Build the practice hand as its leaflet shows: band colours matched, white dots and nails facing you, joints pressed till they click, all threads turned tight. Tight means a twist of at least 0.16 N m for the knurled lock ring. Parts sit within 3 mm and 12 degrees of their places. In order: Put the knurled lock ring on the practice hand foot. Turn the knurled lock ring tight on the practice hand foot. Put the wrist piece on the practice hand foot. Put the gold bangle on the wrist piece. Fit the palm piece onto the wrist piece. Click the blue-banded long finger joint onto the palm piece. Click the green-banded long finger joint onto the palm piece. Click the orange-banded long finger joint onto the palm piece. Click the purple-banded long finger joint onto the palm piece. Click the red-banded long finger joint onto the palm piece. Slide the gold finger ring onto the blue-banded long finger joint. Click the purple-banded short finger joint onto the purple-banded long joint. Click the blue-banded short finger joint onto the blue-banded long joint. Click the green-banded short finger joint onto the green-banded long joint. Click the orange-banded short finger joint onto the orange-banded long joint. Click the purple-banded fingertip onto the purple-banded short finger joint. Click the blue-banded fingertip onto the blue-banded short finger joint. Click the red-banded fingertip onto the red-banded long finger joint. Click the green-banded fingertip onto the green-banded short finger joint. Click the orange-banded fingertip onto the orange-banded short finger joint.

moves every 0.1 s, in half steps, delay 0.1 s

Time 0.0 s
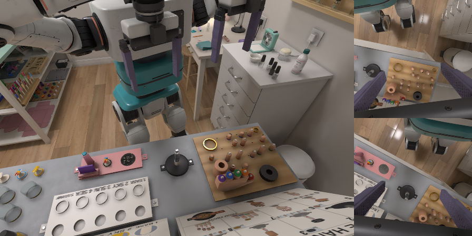C546 R484578364500600500585500553128e421521326 L543568386500600500584500554128e589520443

hold
R500494500 L500494500
R500480500e500482500 L500480500e500482500
R500466500e500464500 L500466500e500464500
R500460500e500456500 L500460500e500456500
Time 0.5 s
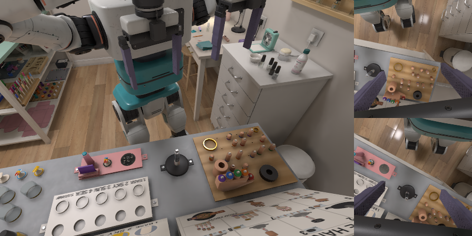C546 R484574364500600500585500553128e421520326 L543565386500600500584500554128e589518443

R500464500e501462498 L500466500e502462501
R500476500e501476498 L500476500e500476500
Re500492500 L500492500
R500500500
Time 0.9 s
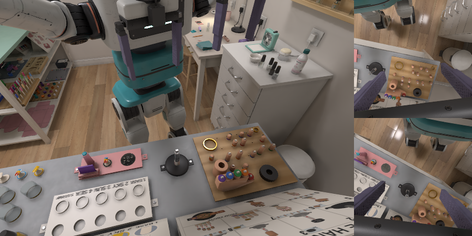C546 R484568364500600500585500553128e421512326 L543558386500600500584500554128e589510443

hold
hold
hold
B500500492
B500500477
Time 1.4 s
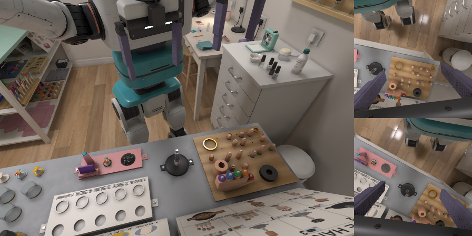C546 R484568364500600500585500553128e421512326 L543558386500600500584500553128e589510443

B500500461
L497500497 B500500447
R498500499 B500500438
R497500500 B501500433
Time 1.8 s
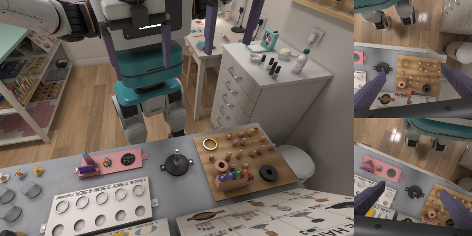C546 R475568362500600500591500542128e409512331 L535558376500600500591500542128e589510429

B501500434
B500500440
B500500451
B500500466
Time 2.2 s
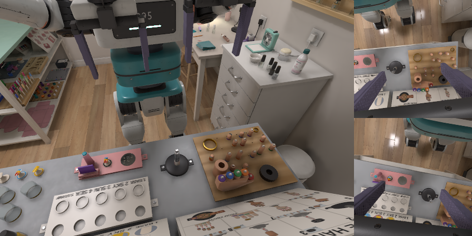C546 R461568361500600500597500526128e389512344 L524558365500600500597500526128e585510405

R503500499 B500500482
hold
L504500501
hold
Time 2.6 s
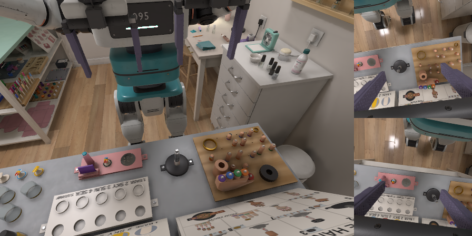C546 R456568362500600500598500519128e383512349 L519558361500600500598500519128e582510397

hold
R500500500
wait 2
R492500499 L507510498
R482500496 L518524496498500499500
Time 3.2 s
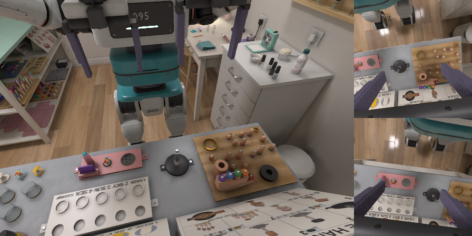C546 R456568362500600500598500519128e383512349 L519558362500600500598500519128e583510397

R470500494 L532544493496500499500
R458500491 L545562488496500499500
R446500489 L556576486496500499500
R438500488 L563586484494500498500
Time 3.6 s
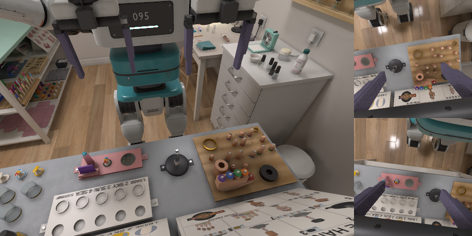C546 R452568361500600500598500519128e377514351 L525565360500600498598500519128e588516400

R435500487e438522531 L567594484494498500500e542554543
R433500486e438522535 L570596483494498500500e538552548
R433500486e443524535 L570594483492500497500
R435500487 L566590483492500497500
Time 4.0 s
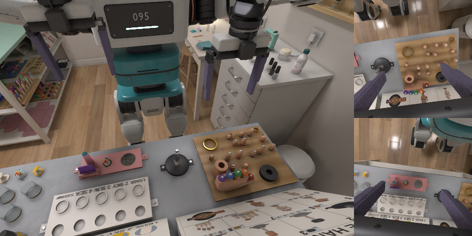C546 R436568358501600500598499519128e363520357 L541588356501600494598501520128e597529409

R443500488 L559580485494498498500
R452500491 L549566488494498498500
R466500494 L535548491
R478500496 L524530494496500499500
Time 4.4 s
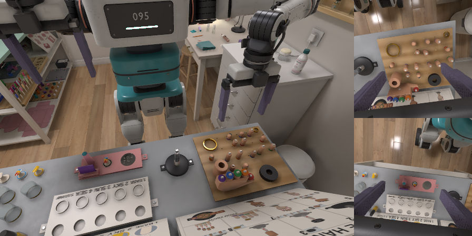C546 R424568355501600500598499519128e353526364 L553605353502599490598500521128e601538417

R488500498 L512514496
L504504499
hold
hold
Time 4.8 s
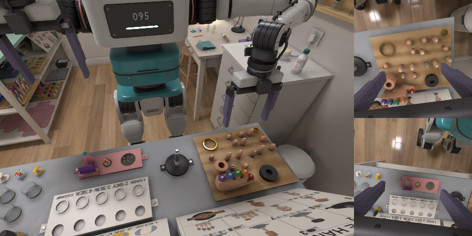C546 R421568355500600500598500519128e351527366 L557609352502599488598500521128e602540419

L490500492498480499500
L481502482496458499500
L471504475495438496500
L466504471493424495500e472482430
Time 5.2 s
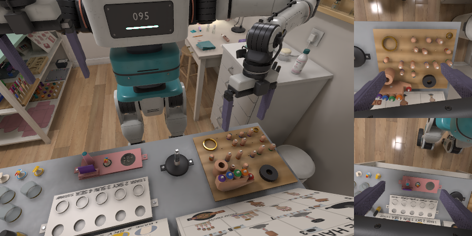C546 R421568355500600500598500519128e351527366 L554610350506599487591500541128e601539415

L463504467491414495500e461476420
L463502467492410493500e454484415
L462504469493410491500e445490412
L461504471495412490500e441494417
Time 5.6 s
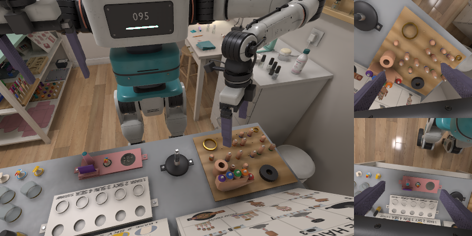C546 R421568355500600500598500519128e351527366 L546611343519598490548499588128e593535398

L465504474497418490500e439496427
L468504478498426493500e441500438
L476502485498444493500
L484502490499464496500
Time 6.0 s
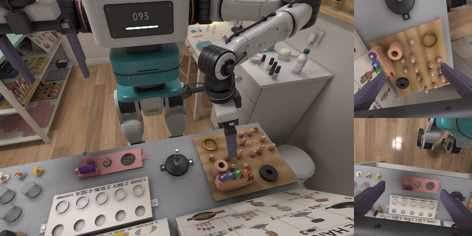C546 R421568355500600500598500519128e351527366 L538612337528596503491499600128e580534382

L491502495498484499500
L496500499
L500500500500500500500
hold
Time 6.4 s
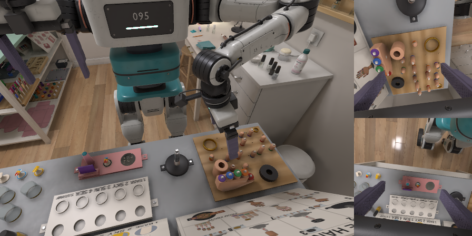C546 R421568355500600500598500519128e351527366 L537612337529596506479500598128e576535378

hold
L521502495499502504460
L547508487497502509460
L569522480497502514460
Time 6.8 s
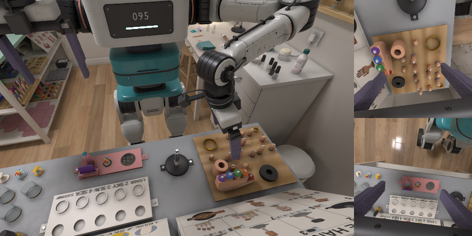C546 R420568355500600500598500519128e351527366 L540612336527596506480500598128e577535379

L583534475496502516500
L591544471496502518460e547524551
L594550470495502519480e538526543
L591556471496502518500
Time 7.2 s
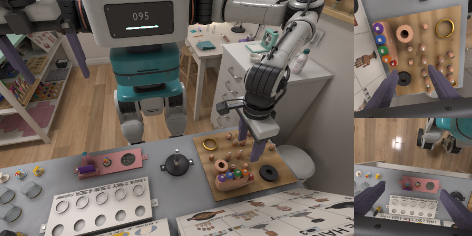C546 R421568355500600500598500519128e351527366 L556619331516599503481500598069e588540389

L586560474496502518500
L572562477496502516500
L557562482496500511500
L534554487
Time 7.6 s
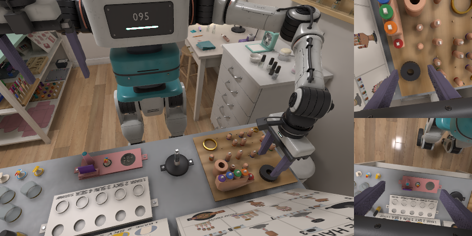C546 R421568355500600500598500519128e351527366 L574632325503600501482499598068e592548395

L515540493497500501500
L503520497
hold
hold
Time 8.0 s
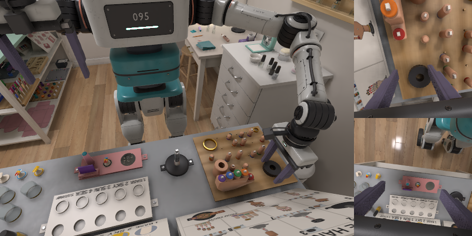C546 R421568355500600500598500519128e351527366 L579641324500600500482500598068e592552395

hold
hold
L509490510
L518480519
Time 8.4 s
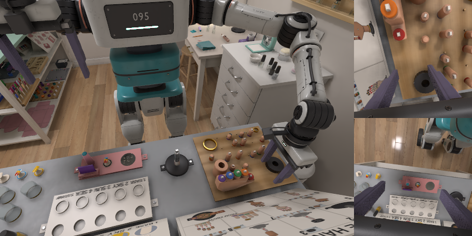C546 R421568355500600500598500519128e351527366 L579640324500600500482500598068e592552395

L532486531e520486533
L540498538
L530510528
L516518514
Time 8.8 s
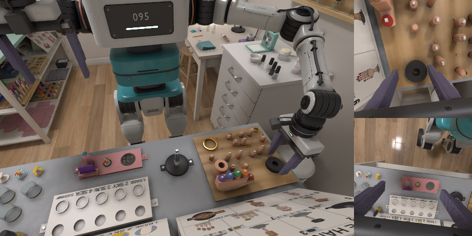C546 R421568355500600500598500519128e351527366 L586638330500600499482501598068e596550402

L504514506502502501500
hold
L500500500
hold
L500502500
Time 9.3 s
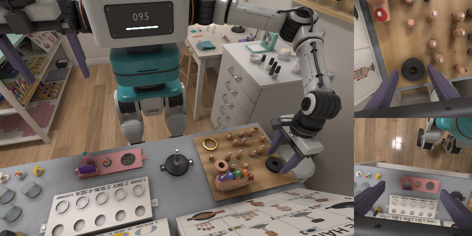C546 R421568355500600500598500519128e351527366 L587640332500600500483500599068e597551403

L500514500
L500526500500498500500
L500526500
L500518500
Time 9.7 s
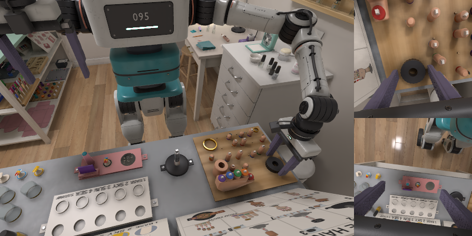C546 R421568355500600500598500519128e351527366 L587644332500600500482500598068e596552402

L500508500
hold
hold
L500500500500500500476
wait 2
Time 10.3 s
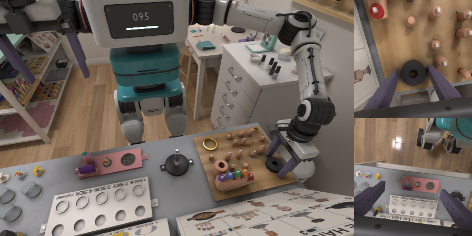C546 R421568355500600500598500519128e351527366 L587646332500600500482500598068e596553402

hold
hold
hold
L500486500
L500460500
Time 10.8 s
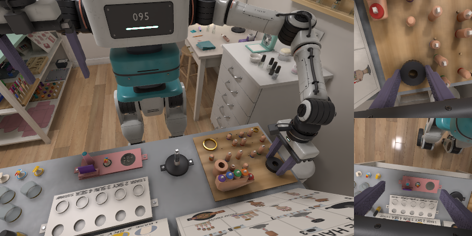C546 R421568355500600500598500519128e351527366 L587646332500600500482500598056e596553402

L487436500
R500500500 L461422501e505464504
L431426503
L403446503500502500500
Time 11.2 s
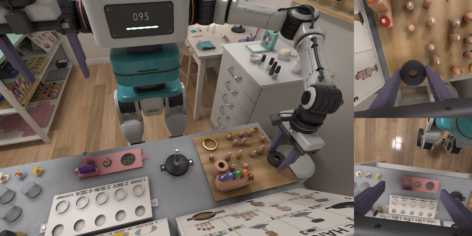C546 R421568355500600500598500519128e351527366 L584634332500600500482500598056e597548404

L384466503
L378474503502502501500
L378478503e472486454
L377482505e467484450
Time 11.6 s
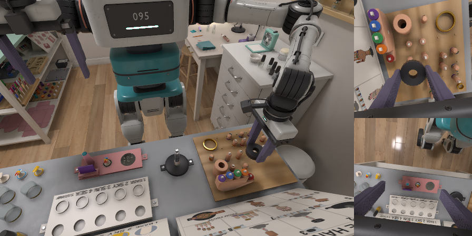C546 R421568355500600500598500519128e351527366 L560624332501600500483500599056e594545398

L377486505e460488445
L375488504499502502500e452494440
L376490502e445492440
L375492504
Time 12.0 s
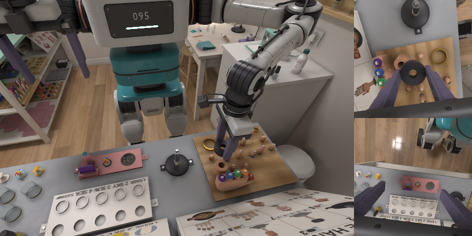C546 R421568355500600500598500519128e351527366 L537621333501600500484500599056e585542386

L382496504
L392500504500502500500
L416504502
L444510501
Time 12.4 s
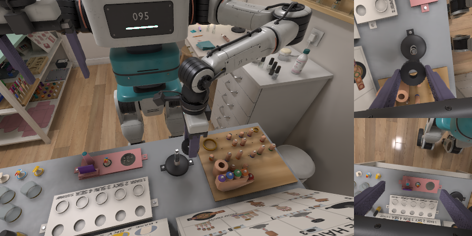C546 R421568355500600500598500519128e351527366 L510620334501600500485500599056e570542373

L470510500
L489506500
hold
hold
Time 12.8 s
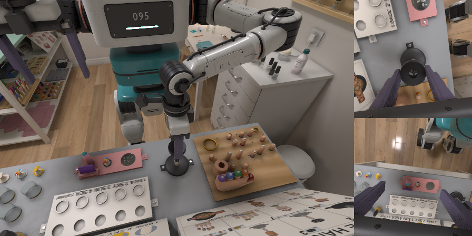C546 R421568355500600500598500519128e351527366 L499622334501600500485500599056e564543369

L500510500
L500520500501500503500
L500522500e502508501
L503518499e500502500
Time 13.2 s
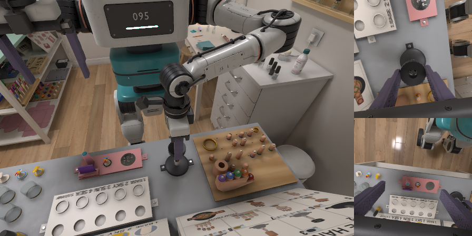C546 R421568355500600500598500519128e351527366 L499623334500600500485500599056e565544369

L501512498
L500508500
L500504500
hold
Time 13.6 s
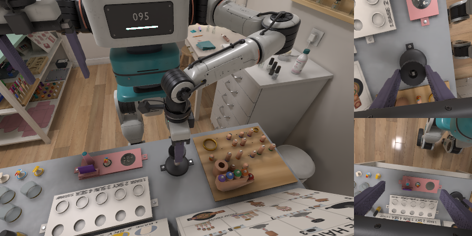C546 R421568355500600500598500519128e351527366 L499627334499600500485500599056e565545369

hold
hold
L500522500
L500546500
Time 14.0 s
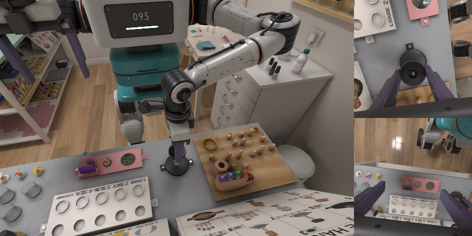C546 R421568355500600500598500519128e351527366 L499627334499600500485500599056e565545369

L499554502
L500550500
L500540500
L500530500
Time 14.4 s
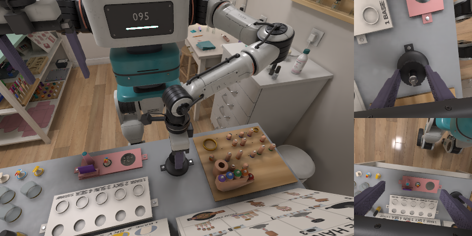C546 R421568355500600500598500519128e351527366 L499639334499600500485499599056e564551369

L500522500
L500514500
L500506500
hold
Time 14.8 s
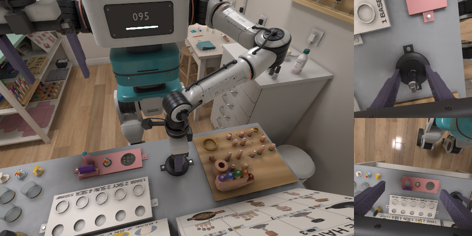C546 R421568355500600500598500519128e351527366 L499643334499600500485500599056e563554369

hold
L501502498500546500506e495490496
L501502498500592500500
L503502499500608500500
L503502499500610500500
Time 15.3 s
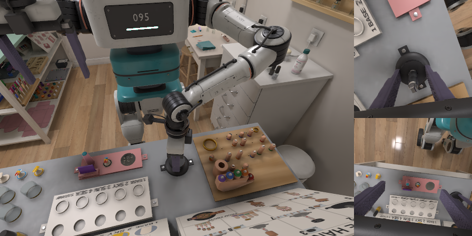C546 R421568355500600500598500519128e351527366 L499643334500600500518500598056e562553368

L501502498500610500500e498496499
L501502498500610500500
L501502498500610500500e500494500
L501502498500608500500
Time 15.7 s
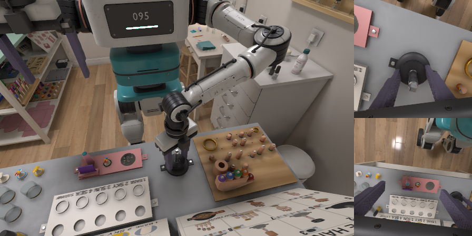C546 R421568355500600500598500519128e351527366 L499643334500600501585500553056e562552368

L501502498500608500500e500494500
L501502498499608502500
L501502498500608500500e500496500
L501502498500610500500
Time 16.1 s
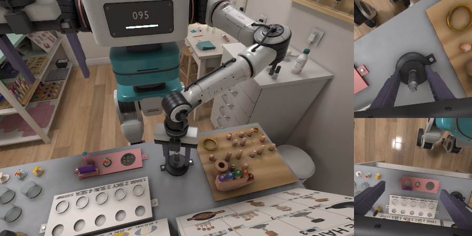C546 R421568355500600500598500519128e351526366 L499643334500600500597500474056e562551368

L501502498499610502500e500496500
L501502498499608502500
L501502498500608500500
L501502498500608500500e499494497
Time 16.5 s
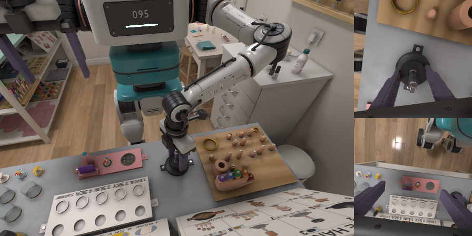C546 R421568355500600500598500519128e351526366 L499643334500600500547500412056e562551368

Re502504501 L501502498500610500500
L501502498500610500500
L501502498500608500500
L501502498500608500500
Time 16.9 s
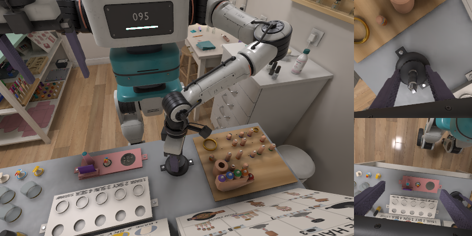C546 R421568355500600500598500519128e351526366 L499643334500600500477500403056e561549368

L501502498500610500500e500500500
L500502500500610500500
L500502500500608500500e500498500
L500502500500608500500
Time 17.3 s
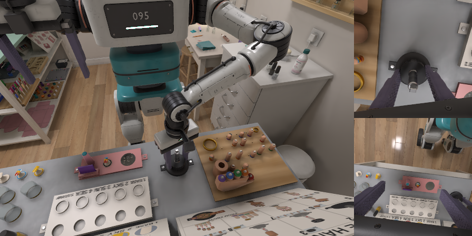C546 R421568355500600500598500519128e351526366 L499643334500600500408500460056e562550368

L500502500500608500500e500498500
L500502500500610500500
L500502500500610500500e500498500
L500502500500602500500
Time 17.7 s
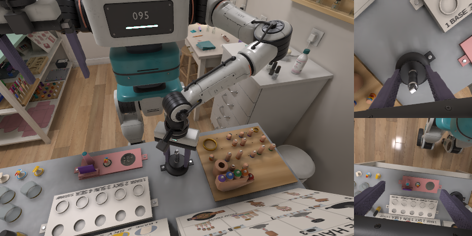C546 R421568355500600500598500519128e351526366 L499643334500600500408500539056e561549368

L501502498500562500500
L501502498500522500500
hold
hold
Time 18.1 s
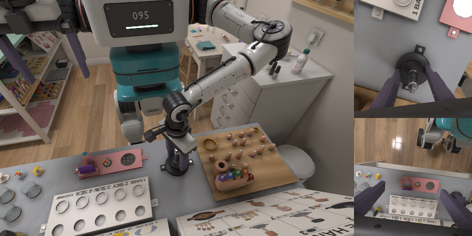C546 R421568355500600500598500519128e351526366 L499643334500600500437500578056e561549368

L501502498500498500510
L501502498500498500509
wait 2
L500502500
hold
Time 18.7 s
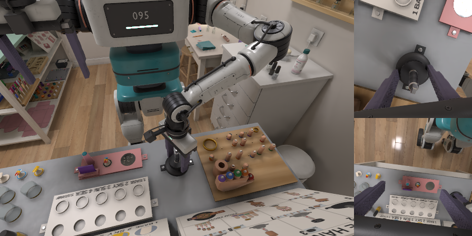C546 R421568355500600500598500519128e351526366 L500644334500600500437500578065e561549368

L499500502500492500500
L500500500500454500500e500496500
L500500500500414500500
L500498500500394500500e500500500
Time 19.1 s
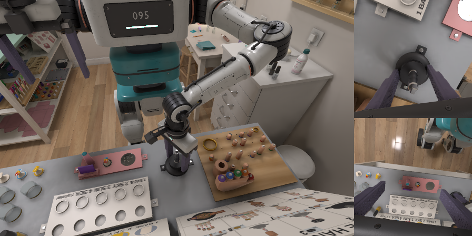C546 R421568355500600500598500519128e351526366 L499644334500600500427500568065e561549368

L500500500500390500500
L500500500500390500500e502500501
L500500500500390500500
L500500500500390500500e500500500
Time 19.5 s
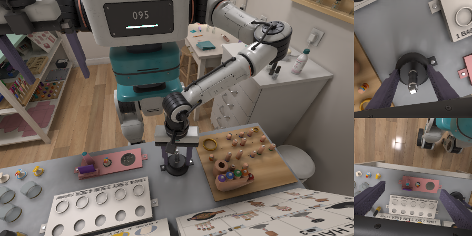C546 R421568355500600500598500519128e351526366 L499644334500600500400500494065e562550368

L500500500500390500500
L500500500500390500500e500500500
L500500500501390498500
L500500500501392498500
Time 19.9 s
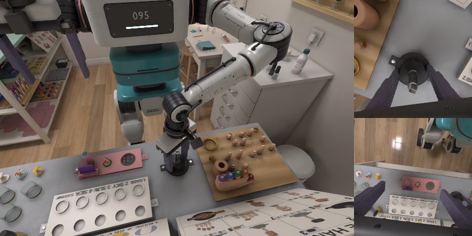C546 R421568355500600500598500519128e351526366 L499643334500600499430499429065e562550368

L500500500500392500500e500502500
L502500501500390500500
L500500500500390500500e500500500
L500502500500390500500
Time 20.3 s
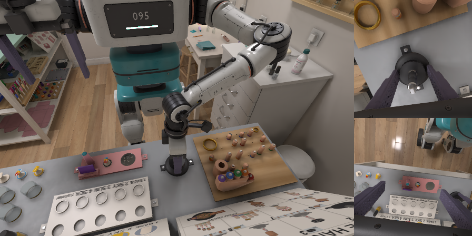C546 R421568355500600500598500519128e351526366 L500643334500600500515500401065e562551368

L500500500500390500500
L500500500500390500500e500502500
L500500500500390500500
L500500500500390500500
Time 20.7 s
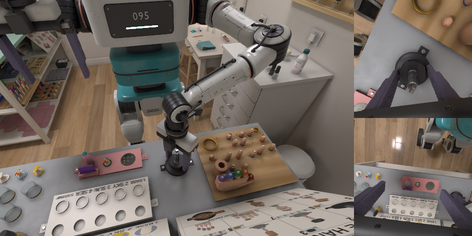C546 R421568355500600500598500519128e351526366 L500644334500600500583500444065e562551368

L500500500500390500500e500502500
L500500500500392500500
L500500500500392500500
L500500500500390500500e500500500
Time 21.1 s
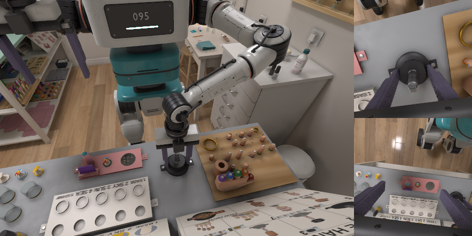C546 R421568355500600500598500519128e351527366 L499643334500600500597500523065e562552368

L500500500500390500500
L500500500500390500500
L500500500500390500500
L500500500500390500500e500500500
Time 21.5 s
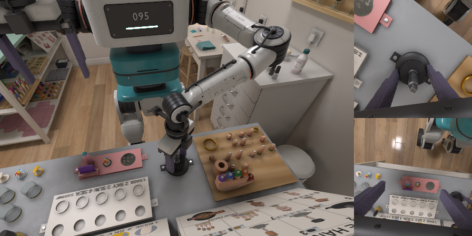C546 R421568355500600500598500519128e351527366 L500644334500600500548500588065e562553368

L500500500500398500500
L500500500500436500500
hold
L500500500
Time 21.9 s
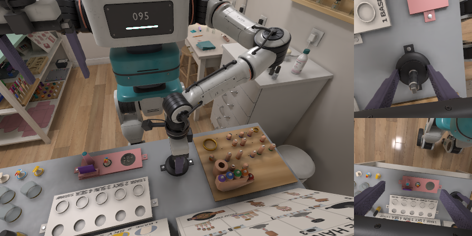C546 R421568355500600500598500519128e351527366 L499644334500600500482500598065e563554369

hold
L500500500500500500488
L500500500
hold
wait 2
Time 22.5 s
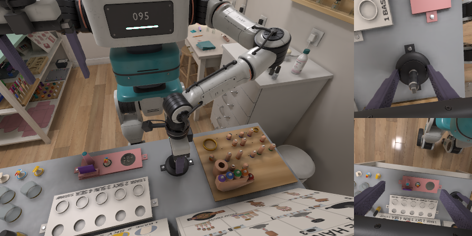C546 R421568355500600500598500519128e351527366 L500644334500600500480499598061e563554369

hold
L501500498498508499500
L501500498498546499495
L501500498500588500500
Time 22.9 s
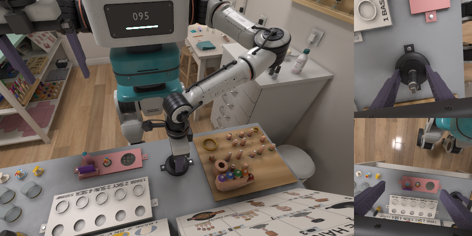C546 R421568355500600500598500519128e351527366 L499644334500600500483499598056e563554369

L501500498500606500500e500492500
L500500500500608500500
L500500500500610500500
L500500500499610502500e497492497
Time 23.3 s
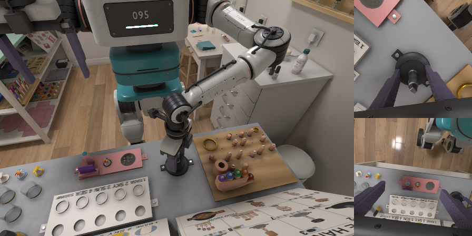C546 R421568355500600500598500519128e351526366 L499644334500600501552499585056e562553368

L500500500499610502500
L500500500500610500500
L500500500500610500500
L500500500499610502500e500496500
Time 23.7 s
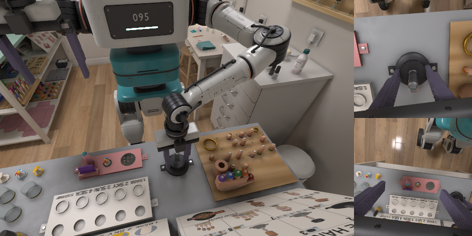C546 R421568355500600500598500519128e351527366 L499644334500600501596500529056e562552368

L500500500499610502500
L500500500500610500500e502492501
L500500500500610500500
L500500500502610501500
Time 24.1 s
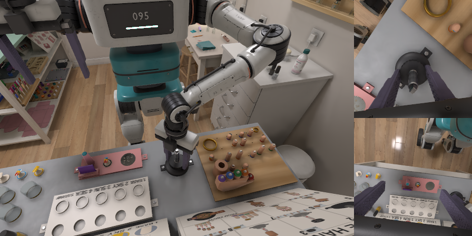C546 R421568355500600500598500519128e351527366 L499644334501600500580499440056e561551368

L503500499502610501500e502492501
L503500499500610500500
L503500499500608500500
L501500498502608501500
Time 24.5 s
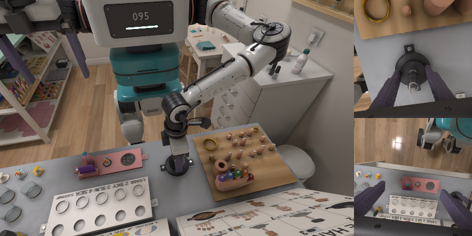C546 R421568355500600500598500519128e351527366 L499644334501600500510500400056e561550368

L501500498500610500500e500496500
L501500498500610500500
L501500498500610500500e500494500
L501500498500610500500
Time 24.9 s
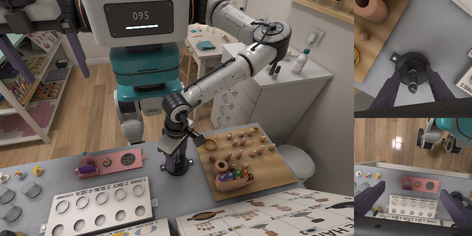C546 R421568355500600500598500519128e351526366 L499644334500600500441500419056e561550368

L501500498500610500500
L501500498500610500500e500496500
L501500498500610500500
L501500498500610500500
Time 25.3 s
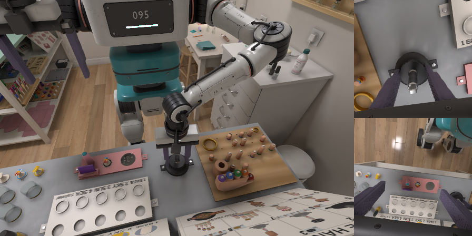C546 R421568355500600500598500519128e351526366 L499644334500600500401500488056e561550368

L501500498500610500500e499496497
L501500498500602500500
L501500498500564500500
hold
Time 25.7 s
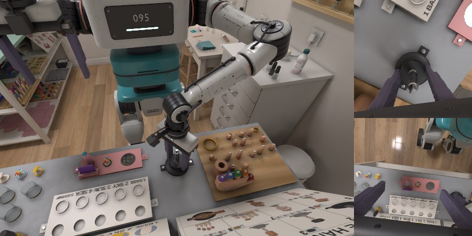C546 R421568355500600500598500519128e351528366 L499644334500600500430500571056e561549368

hold
hold
L501500498500500500510
L501500498500500500509
hold
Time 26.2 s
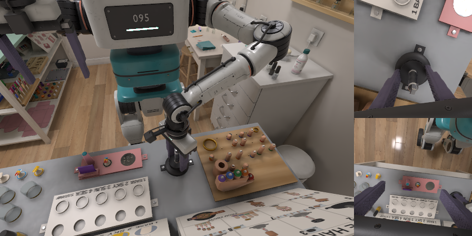C546 R421568355500600500598500519128e351527366 L499644334500600500438500578056e561549368

hold
hold
hold
L499500502500492500500
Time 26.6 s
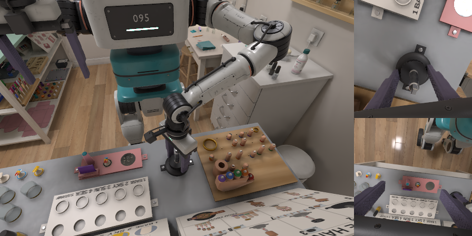C546 R421568355500600500598500519128e351527366 L500644334500600500438500578065e561549368

L499500502500454500500
L500500500500412500500
L500500500500394500500e500502500
L500500500500390500500
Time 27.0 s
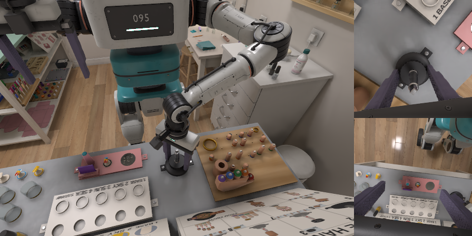C546 R421568355500600500598500519128e351527366 L500644334500600500410500544065e562550368

L500500500500390500500e500498500
L500500500500390500500
L500500500500390500500
L500500500500390500500e500502500
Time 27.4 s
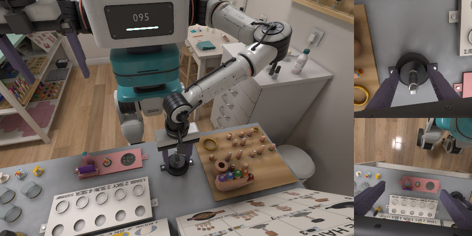C546 R421568355500600500598500519128e351527366 L499644334500600500407500463065e562550368

L500500500501390498500
L500500500501392498500e498498499
L500500500500392500500
L500500500500390500500e502500501
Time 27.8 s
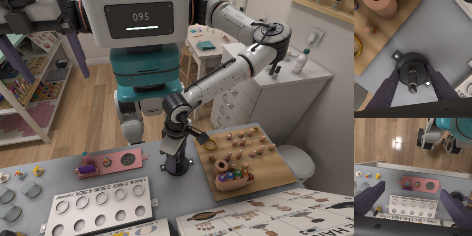C546 R421568355500600500598500519128e351527366 L500644334500600500455500411065e561551368

L500502500500390500500
L500500500500390500500e500502500
L500498500500390500500
L500500500500390500500e500502500
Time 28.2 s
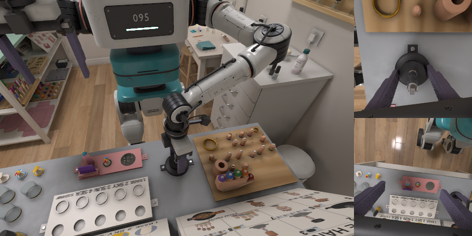C546 R421568355500600500598500519128e351527366 L499644334500600500535500406065e562551368

L500502500501390498500
L500500500500390500500e500502500
L500500500500390500500
L500500500500392500500e500500500
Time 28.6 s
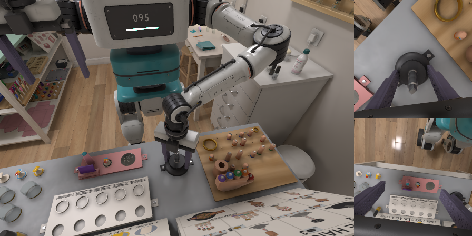C546 R421568355500600500598500519128e351527366 L499644334500600500593500463065e562552368

L500500500500392500500
L500500500500390500500
L499500502500390500500e500502500
L500500500500390500500
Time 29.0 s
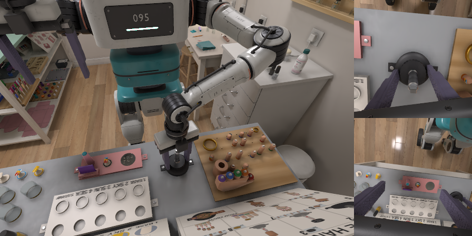C546 R421568355500600500598500519128e351527366 L499644334500600500585500552065e562553368

L500500500500390500500e500502500
L500500500500390500500
L500500500500390500500e500502500
L500500500500398500500
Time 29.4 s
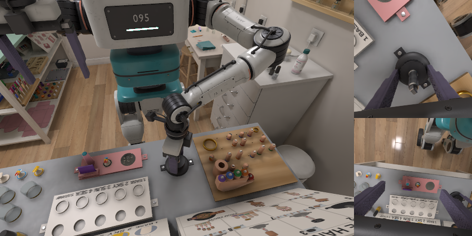C546 R421568355500600500598500519128e351527366 L499644334500600500529500596065e562553368

L501500498500436500500
L500500500
hold
hold
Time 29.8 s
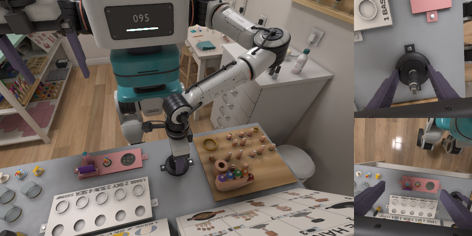C546 R421568355500600500598500519128e351527366 L499644334500600501480499598065e562554368

L500500500498500499488
hold
hold
hold
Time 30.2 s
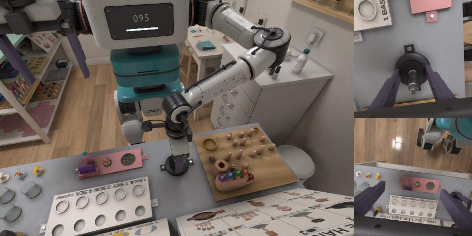C546 R421568355500600500598500519128e351527366 L499644334500600500480500598057e562554368

L501500498500508500500
L501500498500546500495
L501500498500588500500e500496500
L501500498500606500500
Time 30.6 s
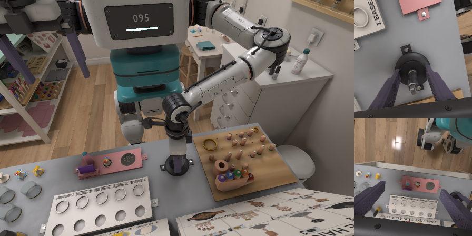C546 R421568355500600500598500519128e351527366 L499644334500600500504500600056e562554368

L500500500500610500500e500494500
L500500500502610501500
L500500500502610501500e495490496
L500500500500610500500
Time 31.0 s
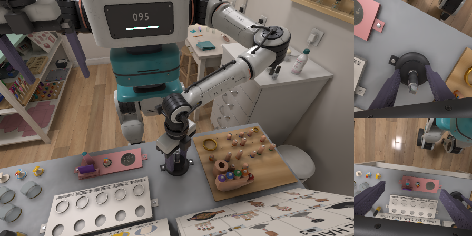C546 R421568355500600500598500519128e351527366 L499644334500600500569500572056e562553368

L500500500500610500500
L500500500500610500500
L501500498500610500500e498494499
L501500498500610500500
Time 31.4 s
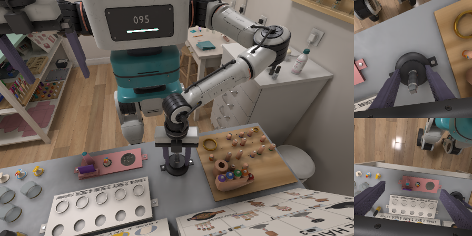C546 R421568355500600500598500519128e352528366 L499644334500600500599500487056e562552368

L501500498500610500500
L501500498500608500500e502494501
L501500498500610500500
L501500498500610500500
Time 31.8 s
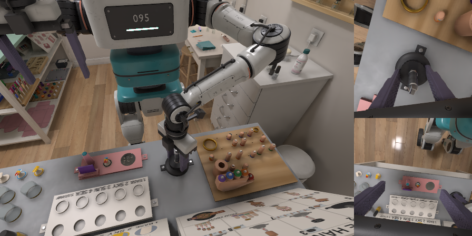C546 R421568355500600500598500519128e351527366 L499644334500600500558500419056e561551368

L501500498500610500500e500496500
L501500498500610500500
L501500498500610500500
L501500498500610500500e502494501
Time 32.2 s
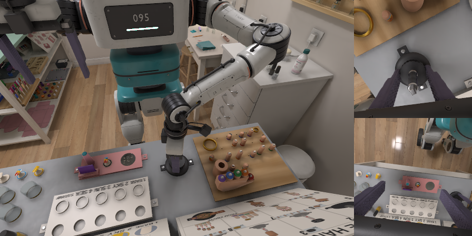C546 R421568355500600500598500519128e351527366 L499644334501600500479500402056e561551368

L501500498502610501500
L501500498502610501500
L501500498500610500500e500498500
L501500498500610500500
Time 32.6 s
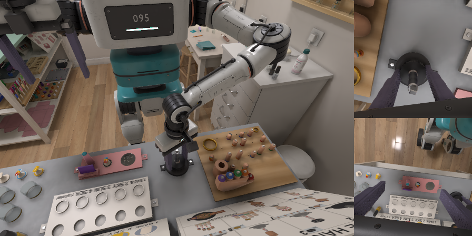C546 R421568355500600500598500519128e351527366 L499644334500600500414500450056e561551368

L501500498500608500500e500496500
L501500498500608500500
L501500498500610500500e500496500
L501500498499610502500
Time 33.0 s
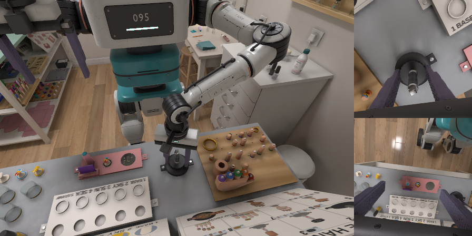C546 R421568355500600500598500519128e351527366 L499644334500600500404500529056e561550368

L501500498500602500500
L501500498500564500500e502494501
L501500498499524502500
hold
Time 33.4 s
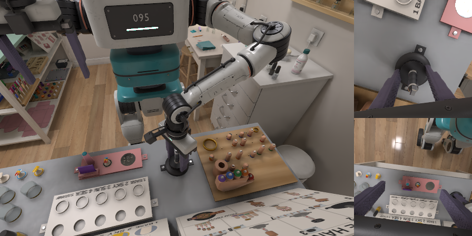C546 R421568355500600500598500519128e351527366 L499645334500600500437500578056e561550367

hold
L501500498500498500510
L501500498500498500509
hold
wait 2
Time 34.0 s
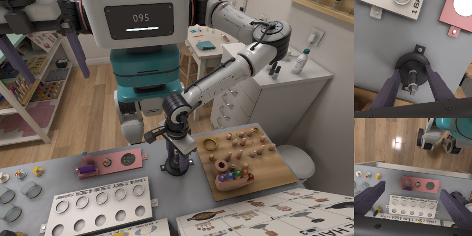C546 R421568355500600500598500519128e351527366 L499645334500600500438500578056e561550367

hold
L499500502500492500500
L499500502500460500500
L499500502500424500500
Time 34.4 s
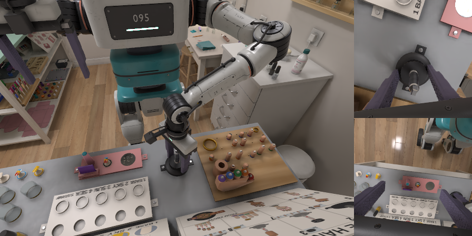C546 R421568355500600500598500519128e351527366 L500644334500600500436500577065e561549367

L500500500500408500500e500502500
L500500500500406500500
L500500500500406500500e500498500
L500500500500404500500
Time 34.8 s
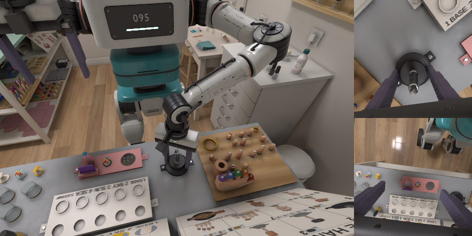C546 R421568355500600500598500519128e351527366 L500644334500600500405500532065e561550368

L500500500500404500500
L500500500500406500500e500498500
L500500500500406500500
L500500500500412500500
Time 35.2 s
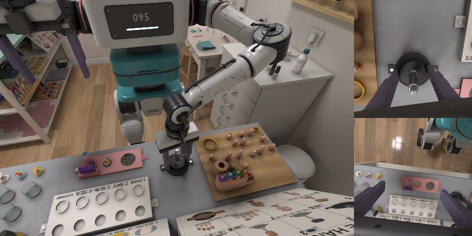C546 R421568355500600500598500519128e351527366 L500645334500600500411500454065e562550368

L500500500501444498500
hold
L500500500500498500500
hold
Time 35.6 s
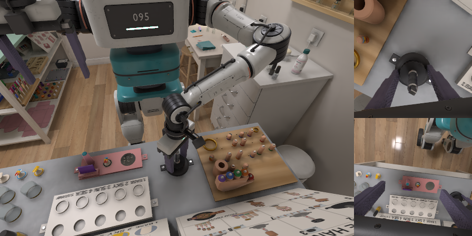C546 R421568355500600500598500519128e351527366 L499644334500600500438500421065e561551368

L500500500500500500488
hold
hold
hold
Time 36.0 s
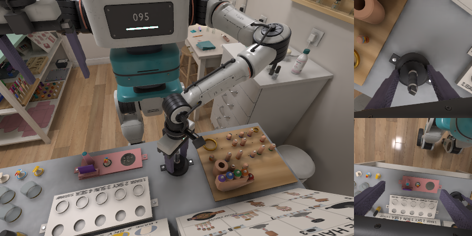C546 R421568355500600500598500519128e351527366 L499644334500600500438500421064e561551368

L500500500500506500495
L500500500500540500500e500496500
L500500500500576500500
L500500500500592500500
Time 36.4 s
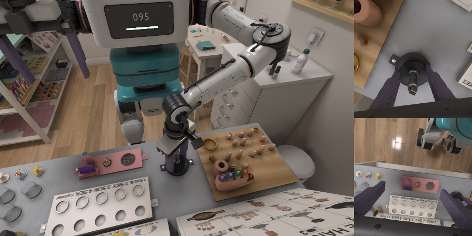C546 R421568355500600500598500519128e351527366 L500644334500600500429500430056e561551368

L500500500499596502500e502498501
L500500500499596502500
L500500500500596500500
Re502500501 L500500500500594500500e500496500
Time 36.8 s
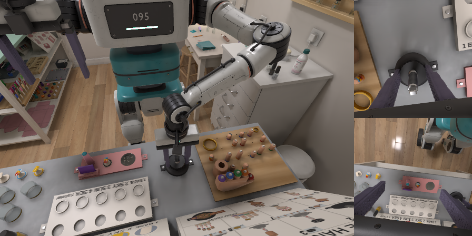C546 R421568355500600500598500519128e351527366 L499644334500600500401500484056e561550368

L500500500502594501500
L500500500502596501500
L500500500500590500500e502494501
L502500501499558502500
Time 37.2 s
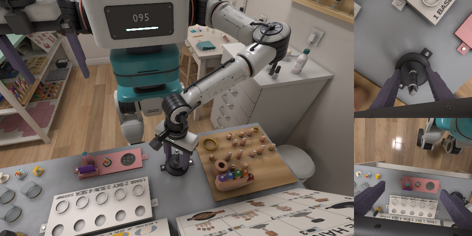C546 R421568355500600500598500519128e351527366 L499644334500600500419500559057e561550367

L502500501500524500500
hold
hold
L501500498500500500511
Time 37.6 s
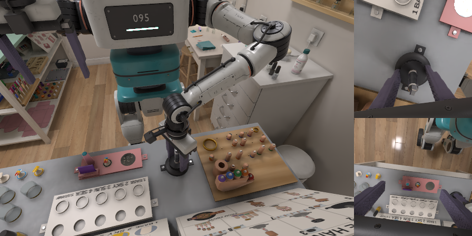C546 R421568355500600500598500519128e351527366 L499644334500600500437500578056e561549367

hold
hold
hold
L499488502
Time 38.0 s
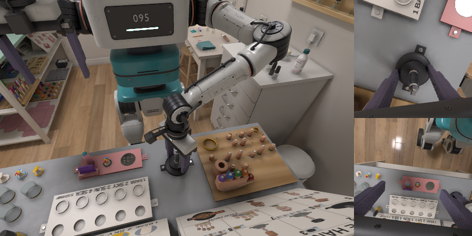C546 R421568355500600500598500519128e351527366 L500644334500600500437500578067e561549367

L499466502
L500438500
L501414498
L511410498500494500500e513452511
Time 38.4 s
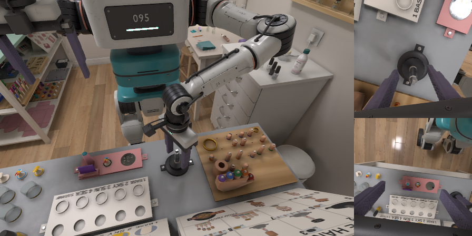C546 R421568355500600500598500519128e351527366 L500635334500600500437500578067e562546368

L530420494502484501500e525454520
L556446486502470501500e535470526
L582480479500458500500e546490532
L598504476501450498500e549502535
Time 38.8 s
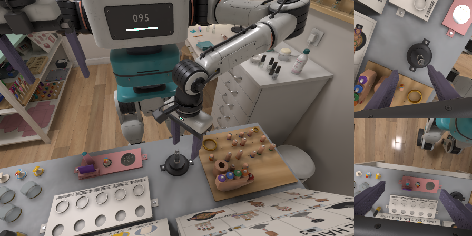C546 R421568355500600500598500519128e351527366 L508620332499600500425500566067e568537372

L602516475501446498500e548508537
L594522476500450500500e537512528
L584532479500456500500
L561534484500468500500
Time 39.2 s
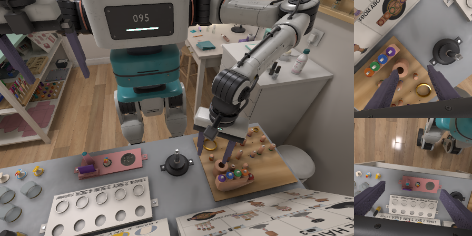C546 R421568355500600500598500519128e351527366 L529624327499600500406499534067e578538380

L535534491501482498500
L514526497
hold
hold
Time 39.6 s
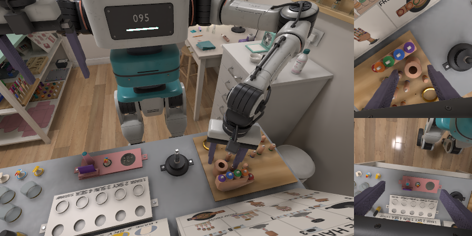C546 R421568355500600500598500519128e351527366 L536630325500600500402500522067e581542382

hold
hold
L500516500
L500530500
L500534500500498500500
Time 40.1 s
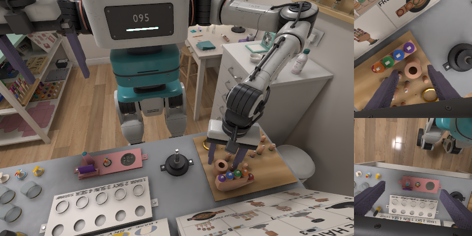C546 R421568355500600500598500519128e351527366 L536631325500600500402500522067e581543382

L500528500
L500522500
L500516500
hold
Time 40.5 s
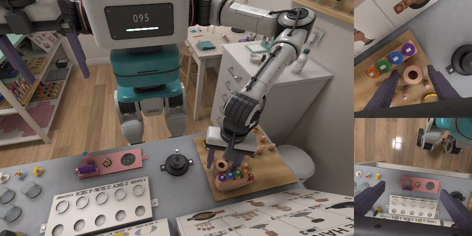C546 R421568355500600500598500519128e351527366 L536637325500600500402500521067e580546381

hold
hold
L500500500500500500464
hold
hold
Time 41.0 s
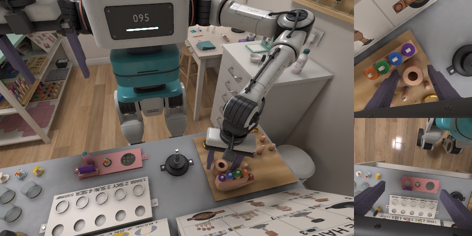C546 R421568355500600500598500519128e351527366 L536639325500600500402500521067e580547381

hold
hold
hold
L498486499e501484503
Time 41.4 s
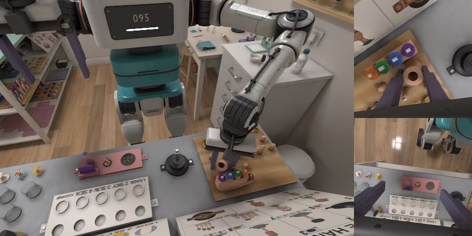C546 R421568355500600500598500519128e351527366 L536639325500600500402500521042e580547381

L497462501500496500500
L486444503500478500500
L468436507500450500500
L454438511500428500500
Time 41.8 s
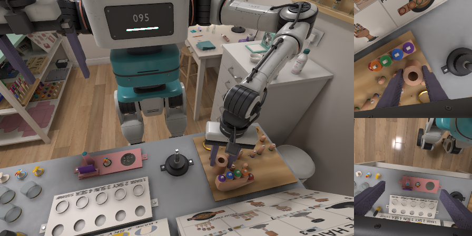C546 R421568355500600500598500519128e351527366 L535632325500600500401500514042e580542381

L447446513500418500500e481464489
L446458514500414500500e476468485
L444464514500412500500e472470483
L444470514502410501500e470472483
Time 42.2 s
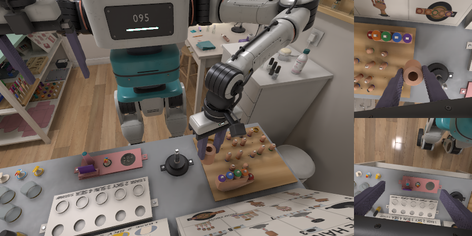C546 R421568355500600500598500519128e351527366 L522619328500600499414500449042e577535379

L444474514502410501500
L443478516500412500500
L444480514500412500500e466476483
L447486513500416500500e463474485
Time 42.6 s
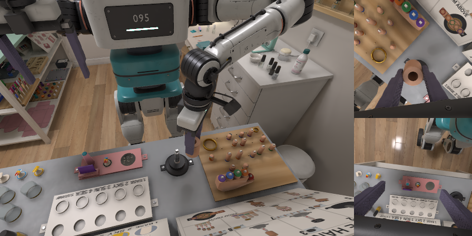C546 R421568355500600500598500519128e351527366 L510614332501600500464500407042e570530375

L451494512500422500500
L460504511500438500500
L475514506499460502500
L489516502501480503500
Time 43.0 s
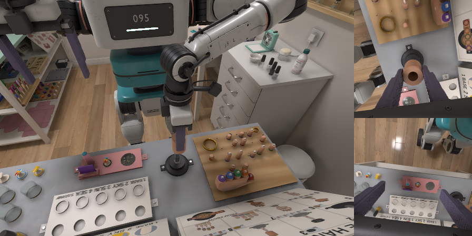C546 R421568355500600500598500519128e351527366 L501613334501600500511500401042e562526372

L496508501502492501500
L500500500500498500500
hold
hold
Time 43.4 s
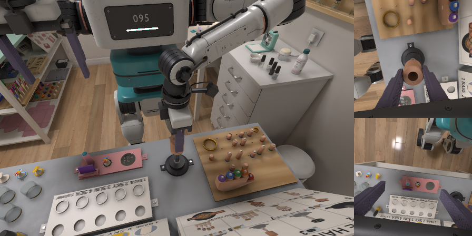C546 R421568355500600500598500519128e351527366 L499615334500600500521500402042e562527371

L500500500
L500502500
L500510500
L499520502
L499522502
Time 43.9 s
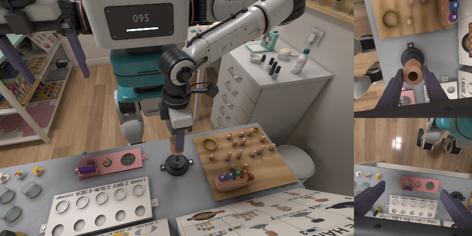C546 R421568355500600500598500519128e351527366 L500615334500600500521500402042e562528371

L500518500
L500514500
L500510500
hold
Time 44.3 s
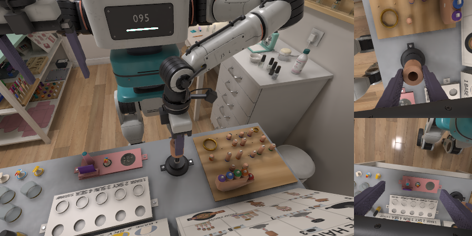C546 R421568355500600500598500519128e351527366 L500620334500600500521500402042e561530370

hold
hold
L500518500e493504495
L500536500e492512493
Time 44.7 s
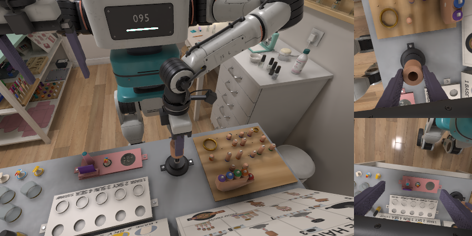C546 R421568355500600500598500519128e351527366 L499621334500600500521500402042e561530370

L500544500e495522492
L500542500e495522492
L500534500
L500524500
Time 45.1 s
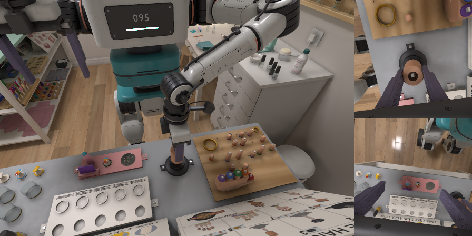C546 R421568355500600500598500519128e351527366 L499630334500600500521500402042e560534368

L500516500
L500512500
hold
hold
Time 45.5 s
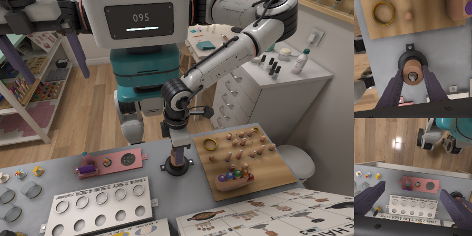C546 R421568355500600500598500519128e351527366 L499633334500600500521500402042e560536368

hold
L500502500500500500524
hold
hold
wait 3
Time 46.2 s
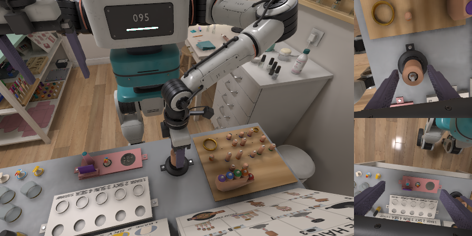C546 R421568355500600500598500519128e351527366 L500633334500600500521500402066e560536368

L500486500
L500462500
L514450509500498500500
L538454524500496500500
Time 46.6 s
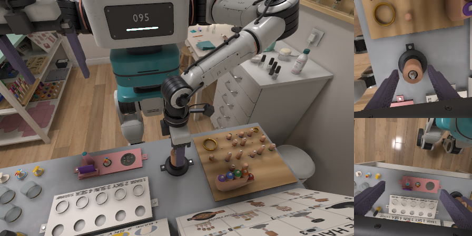C546 R421568355500600500598500519128e351527366 L499631334500600500521500402066e560535368

L564474540500494500500e557474542
L584500551501494498500e572486554
L590524556502494501500e576504559
L590540556502492501500e575512563
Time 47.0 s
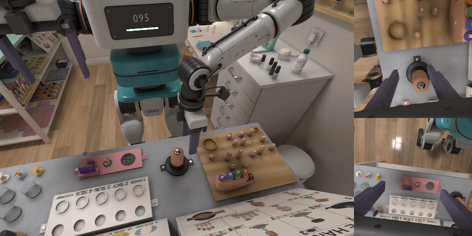C546 R421568355500600500598500519128e351527366 L512624342500600499524499403066e573530377

L581552553501492498500
L565560543501494498500
L543558528
L522548514e516538510
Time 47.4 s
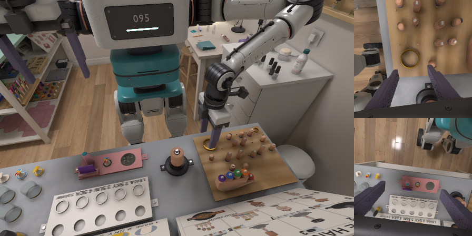C546 R421568355500600500598500519128e351527366 L529635353500600499530499404066e587534389

L507530505e509536503
L502514501
hold
hold
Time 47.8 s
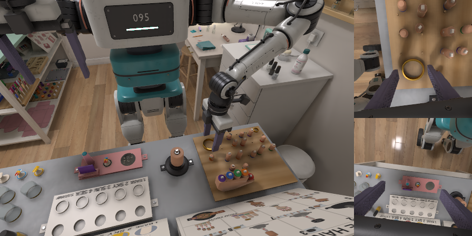C546 R421568355500600500598500519128e351527366 L532642355500600500530500405066e589541391

hold
L500510500
L500520500500498500500
L500522500
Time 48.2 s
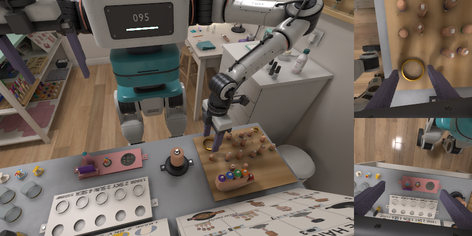C546 R421568355500600500598500519128e351527366 L532643355501600500530500405066e589541391

L500516500
L500508500
hold
hold
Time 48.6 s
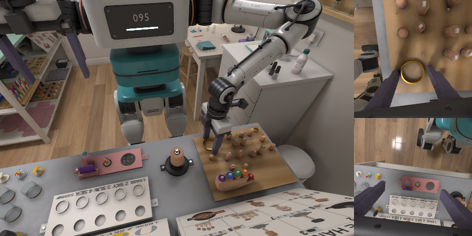C546 R421568355500600500598500519128e351527366 L532646355500600500531500405066e588543390

L502500501502500501476
hold
L500500500
hold
hold
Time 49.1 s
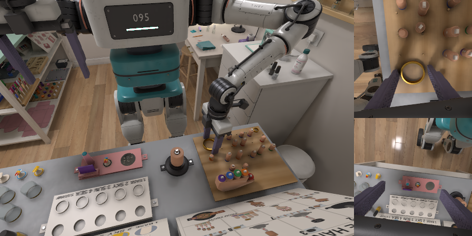C546 R421568355500600500598500519128e351527366 L533646355500600501531501405066e588543390

hold
hold
hold
L500496500
L500476500
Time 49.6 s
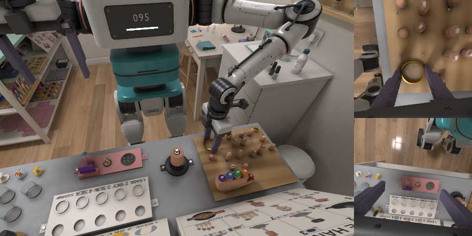C546 R421568355500600500598500519128e351527366 L533646355500600501531501405054e588543390

L496452499
L481432489500502500500
L462422476500504500500e479458482
L441426462500506500500e460458462
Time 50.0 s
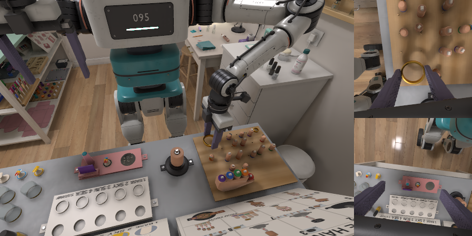C546 R421568355500600500598500519128e351527366 L531637354500600500530500405054e589539391

L426438452500506500500e441470445
L416452449500506500500e433478439
L413462445500506500500e427482442
L416474449500506500500
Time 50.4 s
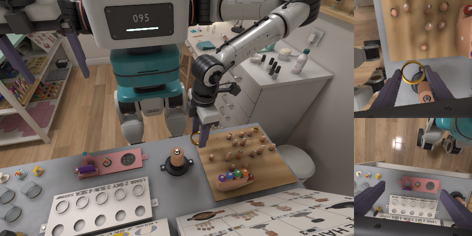C546 R421568355500600500598500519128e351527366 L516623344500600500526500403054e577532380

L427488455499506502500
L450506469497504501500
L475518482497502501500
L490516492
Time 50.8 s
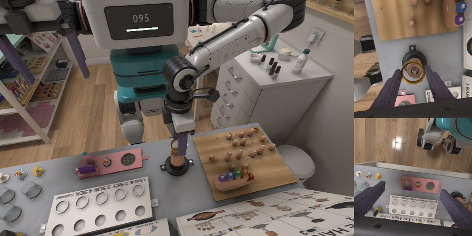C546 R421568355500600500598500519128e351527366 L500620335500600501522501402054e563532370

hold
hold
hold
L502510501
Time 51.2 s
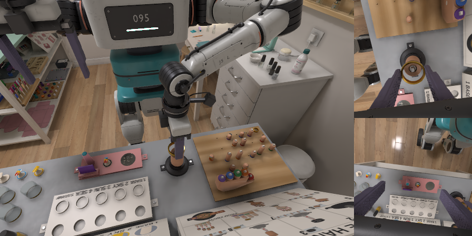C546 R421568355500600500598500519128e351527366 L499622334500600500522500402054e562533369

L502522501500502500500
L502526501
L500520500
L500514500
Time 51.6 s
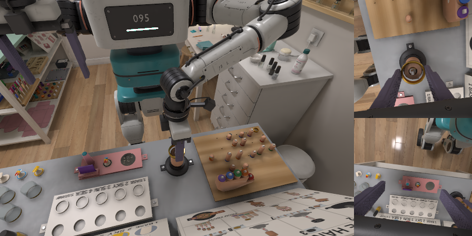C546 R421568355500600500598500519128e351527366 L499626334500600500521500402054e562535369

L500512500
hold
hold
hold
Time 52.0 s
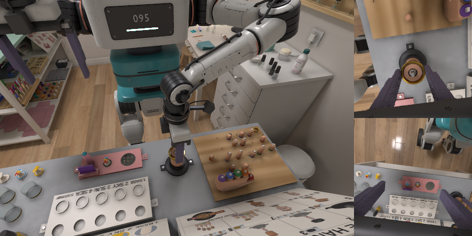C546 R421568355500600500598500519128e351527366 L499629334500600500521500402054e562537369

L500516500e493504495
L500534500e495510496
L500542500
L500540500
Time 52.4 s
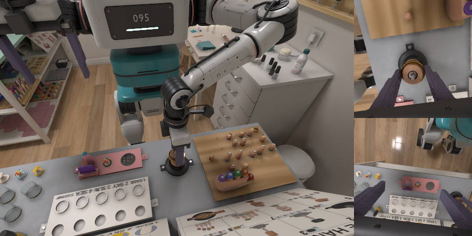C546 R421568355500600500598500519128e351527366 L499632334500600500521500402054e561538368

L500532500
L500524500
L500516500
L500510500
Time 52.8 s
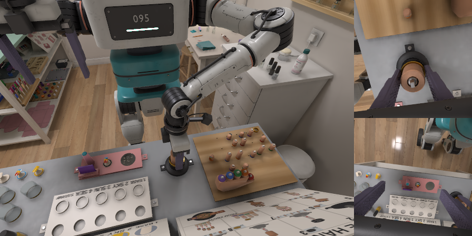C546 R421568355500600500598500519128e351527366 L499640334500600500521500402054e560542367

L500506500
hold
hold
L500500500500500500512
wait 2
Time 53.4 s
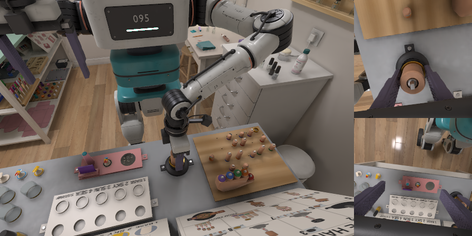C546 R421568355500600500598500519128e351527366 L499641334500600500521500402054e560543367

hold
hold
hold
L500488500
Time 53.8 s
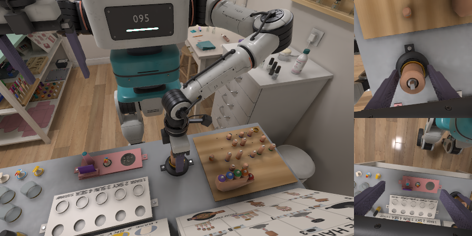C546 R421568355500600500598500519128e351527366 L499641334500600500521500402066e560543367

L500466500
L503440499
L505416498e510450512
L524418487
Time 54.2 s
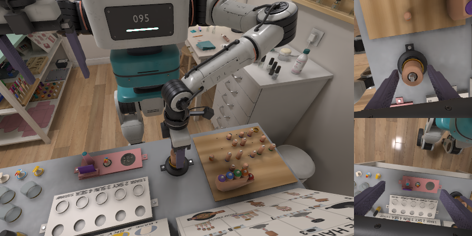C546 R421568355500600500598500519128e351527366 L500634334500600500521500402066e561539368

L558442470
L586466457502498501500
L595478454
L595482454e535498526
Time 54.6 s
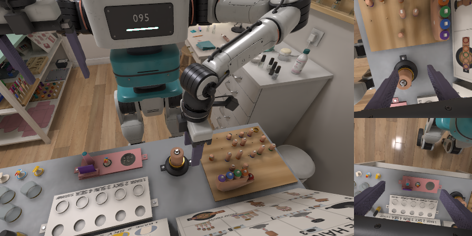C546 R421568355500600500598500519128e351527366 L513619327499600500521500402066e568533373

L596486452e525496520
L590492452499498497500e520502516
L583498458
L567504467
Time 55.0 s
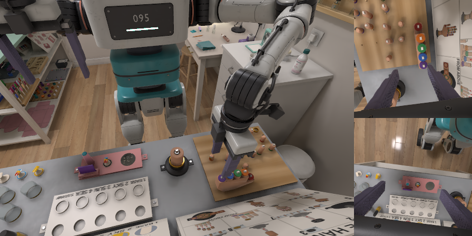C546 R421568355500600500598500519128e351527366 L533617317500600500522500402066e574534377

L542510477
L521512489
L508506496
hold
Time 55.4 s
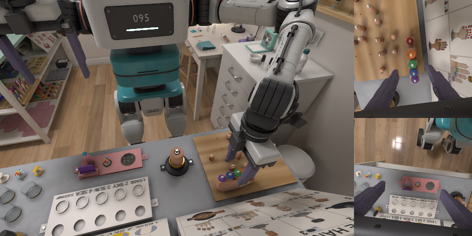C546 R421568355500600500598500519128e351527366 L542619313500600500522500402066e576536378

hold
hold
L500518500
L500536500
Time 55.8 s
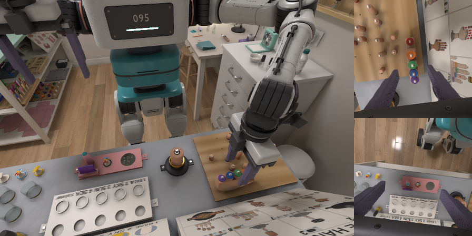C546 R421568355500600500598500519128e351527366 L542619313500600500522500402066e576536378

L498548499499502502500
L498550499
L500542500500500500500
L500530500e494510494
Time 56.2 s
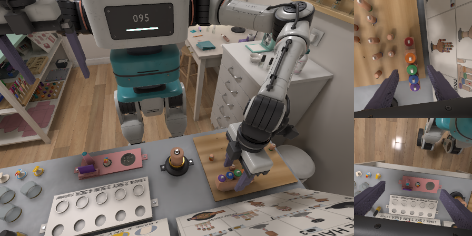C546 R421568355500600500598500519128e351527366 L542629313500600500521500402066e576541377

L500522500e494504494
L500514500
L500508500
L500502500
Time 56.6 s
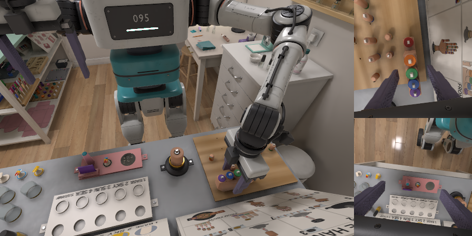C546 R421568355500600500598500519128e351527366 L542633313500600500522500402066e575543376

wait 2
L500500500500500500460
L500500500500500500460
L500500500500500500460
L500500500500500500460
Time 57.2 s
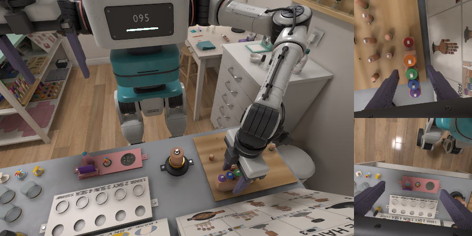C546 R421568355500600500598500519128e351527366 L542634313500600500522500402056e575543376

L500500500500500500478
hold
hold
hold
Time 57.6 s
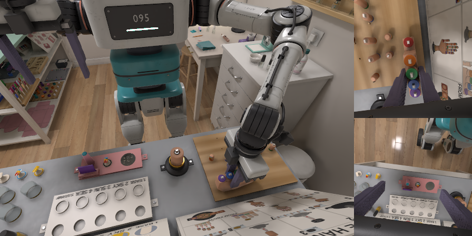C546 R421568355500600500598500519128e351527366 L542634313500600500522500402025e575543376

hold
hold
L499486502
L497462503
L480438510
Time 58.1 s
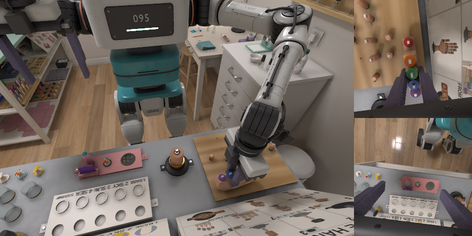C546 R421568355500600500598500519128e351527366 L542633313500600500522500402025e575543376

L451424525
L425424537e489452500
L412436545e481454495
L404448548e474462490
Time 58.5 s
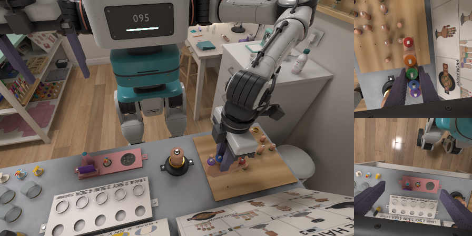C546 R421568355500600500598500519128e351527366 L530616319500600499522499402025e575534378

L399456551e469468487
L401466549e464474483
L408478548e460478481
L427494537
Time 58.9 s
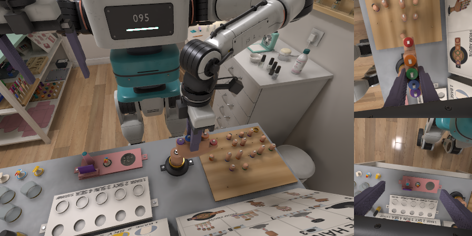C546 R421568355500600500598500519128e351527366 L511608328500600499522499402025e568527375

L453512524
L477516511
hold
L500502500
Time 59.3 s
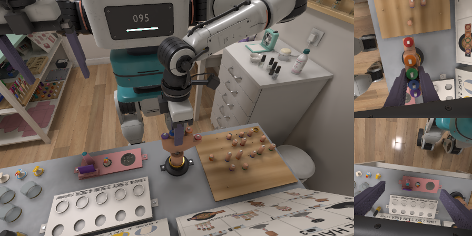C546 R421568355500600500598500519128e351527366 L499609334500600500522500402025e563526372

hold
hold
L500510500
L500520500500502500500
L500520500
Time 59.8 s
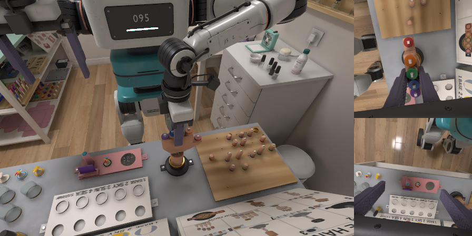C546 R421568355500600500598500519128e351527366 L499610334500600500522500402025e563527372

L500514500
hold
L500504500
hold
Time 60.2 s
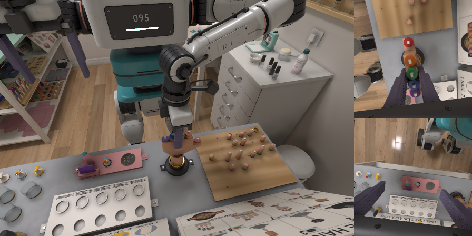C546 R421568355500600500598500519128e351527366 L499613334500600500521500402025e563528371

hold
L500514500
L500522500
L501528498
L501530498
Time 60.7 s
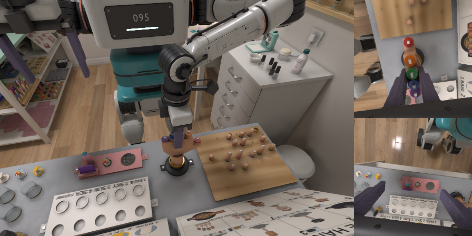C546 R421568355500600500598500519128e351527366 L499613334500600500521500402025e562529371

hold
L503530499
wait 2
L501512498
L501498498e499492502
L501496498
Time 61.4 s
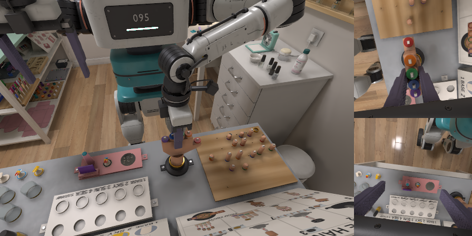C546 R421568355500600500598500519128e351527366 L499614334500600500521500402025e563529371

hold
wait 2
L501496498500500500511
hold
hold
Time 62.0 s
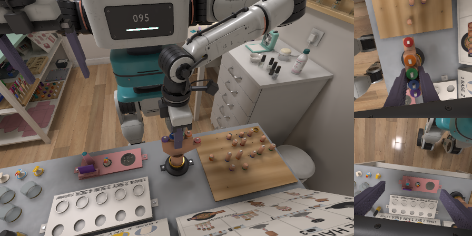C546 R421568355500600500598500519128e351527366 L499614334500600500521500402025e562528371

hold
hold
hold
L500496500
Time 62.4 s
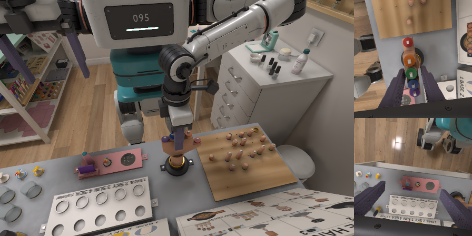C546 R421568355500600500598500519128e351527366 L499613334500600499521500402036e562528371

L500474500
L504446501
L516426502
L537426505e526468528
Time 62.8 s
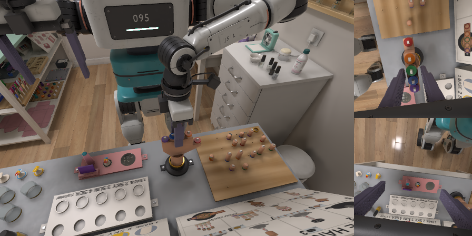C546 R421568355500600500598500519128e351527366 L500607334500600499521500402036e563525372

L574472508e552488540
L603524510502498501500e572516547
L616556510e576534549
L612568508e570542549
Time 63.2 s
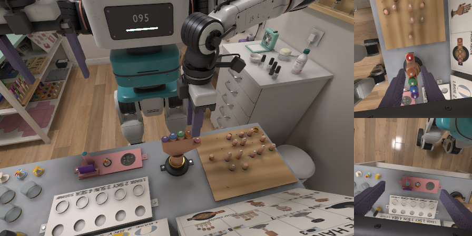C546 R421568355500600500598500519128e351527366 L511599335500600499521499402036e574523381

L605576510e560542547
L597582509e548542543
L580584508499498497500e535540532
L561584507e524538521
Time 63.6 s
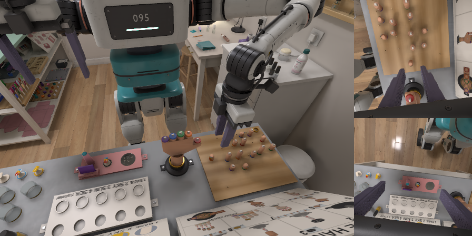C546 R421568355500600500598500519128e351527366 L537617337499600500522500402036e587532391

L535566504
L515548501500500500500
L504524499
hold
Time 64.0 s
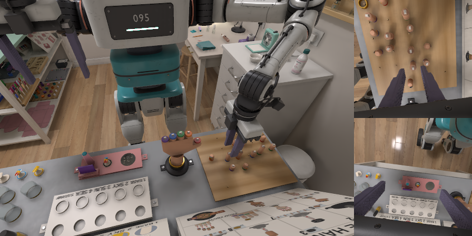C546 R421568355500600500598500519128e351527366 L546631338500600500522500403036e591539394

hold
L500500500500500500492
hold
hold
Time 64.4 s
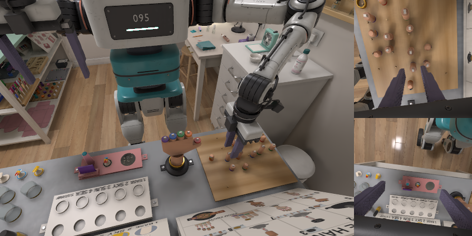C546 R421568355500600500598500519128e351527366 L547632338500600500522500403036e591540394

hold
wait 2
L500502500
L500522500
L500542500
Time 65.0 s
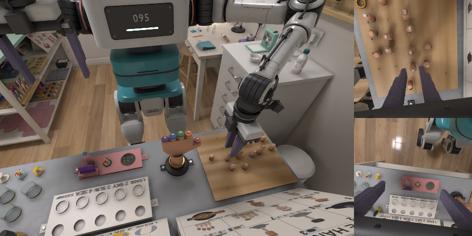C546 R421568355500600500598500519128e351527366 L546633338500600500522500403028e591540394

L500544500501502498500
L498538499
L500528500
L500520500
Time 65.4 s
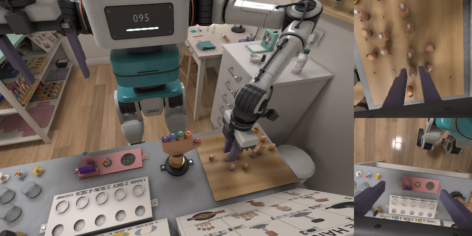C546 R421568355500600500598500519128e351527366 L546641338501600501522500402028e590544391

L500510500
L500504500
hold
hold
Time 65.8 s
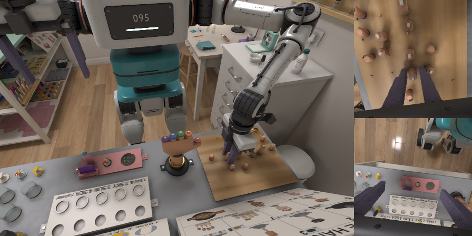C546 R421568355500600500598500519128e351527366 L546644338500600500522500402028e589545391

L500500500500500500479
hold
hold
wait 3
L500486500e501488503
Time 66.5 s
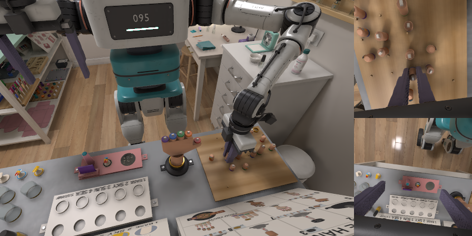C546 R421568355500600500598500519128e351527366 L546644338500600500522500402016e589545391

L498464499e504474508
L492438499
L481414500
L465402498
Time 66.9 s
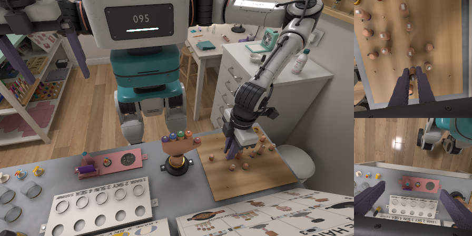C546 R421568355500600500598500519128e351527366 L546637338500600500522500402016e590541392

L451402495
L436408494e472452477
L428414493e462452469
L420420492e457454467
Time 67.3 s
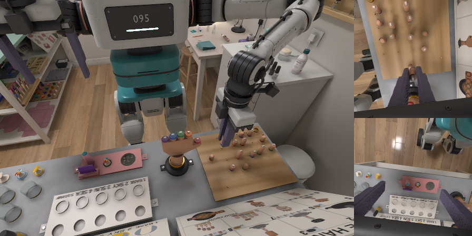C546 R421568355500600500598500519128e351527366 L535616337500600500522500402016e586532390

L414428490
L408436490
L403444491
L403460491499502502500e434472464
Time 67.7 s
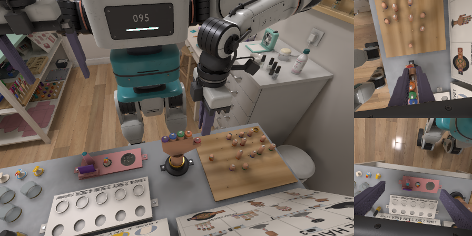C546 R421568355500600500598500519128e351527366 L519601336501600500522500402016e575523382

L409484493
L432508495
L463526495
L486526497
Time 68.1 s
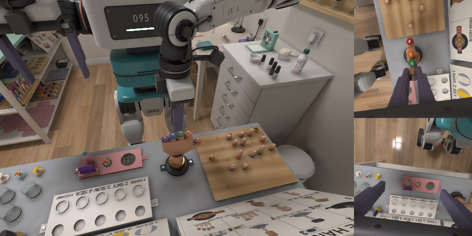C546 R421568355500600500598500519128e351527366 L499594334501600500521500402016e561520374

L498514499
hold
hold
hold
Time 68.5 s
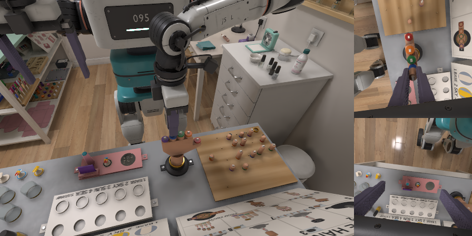C546 R421568355500600500598500519128e351527366 L496598334500600500521500402016e560521372

L500508500
L500514500
L500516500
L500510500
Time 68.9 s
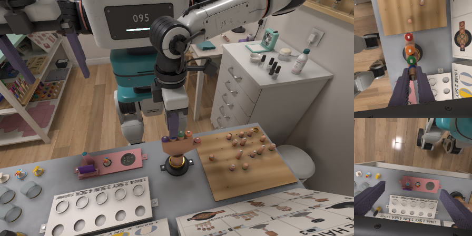C546 R421568355500600500598500519128e351527366 L496600334500600500521500402016e560522372

L500504500
L500504500
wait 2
L500512500
L500518500
L500522500
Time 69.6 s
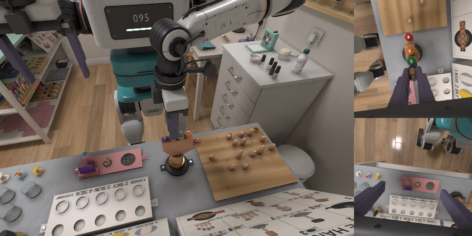C546 R421568355500600500598500519128e351527366 L496601334500600500521500402016e560523372

L500522500
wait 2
L500510500
L500498500e501490504
L500496500e499490504
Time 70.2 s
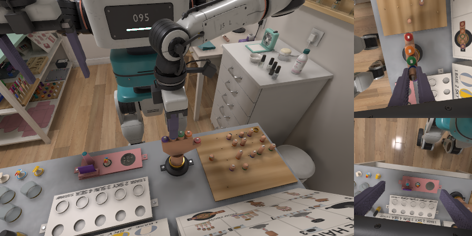C546 R421568355500600500598500519128e351527366 L496601334500600500521500402016e560523372

Le499494502
hold
hold
L500496500500500500513
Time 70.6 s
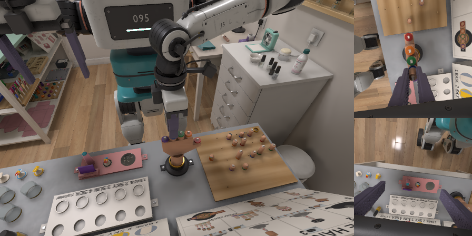C546 R421568355500600500598500519128e351527366 L496601334500600500521500402016e560522372

hold
hold
hold
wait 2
L500496500
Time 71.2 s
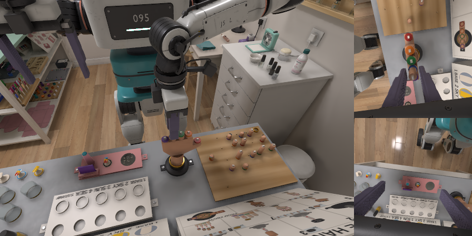C546 R421568355500600500598500519128e351527366 L496601334500600500521500402029e560521372

L500476500
L504454501
L528444504
L559450508
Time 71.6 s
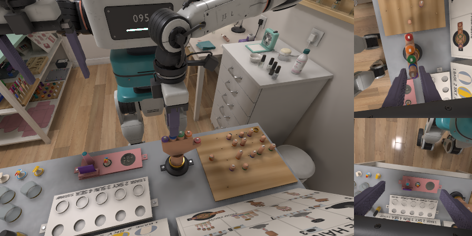C546 R421568355500600500598500519128e351527366 L497595334500600500521500402029e560519373

L587478512
L605508515e577512551
L613526515e578520556
L611532517500502500500e573526558
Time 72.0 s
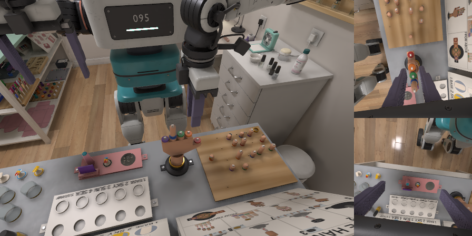C546 R421568355500600500598500519128e351527366 L514590336500600500521500402029e573519382

L609538516e566534558
L607542515e556534556
L607546515e550534556
L605550515501502498500e544534556
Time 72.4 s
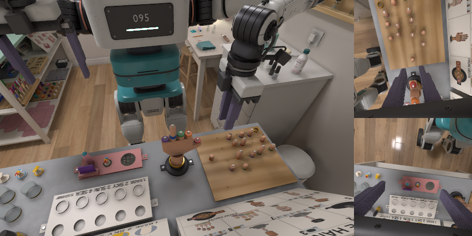C546 R421568355500600500598500519128e351527366 L538598339499600499520500402029e589526396

L603554516
L599558514
L595564513
L590570511
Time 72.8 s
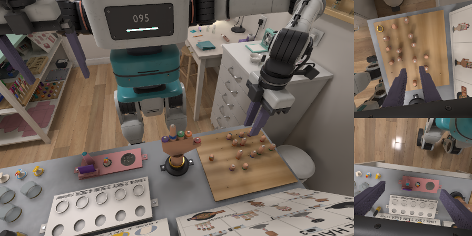C546 R421568355500600500598500519128e351527366 L561610343500600500519500402029e597534408

L575574510501502498500e513524528
L557574508
L530560505
L514542503
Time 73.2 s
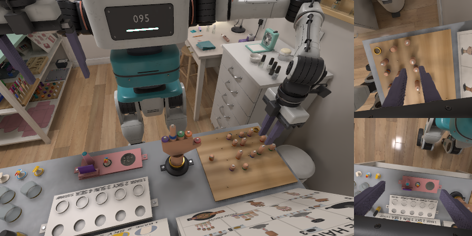C546 R421568355500600500598500519128e351527366 L577626345500600500518500402029e601541414

L504520499
hold
L498500499
hold
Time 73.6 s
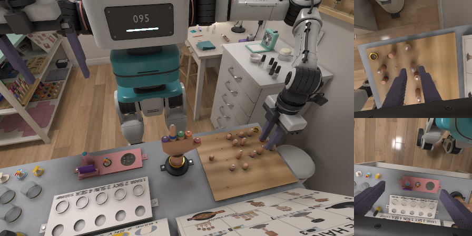C546 R421568355500600500598500519128e351527366 L579632345500600500518500402029e601543414

L500504500
L500524500499502502500
L499544502
L500548500500502500500
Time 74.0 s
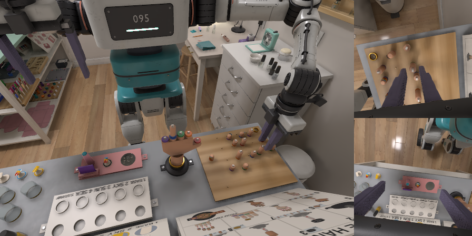C546 R421568355500600500598500519128e351527366 L579634345500600500517500402029e601543413

L500540500
L500530500
L500522500
L500512500
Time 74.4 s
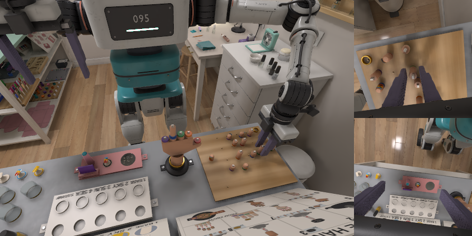C546 R421568355500600500598500519128e351527366 L579643345500600500517500401029e600546411

hold
hold
L500500500500500500478
hold
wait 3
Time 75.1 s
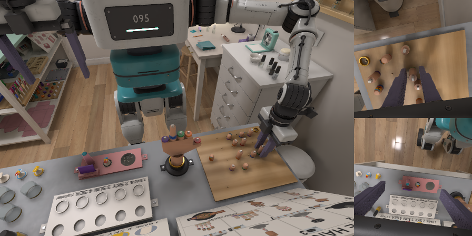C546 R421568355500600500598500519128e351527366 L579644345500600500517500401029e600547411

hold
L500496500
L500474500e502484507
L496448501
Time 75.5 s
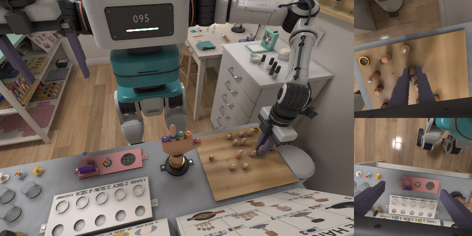C546 R421568355500600500598500519128e351527366 L579644345500600500516500401016e600547411

L477424498
L453412494
L429414489500498500500
L413424488e481462463
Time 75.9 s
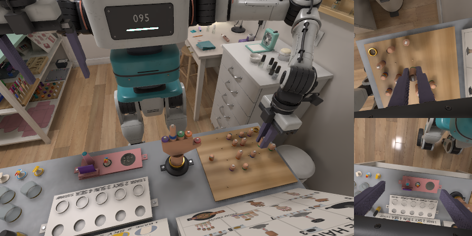C546 R421568355500600500598500519128e351527366 L574629345500600499517499401016e600542412

L405432487
L398438487
L397444486502498501500
L395448485
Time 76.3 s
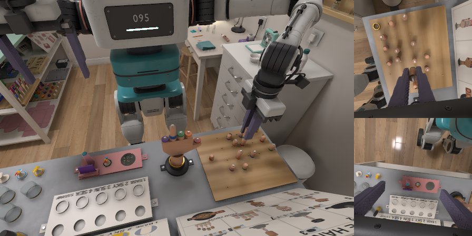C546 R421568355500600500598500519128e351527366 L553613342500600499518499402016e595534403

L391452484e450462439
L390456486499498502500e441462438
L389458483e436466441
L390462486e430472441
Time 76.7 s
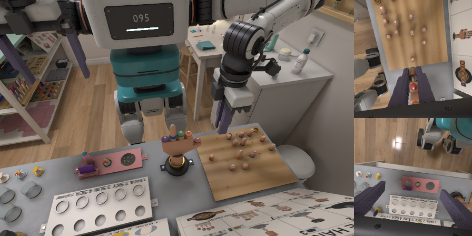C546 R421568355500600500598500519128e351527366 L530602339501600500519500402016e584526390

L397470486499498502500e430478447
L409482488e435486455
L435498491e452496468
L462510495e471500481
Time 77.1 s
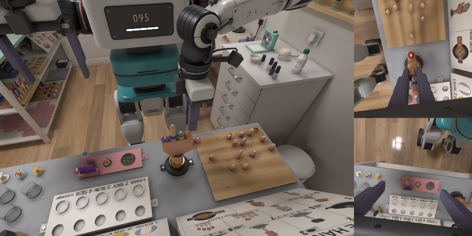C546 R421568355500600500598500519128e351527366 L507596336501600500520500402016e569521378

L484510496e488502491
L496504499500500500500
hold
hold
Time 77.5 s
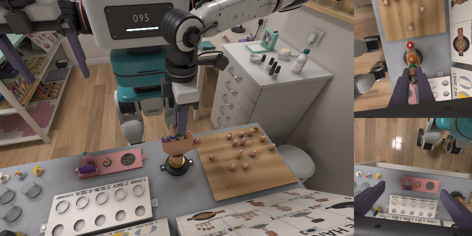C546 R421568355500600500598500519128e351527366 L502597335500600500520500402016e565521375

L502508501
L502516501
L502516501
L500510500
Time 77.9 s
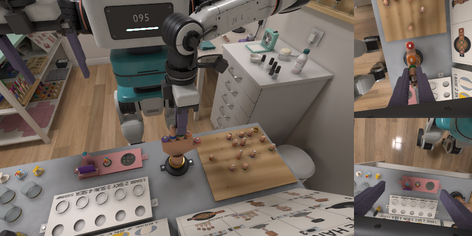C546 R421568355500600500598500519128e351527366 L502600335500600500520500402016e565522375

L500506500
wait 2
L500512500
L500518500
L500522500502500501500
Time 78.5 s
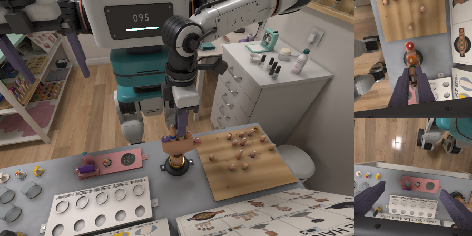C546 R421568355500600500598500519128e351527366 L502600335500600499520499402016e565522375

L500524500
hold
hold
L500510500
L500498500
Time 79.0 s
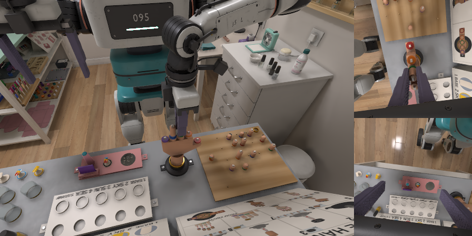C546 R421568355500600500598500519128e351527366 L502600335500600500520500402016e565523375

L500496500
hold
hold
hold
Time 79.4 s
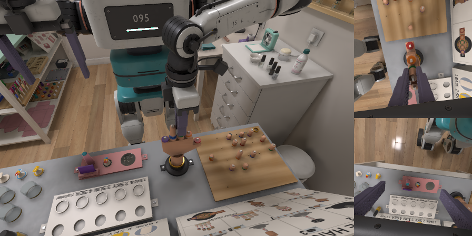C546 R421568355500600500598500519128e351527366 L502600335500600500520500402016e565523375

L500496500500500500513
hold
hold
hold
L502496501
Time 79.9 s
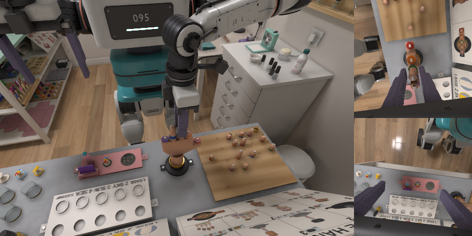C546 R421568355500600500598500519128e351527366 L502600335500600500520500402029e565523375

L500474500
L502450501
L516436504e508470520
L537442505
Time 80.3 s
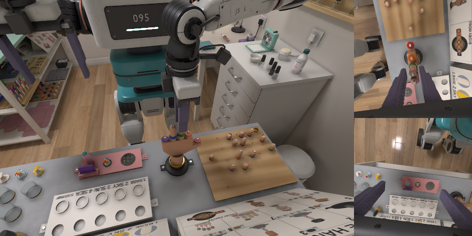C546 R421568355500600500598500519128e351527366 L502594335500600500520500402029e566521376

L570488506
L597540509
L609566512e574538548
L607572511e567538550
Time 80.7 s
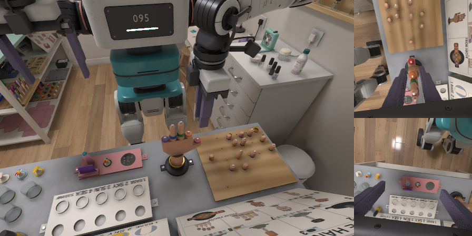C546 R421568355500600500598500519128e351527366 L516591336500600500520500402029e575521383

L602574511e559542549
L598580512e553544549
L594584511e542544543
L588586509e536542541
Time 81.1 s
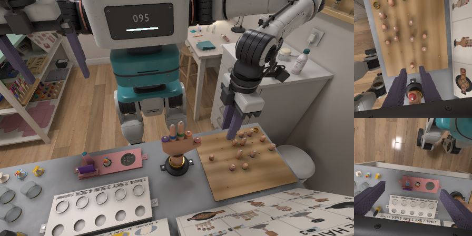C546 R421568355500600500598500519128e351527366 L542610339500600500520500402029e589530394

L574588508e528540534
L557584506e518536521
L535566504e509526510
L515544501
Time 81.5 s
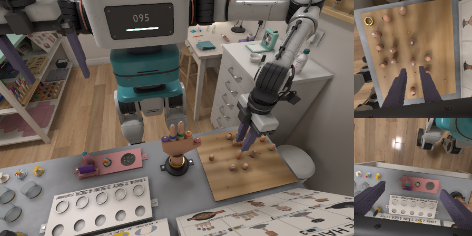C546 R421568355500600500598500519128e351527366 L555626341500600500520500402029e595539401

L504522499
L500508500
hold
hold
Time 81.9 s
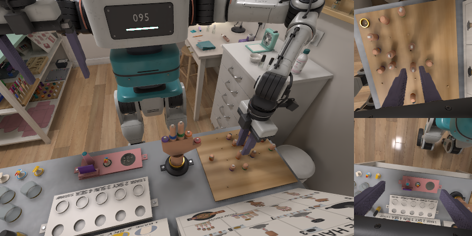C546 R421568355500600500598500519128e351527366 L557633341500600500520500402029e595541401

L498520499
L498540499
L500546500
L503538499
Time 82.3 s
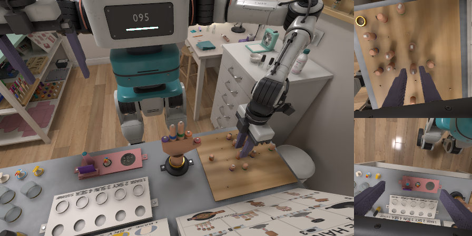C546 R421568355500600500598500519128e351527366 L557638341500600500520500402029e595543400

L500528500
L500520500
L500510500
hold
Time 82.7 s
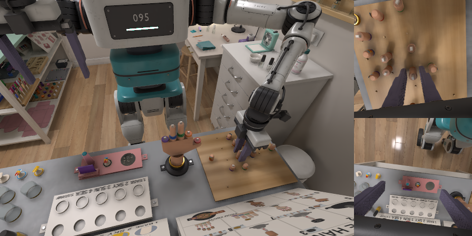C546 R421568355500600500598500519128e351527366 L557644341500600500520500402029e594546399

hold
L500500500500498500478
hold
hold
hold
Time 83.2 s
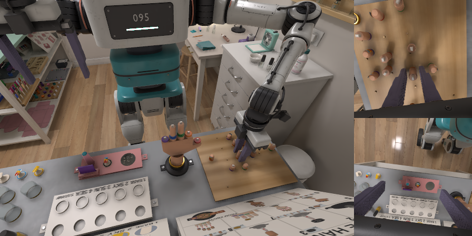C546 R421568355500600500598500519128e351527366 L557644341500600500521500402018e594546399

hold
hold
L500496500
L500474500
L498446499e502472507
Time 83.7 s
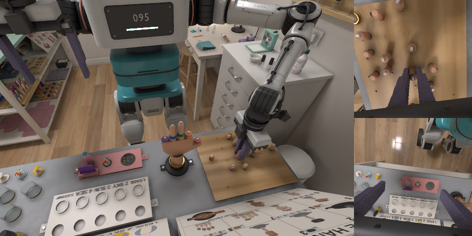C546 R421568355500600500598500519128e351527366 L557643341500600500521500402016e594546399

L487416500
L473396499
L448396496
L424406494
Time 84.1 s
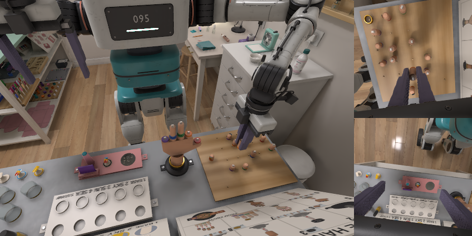C546 R421568355500600500598500519128e351527366 L553624340500600499521499402016e595539401

L408416490e460454452
L400424489502502501500e454452450
L395432490e447458447
L393442491e439462446
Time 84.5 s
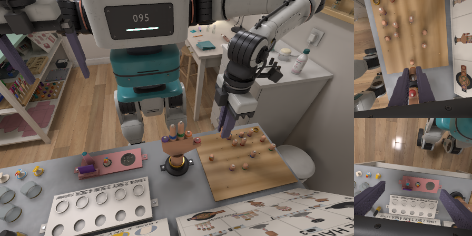C546 R421568355500600500598500519128e351527366 L536608339500600500521500402016e587530392

L397452490
L405466491
L434490493
L463510497
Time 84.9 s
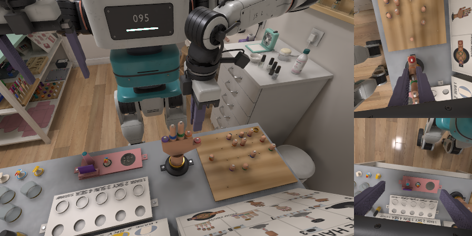C546 R421568355500600500598500519128e351527366 L513597337500600500521500402016e573523381

L484512496
hold
L500500500
hold
L500500500
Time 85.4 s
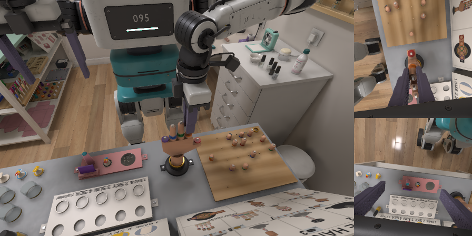C546 R421568355500600500598500519128e351527366 L508599336500600500520500402016e570523378

L500508500
L500516500
L500516500
L500510500
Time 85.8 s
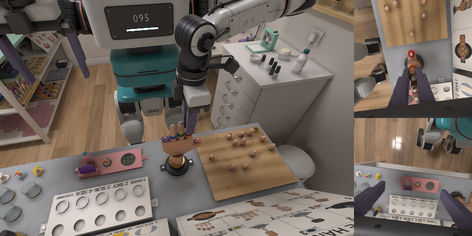C546 R421568355500600500598500519128e351527366 L508601336500600500520500402016e570524378

L500506500
hold
hold
L500512500
L500518500e498498499
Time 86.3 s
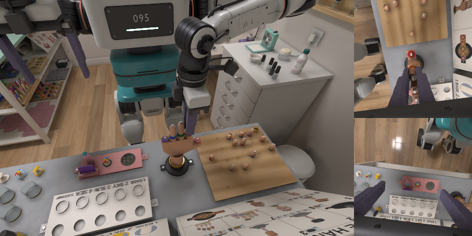C546 R421568355500600500598500519128e351527366 L508601336500600500520500402016e570525377

L500522500e499504497
L500522500500502500500e501508498
L500522500
hold
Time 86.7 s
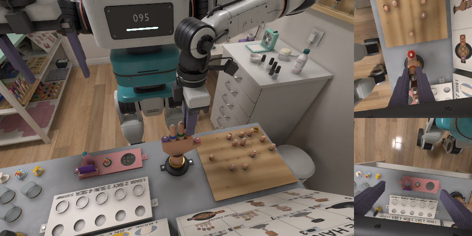C546 R421568355500600500598500519128e351527366 L508601336500600500520500402016e570524377

hold
L500510500
L500498500
L500496500
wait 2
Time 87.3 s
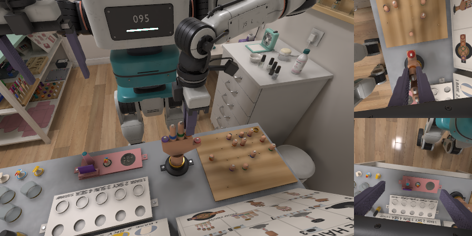C546 R421568355500600500598500519128e351527366 L508601336500600500520500402016e570524378

hold
L500496500500500500513
hold
hold
L500496500
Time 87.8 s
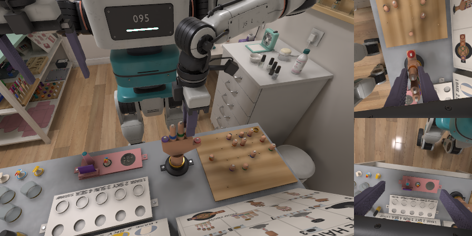C546 R421568355500600500598500519128e351527366 L508601336500600500520500402029e570524378

L500496500
L500476500
L503454503500496500500
L523444513500484500500
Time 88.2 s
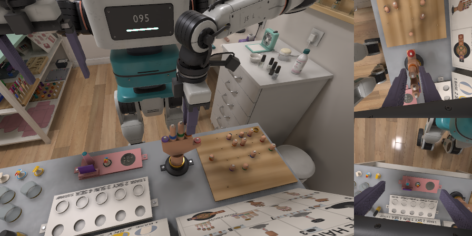C546 R421568355500600500598500519128e351527366 L508597336500600500520500402029e570523378

L549450522500470500500
L575478533500456500500e554486556
L591508543502446501500e565498568
L594526545502442501500
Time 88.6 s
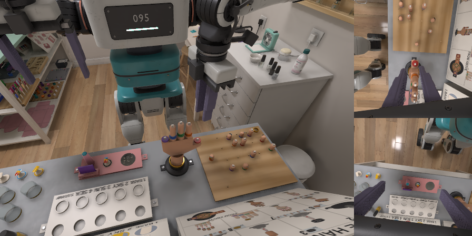C546 R421568355500600500598500519128e351527366 L521589342500600499545499411029e578519387

L594534545503442499500
L594538545501442498500
L593542544501444498500
L591548543503446499500
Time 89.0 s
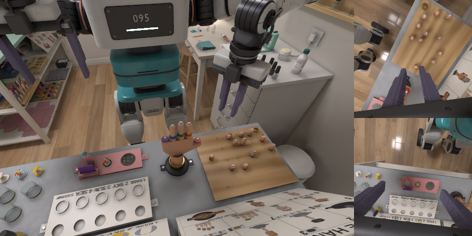C546 R421568355500600500598500519128e351527366 L539596350500600499576500434029e593524403

L591552541503446499500e539540580
L588556540501446498500e531540579
L584560539501448498500e525542577
L578570537501452498500
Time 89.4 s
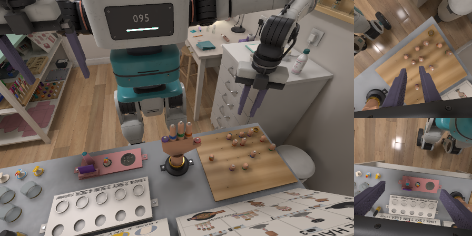C546 R421568355500600500598500519128e351527366 L559607360500600500596500471029e601534421

L571578532501458498500
L553582525500468500500
L534580517500480500500
L516564508501490498500
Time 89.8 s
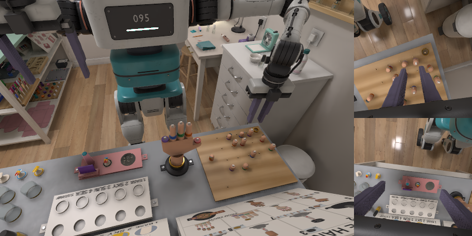C546 R421568355500600500598500519128e351527366 L574626367499600500600501504029e604543434

L504544501
L501522498
hold
L500500500
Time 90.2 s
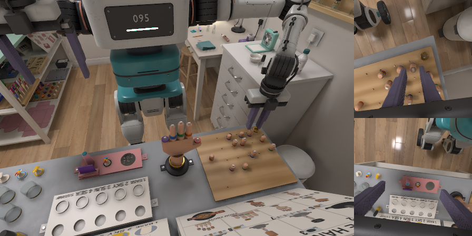C546 R421568355500600500598500519128e351527366 L576634367500600501600500507029e604545433

hold
L500502500
L500518500
L500534500e502512494
L500538500500498500500e502514494
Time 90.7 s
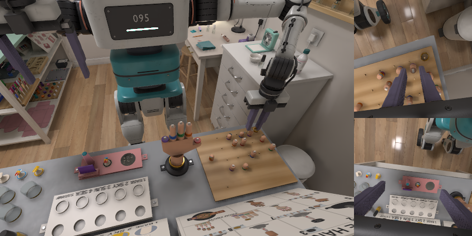C546 R421568355500600500598500519128e351527366 L576637368500600500600500506029e604545433

L501532498e502512494
L499524497e501504496
L498516499
L500508500
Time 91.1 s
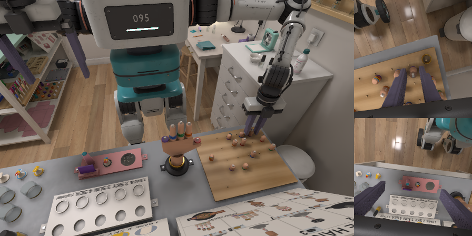C546 R421568355500600500598500519128e351527366 L576643367500600500600500507029e604548431

hold
hold
hold
L500500500499500502478
hold
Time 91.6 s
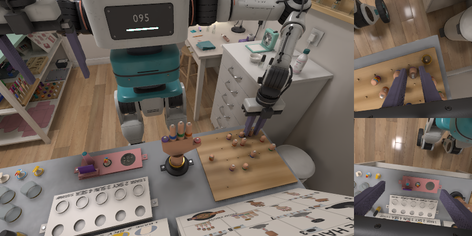C546 R421568355500600500598500519128e351527366 L576644367500600500600500507029e604548430

hold
hold
hold
hold
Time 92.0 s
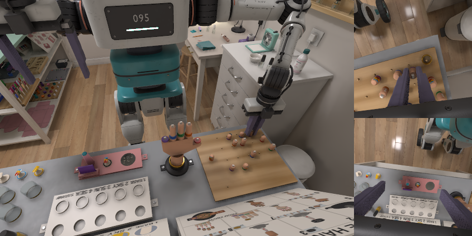C546 R421568355500600500598500519128e351527366 L576644367499600500600501507016e604548431

L500486500
L498460499
L492432497498504499500
L487406495501508498500
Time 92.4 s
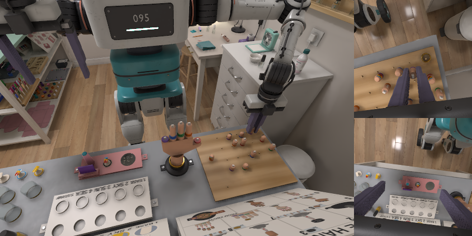C546 R421568355500600500598500519128e351527366 L575638367500600500600500507016e604547432

L476392491503512499500
L463390485502518501500
L450392480502524501500e495464462
L440396476502528501500e489452447
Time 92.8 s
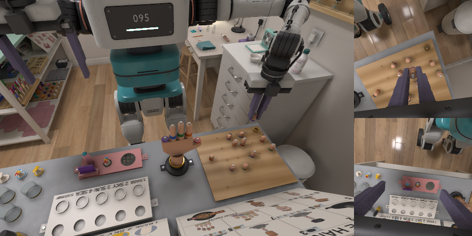C546 R421568355500600500598500519128e351527366 L569615365500600499600500496016e604544432

L432404471500532500500
L424412468500536500500
L419418466502540501500
L413424464502542501500
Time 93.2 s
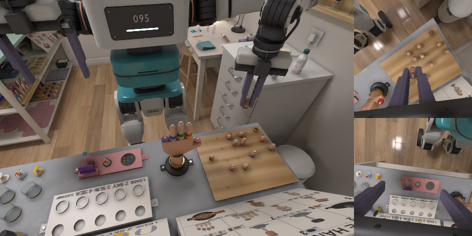C546 R421568355500600500598500519128e351527366 L554594358500600499596499471016e601533420

L409432463500544500500
L405438462499544502500e447450423
L402446458499546502500e438452424
L399452457499548502500e432462424
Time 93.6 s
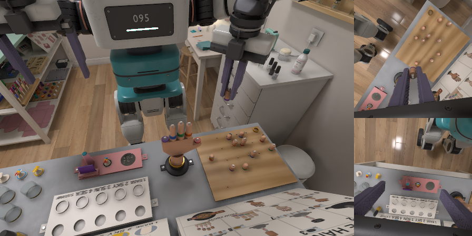C546 R421568355500600500598500519128e351527366 L534580350500600500581500441016e591522402

L397464456499550502500e425472426
L395474456499552502500e420480428
L393490455497552501500e414490431
L392508457497550501500e413502435
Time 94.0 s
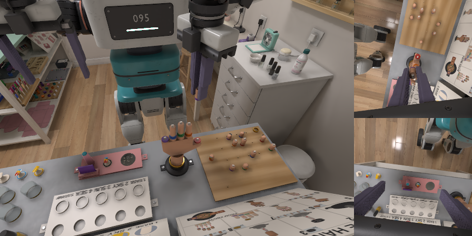C546 R421568355500600500598500519128e351527366 L511572341500600501552501415016e574515385

L404538461497544501500e425516443
L425574467499536502500e445534452
L454596479499524502500e470544466
L482600491497510501500
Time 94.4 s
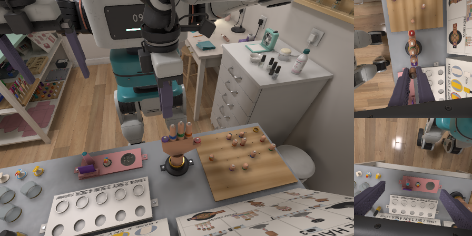C546 R421568355500600500598500519128e351527366 L493580334500600501526501403016e557518372

L497586497
L503562499
L502538501
hold
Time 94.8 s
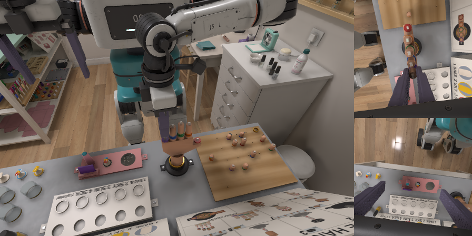C546 R421568355500600500598500519128e351527366 L490599332500600500521500402016e556527368

hold
hold
hold
L501508498
L501516498
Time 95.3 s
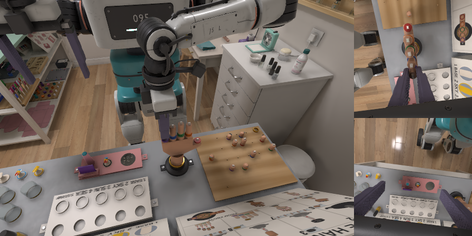C546 R421568355500600500598500519128e351527366 L490600332500600500522500402016e556528368

L500516500
L500512500
L500508500
hold
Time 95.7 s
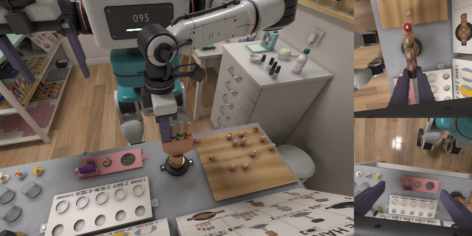C546 R421568355500600500598500519128e351527366 L490603332500600500522500402016e556529368

hold
L500512500
L500518500
L500522500
L500524500
hold
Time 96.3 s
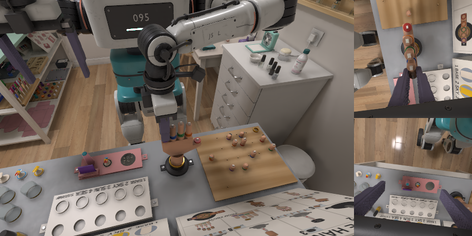C546 R421568355500600500598500519128e351527366 L490603332500600499522499402016e557530368

hold
L500510500e498500499
L500498500e499492502
L500496500
hold
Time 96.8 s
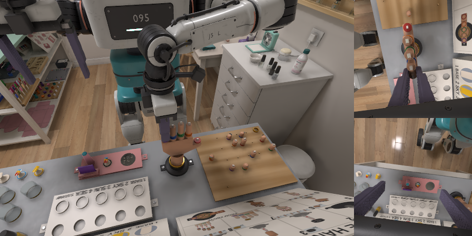C546 R421568355500600500598500519128e351527366 L490603332500600500522500402016e556529368

hold
hold
L500496500500500500513
hold
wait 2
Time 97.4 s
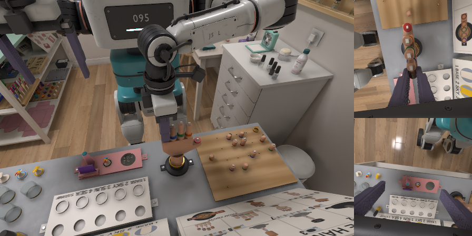C546 R421568355500600500598500519128e351527366 L490603332500600500522500402017e556529368

L500496500
L500476500
L502448501
L509424503
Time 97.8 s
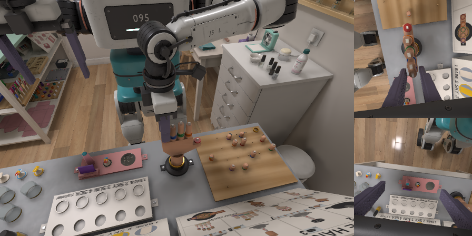C546 R421568355500600500598500519128e351527366 L490600332500600500522500402029e556528368

L524416509e515460523
L562452518e549476535
L598498529e583504547
L613528534e595520555
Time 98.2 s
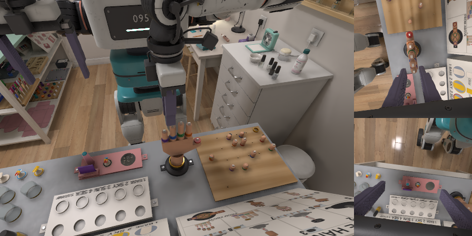C546 R421568355500600500598500519128e351527366 L494586334500600499522499402029e562521373

L610540536
L607546534
L605550534
L605556534e566536571
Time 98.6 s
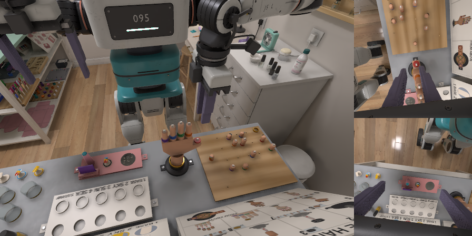C546 R421568355500600500598500519128e351527366 L521593342499600499522499402029e582527387

L601560532e558534574
L597564531e550538573
L595568530e542540573
L592574529e534538570
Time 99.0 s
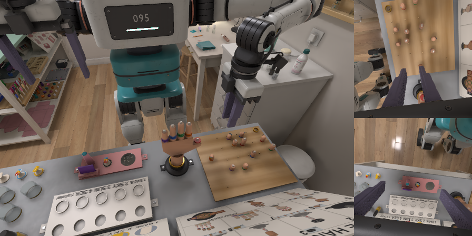C546 R421568355500600500598500519128e351527366 L543606349499600500522500402029e596536403

L584580526e526536563
L567582520
L550580516
L528564510
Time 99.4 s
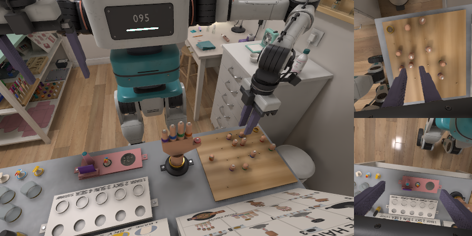C546 R421568355500600500598500519128e351527366 L560621354500600500522500402029e602544417

L511544504500498500500
L502522501
L500508500
hold
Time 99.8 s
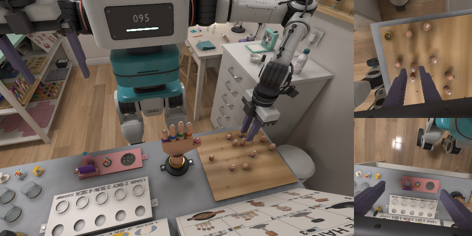C546 R421568355500600500598500519128e351527366 L565634356499600500522500403029e602547418

hold
L501518498
L499534497
L500538500
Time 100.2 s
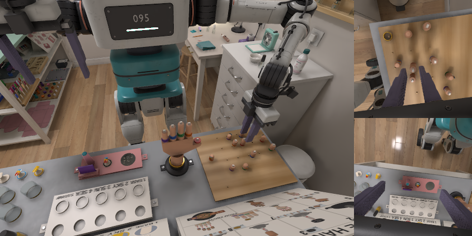C546 R421568355500600500598500519128e351527366 L565635356500600500522500403029e602548418

L500532500
L500524500
L500518500
L500510500
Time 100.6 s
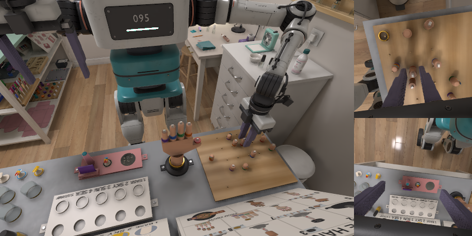C546 R421568355500600500598500519128e351527366 L565643356500600500522500403029e602550416

hold
hold
L500500500501500498478
hold
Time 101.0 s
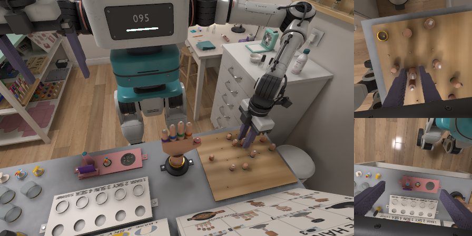C546 R421568355500600500598500519128e351527366 L565644356500600500522500403029e602550416

L500500500500500500500
hold
L500496500
L498476499e503486503
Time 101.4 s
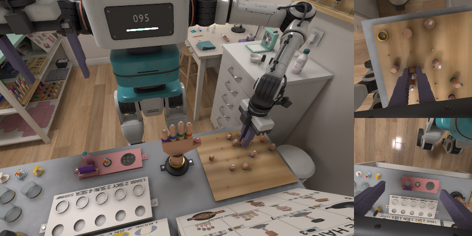C546 R421568355500600500598500519128e351527366 L565644356500600500522500403016e602550416

L492450497
L472430490
L449420482
L430420475
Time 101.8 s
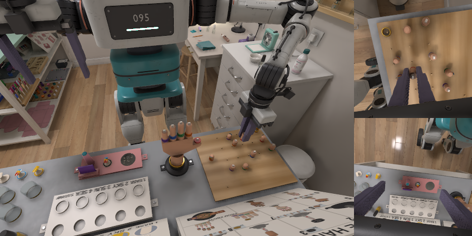C546 R421568355500600500598500519128e351527366 L561632354500600500522500403016e602547416

L419428471500502500500e474466437
L410436467
L406442466
L404450465
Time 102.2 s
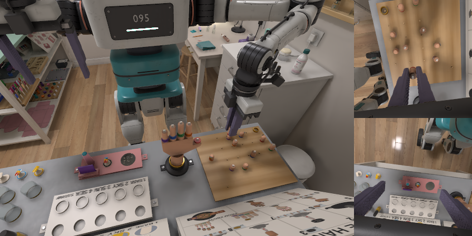C546 R421568355500600500598500519128e351527366 L543617348501600500521500402016e596540403

L405456463500502500500
L408466467e438474429
L415478469e443478441
L442496479499500502500e457492459
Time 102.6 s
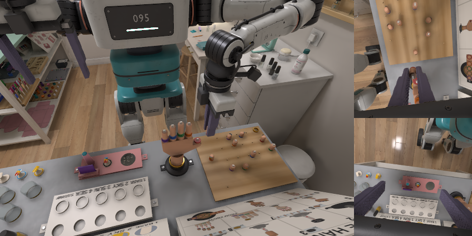C546 R421568355500600500598500519128e351527366 L523608340501600500521500402016e584535386

L466512488
L487512495
hold
hold
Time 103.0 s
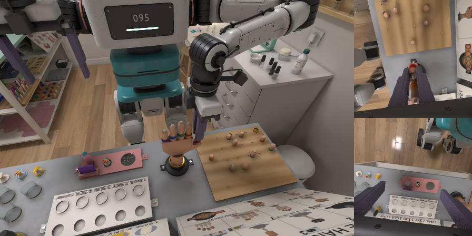C546 R421568355500600500598500519128e351527366 L516609338500600500521500402016e577534380

L502510501
L502518501
L500516500
L501510498
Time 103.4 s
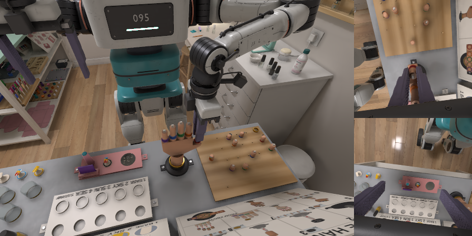C546 R421568355500600500598500519128e351527366 L516612338500600500521500402016e578535380

L501506498
hold
L500504500
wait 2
L500512500
L500518500
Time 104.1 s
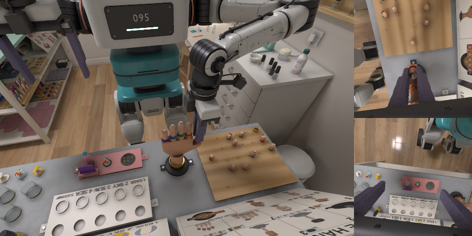C546 R421568355500600500598500519128e351527366 L516612338500600500521500402016e578536380

L500522500
L500524500
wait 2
L502510501
L502498501
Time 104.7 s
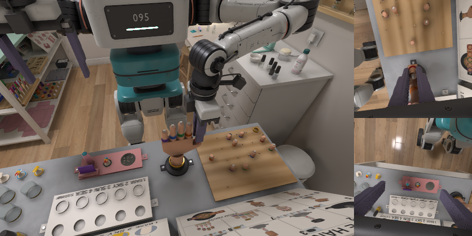C546 R421568355500600500598500519128e351527366 L516612338500600500521500402016e578536380

L500496500
hold
hold
hold
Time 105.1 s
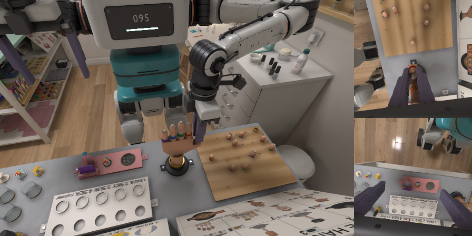C546 R421568355500600500598500519128e351527366 L516612338500600500521500402016e578536380

L500496500500500500519
hold
hold
hold
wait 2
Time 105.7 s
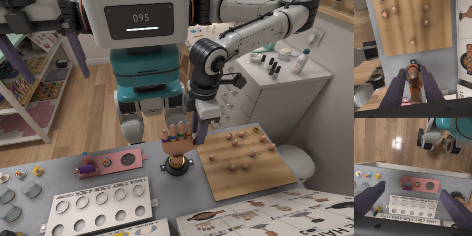C546 R421568355500600500598500519128e351527366 L516612338500600500521500402035e578536380

L502496501
L500476500
L506456502
L531458515500502500500e522478527
L559476532e546488550
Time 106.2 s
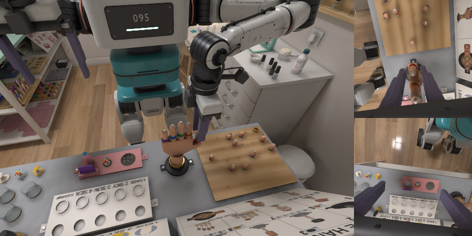C546 R421568355500600500598500519128e351527366 L517607338500600500521500402035e578534381

L584506545e562508569
L596530552e568524582
L600542553502502501500e567530592
L600544553
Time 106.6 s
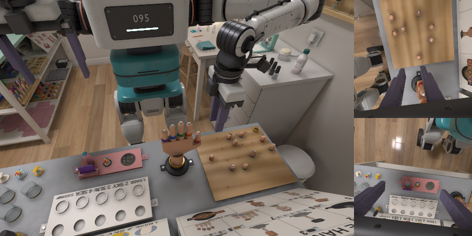C546 R421568355500600500598500519128e351527366 L533607347500600499520499402035e591535395

L598546552
L596548552
L595552549501502498500
L595554549
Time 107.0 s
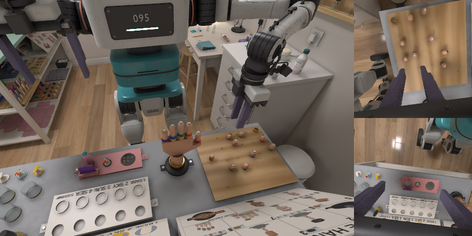C546 R421568355500600500598500519128e351527366 L555617358499600500519500402035e602542417

L593558548
L589562547
L577566540
L562564533501502498500
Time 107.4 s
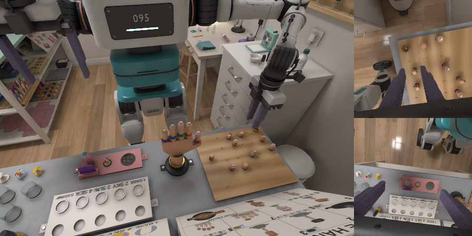C546 R421568355500600500598500519128e351527366 L575630369499600500518500402035e605548436

L539554521
L518540509
L506522502
hold
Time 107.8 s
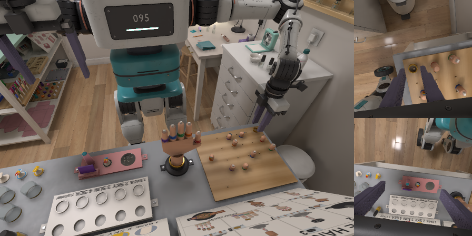C546 R421568355500600500598500519128e351527366 L584642374500600501517501401035e604550442

hold
hold
L500510500
L502520501
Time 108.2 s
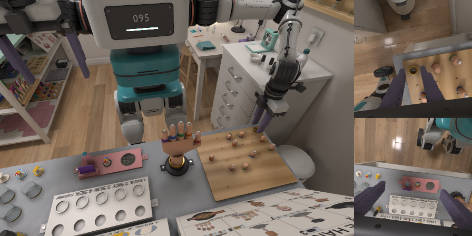C546 R421568355500600500598500519128e351527366 L584642374500600500517500401035e604550442

L502520501499500502500
L501514498
L500508500
hold
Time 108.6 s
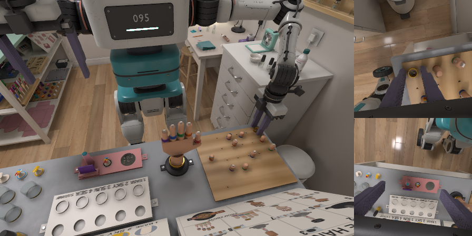C546 R421568355500600500598500519128e351527366 L585646374499600500517500401035e604551441

hold
L500500500500500500475
hold
hold
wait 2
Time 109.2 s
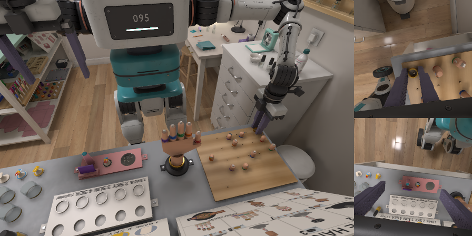C546 R421568355500600500598500519128e351527366 L585646374499600500517500401022e604551441

hold
L500496500
L498474499
L492448497
L474426489
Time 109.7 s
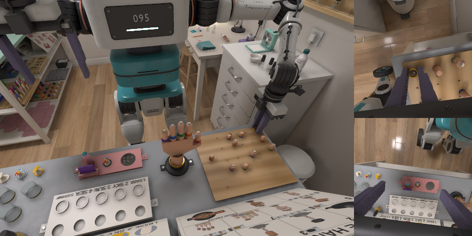C546 R421568355500600500598500519128e351527366 L584644374499600500517500401022e604550441

L452414479500498500500
Re500500500 L434414470e501480456
L422420463
L414426461
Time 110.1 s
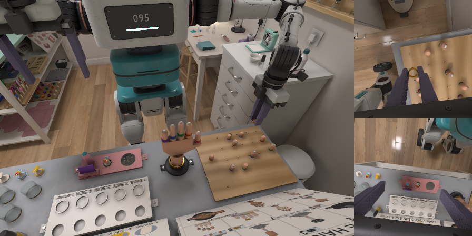C546 R421568355500600500598500519128e351527366 L575627369500600499518499402022e605548438

L410434461
L409436459500498500500
L407438458e473460405
L403442456e463454404
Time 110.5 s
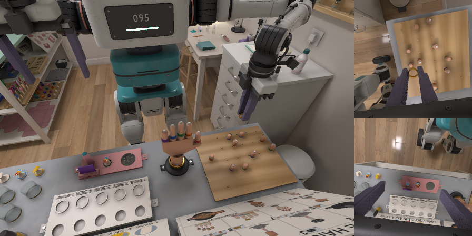C546 R421568355500600500598500519128e351527366 L558613362500600500518500402022e602542420

L404446455e455456407
L404448455e447460411
L402448454499498502500e441460417
L399450455e431462420
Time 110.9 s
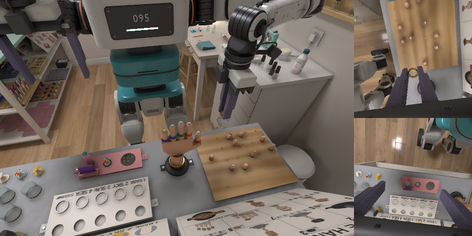C546 R421568355500600500598500519128e351527366 L535599351501600500519500402022e592532399

L399454455e423468423
L398458453e417470430
L400464453499498502500e414470439
L409478459
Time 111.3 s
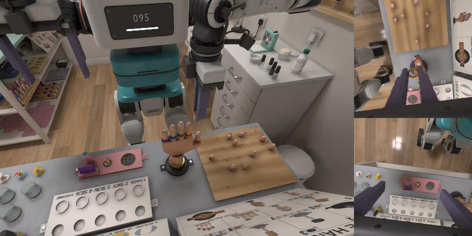C546 R421568355500600500598500519128e351527366 L513589341500600500520500402022e575524382

L423498466
L456520480
L486530491
L503522499
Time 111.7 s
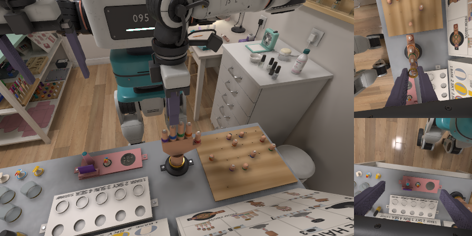C546 R421568355500600500598500519128e351527366 L496588334500600500521500402022e561522372

hold
hold
L500500500
L500502500
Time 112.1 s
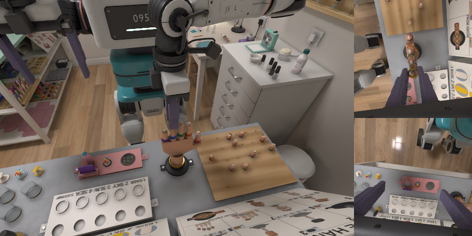C546 R421568355500600500598500519128e351527366 L497590334500600500521500402022e562524372

L500510500
L500518500
L500520500
L500516500
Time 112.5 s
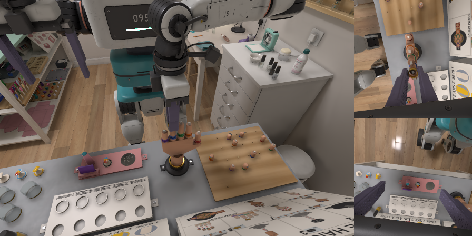C546 R421568355500600500598500519128e351527366 L497593334500600500521500402022e562525372

L500512500
L500514500
L500514500
hold
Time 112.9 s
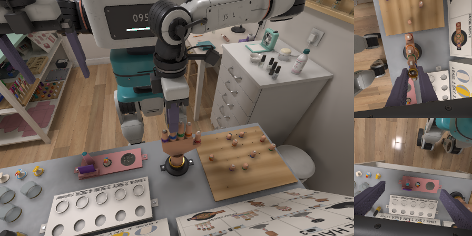C546 R421568355500600500598500519128e351527366 L496594334500600500521500402022e562526372

hold
hold
L502500501
L502490501
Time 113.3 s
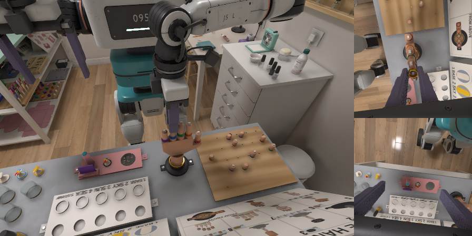C546 R421568355500600500598500519128e351527366 L496594334500600500521500402021e562526371

L500488500
L500494500
L500506500
L500514500
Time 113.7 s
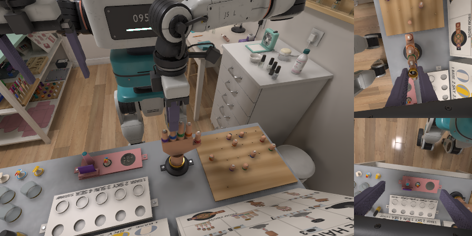C546 R421568355500600500598500519128e351527366 L497593334500600500521500402021e562525372

L500514500
L500508500
L500504500
hold
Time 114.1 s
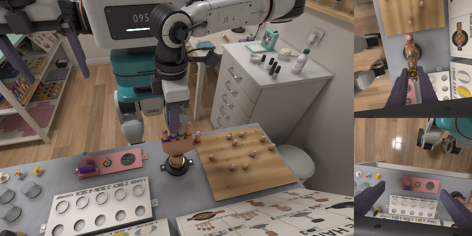C546 R421568355500600500598500519128e351527366 L497595334500600500521500402021e562527371

hold
L500518500e498500499
L500532500
L500542500501500498500
L500540500
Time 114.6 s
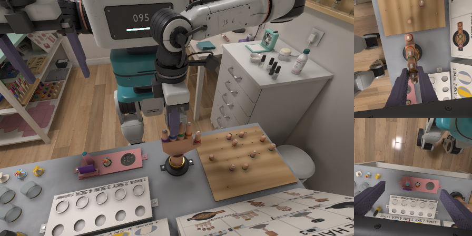C546 R421568355500600500598500519128e351527366 L497597334500600499521499402022e562527371

L500524500
L500516500
hold
L500502500
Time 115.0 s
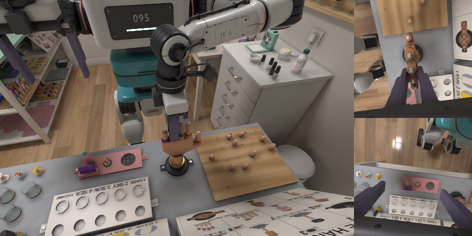C546 R421568355500600500598500519128e351527366 L497604334500600500521500402021e562530370

hold
hold
L500502500500500500513
hold
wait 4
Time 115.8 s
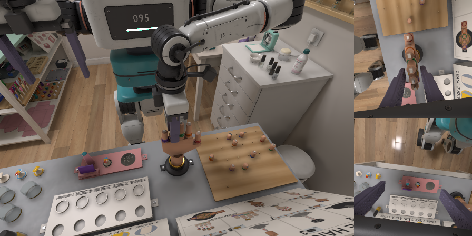C546 R421568355500600500598500519128e351527366 L497604334500600500521500402034e562530370

L498486499
L498462499
L503432499
L507406498500502500500e499456515
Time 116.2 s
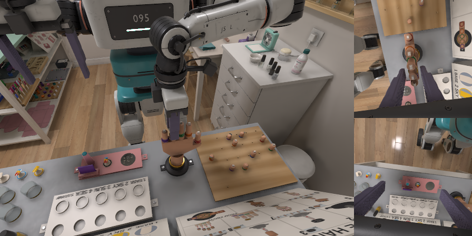C546 R421568355500600500598500519128e351527366 L496600334500600500521500402034e562528371

L533422497500510500500e517464523
L574468495500522500500e549496530
L603516491502530501500e568524535
L606546489502530501500
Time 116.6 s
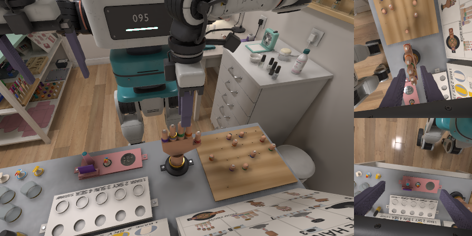C546 R420568355500600500598500519128e351527366 L504586333500600499512499401034e567523376

L599564491501528498500
L593572491499528497500
L586580493500526500500
L581586493500524500500e538538531
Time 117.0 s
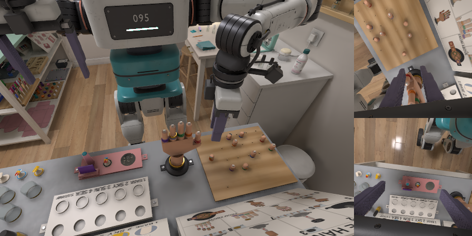C546 R421568355500600500598500519128e351527366 L529600331500600500488500401034e580532383

L575592493500522500500
L564596493498520499500
L553600496498516499500
L538594495500510500500
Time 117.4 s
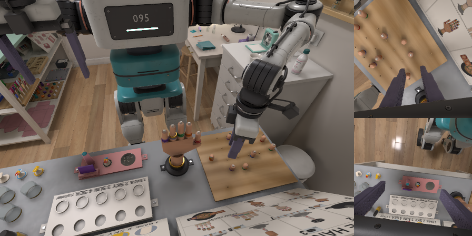C546 R421568355500600500598500519128e351527366 L543618329500600500474500404034e588542389

L522580497500506500500
L509558499e499516497
L503532499e497508497
L500512500e500504500
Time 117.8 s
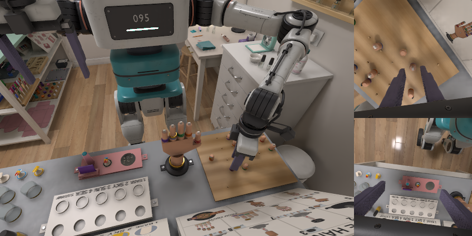C546 R421568355500600500598500519128e351527366 L549637329500600500468500405034e588549390

hold
hold
hold
L500514500
L500528500501502498500
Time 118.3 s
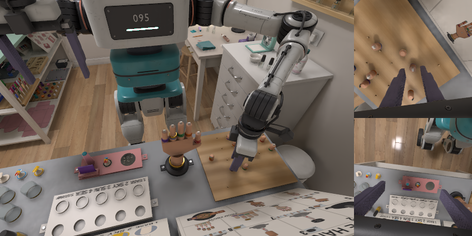C546 R421568355500600500598500519128e351527366 L549637329500600500468500405034e588550390

L500532500
L500526500
L500520500
L500514500
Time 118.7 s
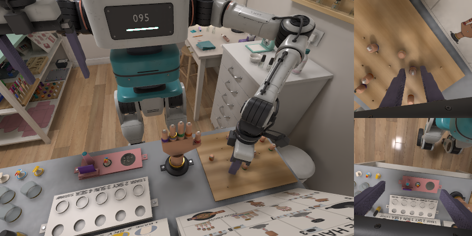C546 R421568355500600500598500519128e351527366 L549643329500600501467501405034e587552388

hold
hold
hold
L500500500500500500472
hold
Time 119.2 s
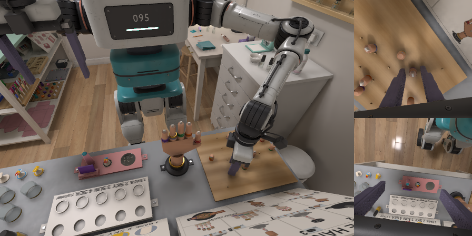C546 R421568355500600500598500519128e351527366 L549645329500600500467500405034e587553388

hold
hold
hold
hold
L500486500
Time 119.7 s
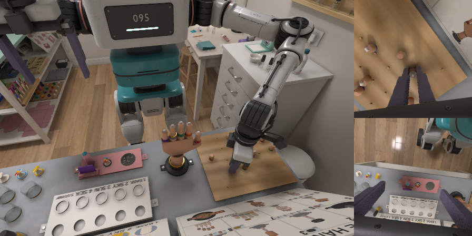C546 R421568355500600500598500519128e351527366 L549645329500600500467500405016e587553388

L500460500
L500428500
L498400499e509454512
L487386500500496500500e502446505
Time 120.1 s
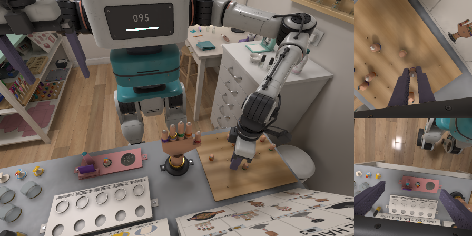C546 R421568355500600500598500519128e351527366 L549637329500600500467500405016e588550390

L468386501500490500500e494448498
L446392504502486501500e482452485
L428400506502482501500
L418408504503478499500
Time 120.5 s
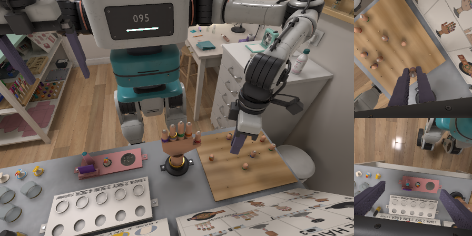C546 R421568355500600500598500519128e351527366 L544615329500600499472499404016e587539389

L409418505501476498500
L401426504500474500500
L395434507499472502500e438454460
L389444507501470503500e429454462
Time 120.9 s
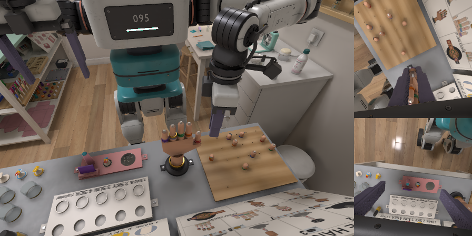C546 R421568355500600500598500519128e351527366 L522594330501600500491500400016e577530381

L385456507500470500500e421462461
L394482506500472500500e426478465
L413518505499476502500e441496470
L442540502499484502500
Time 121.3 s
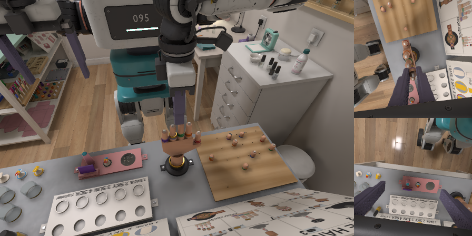C546 R421568355500600500598500519128e351527366 L501584332501600500511500401016e560521373

L475544499
L496534501
hold
hold
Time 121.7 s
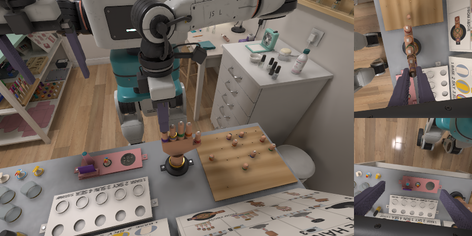C546 R421568355500600500598500519128e351527366 L490593332501600500520500402016e556524369

hold
hold
L500508500
L500516500
L500518500
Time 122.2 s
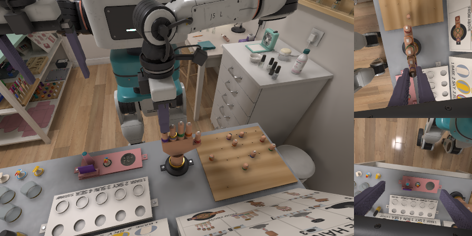C546 R421568355500600500598500519128e351527366 L491593332501600500520500402016e556525369

L500512500
hold
hold
L500512500
L500518500
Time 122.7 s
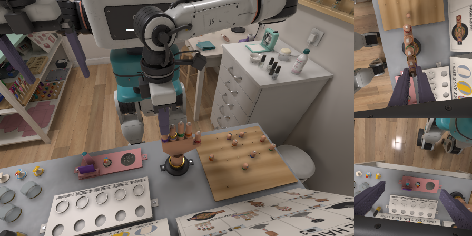C546 R421568355500600500598500519128e351527366 L490596332501600500520500402016e556526369

L500522500
L500522500502500501500
hold
hold
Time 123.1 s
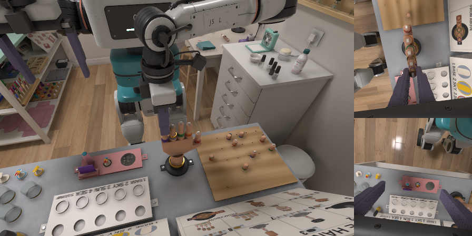C546 R421568355500600500598500519128e351527366 L490596332500600499520499402016e556526369

L500510500
L500498500
L500496500
hold
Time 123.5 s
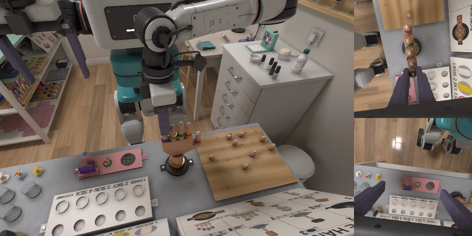C546 R421568355500600500598500519128e351527366 L490596332500600500520500402016e556526369

hold
hold
L500496500500500500512
hold
hold
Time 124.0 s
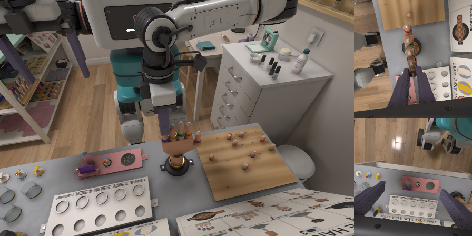C546 R421568355500600500598500519128e351527366 L490596332500600500520500402018e556526369

hold
L500496500
L500476500
L506454500e501476509
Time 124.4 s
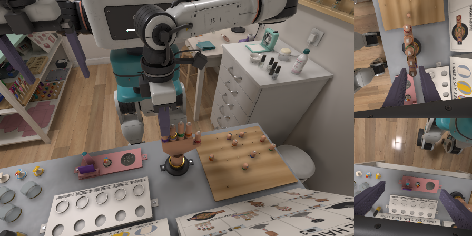C546 R421568355500600500598500519128e351527366 L491595332500600500520500402028e556526369

L541452504e530474524
L579466510500502500500e561486537
L603492514e580506544
L612516515502502501500e584518550
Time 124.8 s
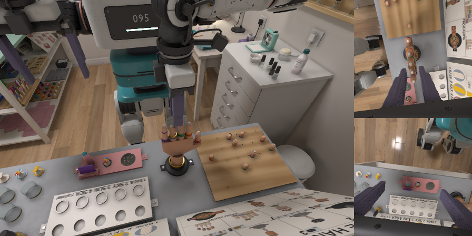C546 R421568355500600500598500519128e351527366 L502586334500600499519499402028e563522374

L612532515502504501500
L610540514501504498500
L608546513501502498500
L606550513501502498500e558532557
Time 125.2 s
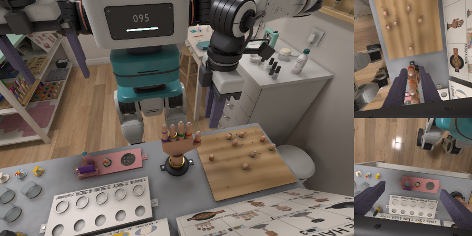C546 R421568355500600500598500519128e351527366 L526593337500600500517500401028e581528385

L602554511501504498500e553530560
L600558513e545532557
L595566513500502500500e540536555
L591572512500502500500e531532549
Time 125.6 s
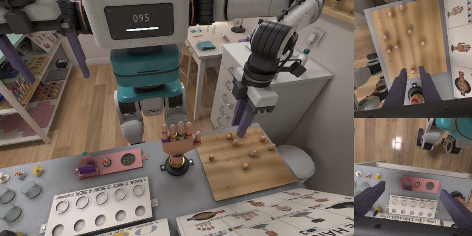C546 R421568355500600500598500519128e351527366 L549606340500600500515500401028e593535398

L586578510
L578582509501502498500
L561586507
L543584505
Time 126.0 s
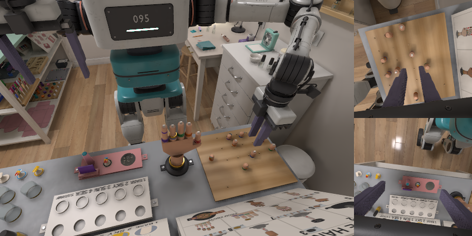C546 R421568355500600500598500519128e351527366 L567623342500600501513501401028e598543408

L525564503498502499500
L510542502
L502522501
hold
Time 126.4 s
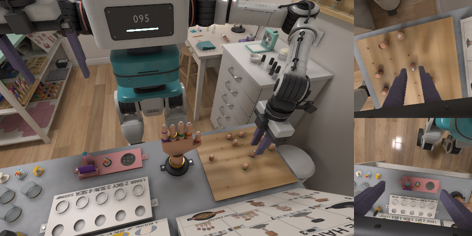C546 R421568355500600500598500519128e351527366 L571636342500600500512500401028e599548409

hold
hold
L500516500
L500534500
L500538500
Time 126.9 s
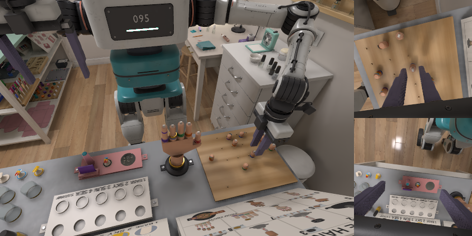C546 R421568355500600500598500519128e351527366 L571637342500600500513500401028e599549409

L500530500
L500522500e499500497
L500516500
hold
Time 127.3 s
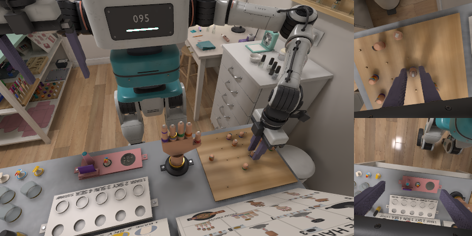C546 R421568355500600500598500519128e351527366 L571644342500600500513500401028e599551407

hold
hold
L500500500500500500479
hold
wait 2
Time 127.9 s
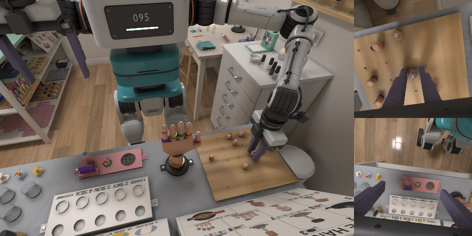C546 R421568355500600500598500519128e351527366 L571645342500600500513500401028e598551407

hold
hold
L500496500
L500476500
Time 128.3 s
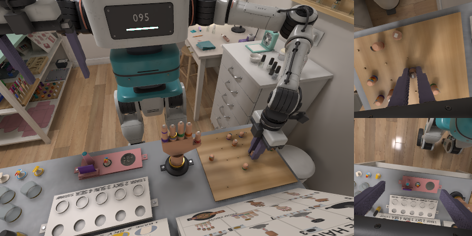C546 R421568355500600500598500519128e351527366 L571645342500600500513500401016e598551407

L498450499
L488422498
L475404497
L457400495e493460489
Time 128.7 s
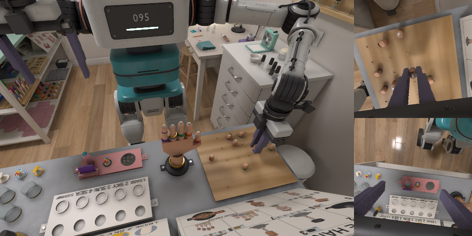C546 R421568355500600500598500519128e351527366 L569632342500600500513500401016e599548409

L441404493502498501500
L427412491
L419418490500498500500
L414426490500496500500
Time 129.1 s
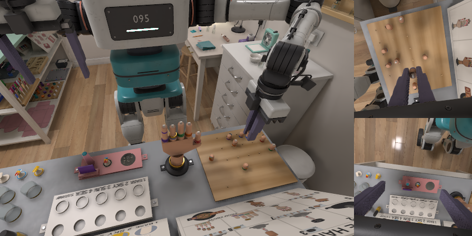C546 R421568355500600500598500519128e351527366 L556612340500600500514500401016e597540405

L410430491
L404436489502496501500e456460444
L402440488e448456443
L398446487500496500500
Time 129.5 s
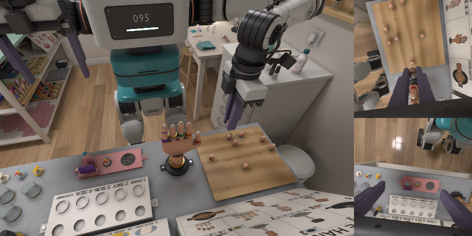C546 R421568355500600500598500519128e351527366 L536597338500600500517500401016e589532394

L398452489
L394458487499498502500
L394466487499496502500e427472450
L400482487e426476456
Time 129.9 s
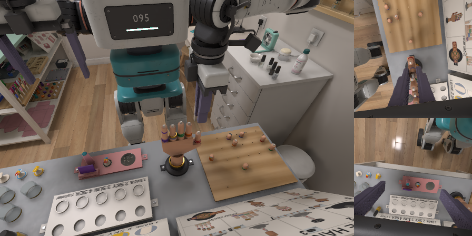C546 R421568355500600500598500519128e351527366 L513587336500600500519500402016e575525381

L412500490499498502500
L443518494499498502500
L474526497
L492520497
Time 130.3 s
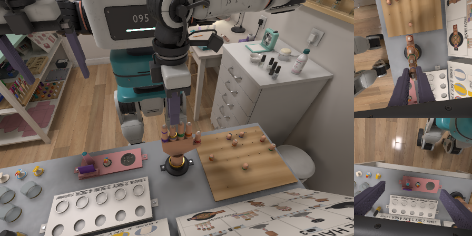C546 R421568355500600500598500519128e351527366 L497587334501600500521500402016e561522373

hold
hold
hold
L502508501
L501516503
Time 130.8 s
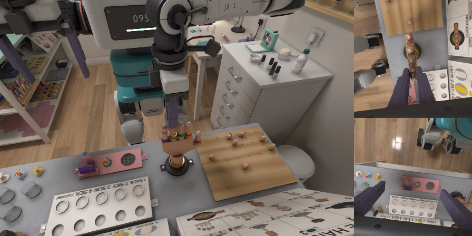C546 R421568355500600500598500519128e351527366 L496589334500600500521500402016e561523372

L502516501
L500510500
hold
L500504500
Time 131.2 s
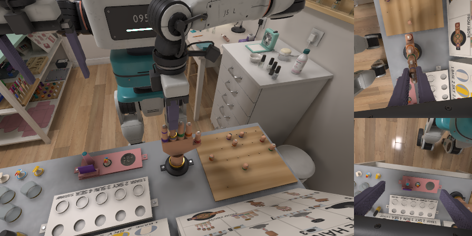C546 R421568355500600500598500519128e351527366 L496592334500600500521500402016e561525372

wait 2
L500512500
L500518500
L500522500
L500522500
hold
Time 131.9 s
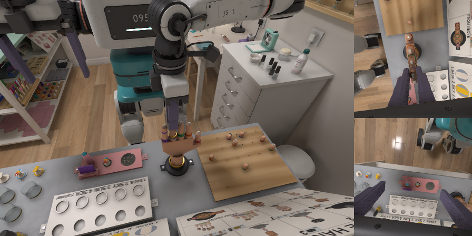C546 R421568355500600500598500519128e351527366 L496592334500600499521499402016e561525372

hold
L500510500
L500498500
L500496500
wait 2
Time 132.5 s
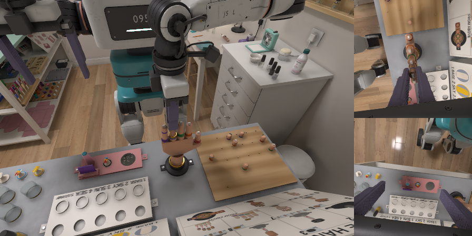C546 R421568355500600500598500519128e351527366 L496592334500600500520500402016e561525372

hold
L500496500500500500512
hold
hold
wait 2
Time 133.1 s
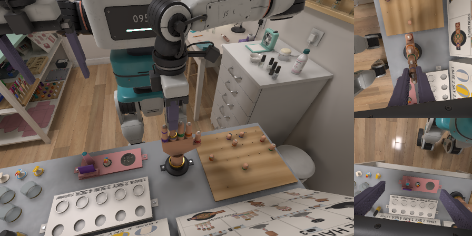C546 R421568355500600500598500519128e351527366 L496592334500600500521500402020e561525372

hold
L502496501
L502474501e496482505
L510454502e502474511
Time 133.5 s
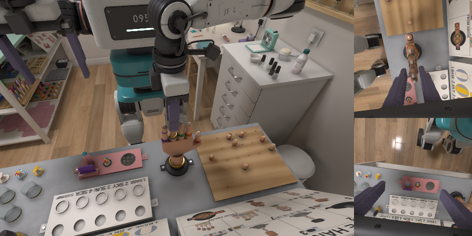C546 R421568355500600500598500519128e351527366 L497591334500600500521500402028e561525372

L552464508500508500500e537488526
L598490516500518500500e575508544
L620514520500520500500e590522556
L624530521502520501500e588530564
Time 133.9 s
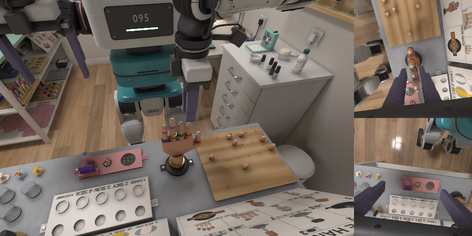C546 R421568355500600500598500519128e351527366 L511585336500600499512499401028e570522378

L622538521501522498500
L620542520501522498500
L618546521501520498500
L618550521501520498500e555536573
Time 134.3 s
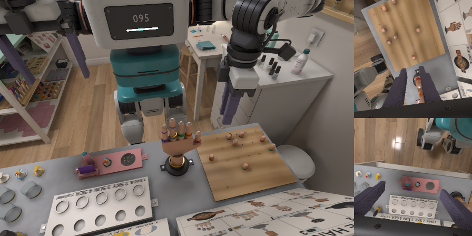C546 R421568355500600500598500519128e351527366 L538593340500600500496500400028e588530393

L617554519501520498500e544530571
L615558518500520500500
L612564519500518500500
L608566518501518498500
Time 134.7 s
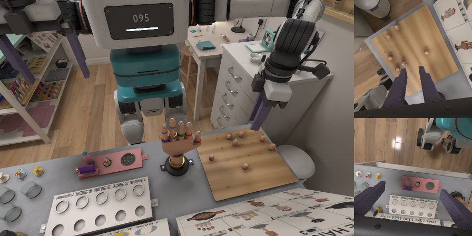C546 R421568355500600500598500519128e351527366 L563606345499600500482500402028e599538409

L605572517501518498500
L596580516498516499500
L580584514498514499500
L562580510499512497500e502514513
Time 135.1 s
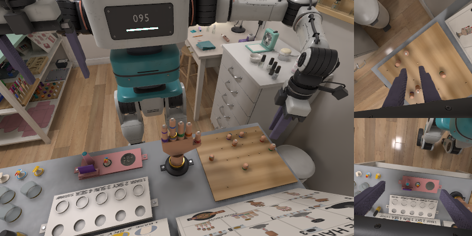C546 R421568355500600500598500519128e351527366 L585622349499600500469500405028e603545420

L537566505
L515546501
L504524501500500500500
hold
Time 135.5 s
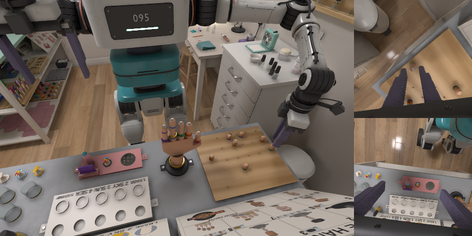C546 R421568355500600500598500519128e351527366 L592635350500600500465500406028e603548422

L498500499
hold
hold
hold
L500518500
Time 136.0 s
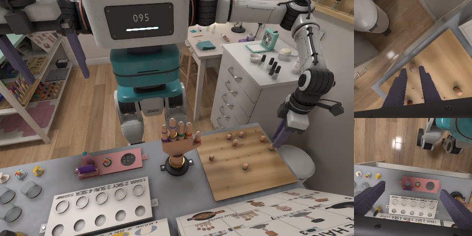C546 R421568355500600500598500519128e351527366 L592636350500600500466500406028e603549421

L500536500500502500500
L502538501
L500532500
L500524500
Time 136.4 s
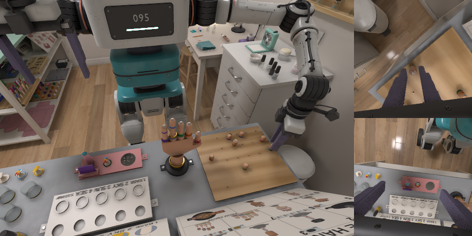C546 R421568355500600500598500519128e351527366 L592641350500600500465500406028e603550420

L500518500
L500508500
hold
hold
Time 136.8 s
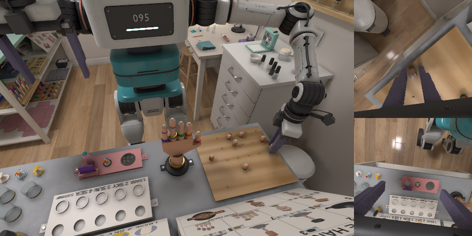C546 R421568355500600500598500519128e351527366 L592645350500600500465500406028e602551419

hold
L500500500500500500479
hold
hold
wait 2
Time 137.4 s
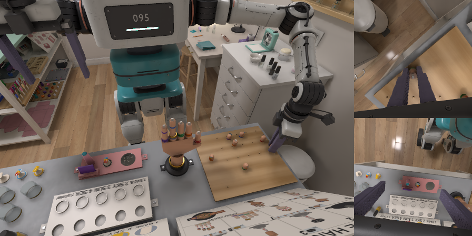C546 R421568355500600500598500519128e351527366 L592645350500600500465500406016e602551419

hold
L500496500
L498474499
L492446497500498500500
L474420495500494500500
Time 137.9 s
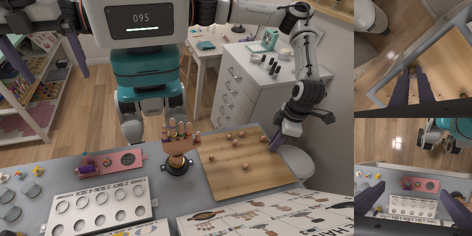C546 R421568355500600500598500519128e351527366 L592643350500600500465500406016e603551420

L451406493500492500500
L430406488502488501500e494470481
L416412487502484501500e491466467
L405420485502484501500
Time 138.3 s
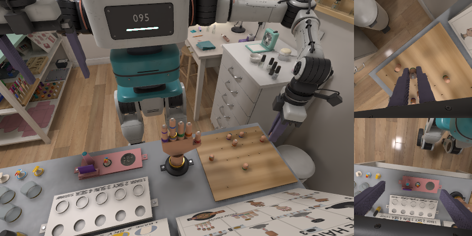C546 R421568355500600500598500519128e351527366 L582624348500600499471499404016e603546420

L402426484502484501500
L398432482502482501500
L396436482500480500500
L392440482500480500500e466462437
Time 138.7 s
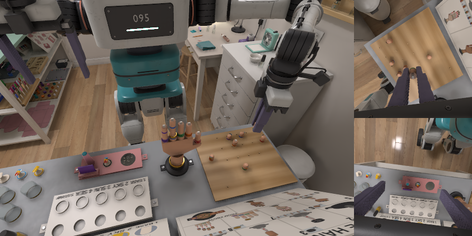C546 R421568355500600500598500519128e351527366 L564609345501600500482500402016e599540409

L392442482499480502500e456458433
L389446483501480503500e447460430
L387450483501480503500e440460431
L386454480500480500500
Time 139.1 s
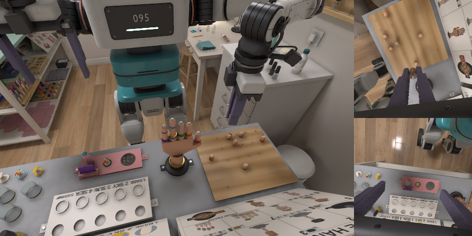C546 R421568355500600500598500519128e351527366 L537595341501600500499500400016e589531394

L386460480500480500500
L392472482499480502500
L404484484499482502500
L434500489499488502500e453488470
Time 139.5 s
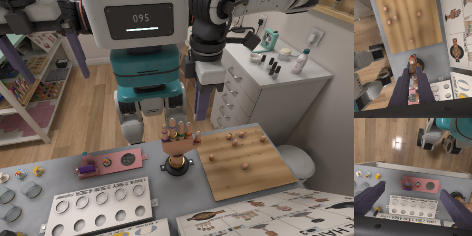C546 R421568355500600500598500519128e351527366 L512586337501600501514501401016e573524380

L464516493497494501500
L486514497
hold
hold
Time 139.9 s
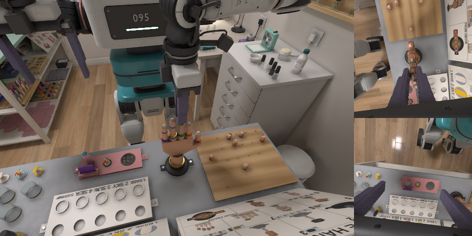C546 R421568355500600500598500519128e351527366 L502588335500600500520500402016e566523375

L503508499
L503516499502500501500
L500516500
L500512500
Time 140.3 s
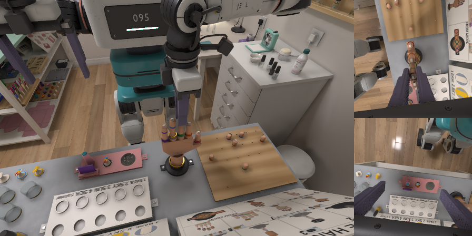C546 R421568355500600500598500519128e351527366 L502589335500600501520501402016e566524375

hold
L500504500
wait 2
L500512500
L500518500
L500522500
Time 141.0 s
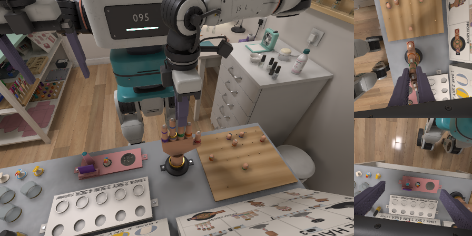C546 R421568355500600500598500519128e351527366 L502590335500600500520500402016e566524374

L500524500
hold
hold
L500510500
L500498500
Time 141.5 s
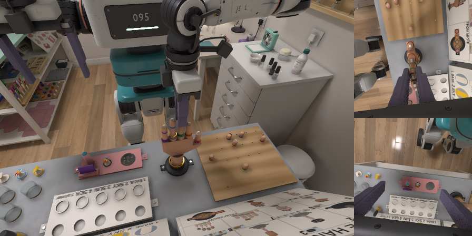C546 R421568355500600500598500519128e351527366 L502590335500600500520500402016e566525374

L500496500
hold
hold
hold
L500496500500500500512
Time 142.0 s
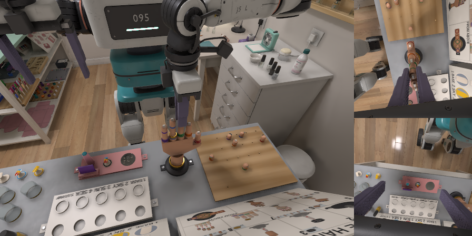C546 R421568355500600500598500519128e351527366 L502590335500600500520500402016e566525374

hold
hold
hold
hold
hold
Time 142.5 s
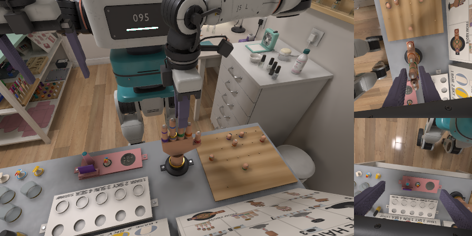C546 R421568355500600500598500519128e351527366 L502590335500600500520500402028e566525375

L500496500
L500476500
L504454501500502500500
L526450510500512500500e516478521
L555466520500522500500e540486536
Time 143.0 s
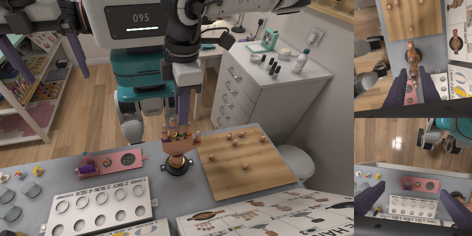C546 R421568355500600500598500519128e351527366 L502586335500600500520500402028e566523375

L578502530500532500500
L591540535500538500500
L594562534501540498500
L590568534501538498500
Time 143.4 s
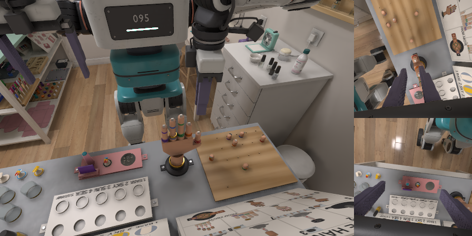C546 R421568355500600500598500519128e351527366 L518584341500600500497500400028e579525385

L586574533503536499500e562544563
L584578532502534501500e555542567
L581582529500534500500e546544566
L575586527500532500500e539544563
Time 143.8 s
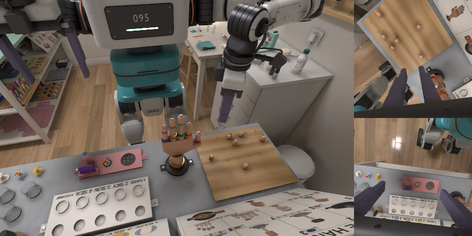C546 R421568355500600500598500519128e351527366 L535598347500600500473500404028e593535398

L567592526501528498500e531544556
L560596524501526498500e522538546
L546594519500520500500e516532538
L534586512498514499500e509528522
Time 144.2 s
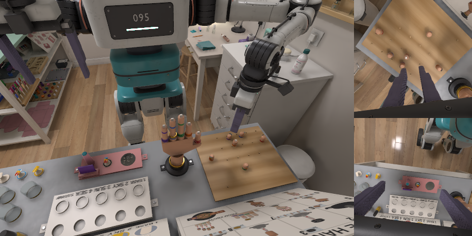C546 R421568355500600500598500519128e351527366 L552620354500600501449501414028e600544411

L519568507498508499500
L508546503
L503522499
L500506500
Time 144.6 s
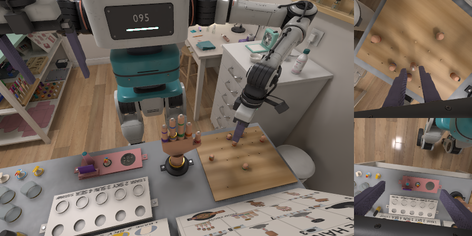C546 R421568355500600500598500519128e351527366 L557636356500600500443500418028e601549414

hold
hold
L500516500
L498532499500498500500
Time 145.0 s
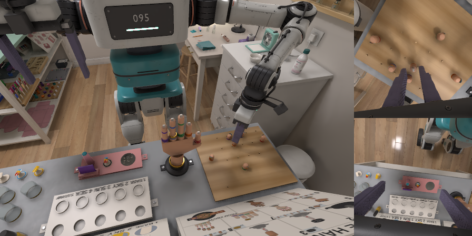C546 R421568355500600500598500519128e351527366 L557636356500600500443500417028e601550414

L500536500
L500530500
L501522498
L501514498
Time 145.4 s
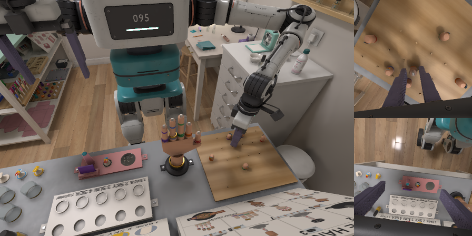C546 R421568355500600500598500519128e351527366 L557643356500600500444500417028e600552412

L500508500
hold
hold
hold
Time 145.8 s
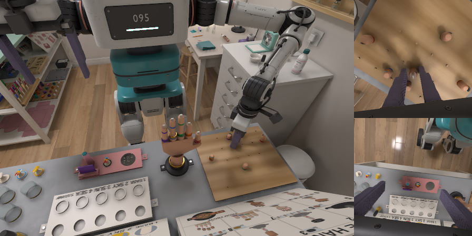C546 R421568355500600500598500519128e351527366 L557645355500600500444500417028e600553412

L500498500500500500479
hold
hold
hold
hold
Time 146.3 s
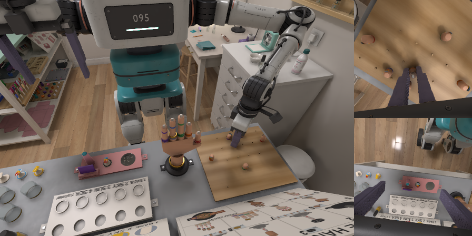C546 R421568355500600500598500519128e351527366 L557645355500600500444500417016e600553412

hold
L498488499
L498464499
L491434497500496500500
Re500500500 L480410491500488500500e497466490
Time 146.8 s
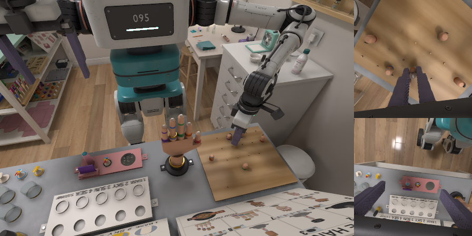C546 R421568355500600500598500519128e351527366 L557642355500600500444500417016e601552413

L463398485503482499500
L448398479503476499500
L436404477502470501500
L429410472500466500500
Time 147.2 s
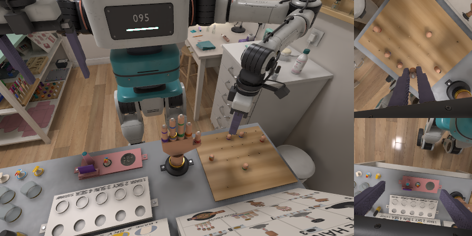C546 R421568355500600500598500519128e351527366 L548618352501600500458500409016e599544408

L425416471500464500500e458454434
L420420467500462500500
L417424466500460500500
L412430466499458502500
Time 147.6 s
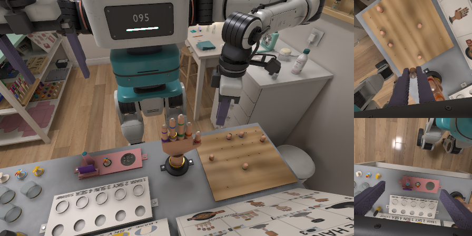C546 R421568355500600500598500519128e351527366 L531599345501600500485500401016e590535394

L412442466499458502500e434458442
L417456466500460500500e430462447
L434480472500468500500e441478457
L457506482499480502500e468496476
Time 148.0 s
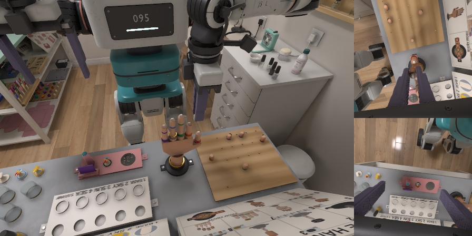C546 R421568355500600500598500519128e351527366 L512588338501600501515501401016e575526381

L479516493499490502500
L494510498
hold
hold
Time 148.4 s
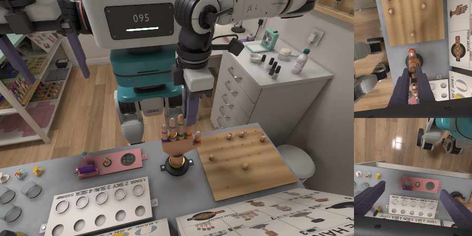C546 R421568355500600500598500519128e351527366 L508590336500600501522501402016e571526377

hold
L500508500
L500516500
L502516501
L500512500497500501500
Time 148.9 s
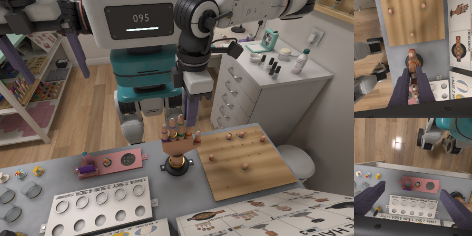C546 R421568355500600500598500519128e351527366 L508592336500600501522500402016e571527377

hold
hold
hold
L500512500
L500518500
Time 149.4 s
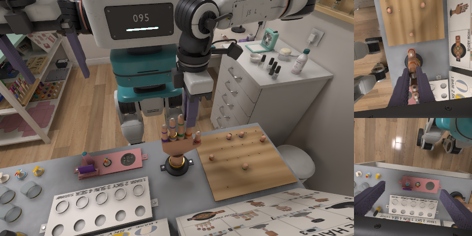C546 R421568355500600500598500519128e351527366 L508592336500600499522499402016e571527377

L500522500
L500522500
L500522500
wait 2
L500510500
L500498500
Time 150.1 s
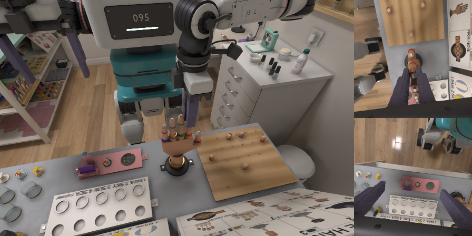C546 R421568355500600500598500519128e351527366 L508593336500600499522499402016e572527377

L500496500502500501500
hold
hold
hold
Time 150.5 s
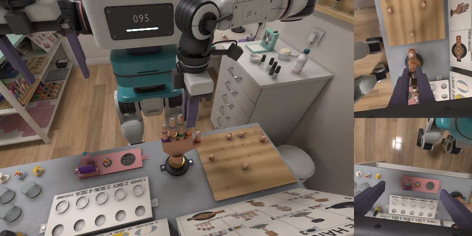C546 R421568355500600500598500519128e351527366 L508593336500600500522500402016e571528377

L500496500500500500512
hold
hold
hold
L500496500
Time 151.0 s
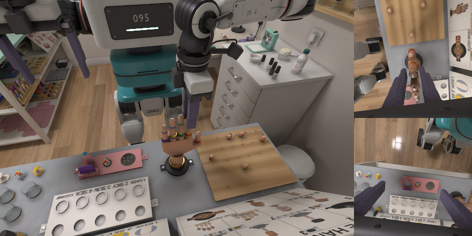C546 R421568355500600500598500519128e351527366 L508592336500600500522500402028e571527377

L500476500
L504456501500502500500
L521452514500514500500
L544464526500526500500e535488534
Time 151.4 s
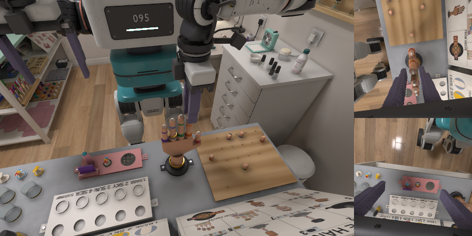C546 R421568355500600500598500519128e351527366 L508587336500600500521500402028e571525378

L565502538500538500500e556508546
L577540547501546498500e569532555
L579562548503548499500e570546559
L575572546502546501500e562548563
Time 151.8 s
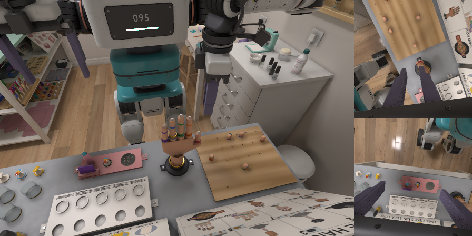C546 R421568355500600500598500519128e351527366 L523588345500600499490499400028e583527387

L571576545502544501500
L568578542501542498500
L565582538501540498500
L561588537500538500500
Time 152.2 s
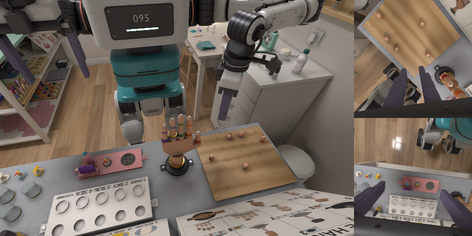C546 R421568355500600500598500519128e351527366 L539605355500600500458500409028e595538402

L555594535500534500500
L549594530500530500500
L537592522500522500500e511524536
L526586516500516500500
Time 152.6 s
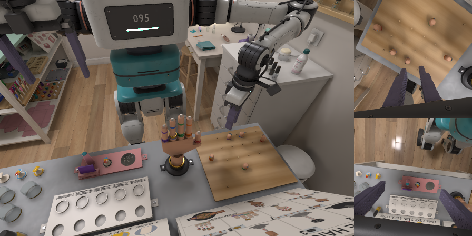C546 R421568355500600500598500519128e351527366 L549623361500600500439500421028e601547415

L514566509
L505544504498502499500
L500520500
hold
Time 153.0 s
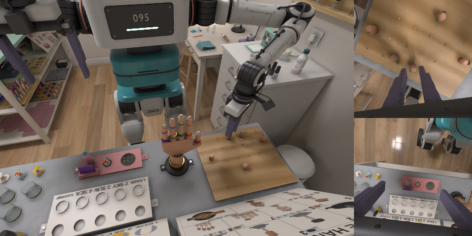C546 R421568355500600500598500519128e351527366 L553639363500600500433500425028e602551417

L500500500500500500500
hold
L500502500
L500512500
L502524501
L502528501
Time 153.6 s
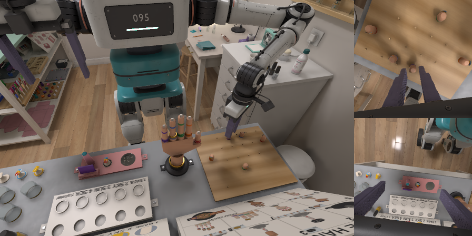C546 R421568355500600500598500519128e351527366 L553640363500600500433500425028e602552417

L500524500
L500516500
L501510498
L501506498
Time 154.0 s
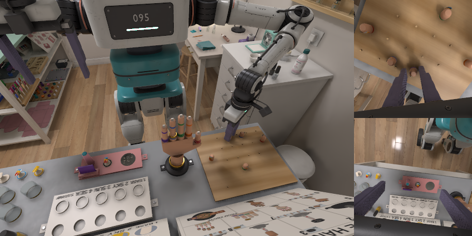C546 R421568355500600500598500519128e351527366 L553645363500600500433500425028e602553416

hold
hold
hold
L499500502500500500479
hold
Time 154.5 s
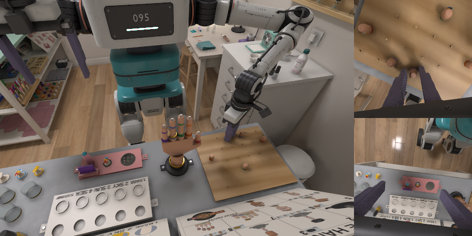C546 R421568355500600500598500519128e351527366 L553646363500600500433500425028e601554416

L500500500
hold
hold
hold
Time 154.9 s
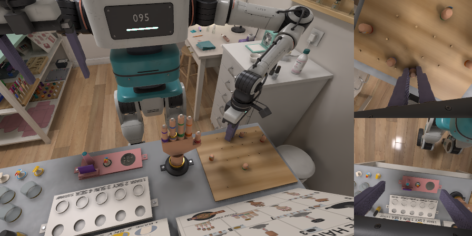C546 R421568355500600500598500519128e351527366 L553646363500600500433500425016e601554416

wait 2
L500486500
L498460499
L492430497500498500500
L484404492501492498500
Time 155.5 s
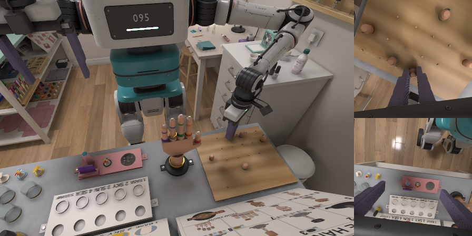C546 R421568355500600500598500519128e351527366 L553642363500600500433499425016e602553417

Re500502500 L471392485503486499500e494462476
L459390479502482501500e485454459
L446392472502478501500
L437398469502474501500
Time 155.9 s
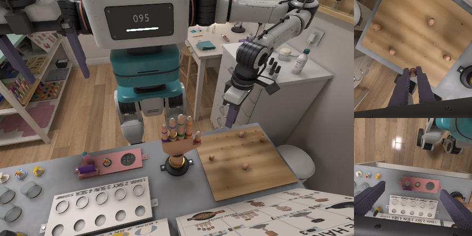C546 R421568355500600500598500519128e351527366 L547619360500600499441499420016e601545413

L429406466502470501500
L424410462500466500500
L419416460500464500500
L413422458500464500500e433446427
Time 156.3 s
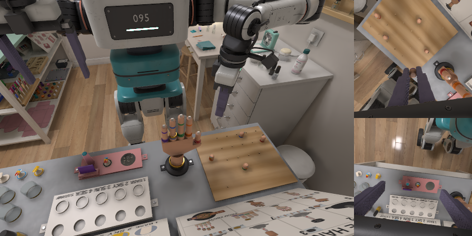C546 R421568355500600500598500519128e351527366 L532598353500600500460500408016e592535398

L410430455500462500500e424444432
L406436453500460500500e416446438
L401448449497456501500
L398464448497454501500
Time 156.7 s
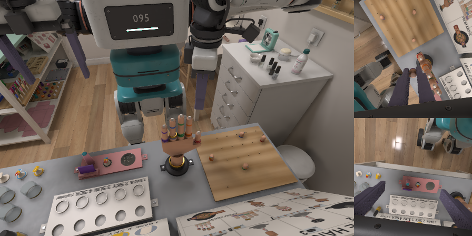C546 R421568355500600500598500519128e351527366 L513582343501600501488501401016e576523382

L406494453499460502500
L428534463497470501500
L457556478497482501500e468516478
L484554490e491518488
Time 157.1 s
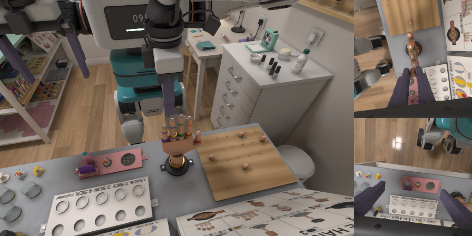C546 R421568355500600500598500519128e351527366 L494579334500600501515501401016e557520371

L499536497499498502500e504516495
L502518501e504508499
hold
hold
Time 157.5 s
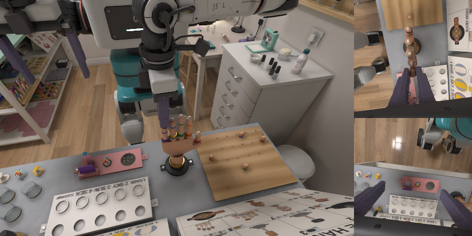C546 R421568355500600500598500519128e351527366 L491588333500600500521500402016e556523370

hold
L500508500
L500514500
L502516501
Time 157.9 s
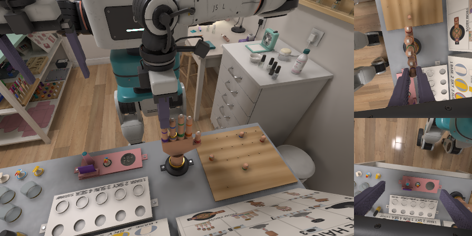C546 R421568355500600500598500519128e351527366 L491590333500600500521500402016e556523370

L503510499
L500506500
hold
hold
L502512501
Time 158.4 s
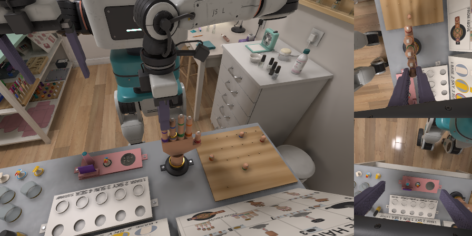C546 R421568355500600500598500519128e351527366 L491591333500600500521500402016e556524370

L502518501
L502522501501500498500
L502524501
hold
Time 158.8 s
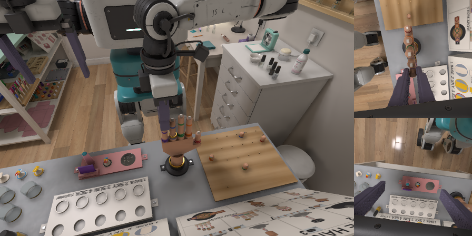C546 R421568355500600500598500519128e351527366 L491591333500600499521499402016e557525369

hold
L502510501
L502498501
L502496501
hold
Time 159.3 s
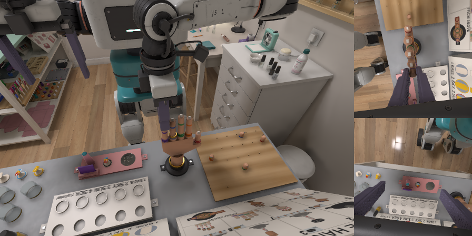C546 R421568355500600500598500519128e351527366 L491591332500600500521500402016e556525369

hold
hold
L502496501500500500512
hold
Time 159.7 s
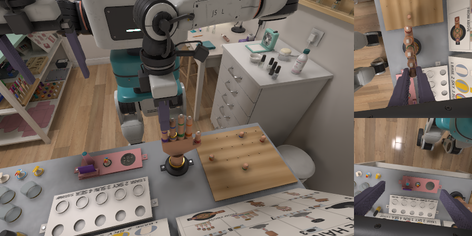C546 R421568355500600500598500519128e351527366 L491591333500600500521500402016e556525369

hold
hold
hold
hold
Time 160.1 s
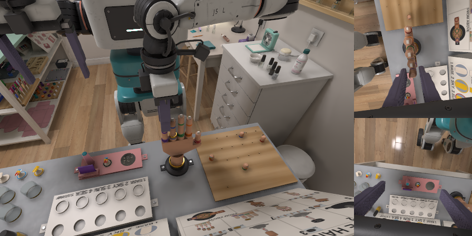C546 R421568355500600500598500519128e351527366 L491591333500600500521500402028e557525370

L498496499
L498474499
L504450501500502500500
L524438511500518500500e517472519
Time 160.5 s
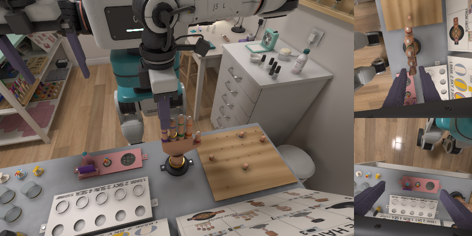C546 R421568355500600500598500519128e351527366 L491587333500600500521500402028e556524370

L548444521500536500500e539478527
L573474533500554500500e566498536
L591510541500566500500
L595532543500572500500
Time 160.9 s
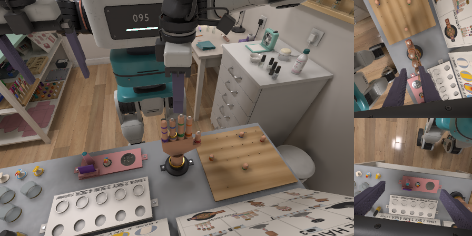C546 R421568355500600500598500519128e351527366 L501578337500600499496499400028e565520376

L596540541501572498500
L594546540503570499500
L591552541503568499500e572542566
L589558541501568498500
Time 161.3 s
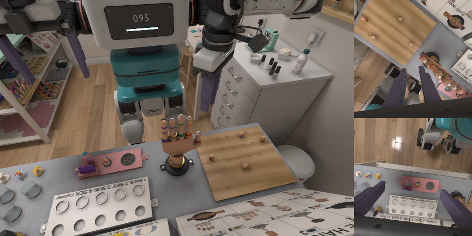C546 R421568355500600500598500519128e351527366 L524587347499600500440499420028e584530387

L588560540501568498500
L586564538500566500500
L584568537500564500500
L582574538501562498500
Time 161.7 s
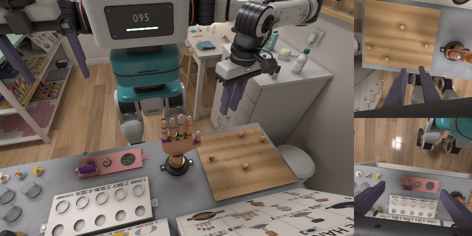C546 R421568355500600500598500519128e351527366 L543601356499600499409499459028e597540405

L579578535501558498500
L571586532500554500500
L564592529500550500500
L551592523501540498500
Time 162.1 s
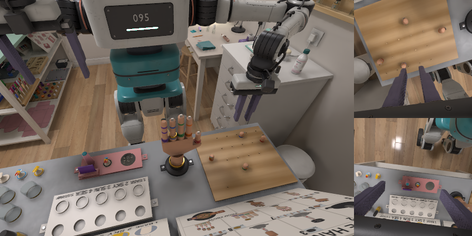C546 R421568355500600500598500519128e351527366 L558617362499600500400499495028e603548423

L537586515501528498500
L520568509500516500500
L508546503e501500498
L502522501e499496496
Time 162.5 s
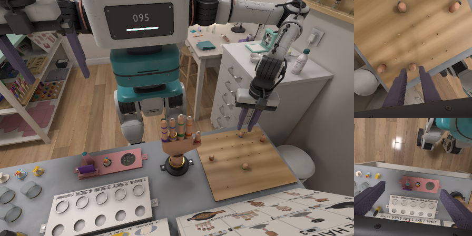C546 R421568355500600500598500519128e351527366 L566636366499600501402499518028e604552429

L501506498498500499500
hold
hold
L500514500
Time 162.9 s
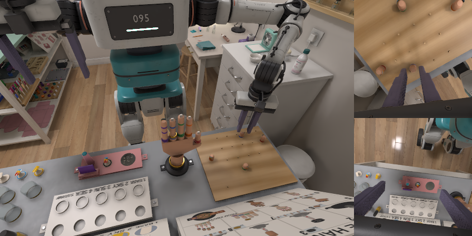C546 R421568355500600500598500519128e351527366 L567638366500600500402500519028e604552429

L500528500
L500530500
L501524498
L500518500
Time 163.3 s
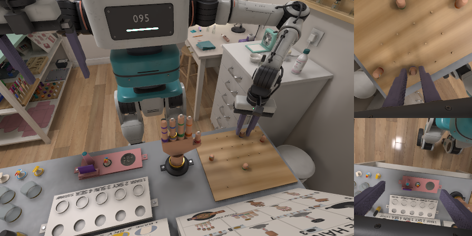C546 R421568355500600500598500519128e351527366 L567643366500600500402500519028e604553427

L500512500
L500506500
hold
hold
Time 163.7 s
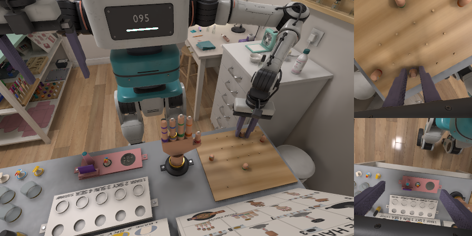C546 R421568355500600500598500519128e351527366 L567646366500600500402500518028e604553427

hold
L500500500500500500479
hold
hold
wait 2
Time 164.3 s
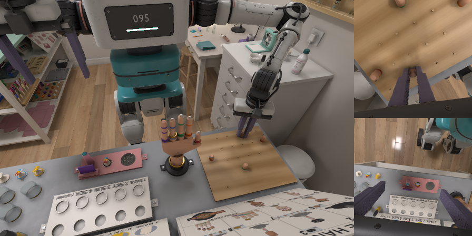C546 R421568355500600500598500519128e351527366 L567646366500600500402500518016e604553427

hold
L500486500
L498462499
L489434494500492500500
L476412489501478498500
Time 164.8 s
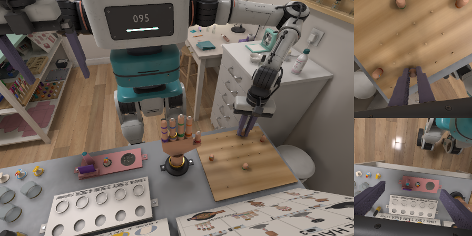C546 R421568355500600500598500519128e351527366 L567642366500600500402500518016e604553428

L460402481501466498500
L447404475502456501500
L436410471502446501500
L431416469502440501500e482470427
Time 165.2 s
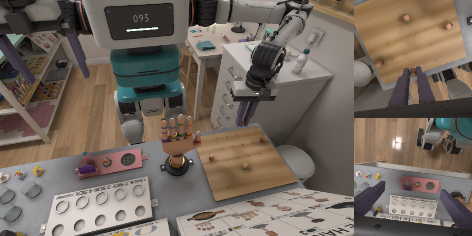C546 R421568355500600500598500519128e351527366 L559622362500600499400500495016e603549423

L427422467500438500500e475466423
L426426465500436500500e468460423
L424432464500434500500
L422434463500432500500
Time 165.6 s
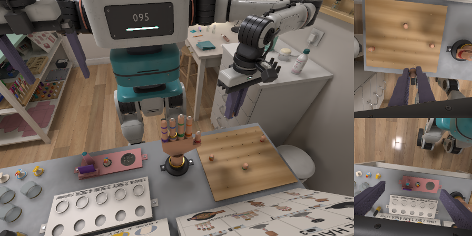C546 R421568355500600500598500519128e351527366 L543604355500600500413500450016e598541406

L419436464500432500500
L420440463499430502500
L418444462499428502500e437454439
L416448461500428500500e431452443
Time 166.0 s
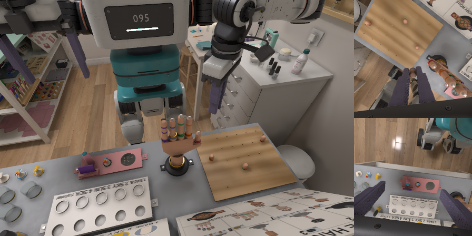C546 R421568355500600500598500519128e351527366 L526590347501600500449500414016e586533390

L416452461500428500500e425454448
L414456461497426501500
L420472463497430501500
L429494468497440501500
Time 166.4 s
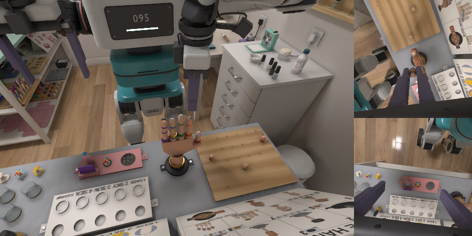C546 R421568355500600500598500519128e351527366 L507579339500600501502501400016e570523378

L451516476500458500500
L479530488500480500500
L496530499
hold
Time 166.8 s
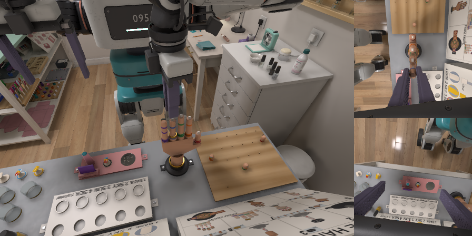C546 R421568355500600500598500519128e351527366 L496580334501600501533501406016e560522372

L502504501
hold
hold
L502508501
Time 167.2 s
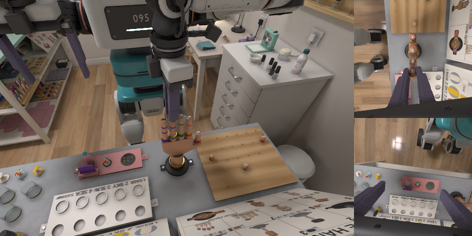C546 R421568355500600500598500519128e351527366 L496583334500600500533500406016e560523372

L500514500e504500501
L500514500
L500510500
hold
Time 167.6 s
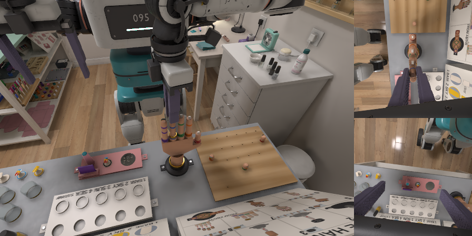C546 R421568355500600500598500519128e351527366 L496585334500600500533500406016e561523372

hold
L500512500
L500518500500500500500
L500522500
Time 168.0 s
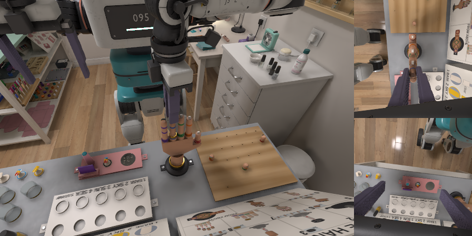C546 R421568355500600500598500519128e351527366 L496586334500600500533500406016e561523372

L500522500
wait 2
L500510500
L500498500
L500496500
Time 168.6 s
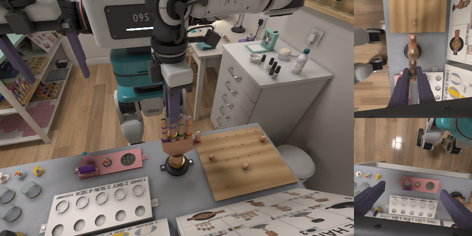C546 R421568355500600500598500519128e351527366 L496586334500600500533500406016e561523372

hold
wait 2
L500496500500500500512
hold
hold
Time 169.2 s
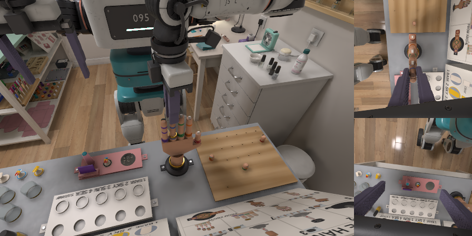C546 R421568355500600500598500519128e351527366 L496586334500600500533500406016e561524372

hold
hold
hold
L500496500
L500474500
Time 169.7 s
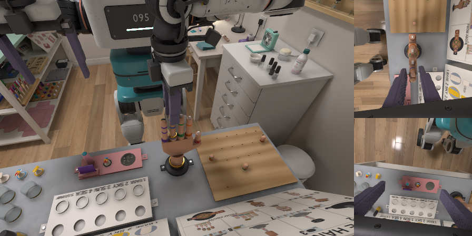C546 R421568355500600500598500519128e351527366 L496585334500600500533500406028e561523372

L506456502
L533464510500498500500
L563484519500494500500e551492535
L589514526500490500500e572504547
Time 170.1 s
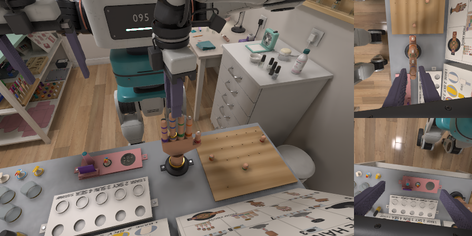C546 R420568355500600500598500519128e351527366 L499578334500600500534500406028e563521374

L600536530500488500500
L604548531502488501500
L604552531502490501500
L604554531501490498500
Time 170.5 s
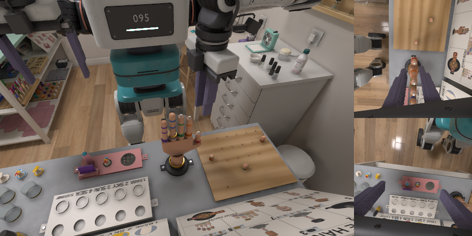C546 R421568355500600500598500519128e351527366 L520584341499600499542500409028e580525386

L602556530501490498500e563534574
L600556530501490498500e554532575
L600558530503488499500e549536577
L600562530502488501500e540540576
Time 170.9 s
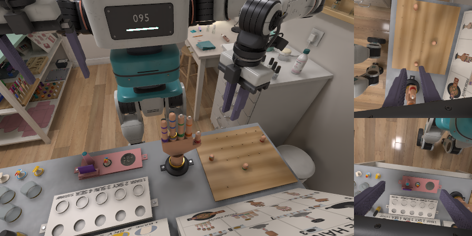C546 R421568355500600500598500519128e351527366 L540595346499600499547500412028e594533402

L598562529500490500500e532536575
L596564528501490498500
L592568527501490498500
L590574526499490497500
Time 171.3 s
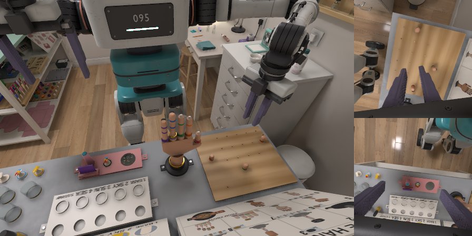C546 R421568355500600500598500519128e351527366 L561609353499600500555501416028e602542418

L587576525499490497500
L571576521500492500500
L556574516500494500500
L533562510
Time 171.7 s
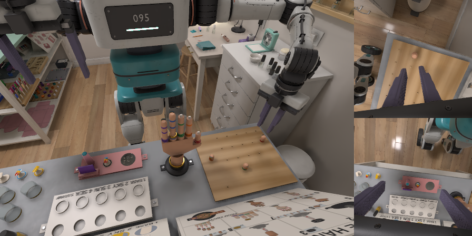C546 R421568355500600500598500519128e351527366 L582627359499600500561501421028e604547430

L514544503
L504522501
hold
hold
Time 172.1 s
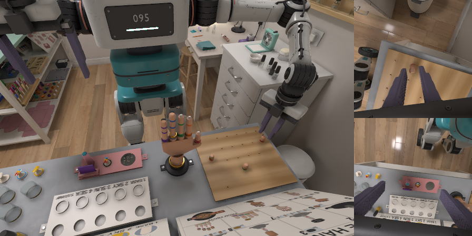C546 R421568355500600500598500519128e351527366 L587637360500600500562500422028e604550430

hold
L498516499
L498530499
L498534499
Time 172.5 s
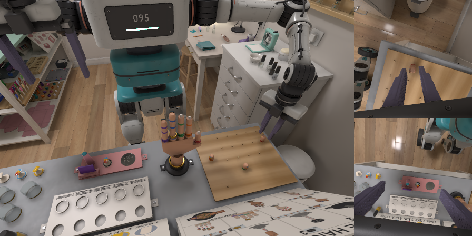C546 R421568355500600500598500519128e351527366 L587637360500600500562500422028e604550430

L500528500
L500520500e500498489
L500514500
hold
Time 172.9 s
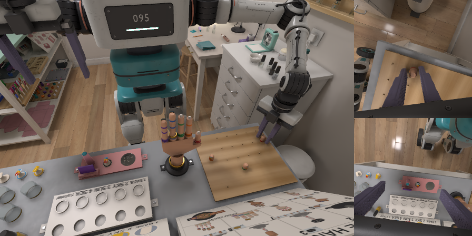C546 R421568355500600500598500519128e351527366 L587645360500600500562500422028e604551428

hold
hold
L500500500500500500479
hold
hold
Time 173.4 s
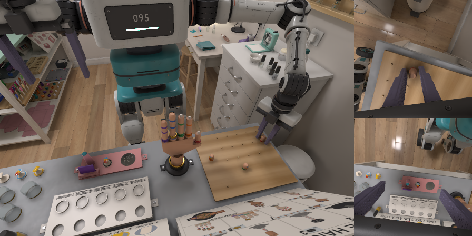C546 R421568355500600500598500519128e351527366 L586645360500600500562500422028e604550428

hold
hold
hold
L498486499
L496460499
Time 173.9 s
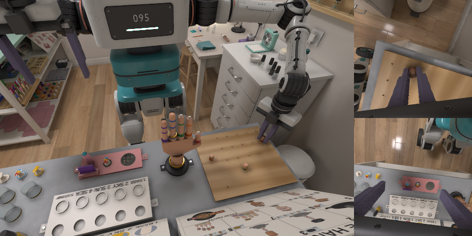C546 R421568355500600500598500519128e351527366 L586645360500600500562500422016e604550428

L479434493500504500500
L450416484500508500500
L424412475500514500500
L408420471502518501500
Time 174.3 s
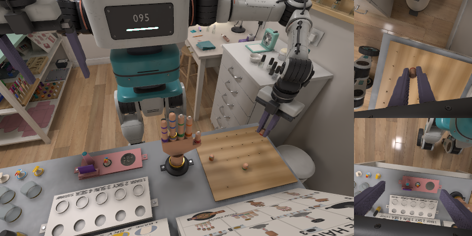C546 R421568355500600500598500519128e351527366 L579630358500600499559499419016e604548428

L399428468502518501500e483468428
L393434466502520501500
L391440465500520500500
L389446466500520500500
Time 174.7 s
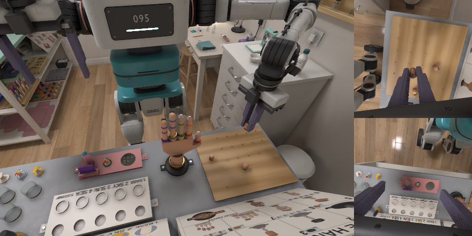C546 R421568355500600500598500519128e351527366 L560616351500600500548500412016e601542414

L387450466499522502500
L386454463499522502500e443468411
L388460464499520502500e435468415
L395470466499518502500e435476426
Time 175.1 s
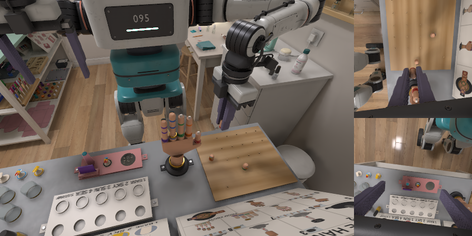C546 R421568355500600500598500519128e351527366 L532604343501600500531500405016e590536394

L418486475499516502500e446486444
L447504483499510502500
L474512490499504502500
L491508497
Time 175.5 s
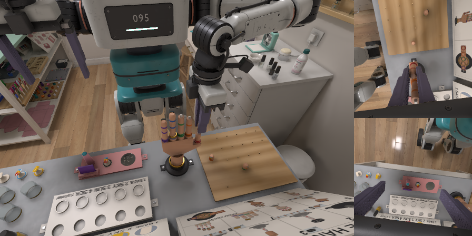C546 R421568355500600500598500519128e351527366 L517601338500600500522500403016e578532381

hold
hold
hold
L502508501
L502516501501502498500
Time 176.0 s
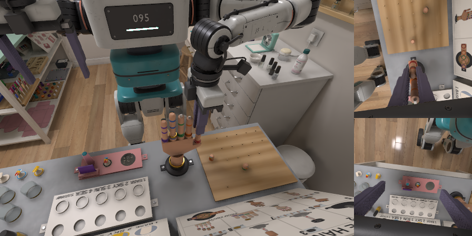C546 R421568355500600500598500519128e351527366 L516602338500600500522500402016e578533381

L500516500
L500510500500500500500
hold
L500504500
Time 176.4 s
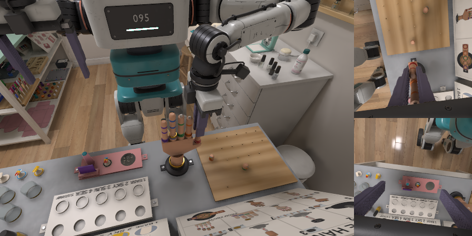C546 R421568355500600500598500519128e351527366 L516605338501600500521500402016e578534380

hold
hold
L500512500
L500518500
L500522500
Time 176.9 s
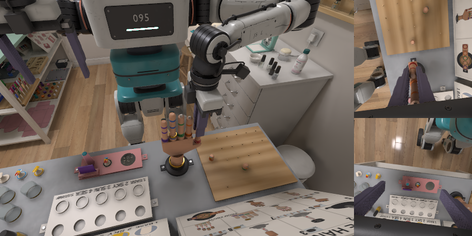C546 R421568355500600500598500519128e351527366 L516605338500600500521500402016e578534380

L500524500
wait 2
L500510500
L500498500
L500496500
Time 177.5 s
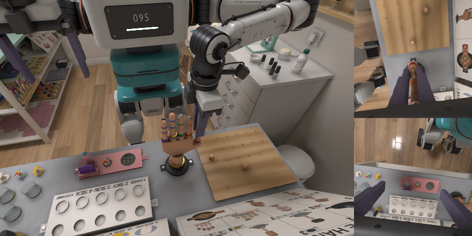C546 R421568355500600500598500519128e351527366 L516605338500600500521500402016e578534380

hold
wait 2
L500496500500500500512
hold
hold
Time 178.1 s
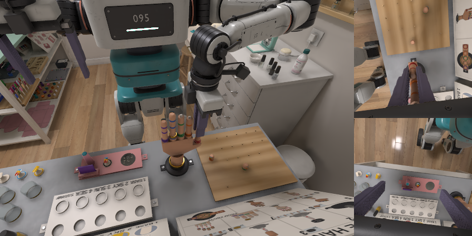C546 R421568355500600500598500519128e351527366 L516605338500600500521500402016e578534380

hold
L500498500
hold
L500496500
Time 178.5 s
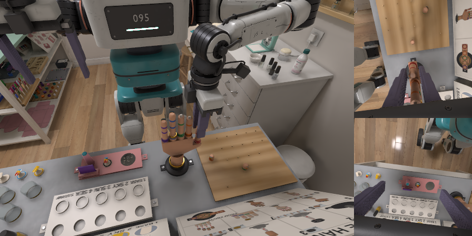C546 R421568355500600500598500519128e351527366 L516604338500600500521500402028e578534380

L500474500
L502450501500492500500
L516450497500460500500
L534462495500426500500e510474519
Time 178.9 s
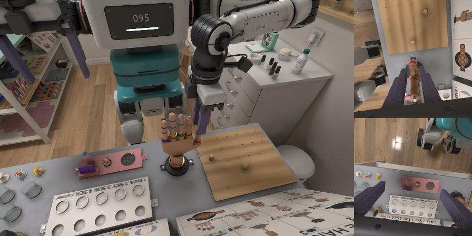C546 R421568355500600500598500519128e351527366 L516599338500600500524500403028e578532381

L541482493500408500500e515480523
L543500492500404500500e518490521
L543510492500402500500e517498519
L541514492500400500500e518502519
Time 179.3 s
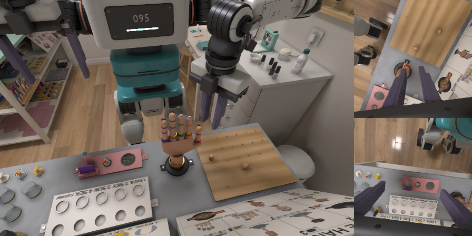C546 R421568355500600500598500519128e351527366 L523594337500600500570500429028e581528385

L541520492500400500500e515504516
L543524492500400500500e515504516
L543526492500402500500e515506516
L543528492500402500500e515508516
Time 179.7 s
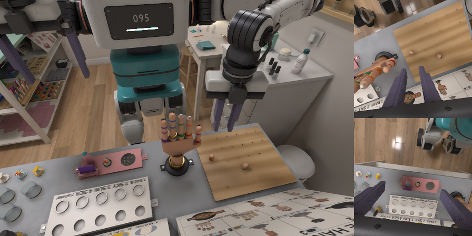C546 R421568355500600500598500519128e351527366 L533598335500600500600500506028e585529389

L541532492500400500500e514510514
L543534492500400500500e512510513
L543538494500402500500e512510513
L543542494500402500500
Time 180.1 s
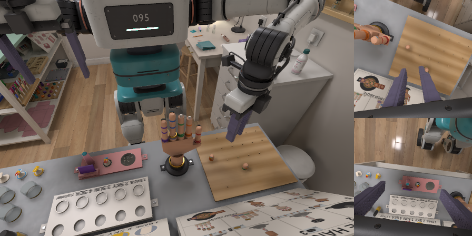C546 R421568355500600500598500519128e351527366 L542604333500600500575500566028e588531393

L541546492500402500500
L541552492501402498500
L539558491501404498500e507518505
L541568493498406499500e507518505
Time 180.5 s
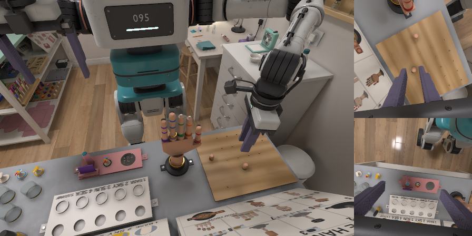C546 R421568355500600500598500519128e351527366 L551614331499600500511500599028e590535394

L536576494498420499500
L527580495500436500500
L516566497500462500500
L504546499498484499500
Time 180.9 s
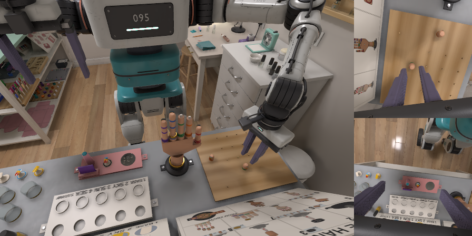C546 R421568355500600500598500519128e351527366 L560631330500600501444499583028e591540394

L500524500
hold
hold
L500500500500500500500
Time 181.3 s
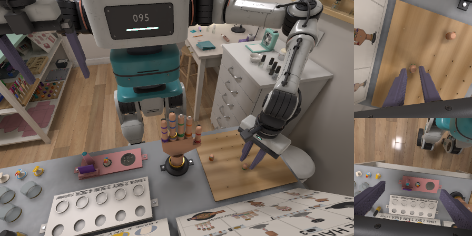C546 R421568355500600500598500519128e351527366 L560638330500600500438500579028e591543393

L500502500
L500514500
L500526500
L500530500
L501526498
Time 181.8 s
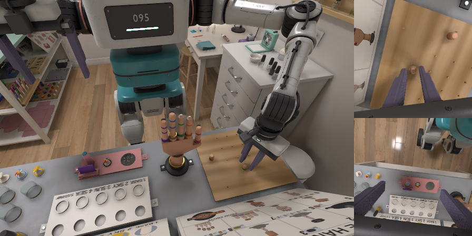C546 R421568355500600500598500519128e351527366 L560641330500600500438500579028e590545392

L500520500
L500512500
L500506500
L500502500
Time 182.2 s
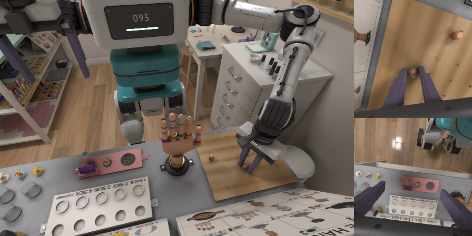C546 R421568355500600500598500519128e351527366 L561645330500600500438500579028e590547392

hold
hold
L500500500500500500479
hold
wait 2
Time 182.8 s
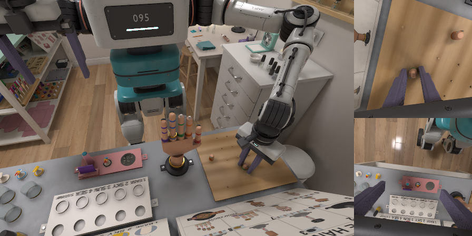C546 R421568355500600500598500519128e351527366 L561646330500600500438500579024e590547392

hold
hold
L500486500e501486503
L500462500500502500500e502476505
L491434501500514500500e505468510
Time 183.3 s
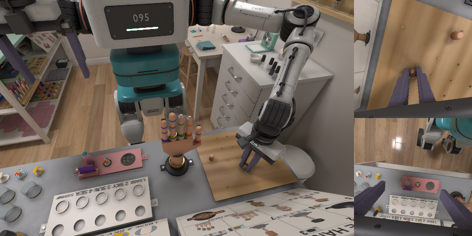C546 R421568355500600500598500519128e351527366 L561645330500600500438500579016e590546392

L480414503500536500500e504462512
L467406503500556500500
L460412505503572499500
L456420503503580499500
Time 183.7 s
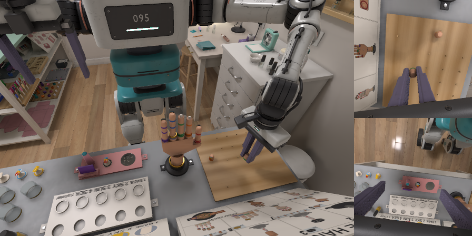C546 R421568355500600500598500519128e351527366 L558630330500600499454501589016e591538394

L453428502502584501500
L451436506502586501500e485474488
L451440506500588500500e483472488
L449444505500588500500e482476485
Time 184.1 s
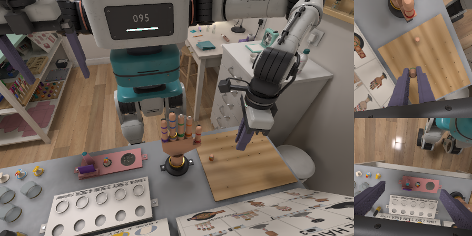C546 R421568355500600500598500519128e351527366 L546611331500600500521500598016e588532392

L452448504502588501500e481482482
L450450503502588501500e479482482
L450452503500588500500e479484482
L450454503500590500500e477484481
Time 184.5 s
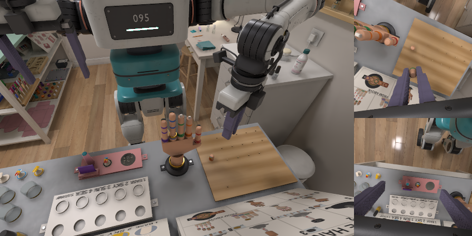C546 R421568355500600500598500519128e351527366 L537601332500600500572500569016e584528389

L449456505502590501500
L449460505502590501500
L452462504500590500500
L452464504500590500500e473488480
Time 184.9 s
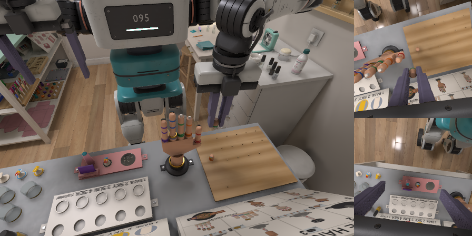C546 R421568355500600500598500519128e351527366 L524590333500600500600500500016e579525384

L449464505500590500500e468486478
L447468504500590500500e470492478
L450472503500590500500e468494478
L452478504500586500500e470498478
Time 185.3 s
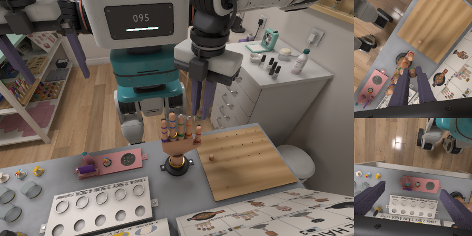C546 R421568355500600500598500519128e351527366 L513582334500600500578500437016e572523380

L456486505499580502500e473500482
L465498502499562502500
L478512501500540500500
L489516500500520500500
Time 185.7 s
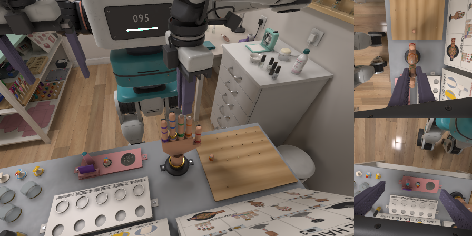C546 R421568355500600500598500519128e351527366 L504579335500600500530500405016e566523375

L496510501500508500500
hold
hold
L500508500
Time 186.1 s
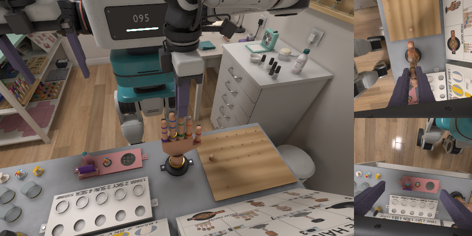C546 R421568355500600500598500519128e351527366 L502581335500600500521500402016e565524374

L500514500
L502514501
L502510501
hold
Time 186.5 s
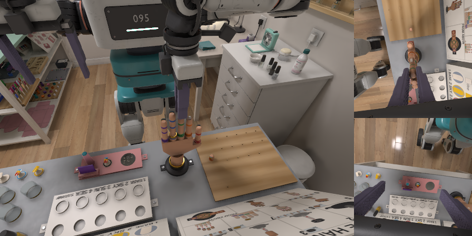C546 R421568355500600500598500519128e351527366 L502583335500600500521500402016e566525374

hold
L500510500
L500518500
L502520501
L502522501502500501500
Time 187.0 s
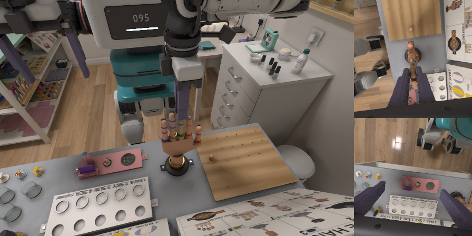C546 R421568355500600500598500519128e351527366 L502584335500600499521499402016e566526374

L502522501
hold
hold
L502508501
L502498501
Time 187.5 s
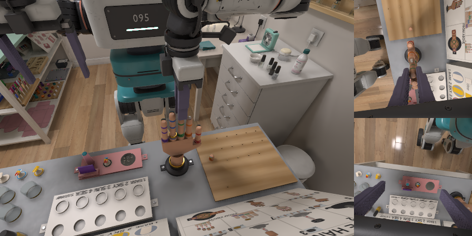C546 R421568355500600500598500519128e351527366 L502584335499600499521499402016e566526374

L500496500
L500494500
hold
hold
L502494501500500500512
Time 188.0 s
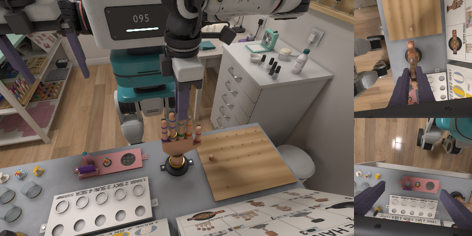C546 R421568355500600500598500519128e351527366 L502584335500600500521500402016e566526374

hold
hold
hold
hold
hold
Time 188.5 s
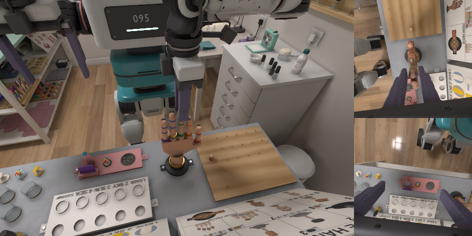C546 R421568355500600500598500519128e351527366 L503583335499600500521500402028e566526374

L498498499
L500476500
L504454501501494498500
L520456503503464491500e488462509
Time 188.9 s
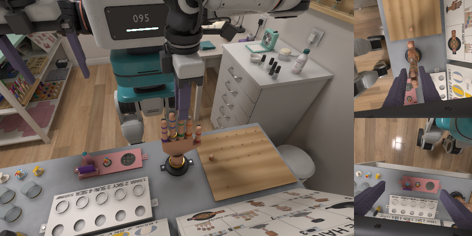C546 R421568355500600500598500519128e351527366 L503582335500600500521500402028e566525374

L541474504506432483500
L551496506511414483500
L550516508514410484500
L550530509518410485500e503504499
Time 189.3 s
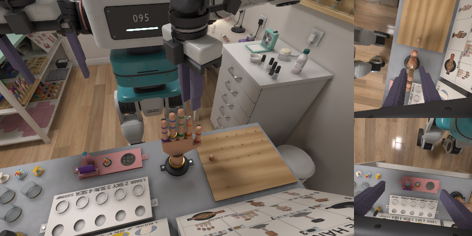C546 R421568355500600500598500519128e351527366 L508574336507600505553500415028e564519376

L547538513520410486500e508510501
L545546512520410490500e520522503
L541556511521412495500
L538566507522414499500
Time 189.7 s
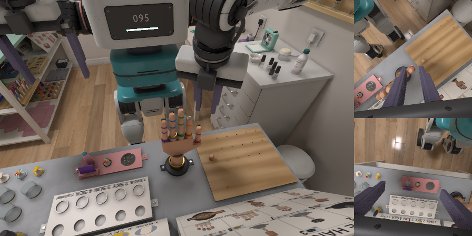C546 R421568355500600500598500519128e351527366 L520583338506596527597501477028e567522376

L534576506521418501500
L532590505518424504500e548552521
L526604503515434505500e544552525
L518614502511450506500
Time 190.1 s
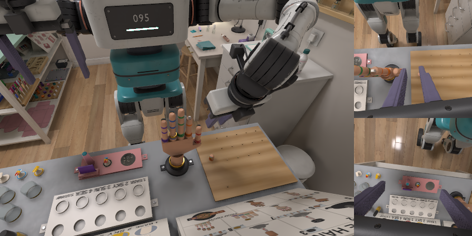C546 R421568355500600500598500519128e351527366 L527597340487591538595500532028e576532379

L513618500505466504500
L506614500502482501500
L503600499500494500500e493542491
L500576500
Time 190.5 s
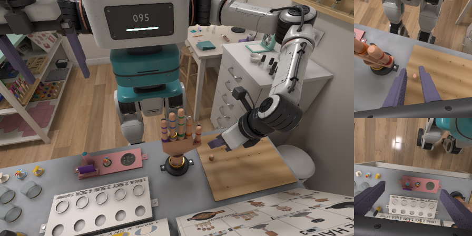C546 R421568355500600500598500519128e351527366 L531625340470588538578500562028e580546381

L500550500
L500524500
hold
hold
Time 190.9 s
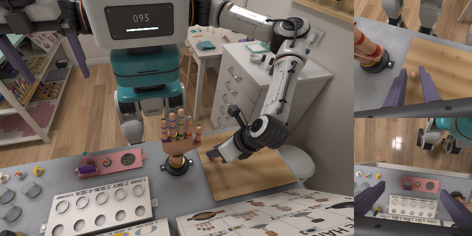C546 R421568355500600500598500519128e351527366 L531637340470588538578500562028e579551379

hold
L500514500
L500528500500498500500
L500530500
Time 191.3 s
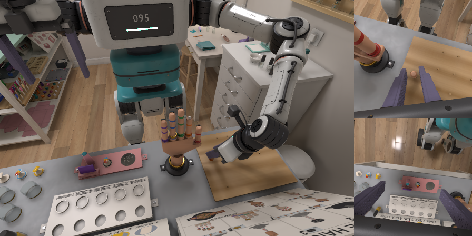C546 R421568355500600500598500519128e351527366 L531638340470588537578500562028e579551379

L500524500
L500518500
L500514500
L500508500
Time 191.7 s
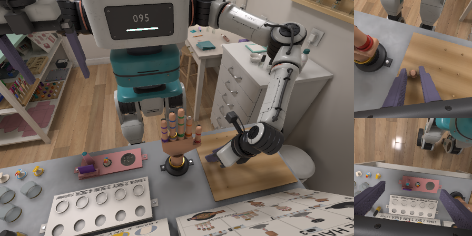C546 R421568355500600500598500519128e351527366 L531643340470588537578500563028e578554379

hold
hold
L500500500500500500479
hold
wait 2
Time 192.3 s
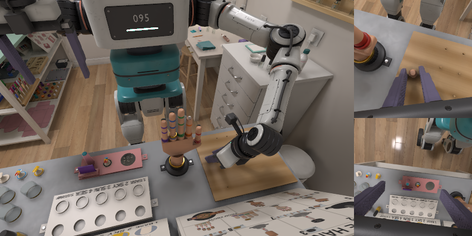C546 R421568355500600500598500519128e351527366 L531644340470588537578500563028e578555379

hold
hold
L500496500
L500474500
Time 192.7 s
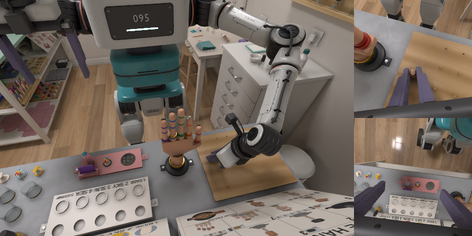C546 R421568355500600500598500519128e351527366 L531644340470588537578500563016e578555379

L500448500
L498420499500504500500e511456506
L496398501500510500500e505448504
L494388500502518501500e494446498
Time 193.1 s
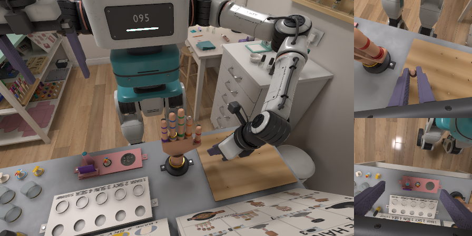C546 R421568355500600500598500519128e351527366 L531631340471588537579500561016e579550380

L490386503502528501500e481448487
L484388503502542501500e467448480
L480392501502554501500
L477404500503566499500
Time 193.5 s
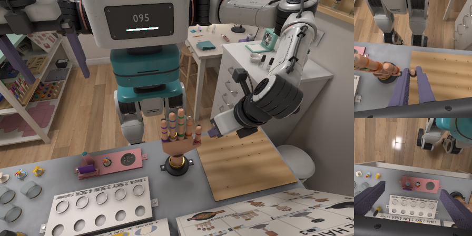C546 R421568355500600500598500519128e351527366 L528606340481588543592501540016e576538378

L472416501501576498500e426448465
L470432500500582500500e417430472
L471442498500586500500e413426481
L470454495500588500500e416434491
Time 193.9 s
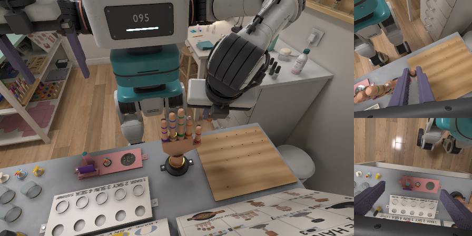C546 R421568355500600500598500519128e351527366 L522589340508588547598500483016e561526371

L469464491500588500500e424444498
L467474490500588500500e432448505
L467482490500588500500e445456510
L470490489500582500500e463472508
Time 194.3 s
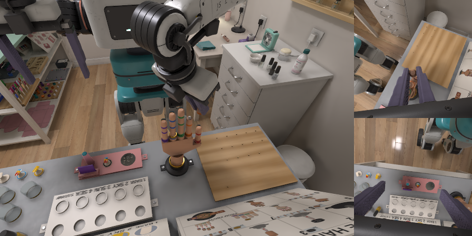C546 R421568355500600500598500519128e351527366 L516582339533588535572500431016e544513370

L470498489499572502500e479484505
L477508492499550502500e490492503
L487512495500530500500
L494510498502514501500
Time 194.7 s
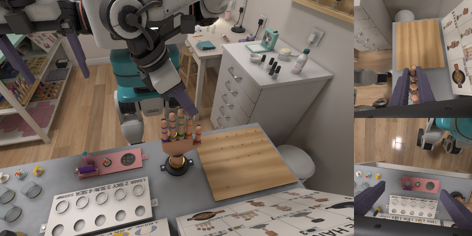C546 R421568355500600500598500519128e351527366 L510581337547588512525500403016e538508372

hold
hold
L500500500
hold
L500508500
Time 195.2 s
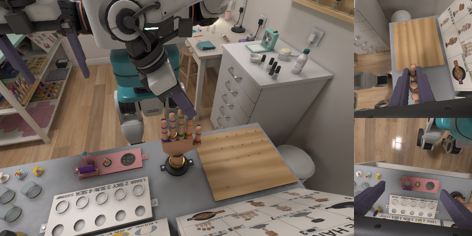C546 R421568355500600500598500519128e351527366 L509582337547588511522500402016e538509371

L500516500498502499500
L500516500
L498510499
hold
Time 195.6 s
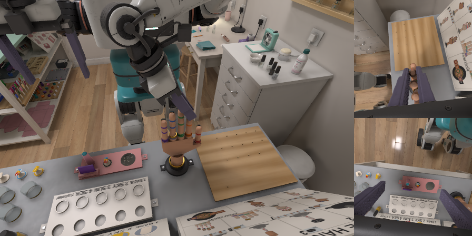C546 R421568355500600500598500519128e351527366 L509585336547588510521500402016e538510371

L500504500
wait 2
L500512500
L500518500
L500522500
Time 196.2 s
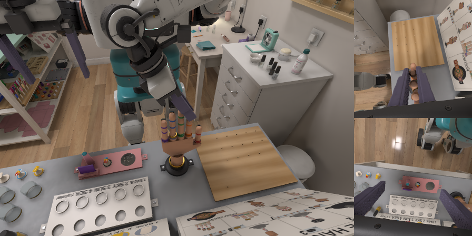C546 R421568355500600500598500519128e351527366 L509585336547588509521499402016e538510371

L501522498
hold
L501522498501500503500
hold
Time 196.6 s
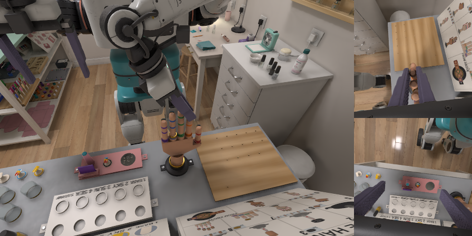C546 R421568355500600500598500519128e351527366 L509585336548587509521499402016e538510370

hold
L500510500
L500498500
L501496498
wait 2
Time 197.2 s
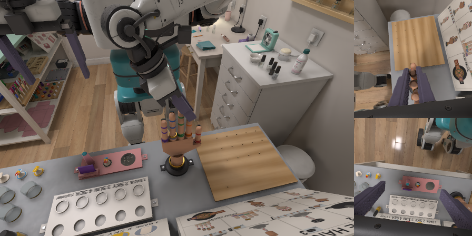C546 R421568355500600500598500519128e351527366 L509585336547588510521500402016e538510371

hold
L500496500500500500534
hold
hold
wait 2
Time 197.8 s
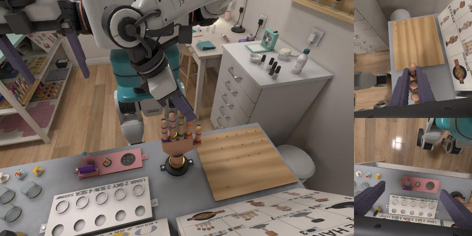C546 R421568355500600500598500519128e351527366 L509585336547588510521500402020e539510371

hold
L500498500
L505482504
L517466511e515478516
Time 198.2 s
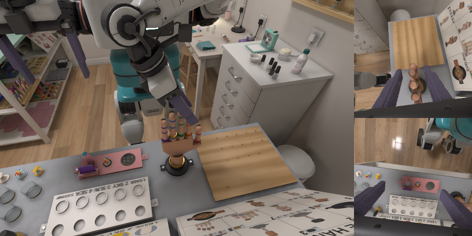C546 R421568355500600500598500519128e351527366 L509585336547588510521500402050e539510371

L547468523e545472529
L576478536e574476537
L592488546e588482545
L593492548e587488548
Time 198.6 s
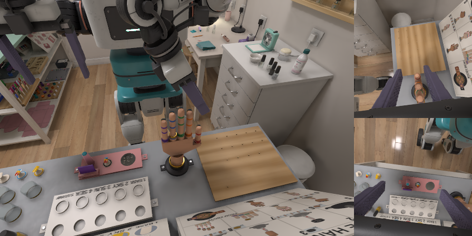C546 R421568355500600500598500519128e351527366 L519578341547588510521500402050e548505377

L584496543e579496548
L576498538e567500545
L557500529
L537500520
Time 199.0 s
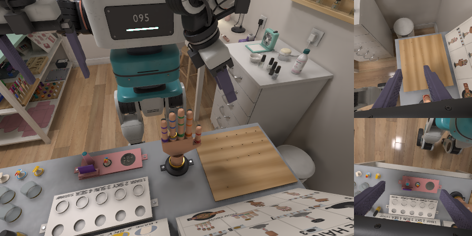C546 R421568355500600500598500519128e351527366 L537577351546588509521500402050e566503387

L517500511
hold
hold
hold
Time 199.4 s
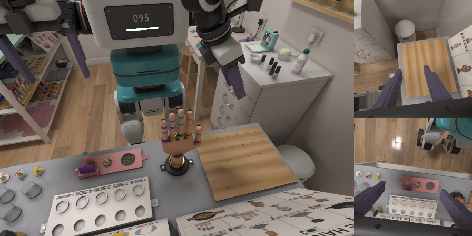C546 R421568355500600500598500519128e351527366 L542577353547588510521500402050e570504391

hold
hold
hold
hold
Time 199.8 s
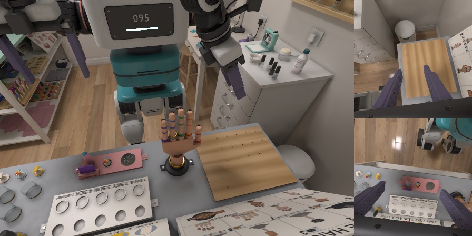C546 R421568355500600500598500519128e351527366 L542577353547588510521500402050e570504390

hold
hold
hold
hold
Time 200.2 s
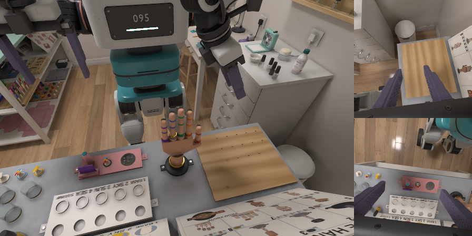C546 R421568355500600500598500519128e351527366 L542577353547588510521500402050e570504390

done
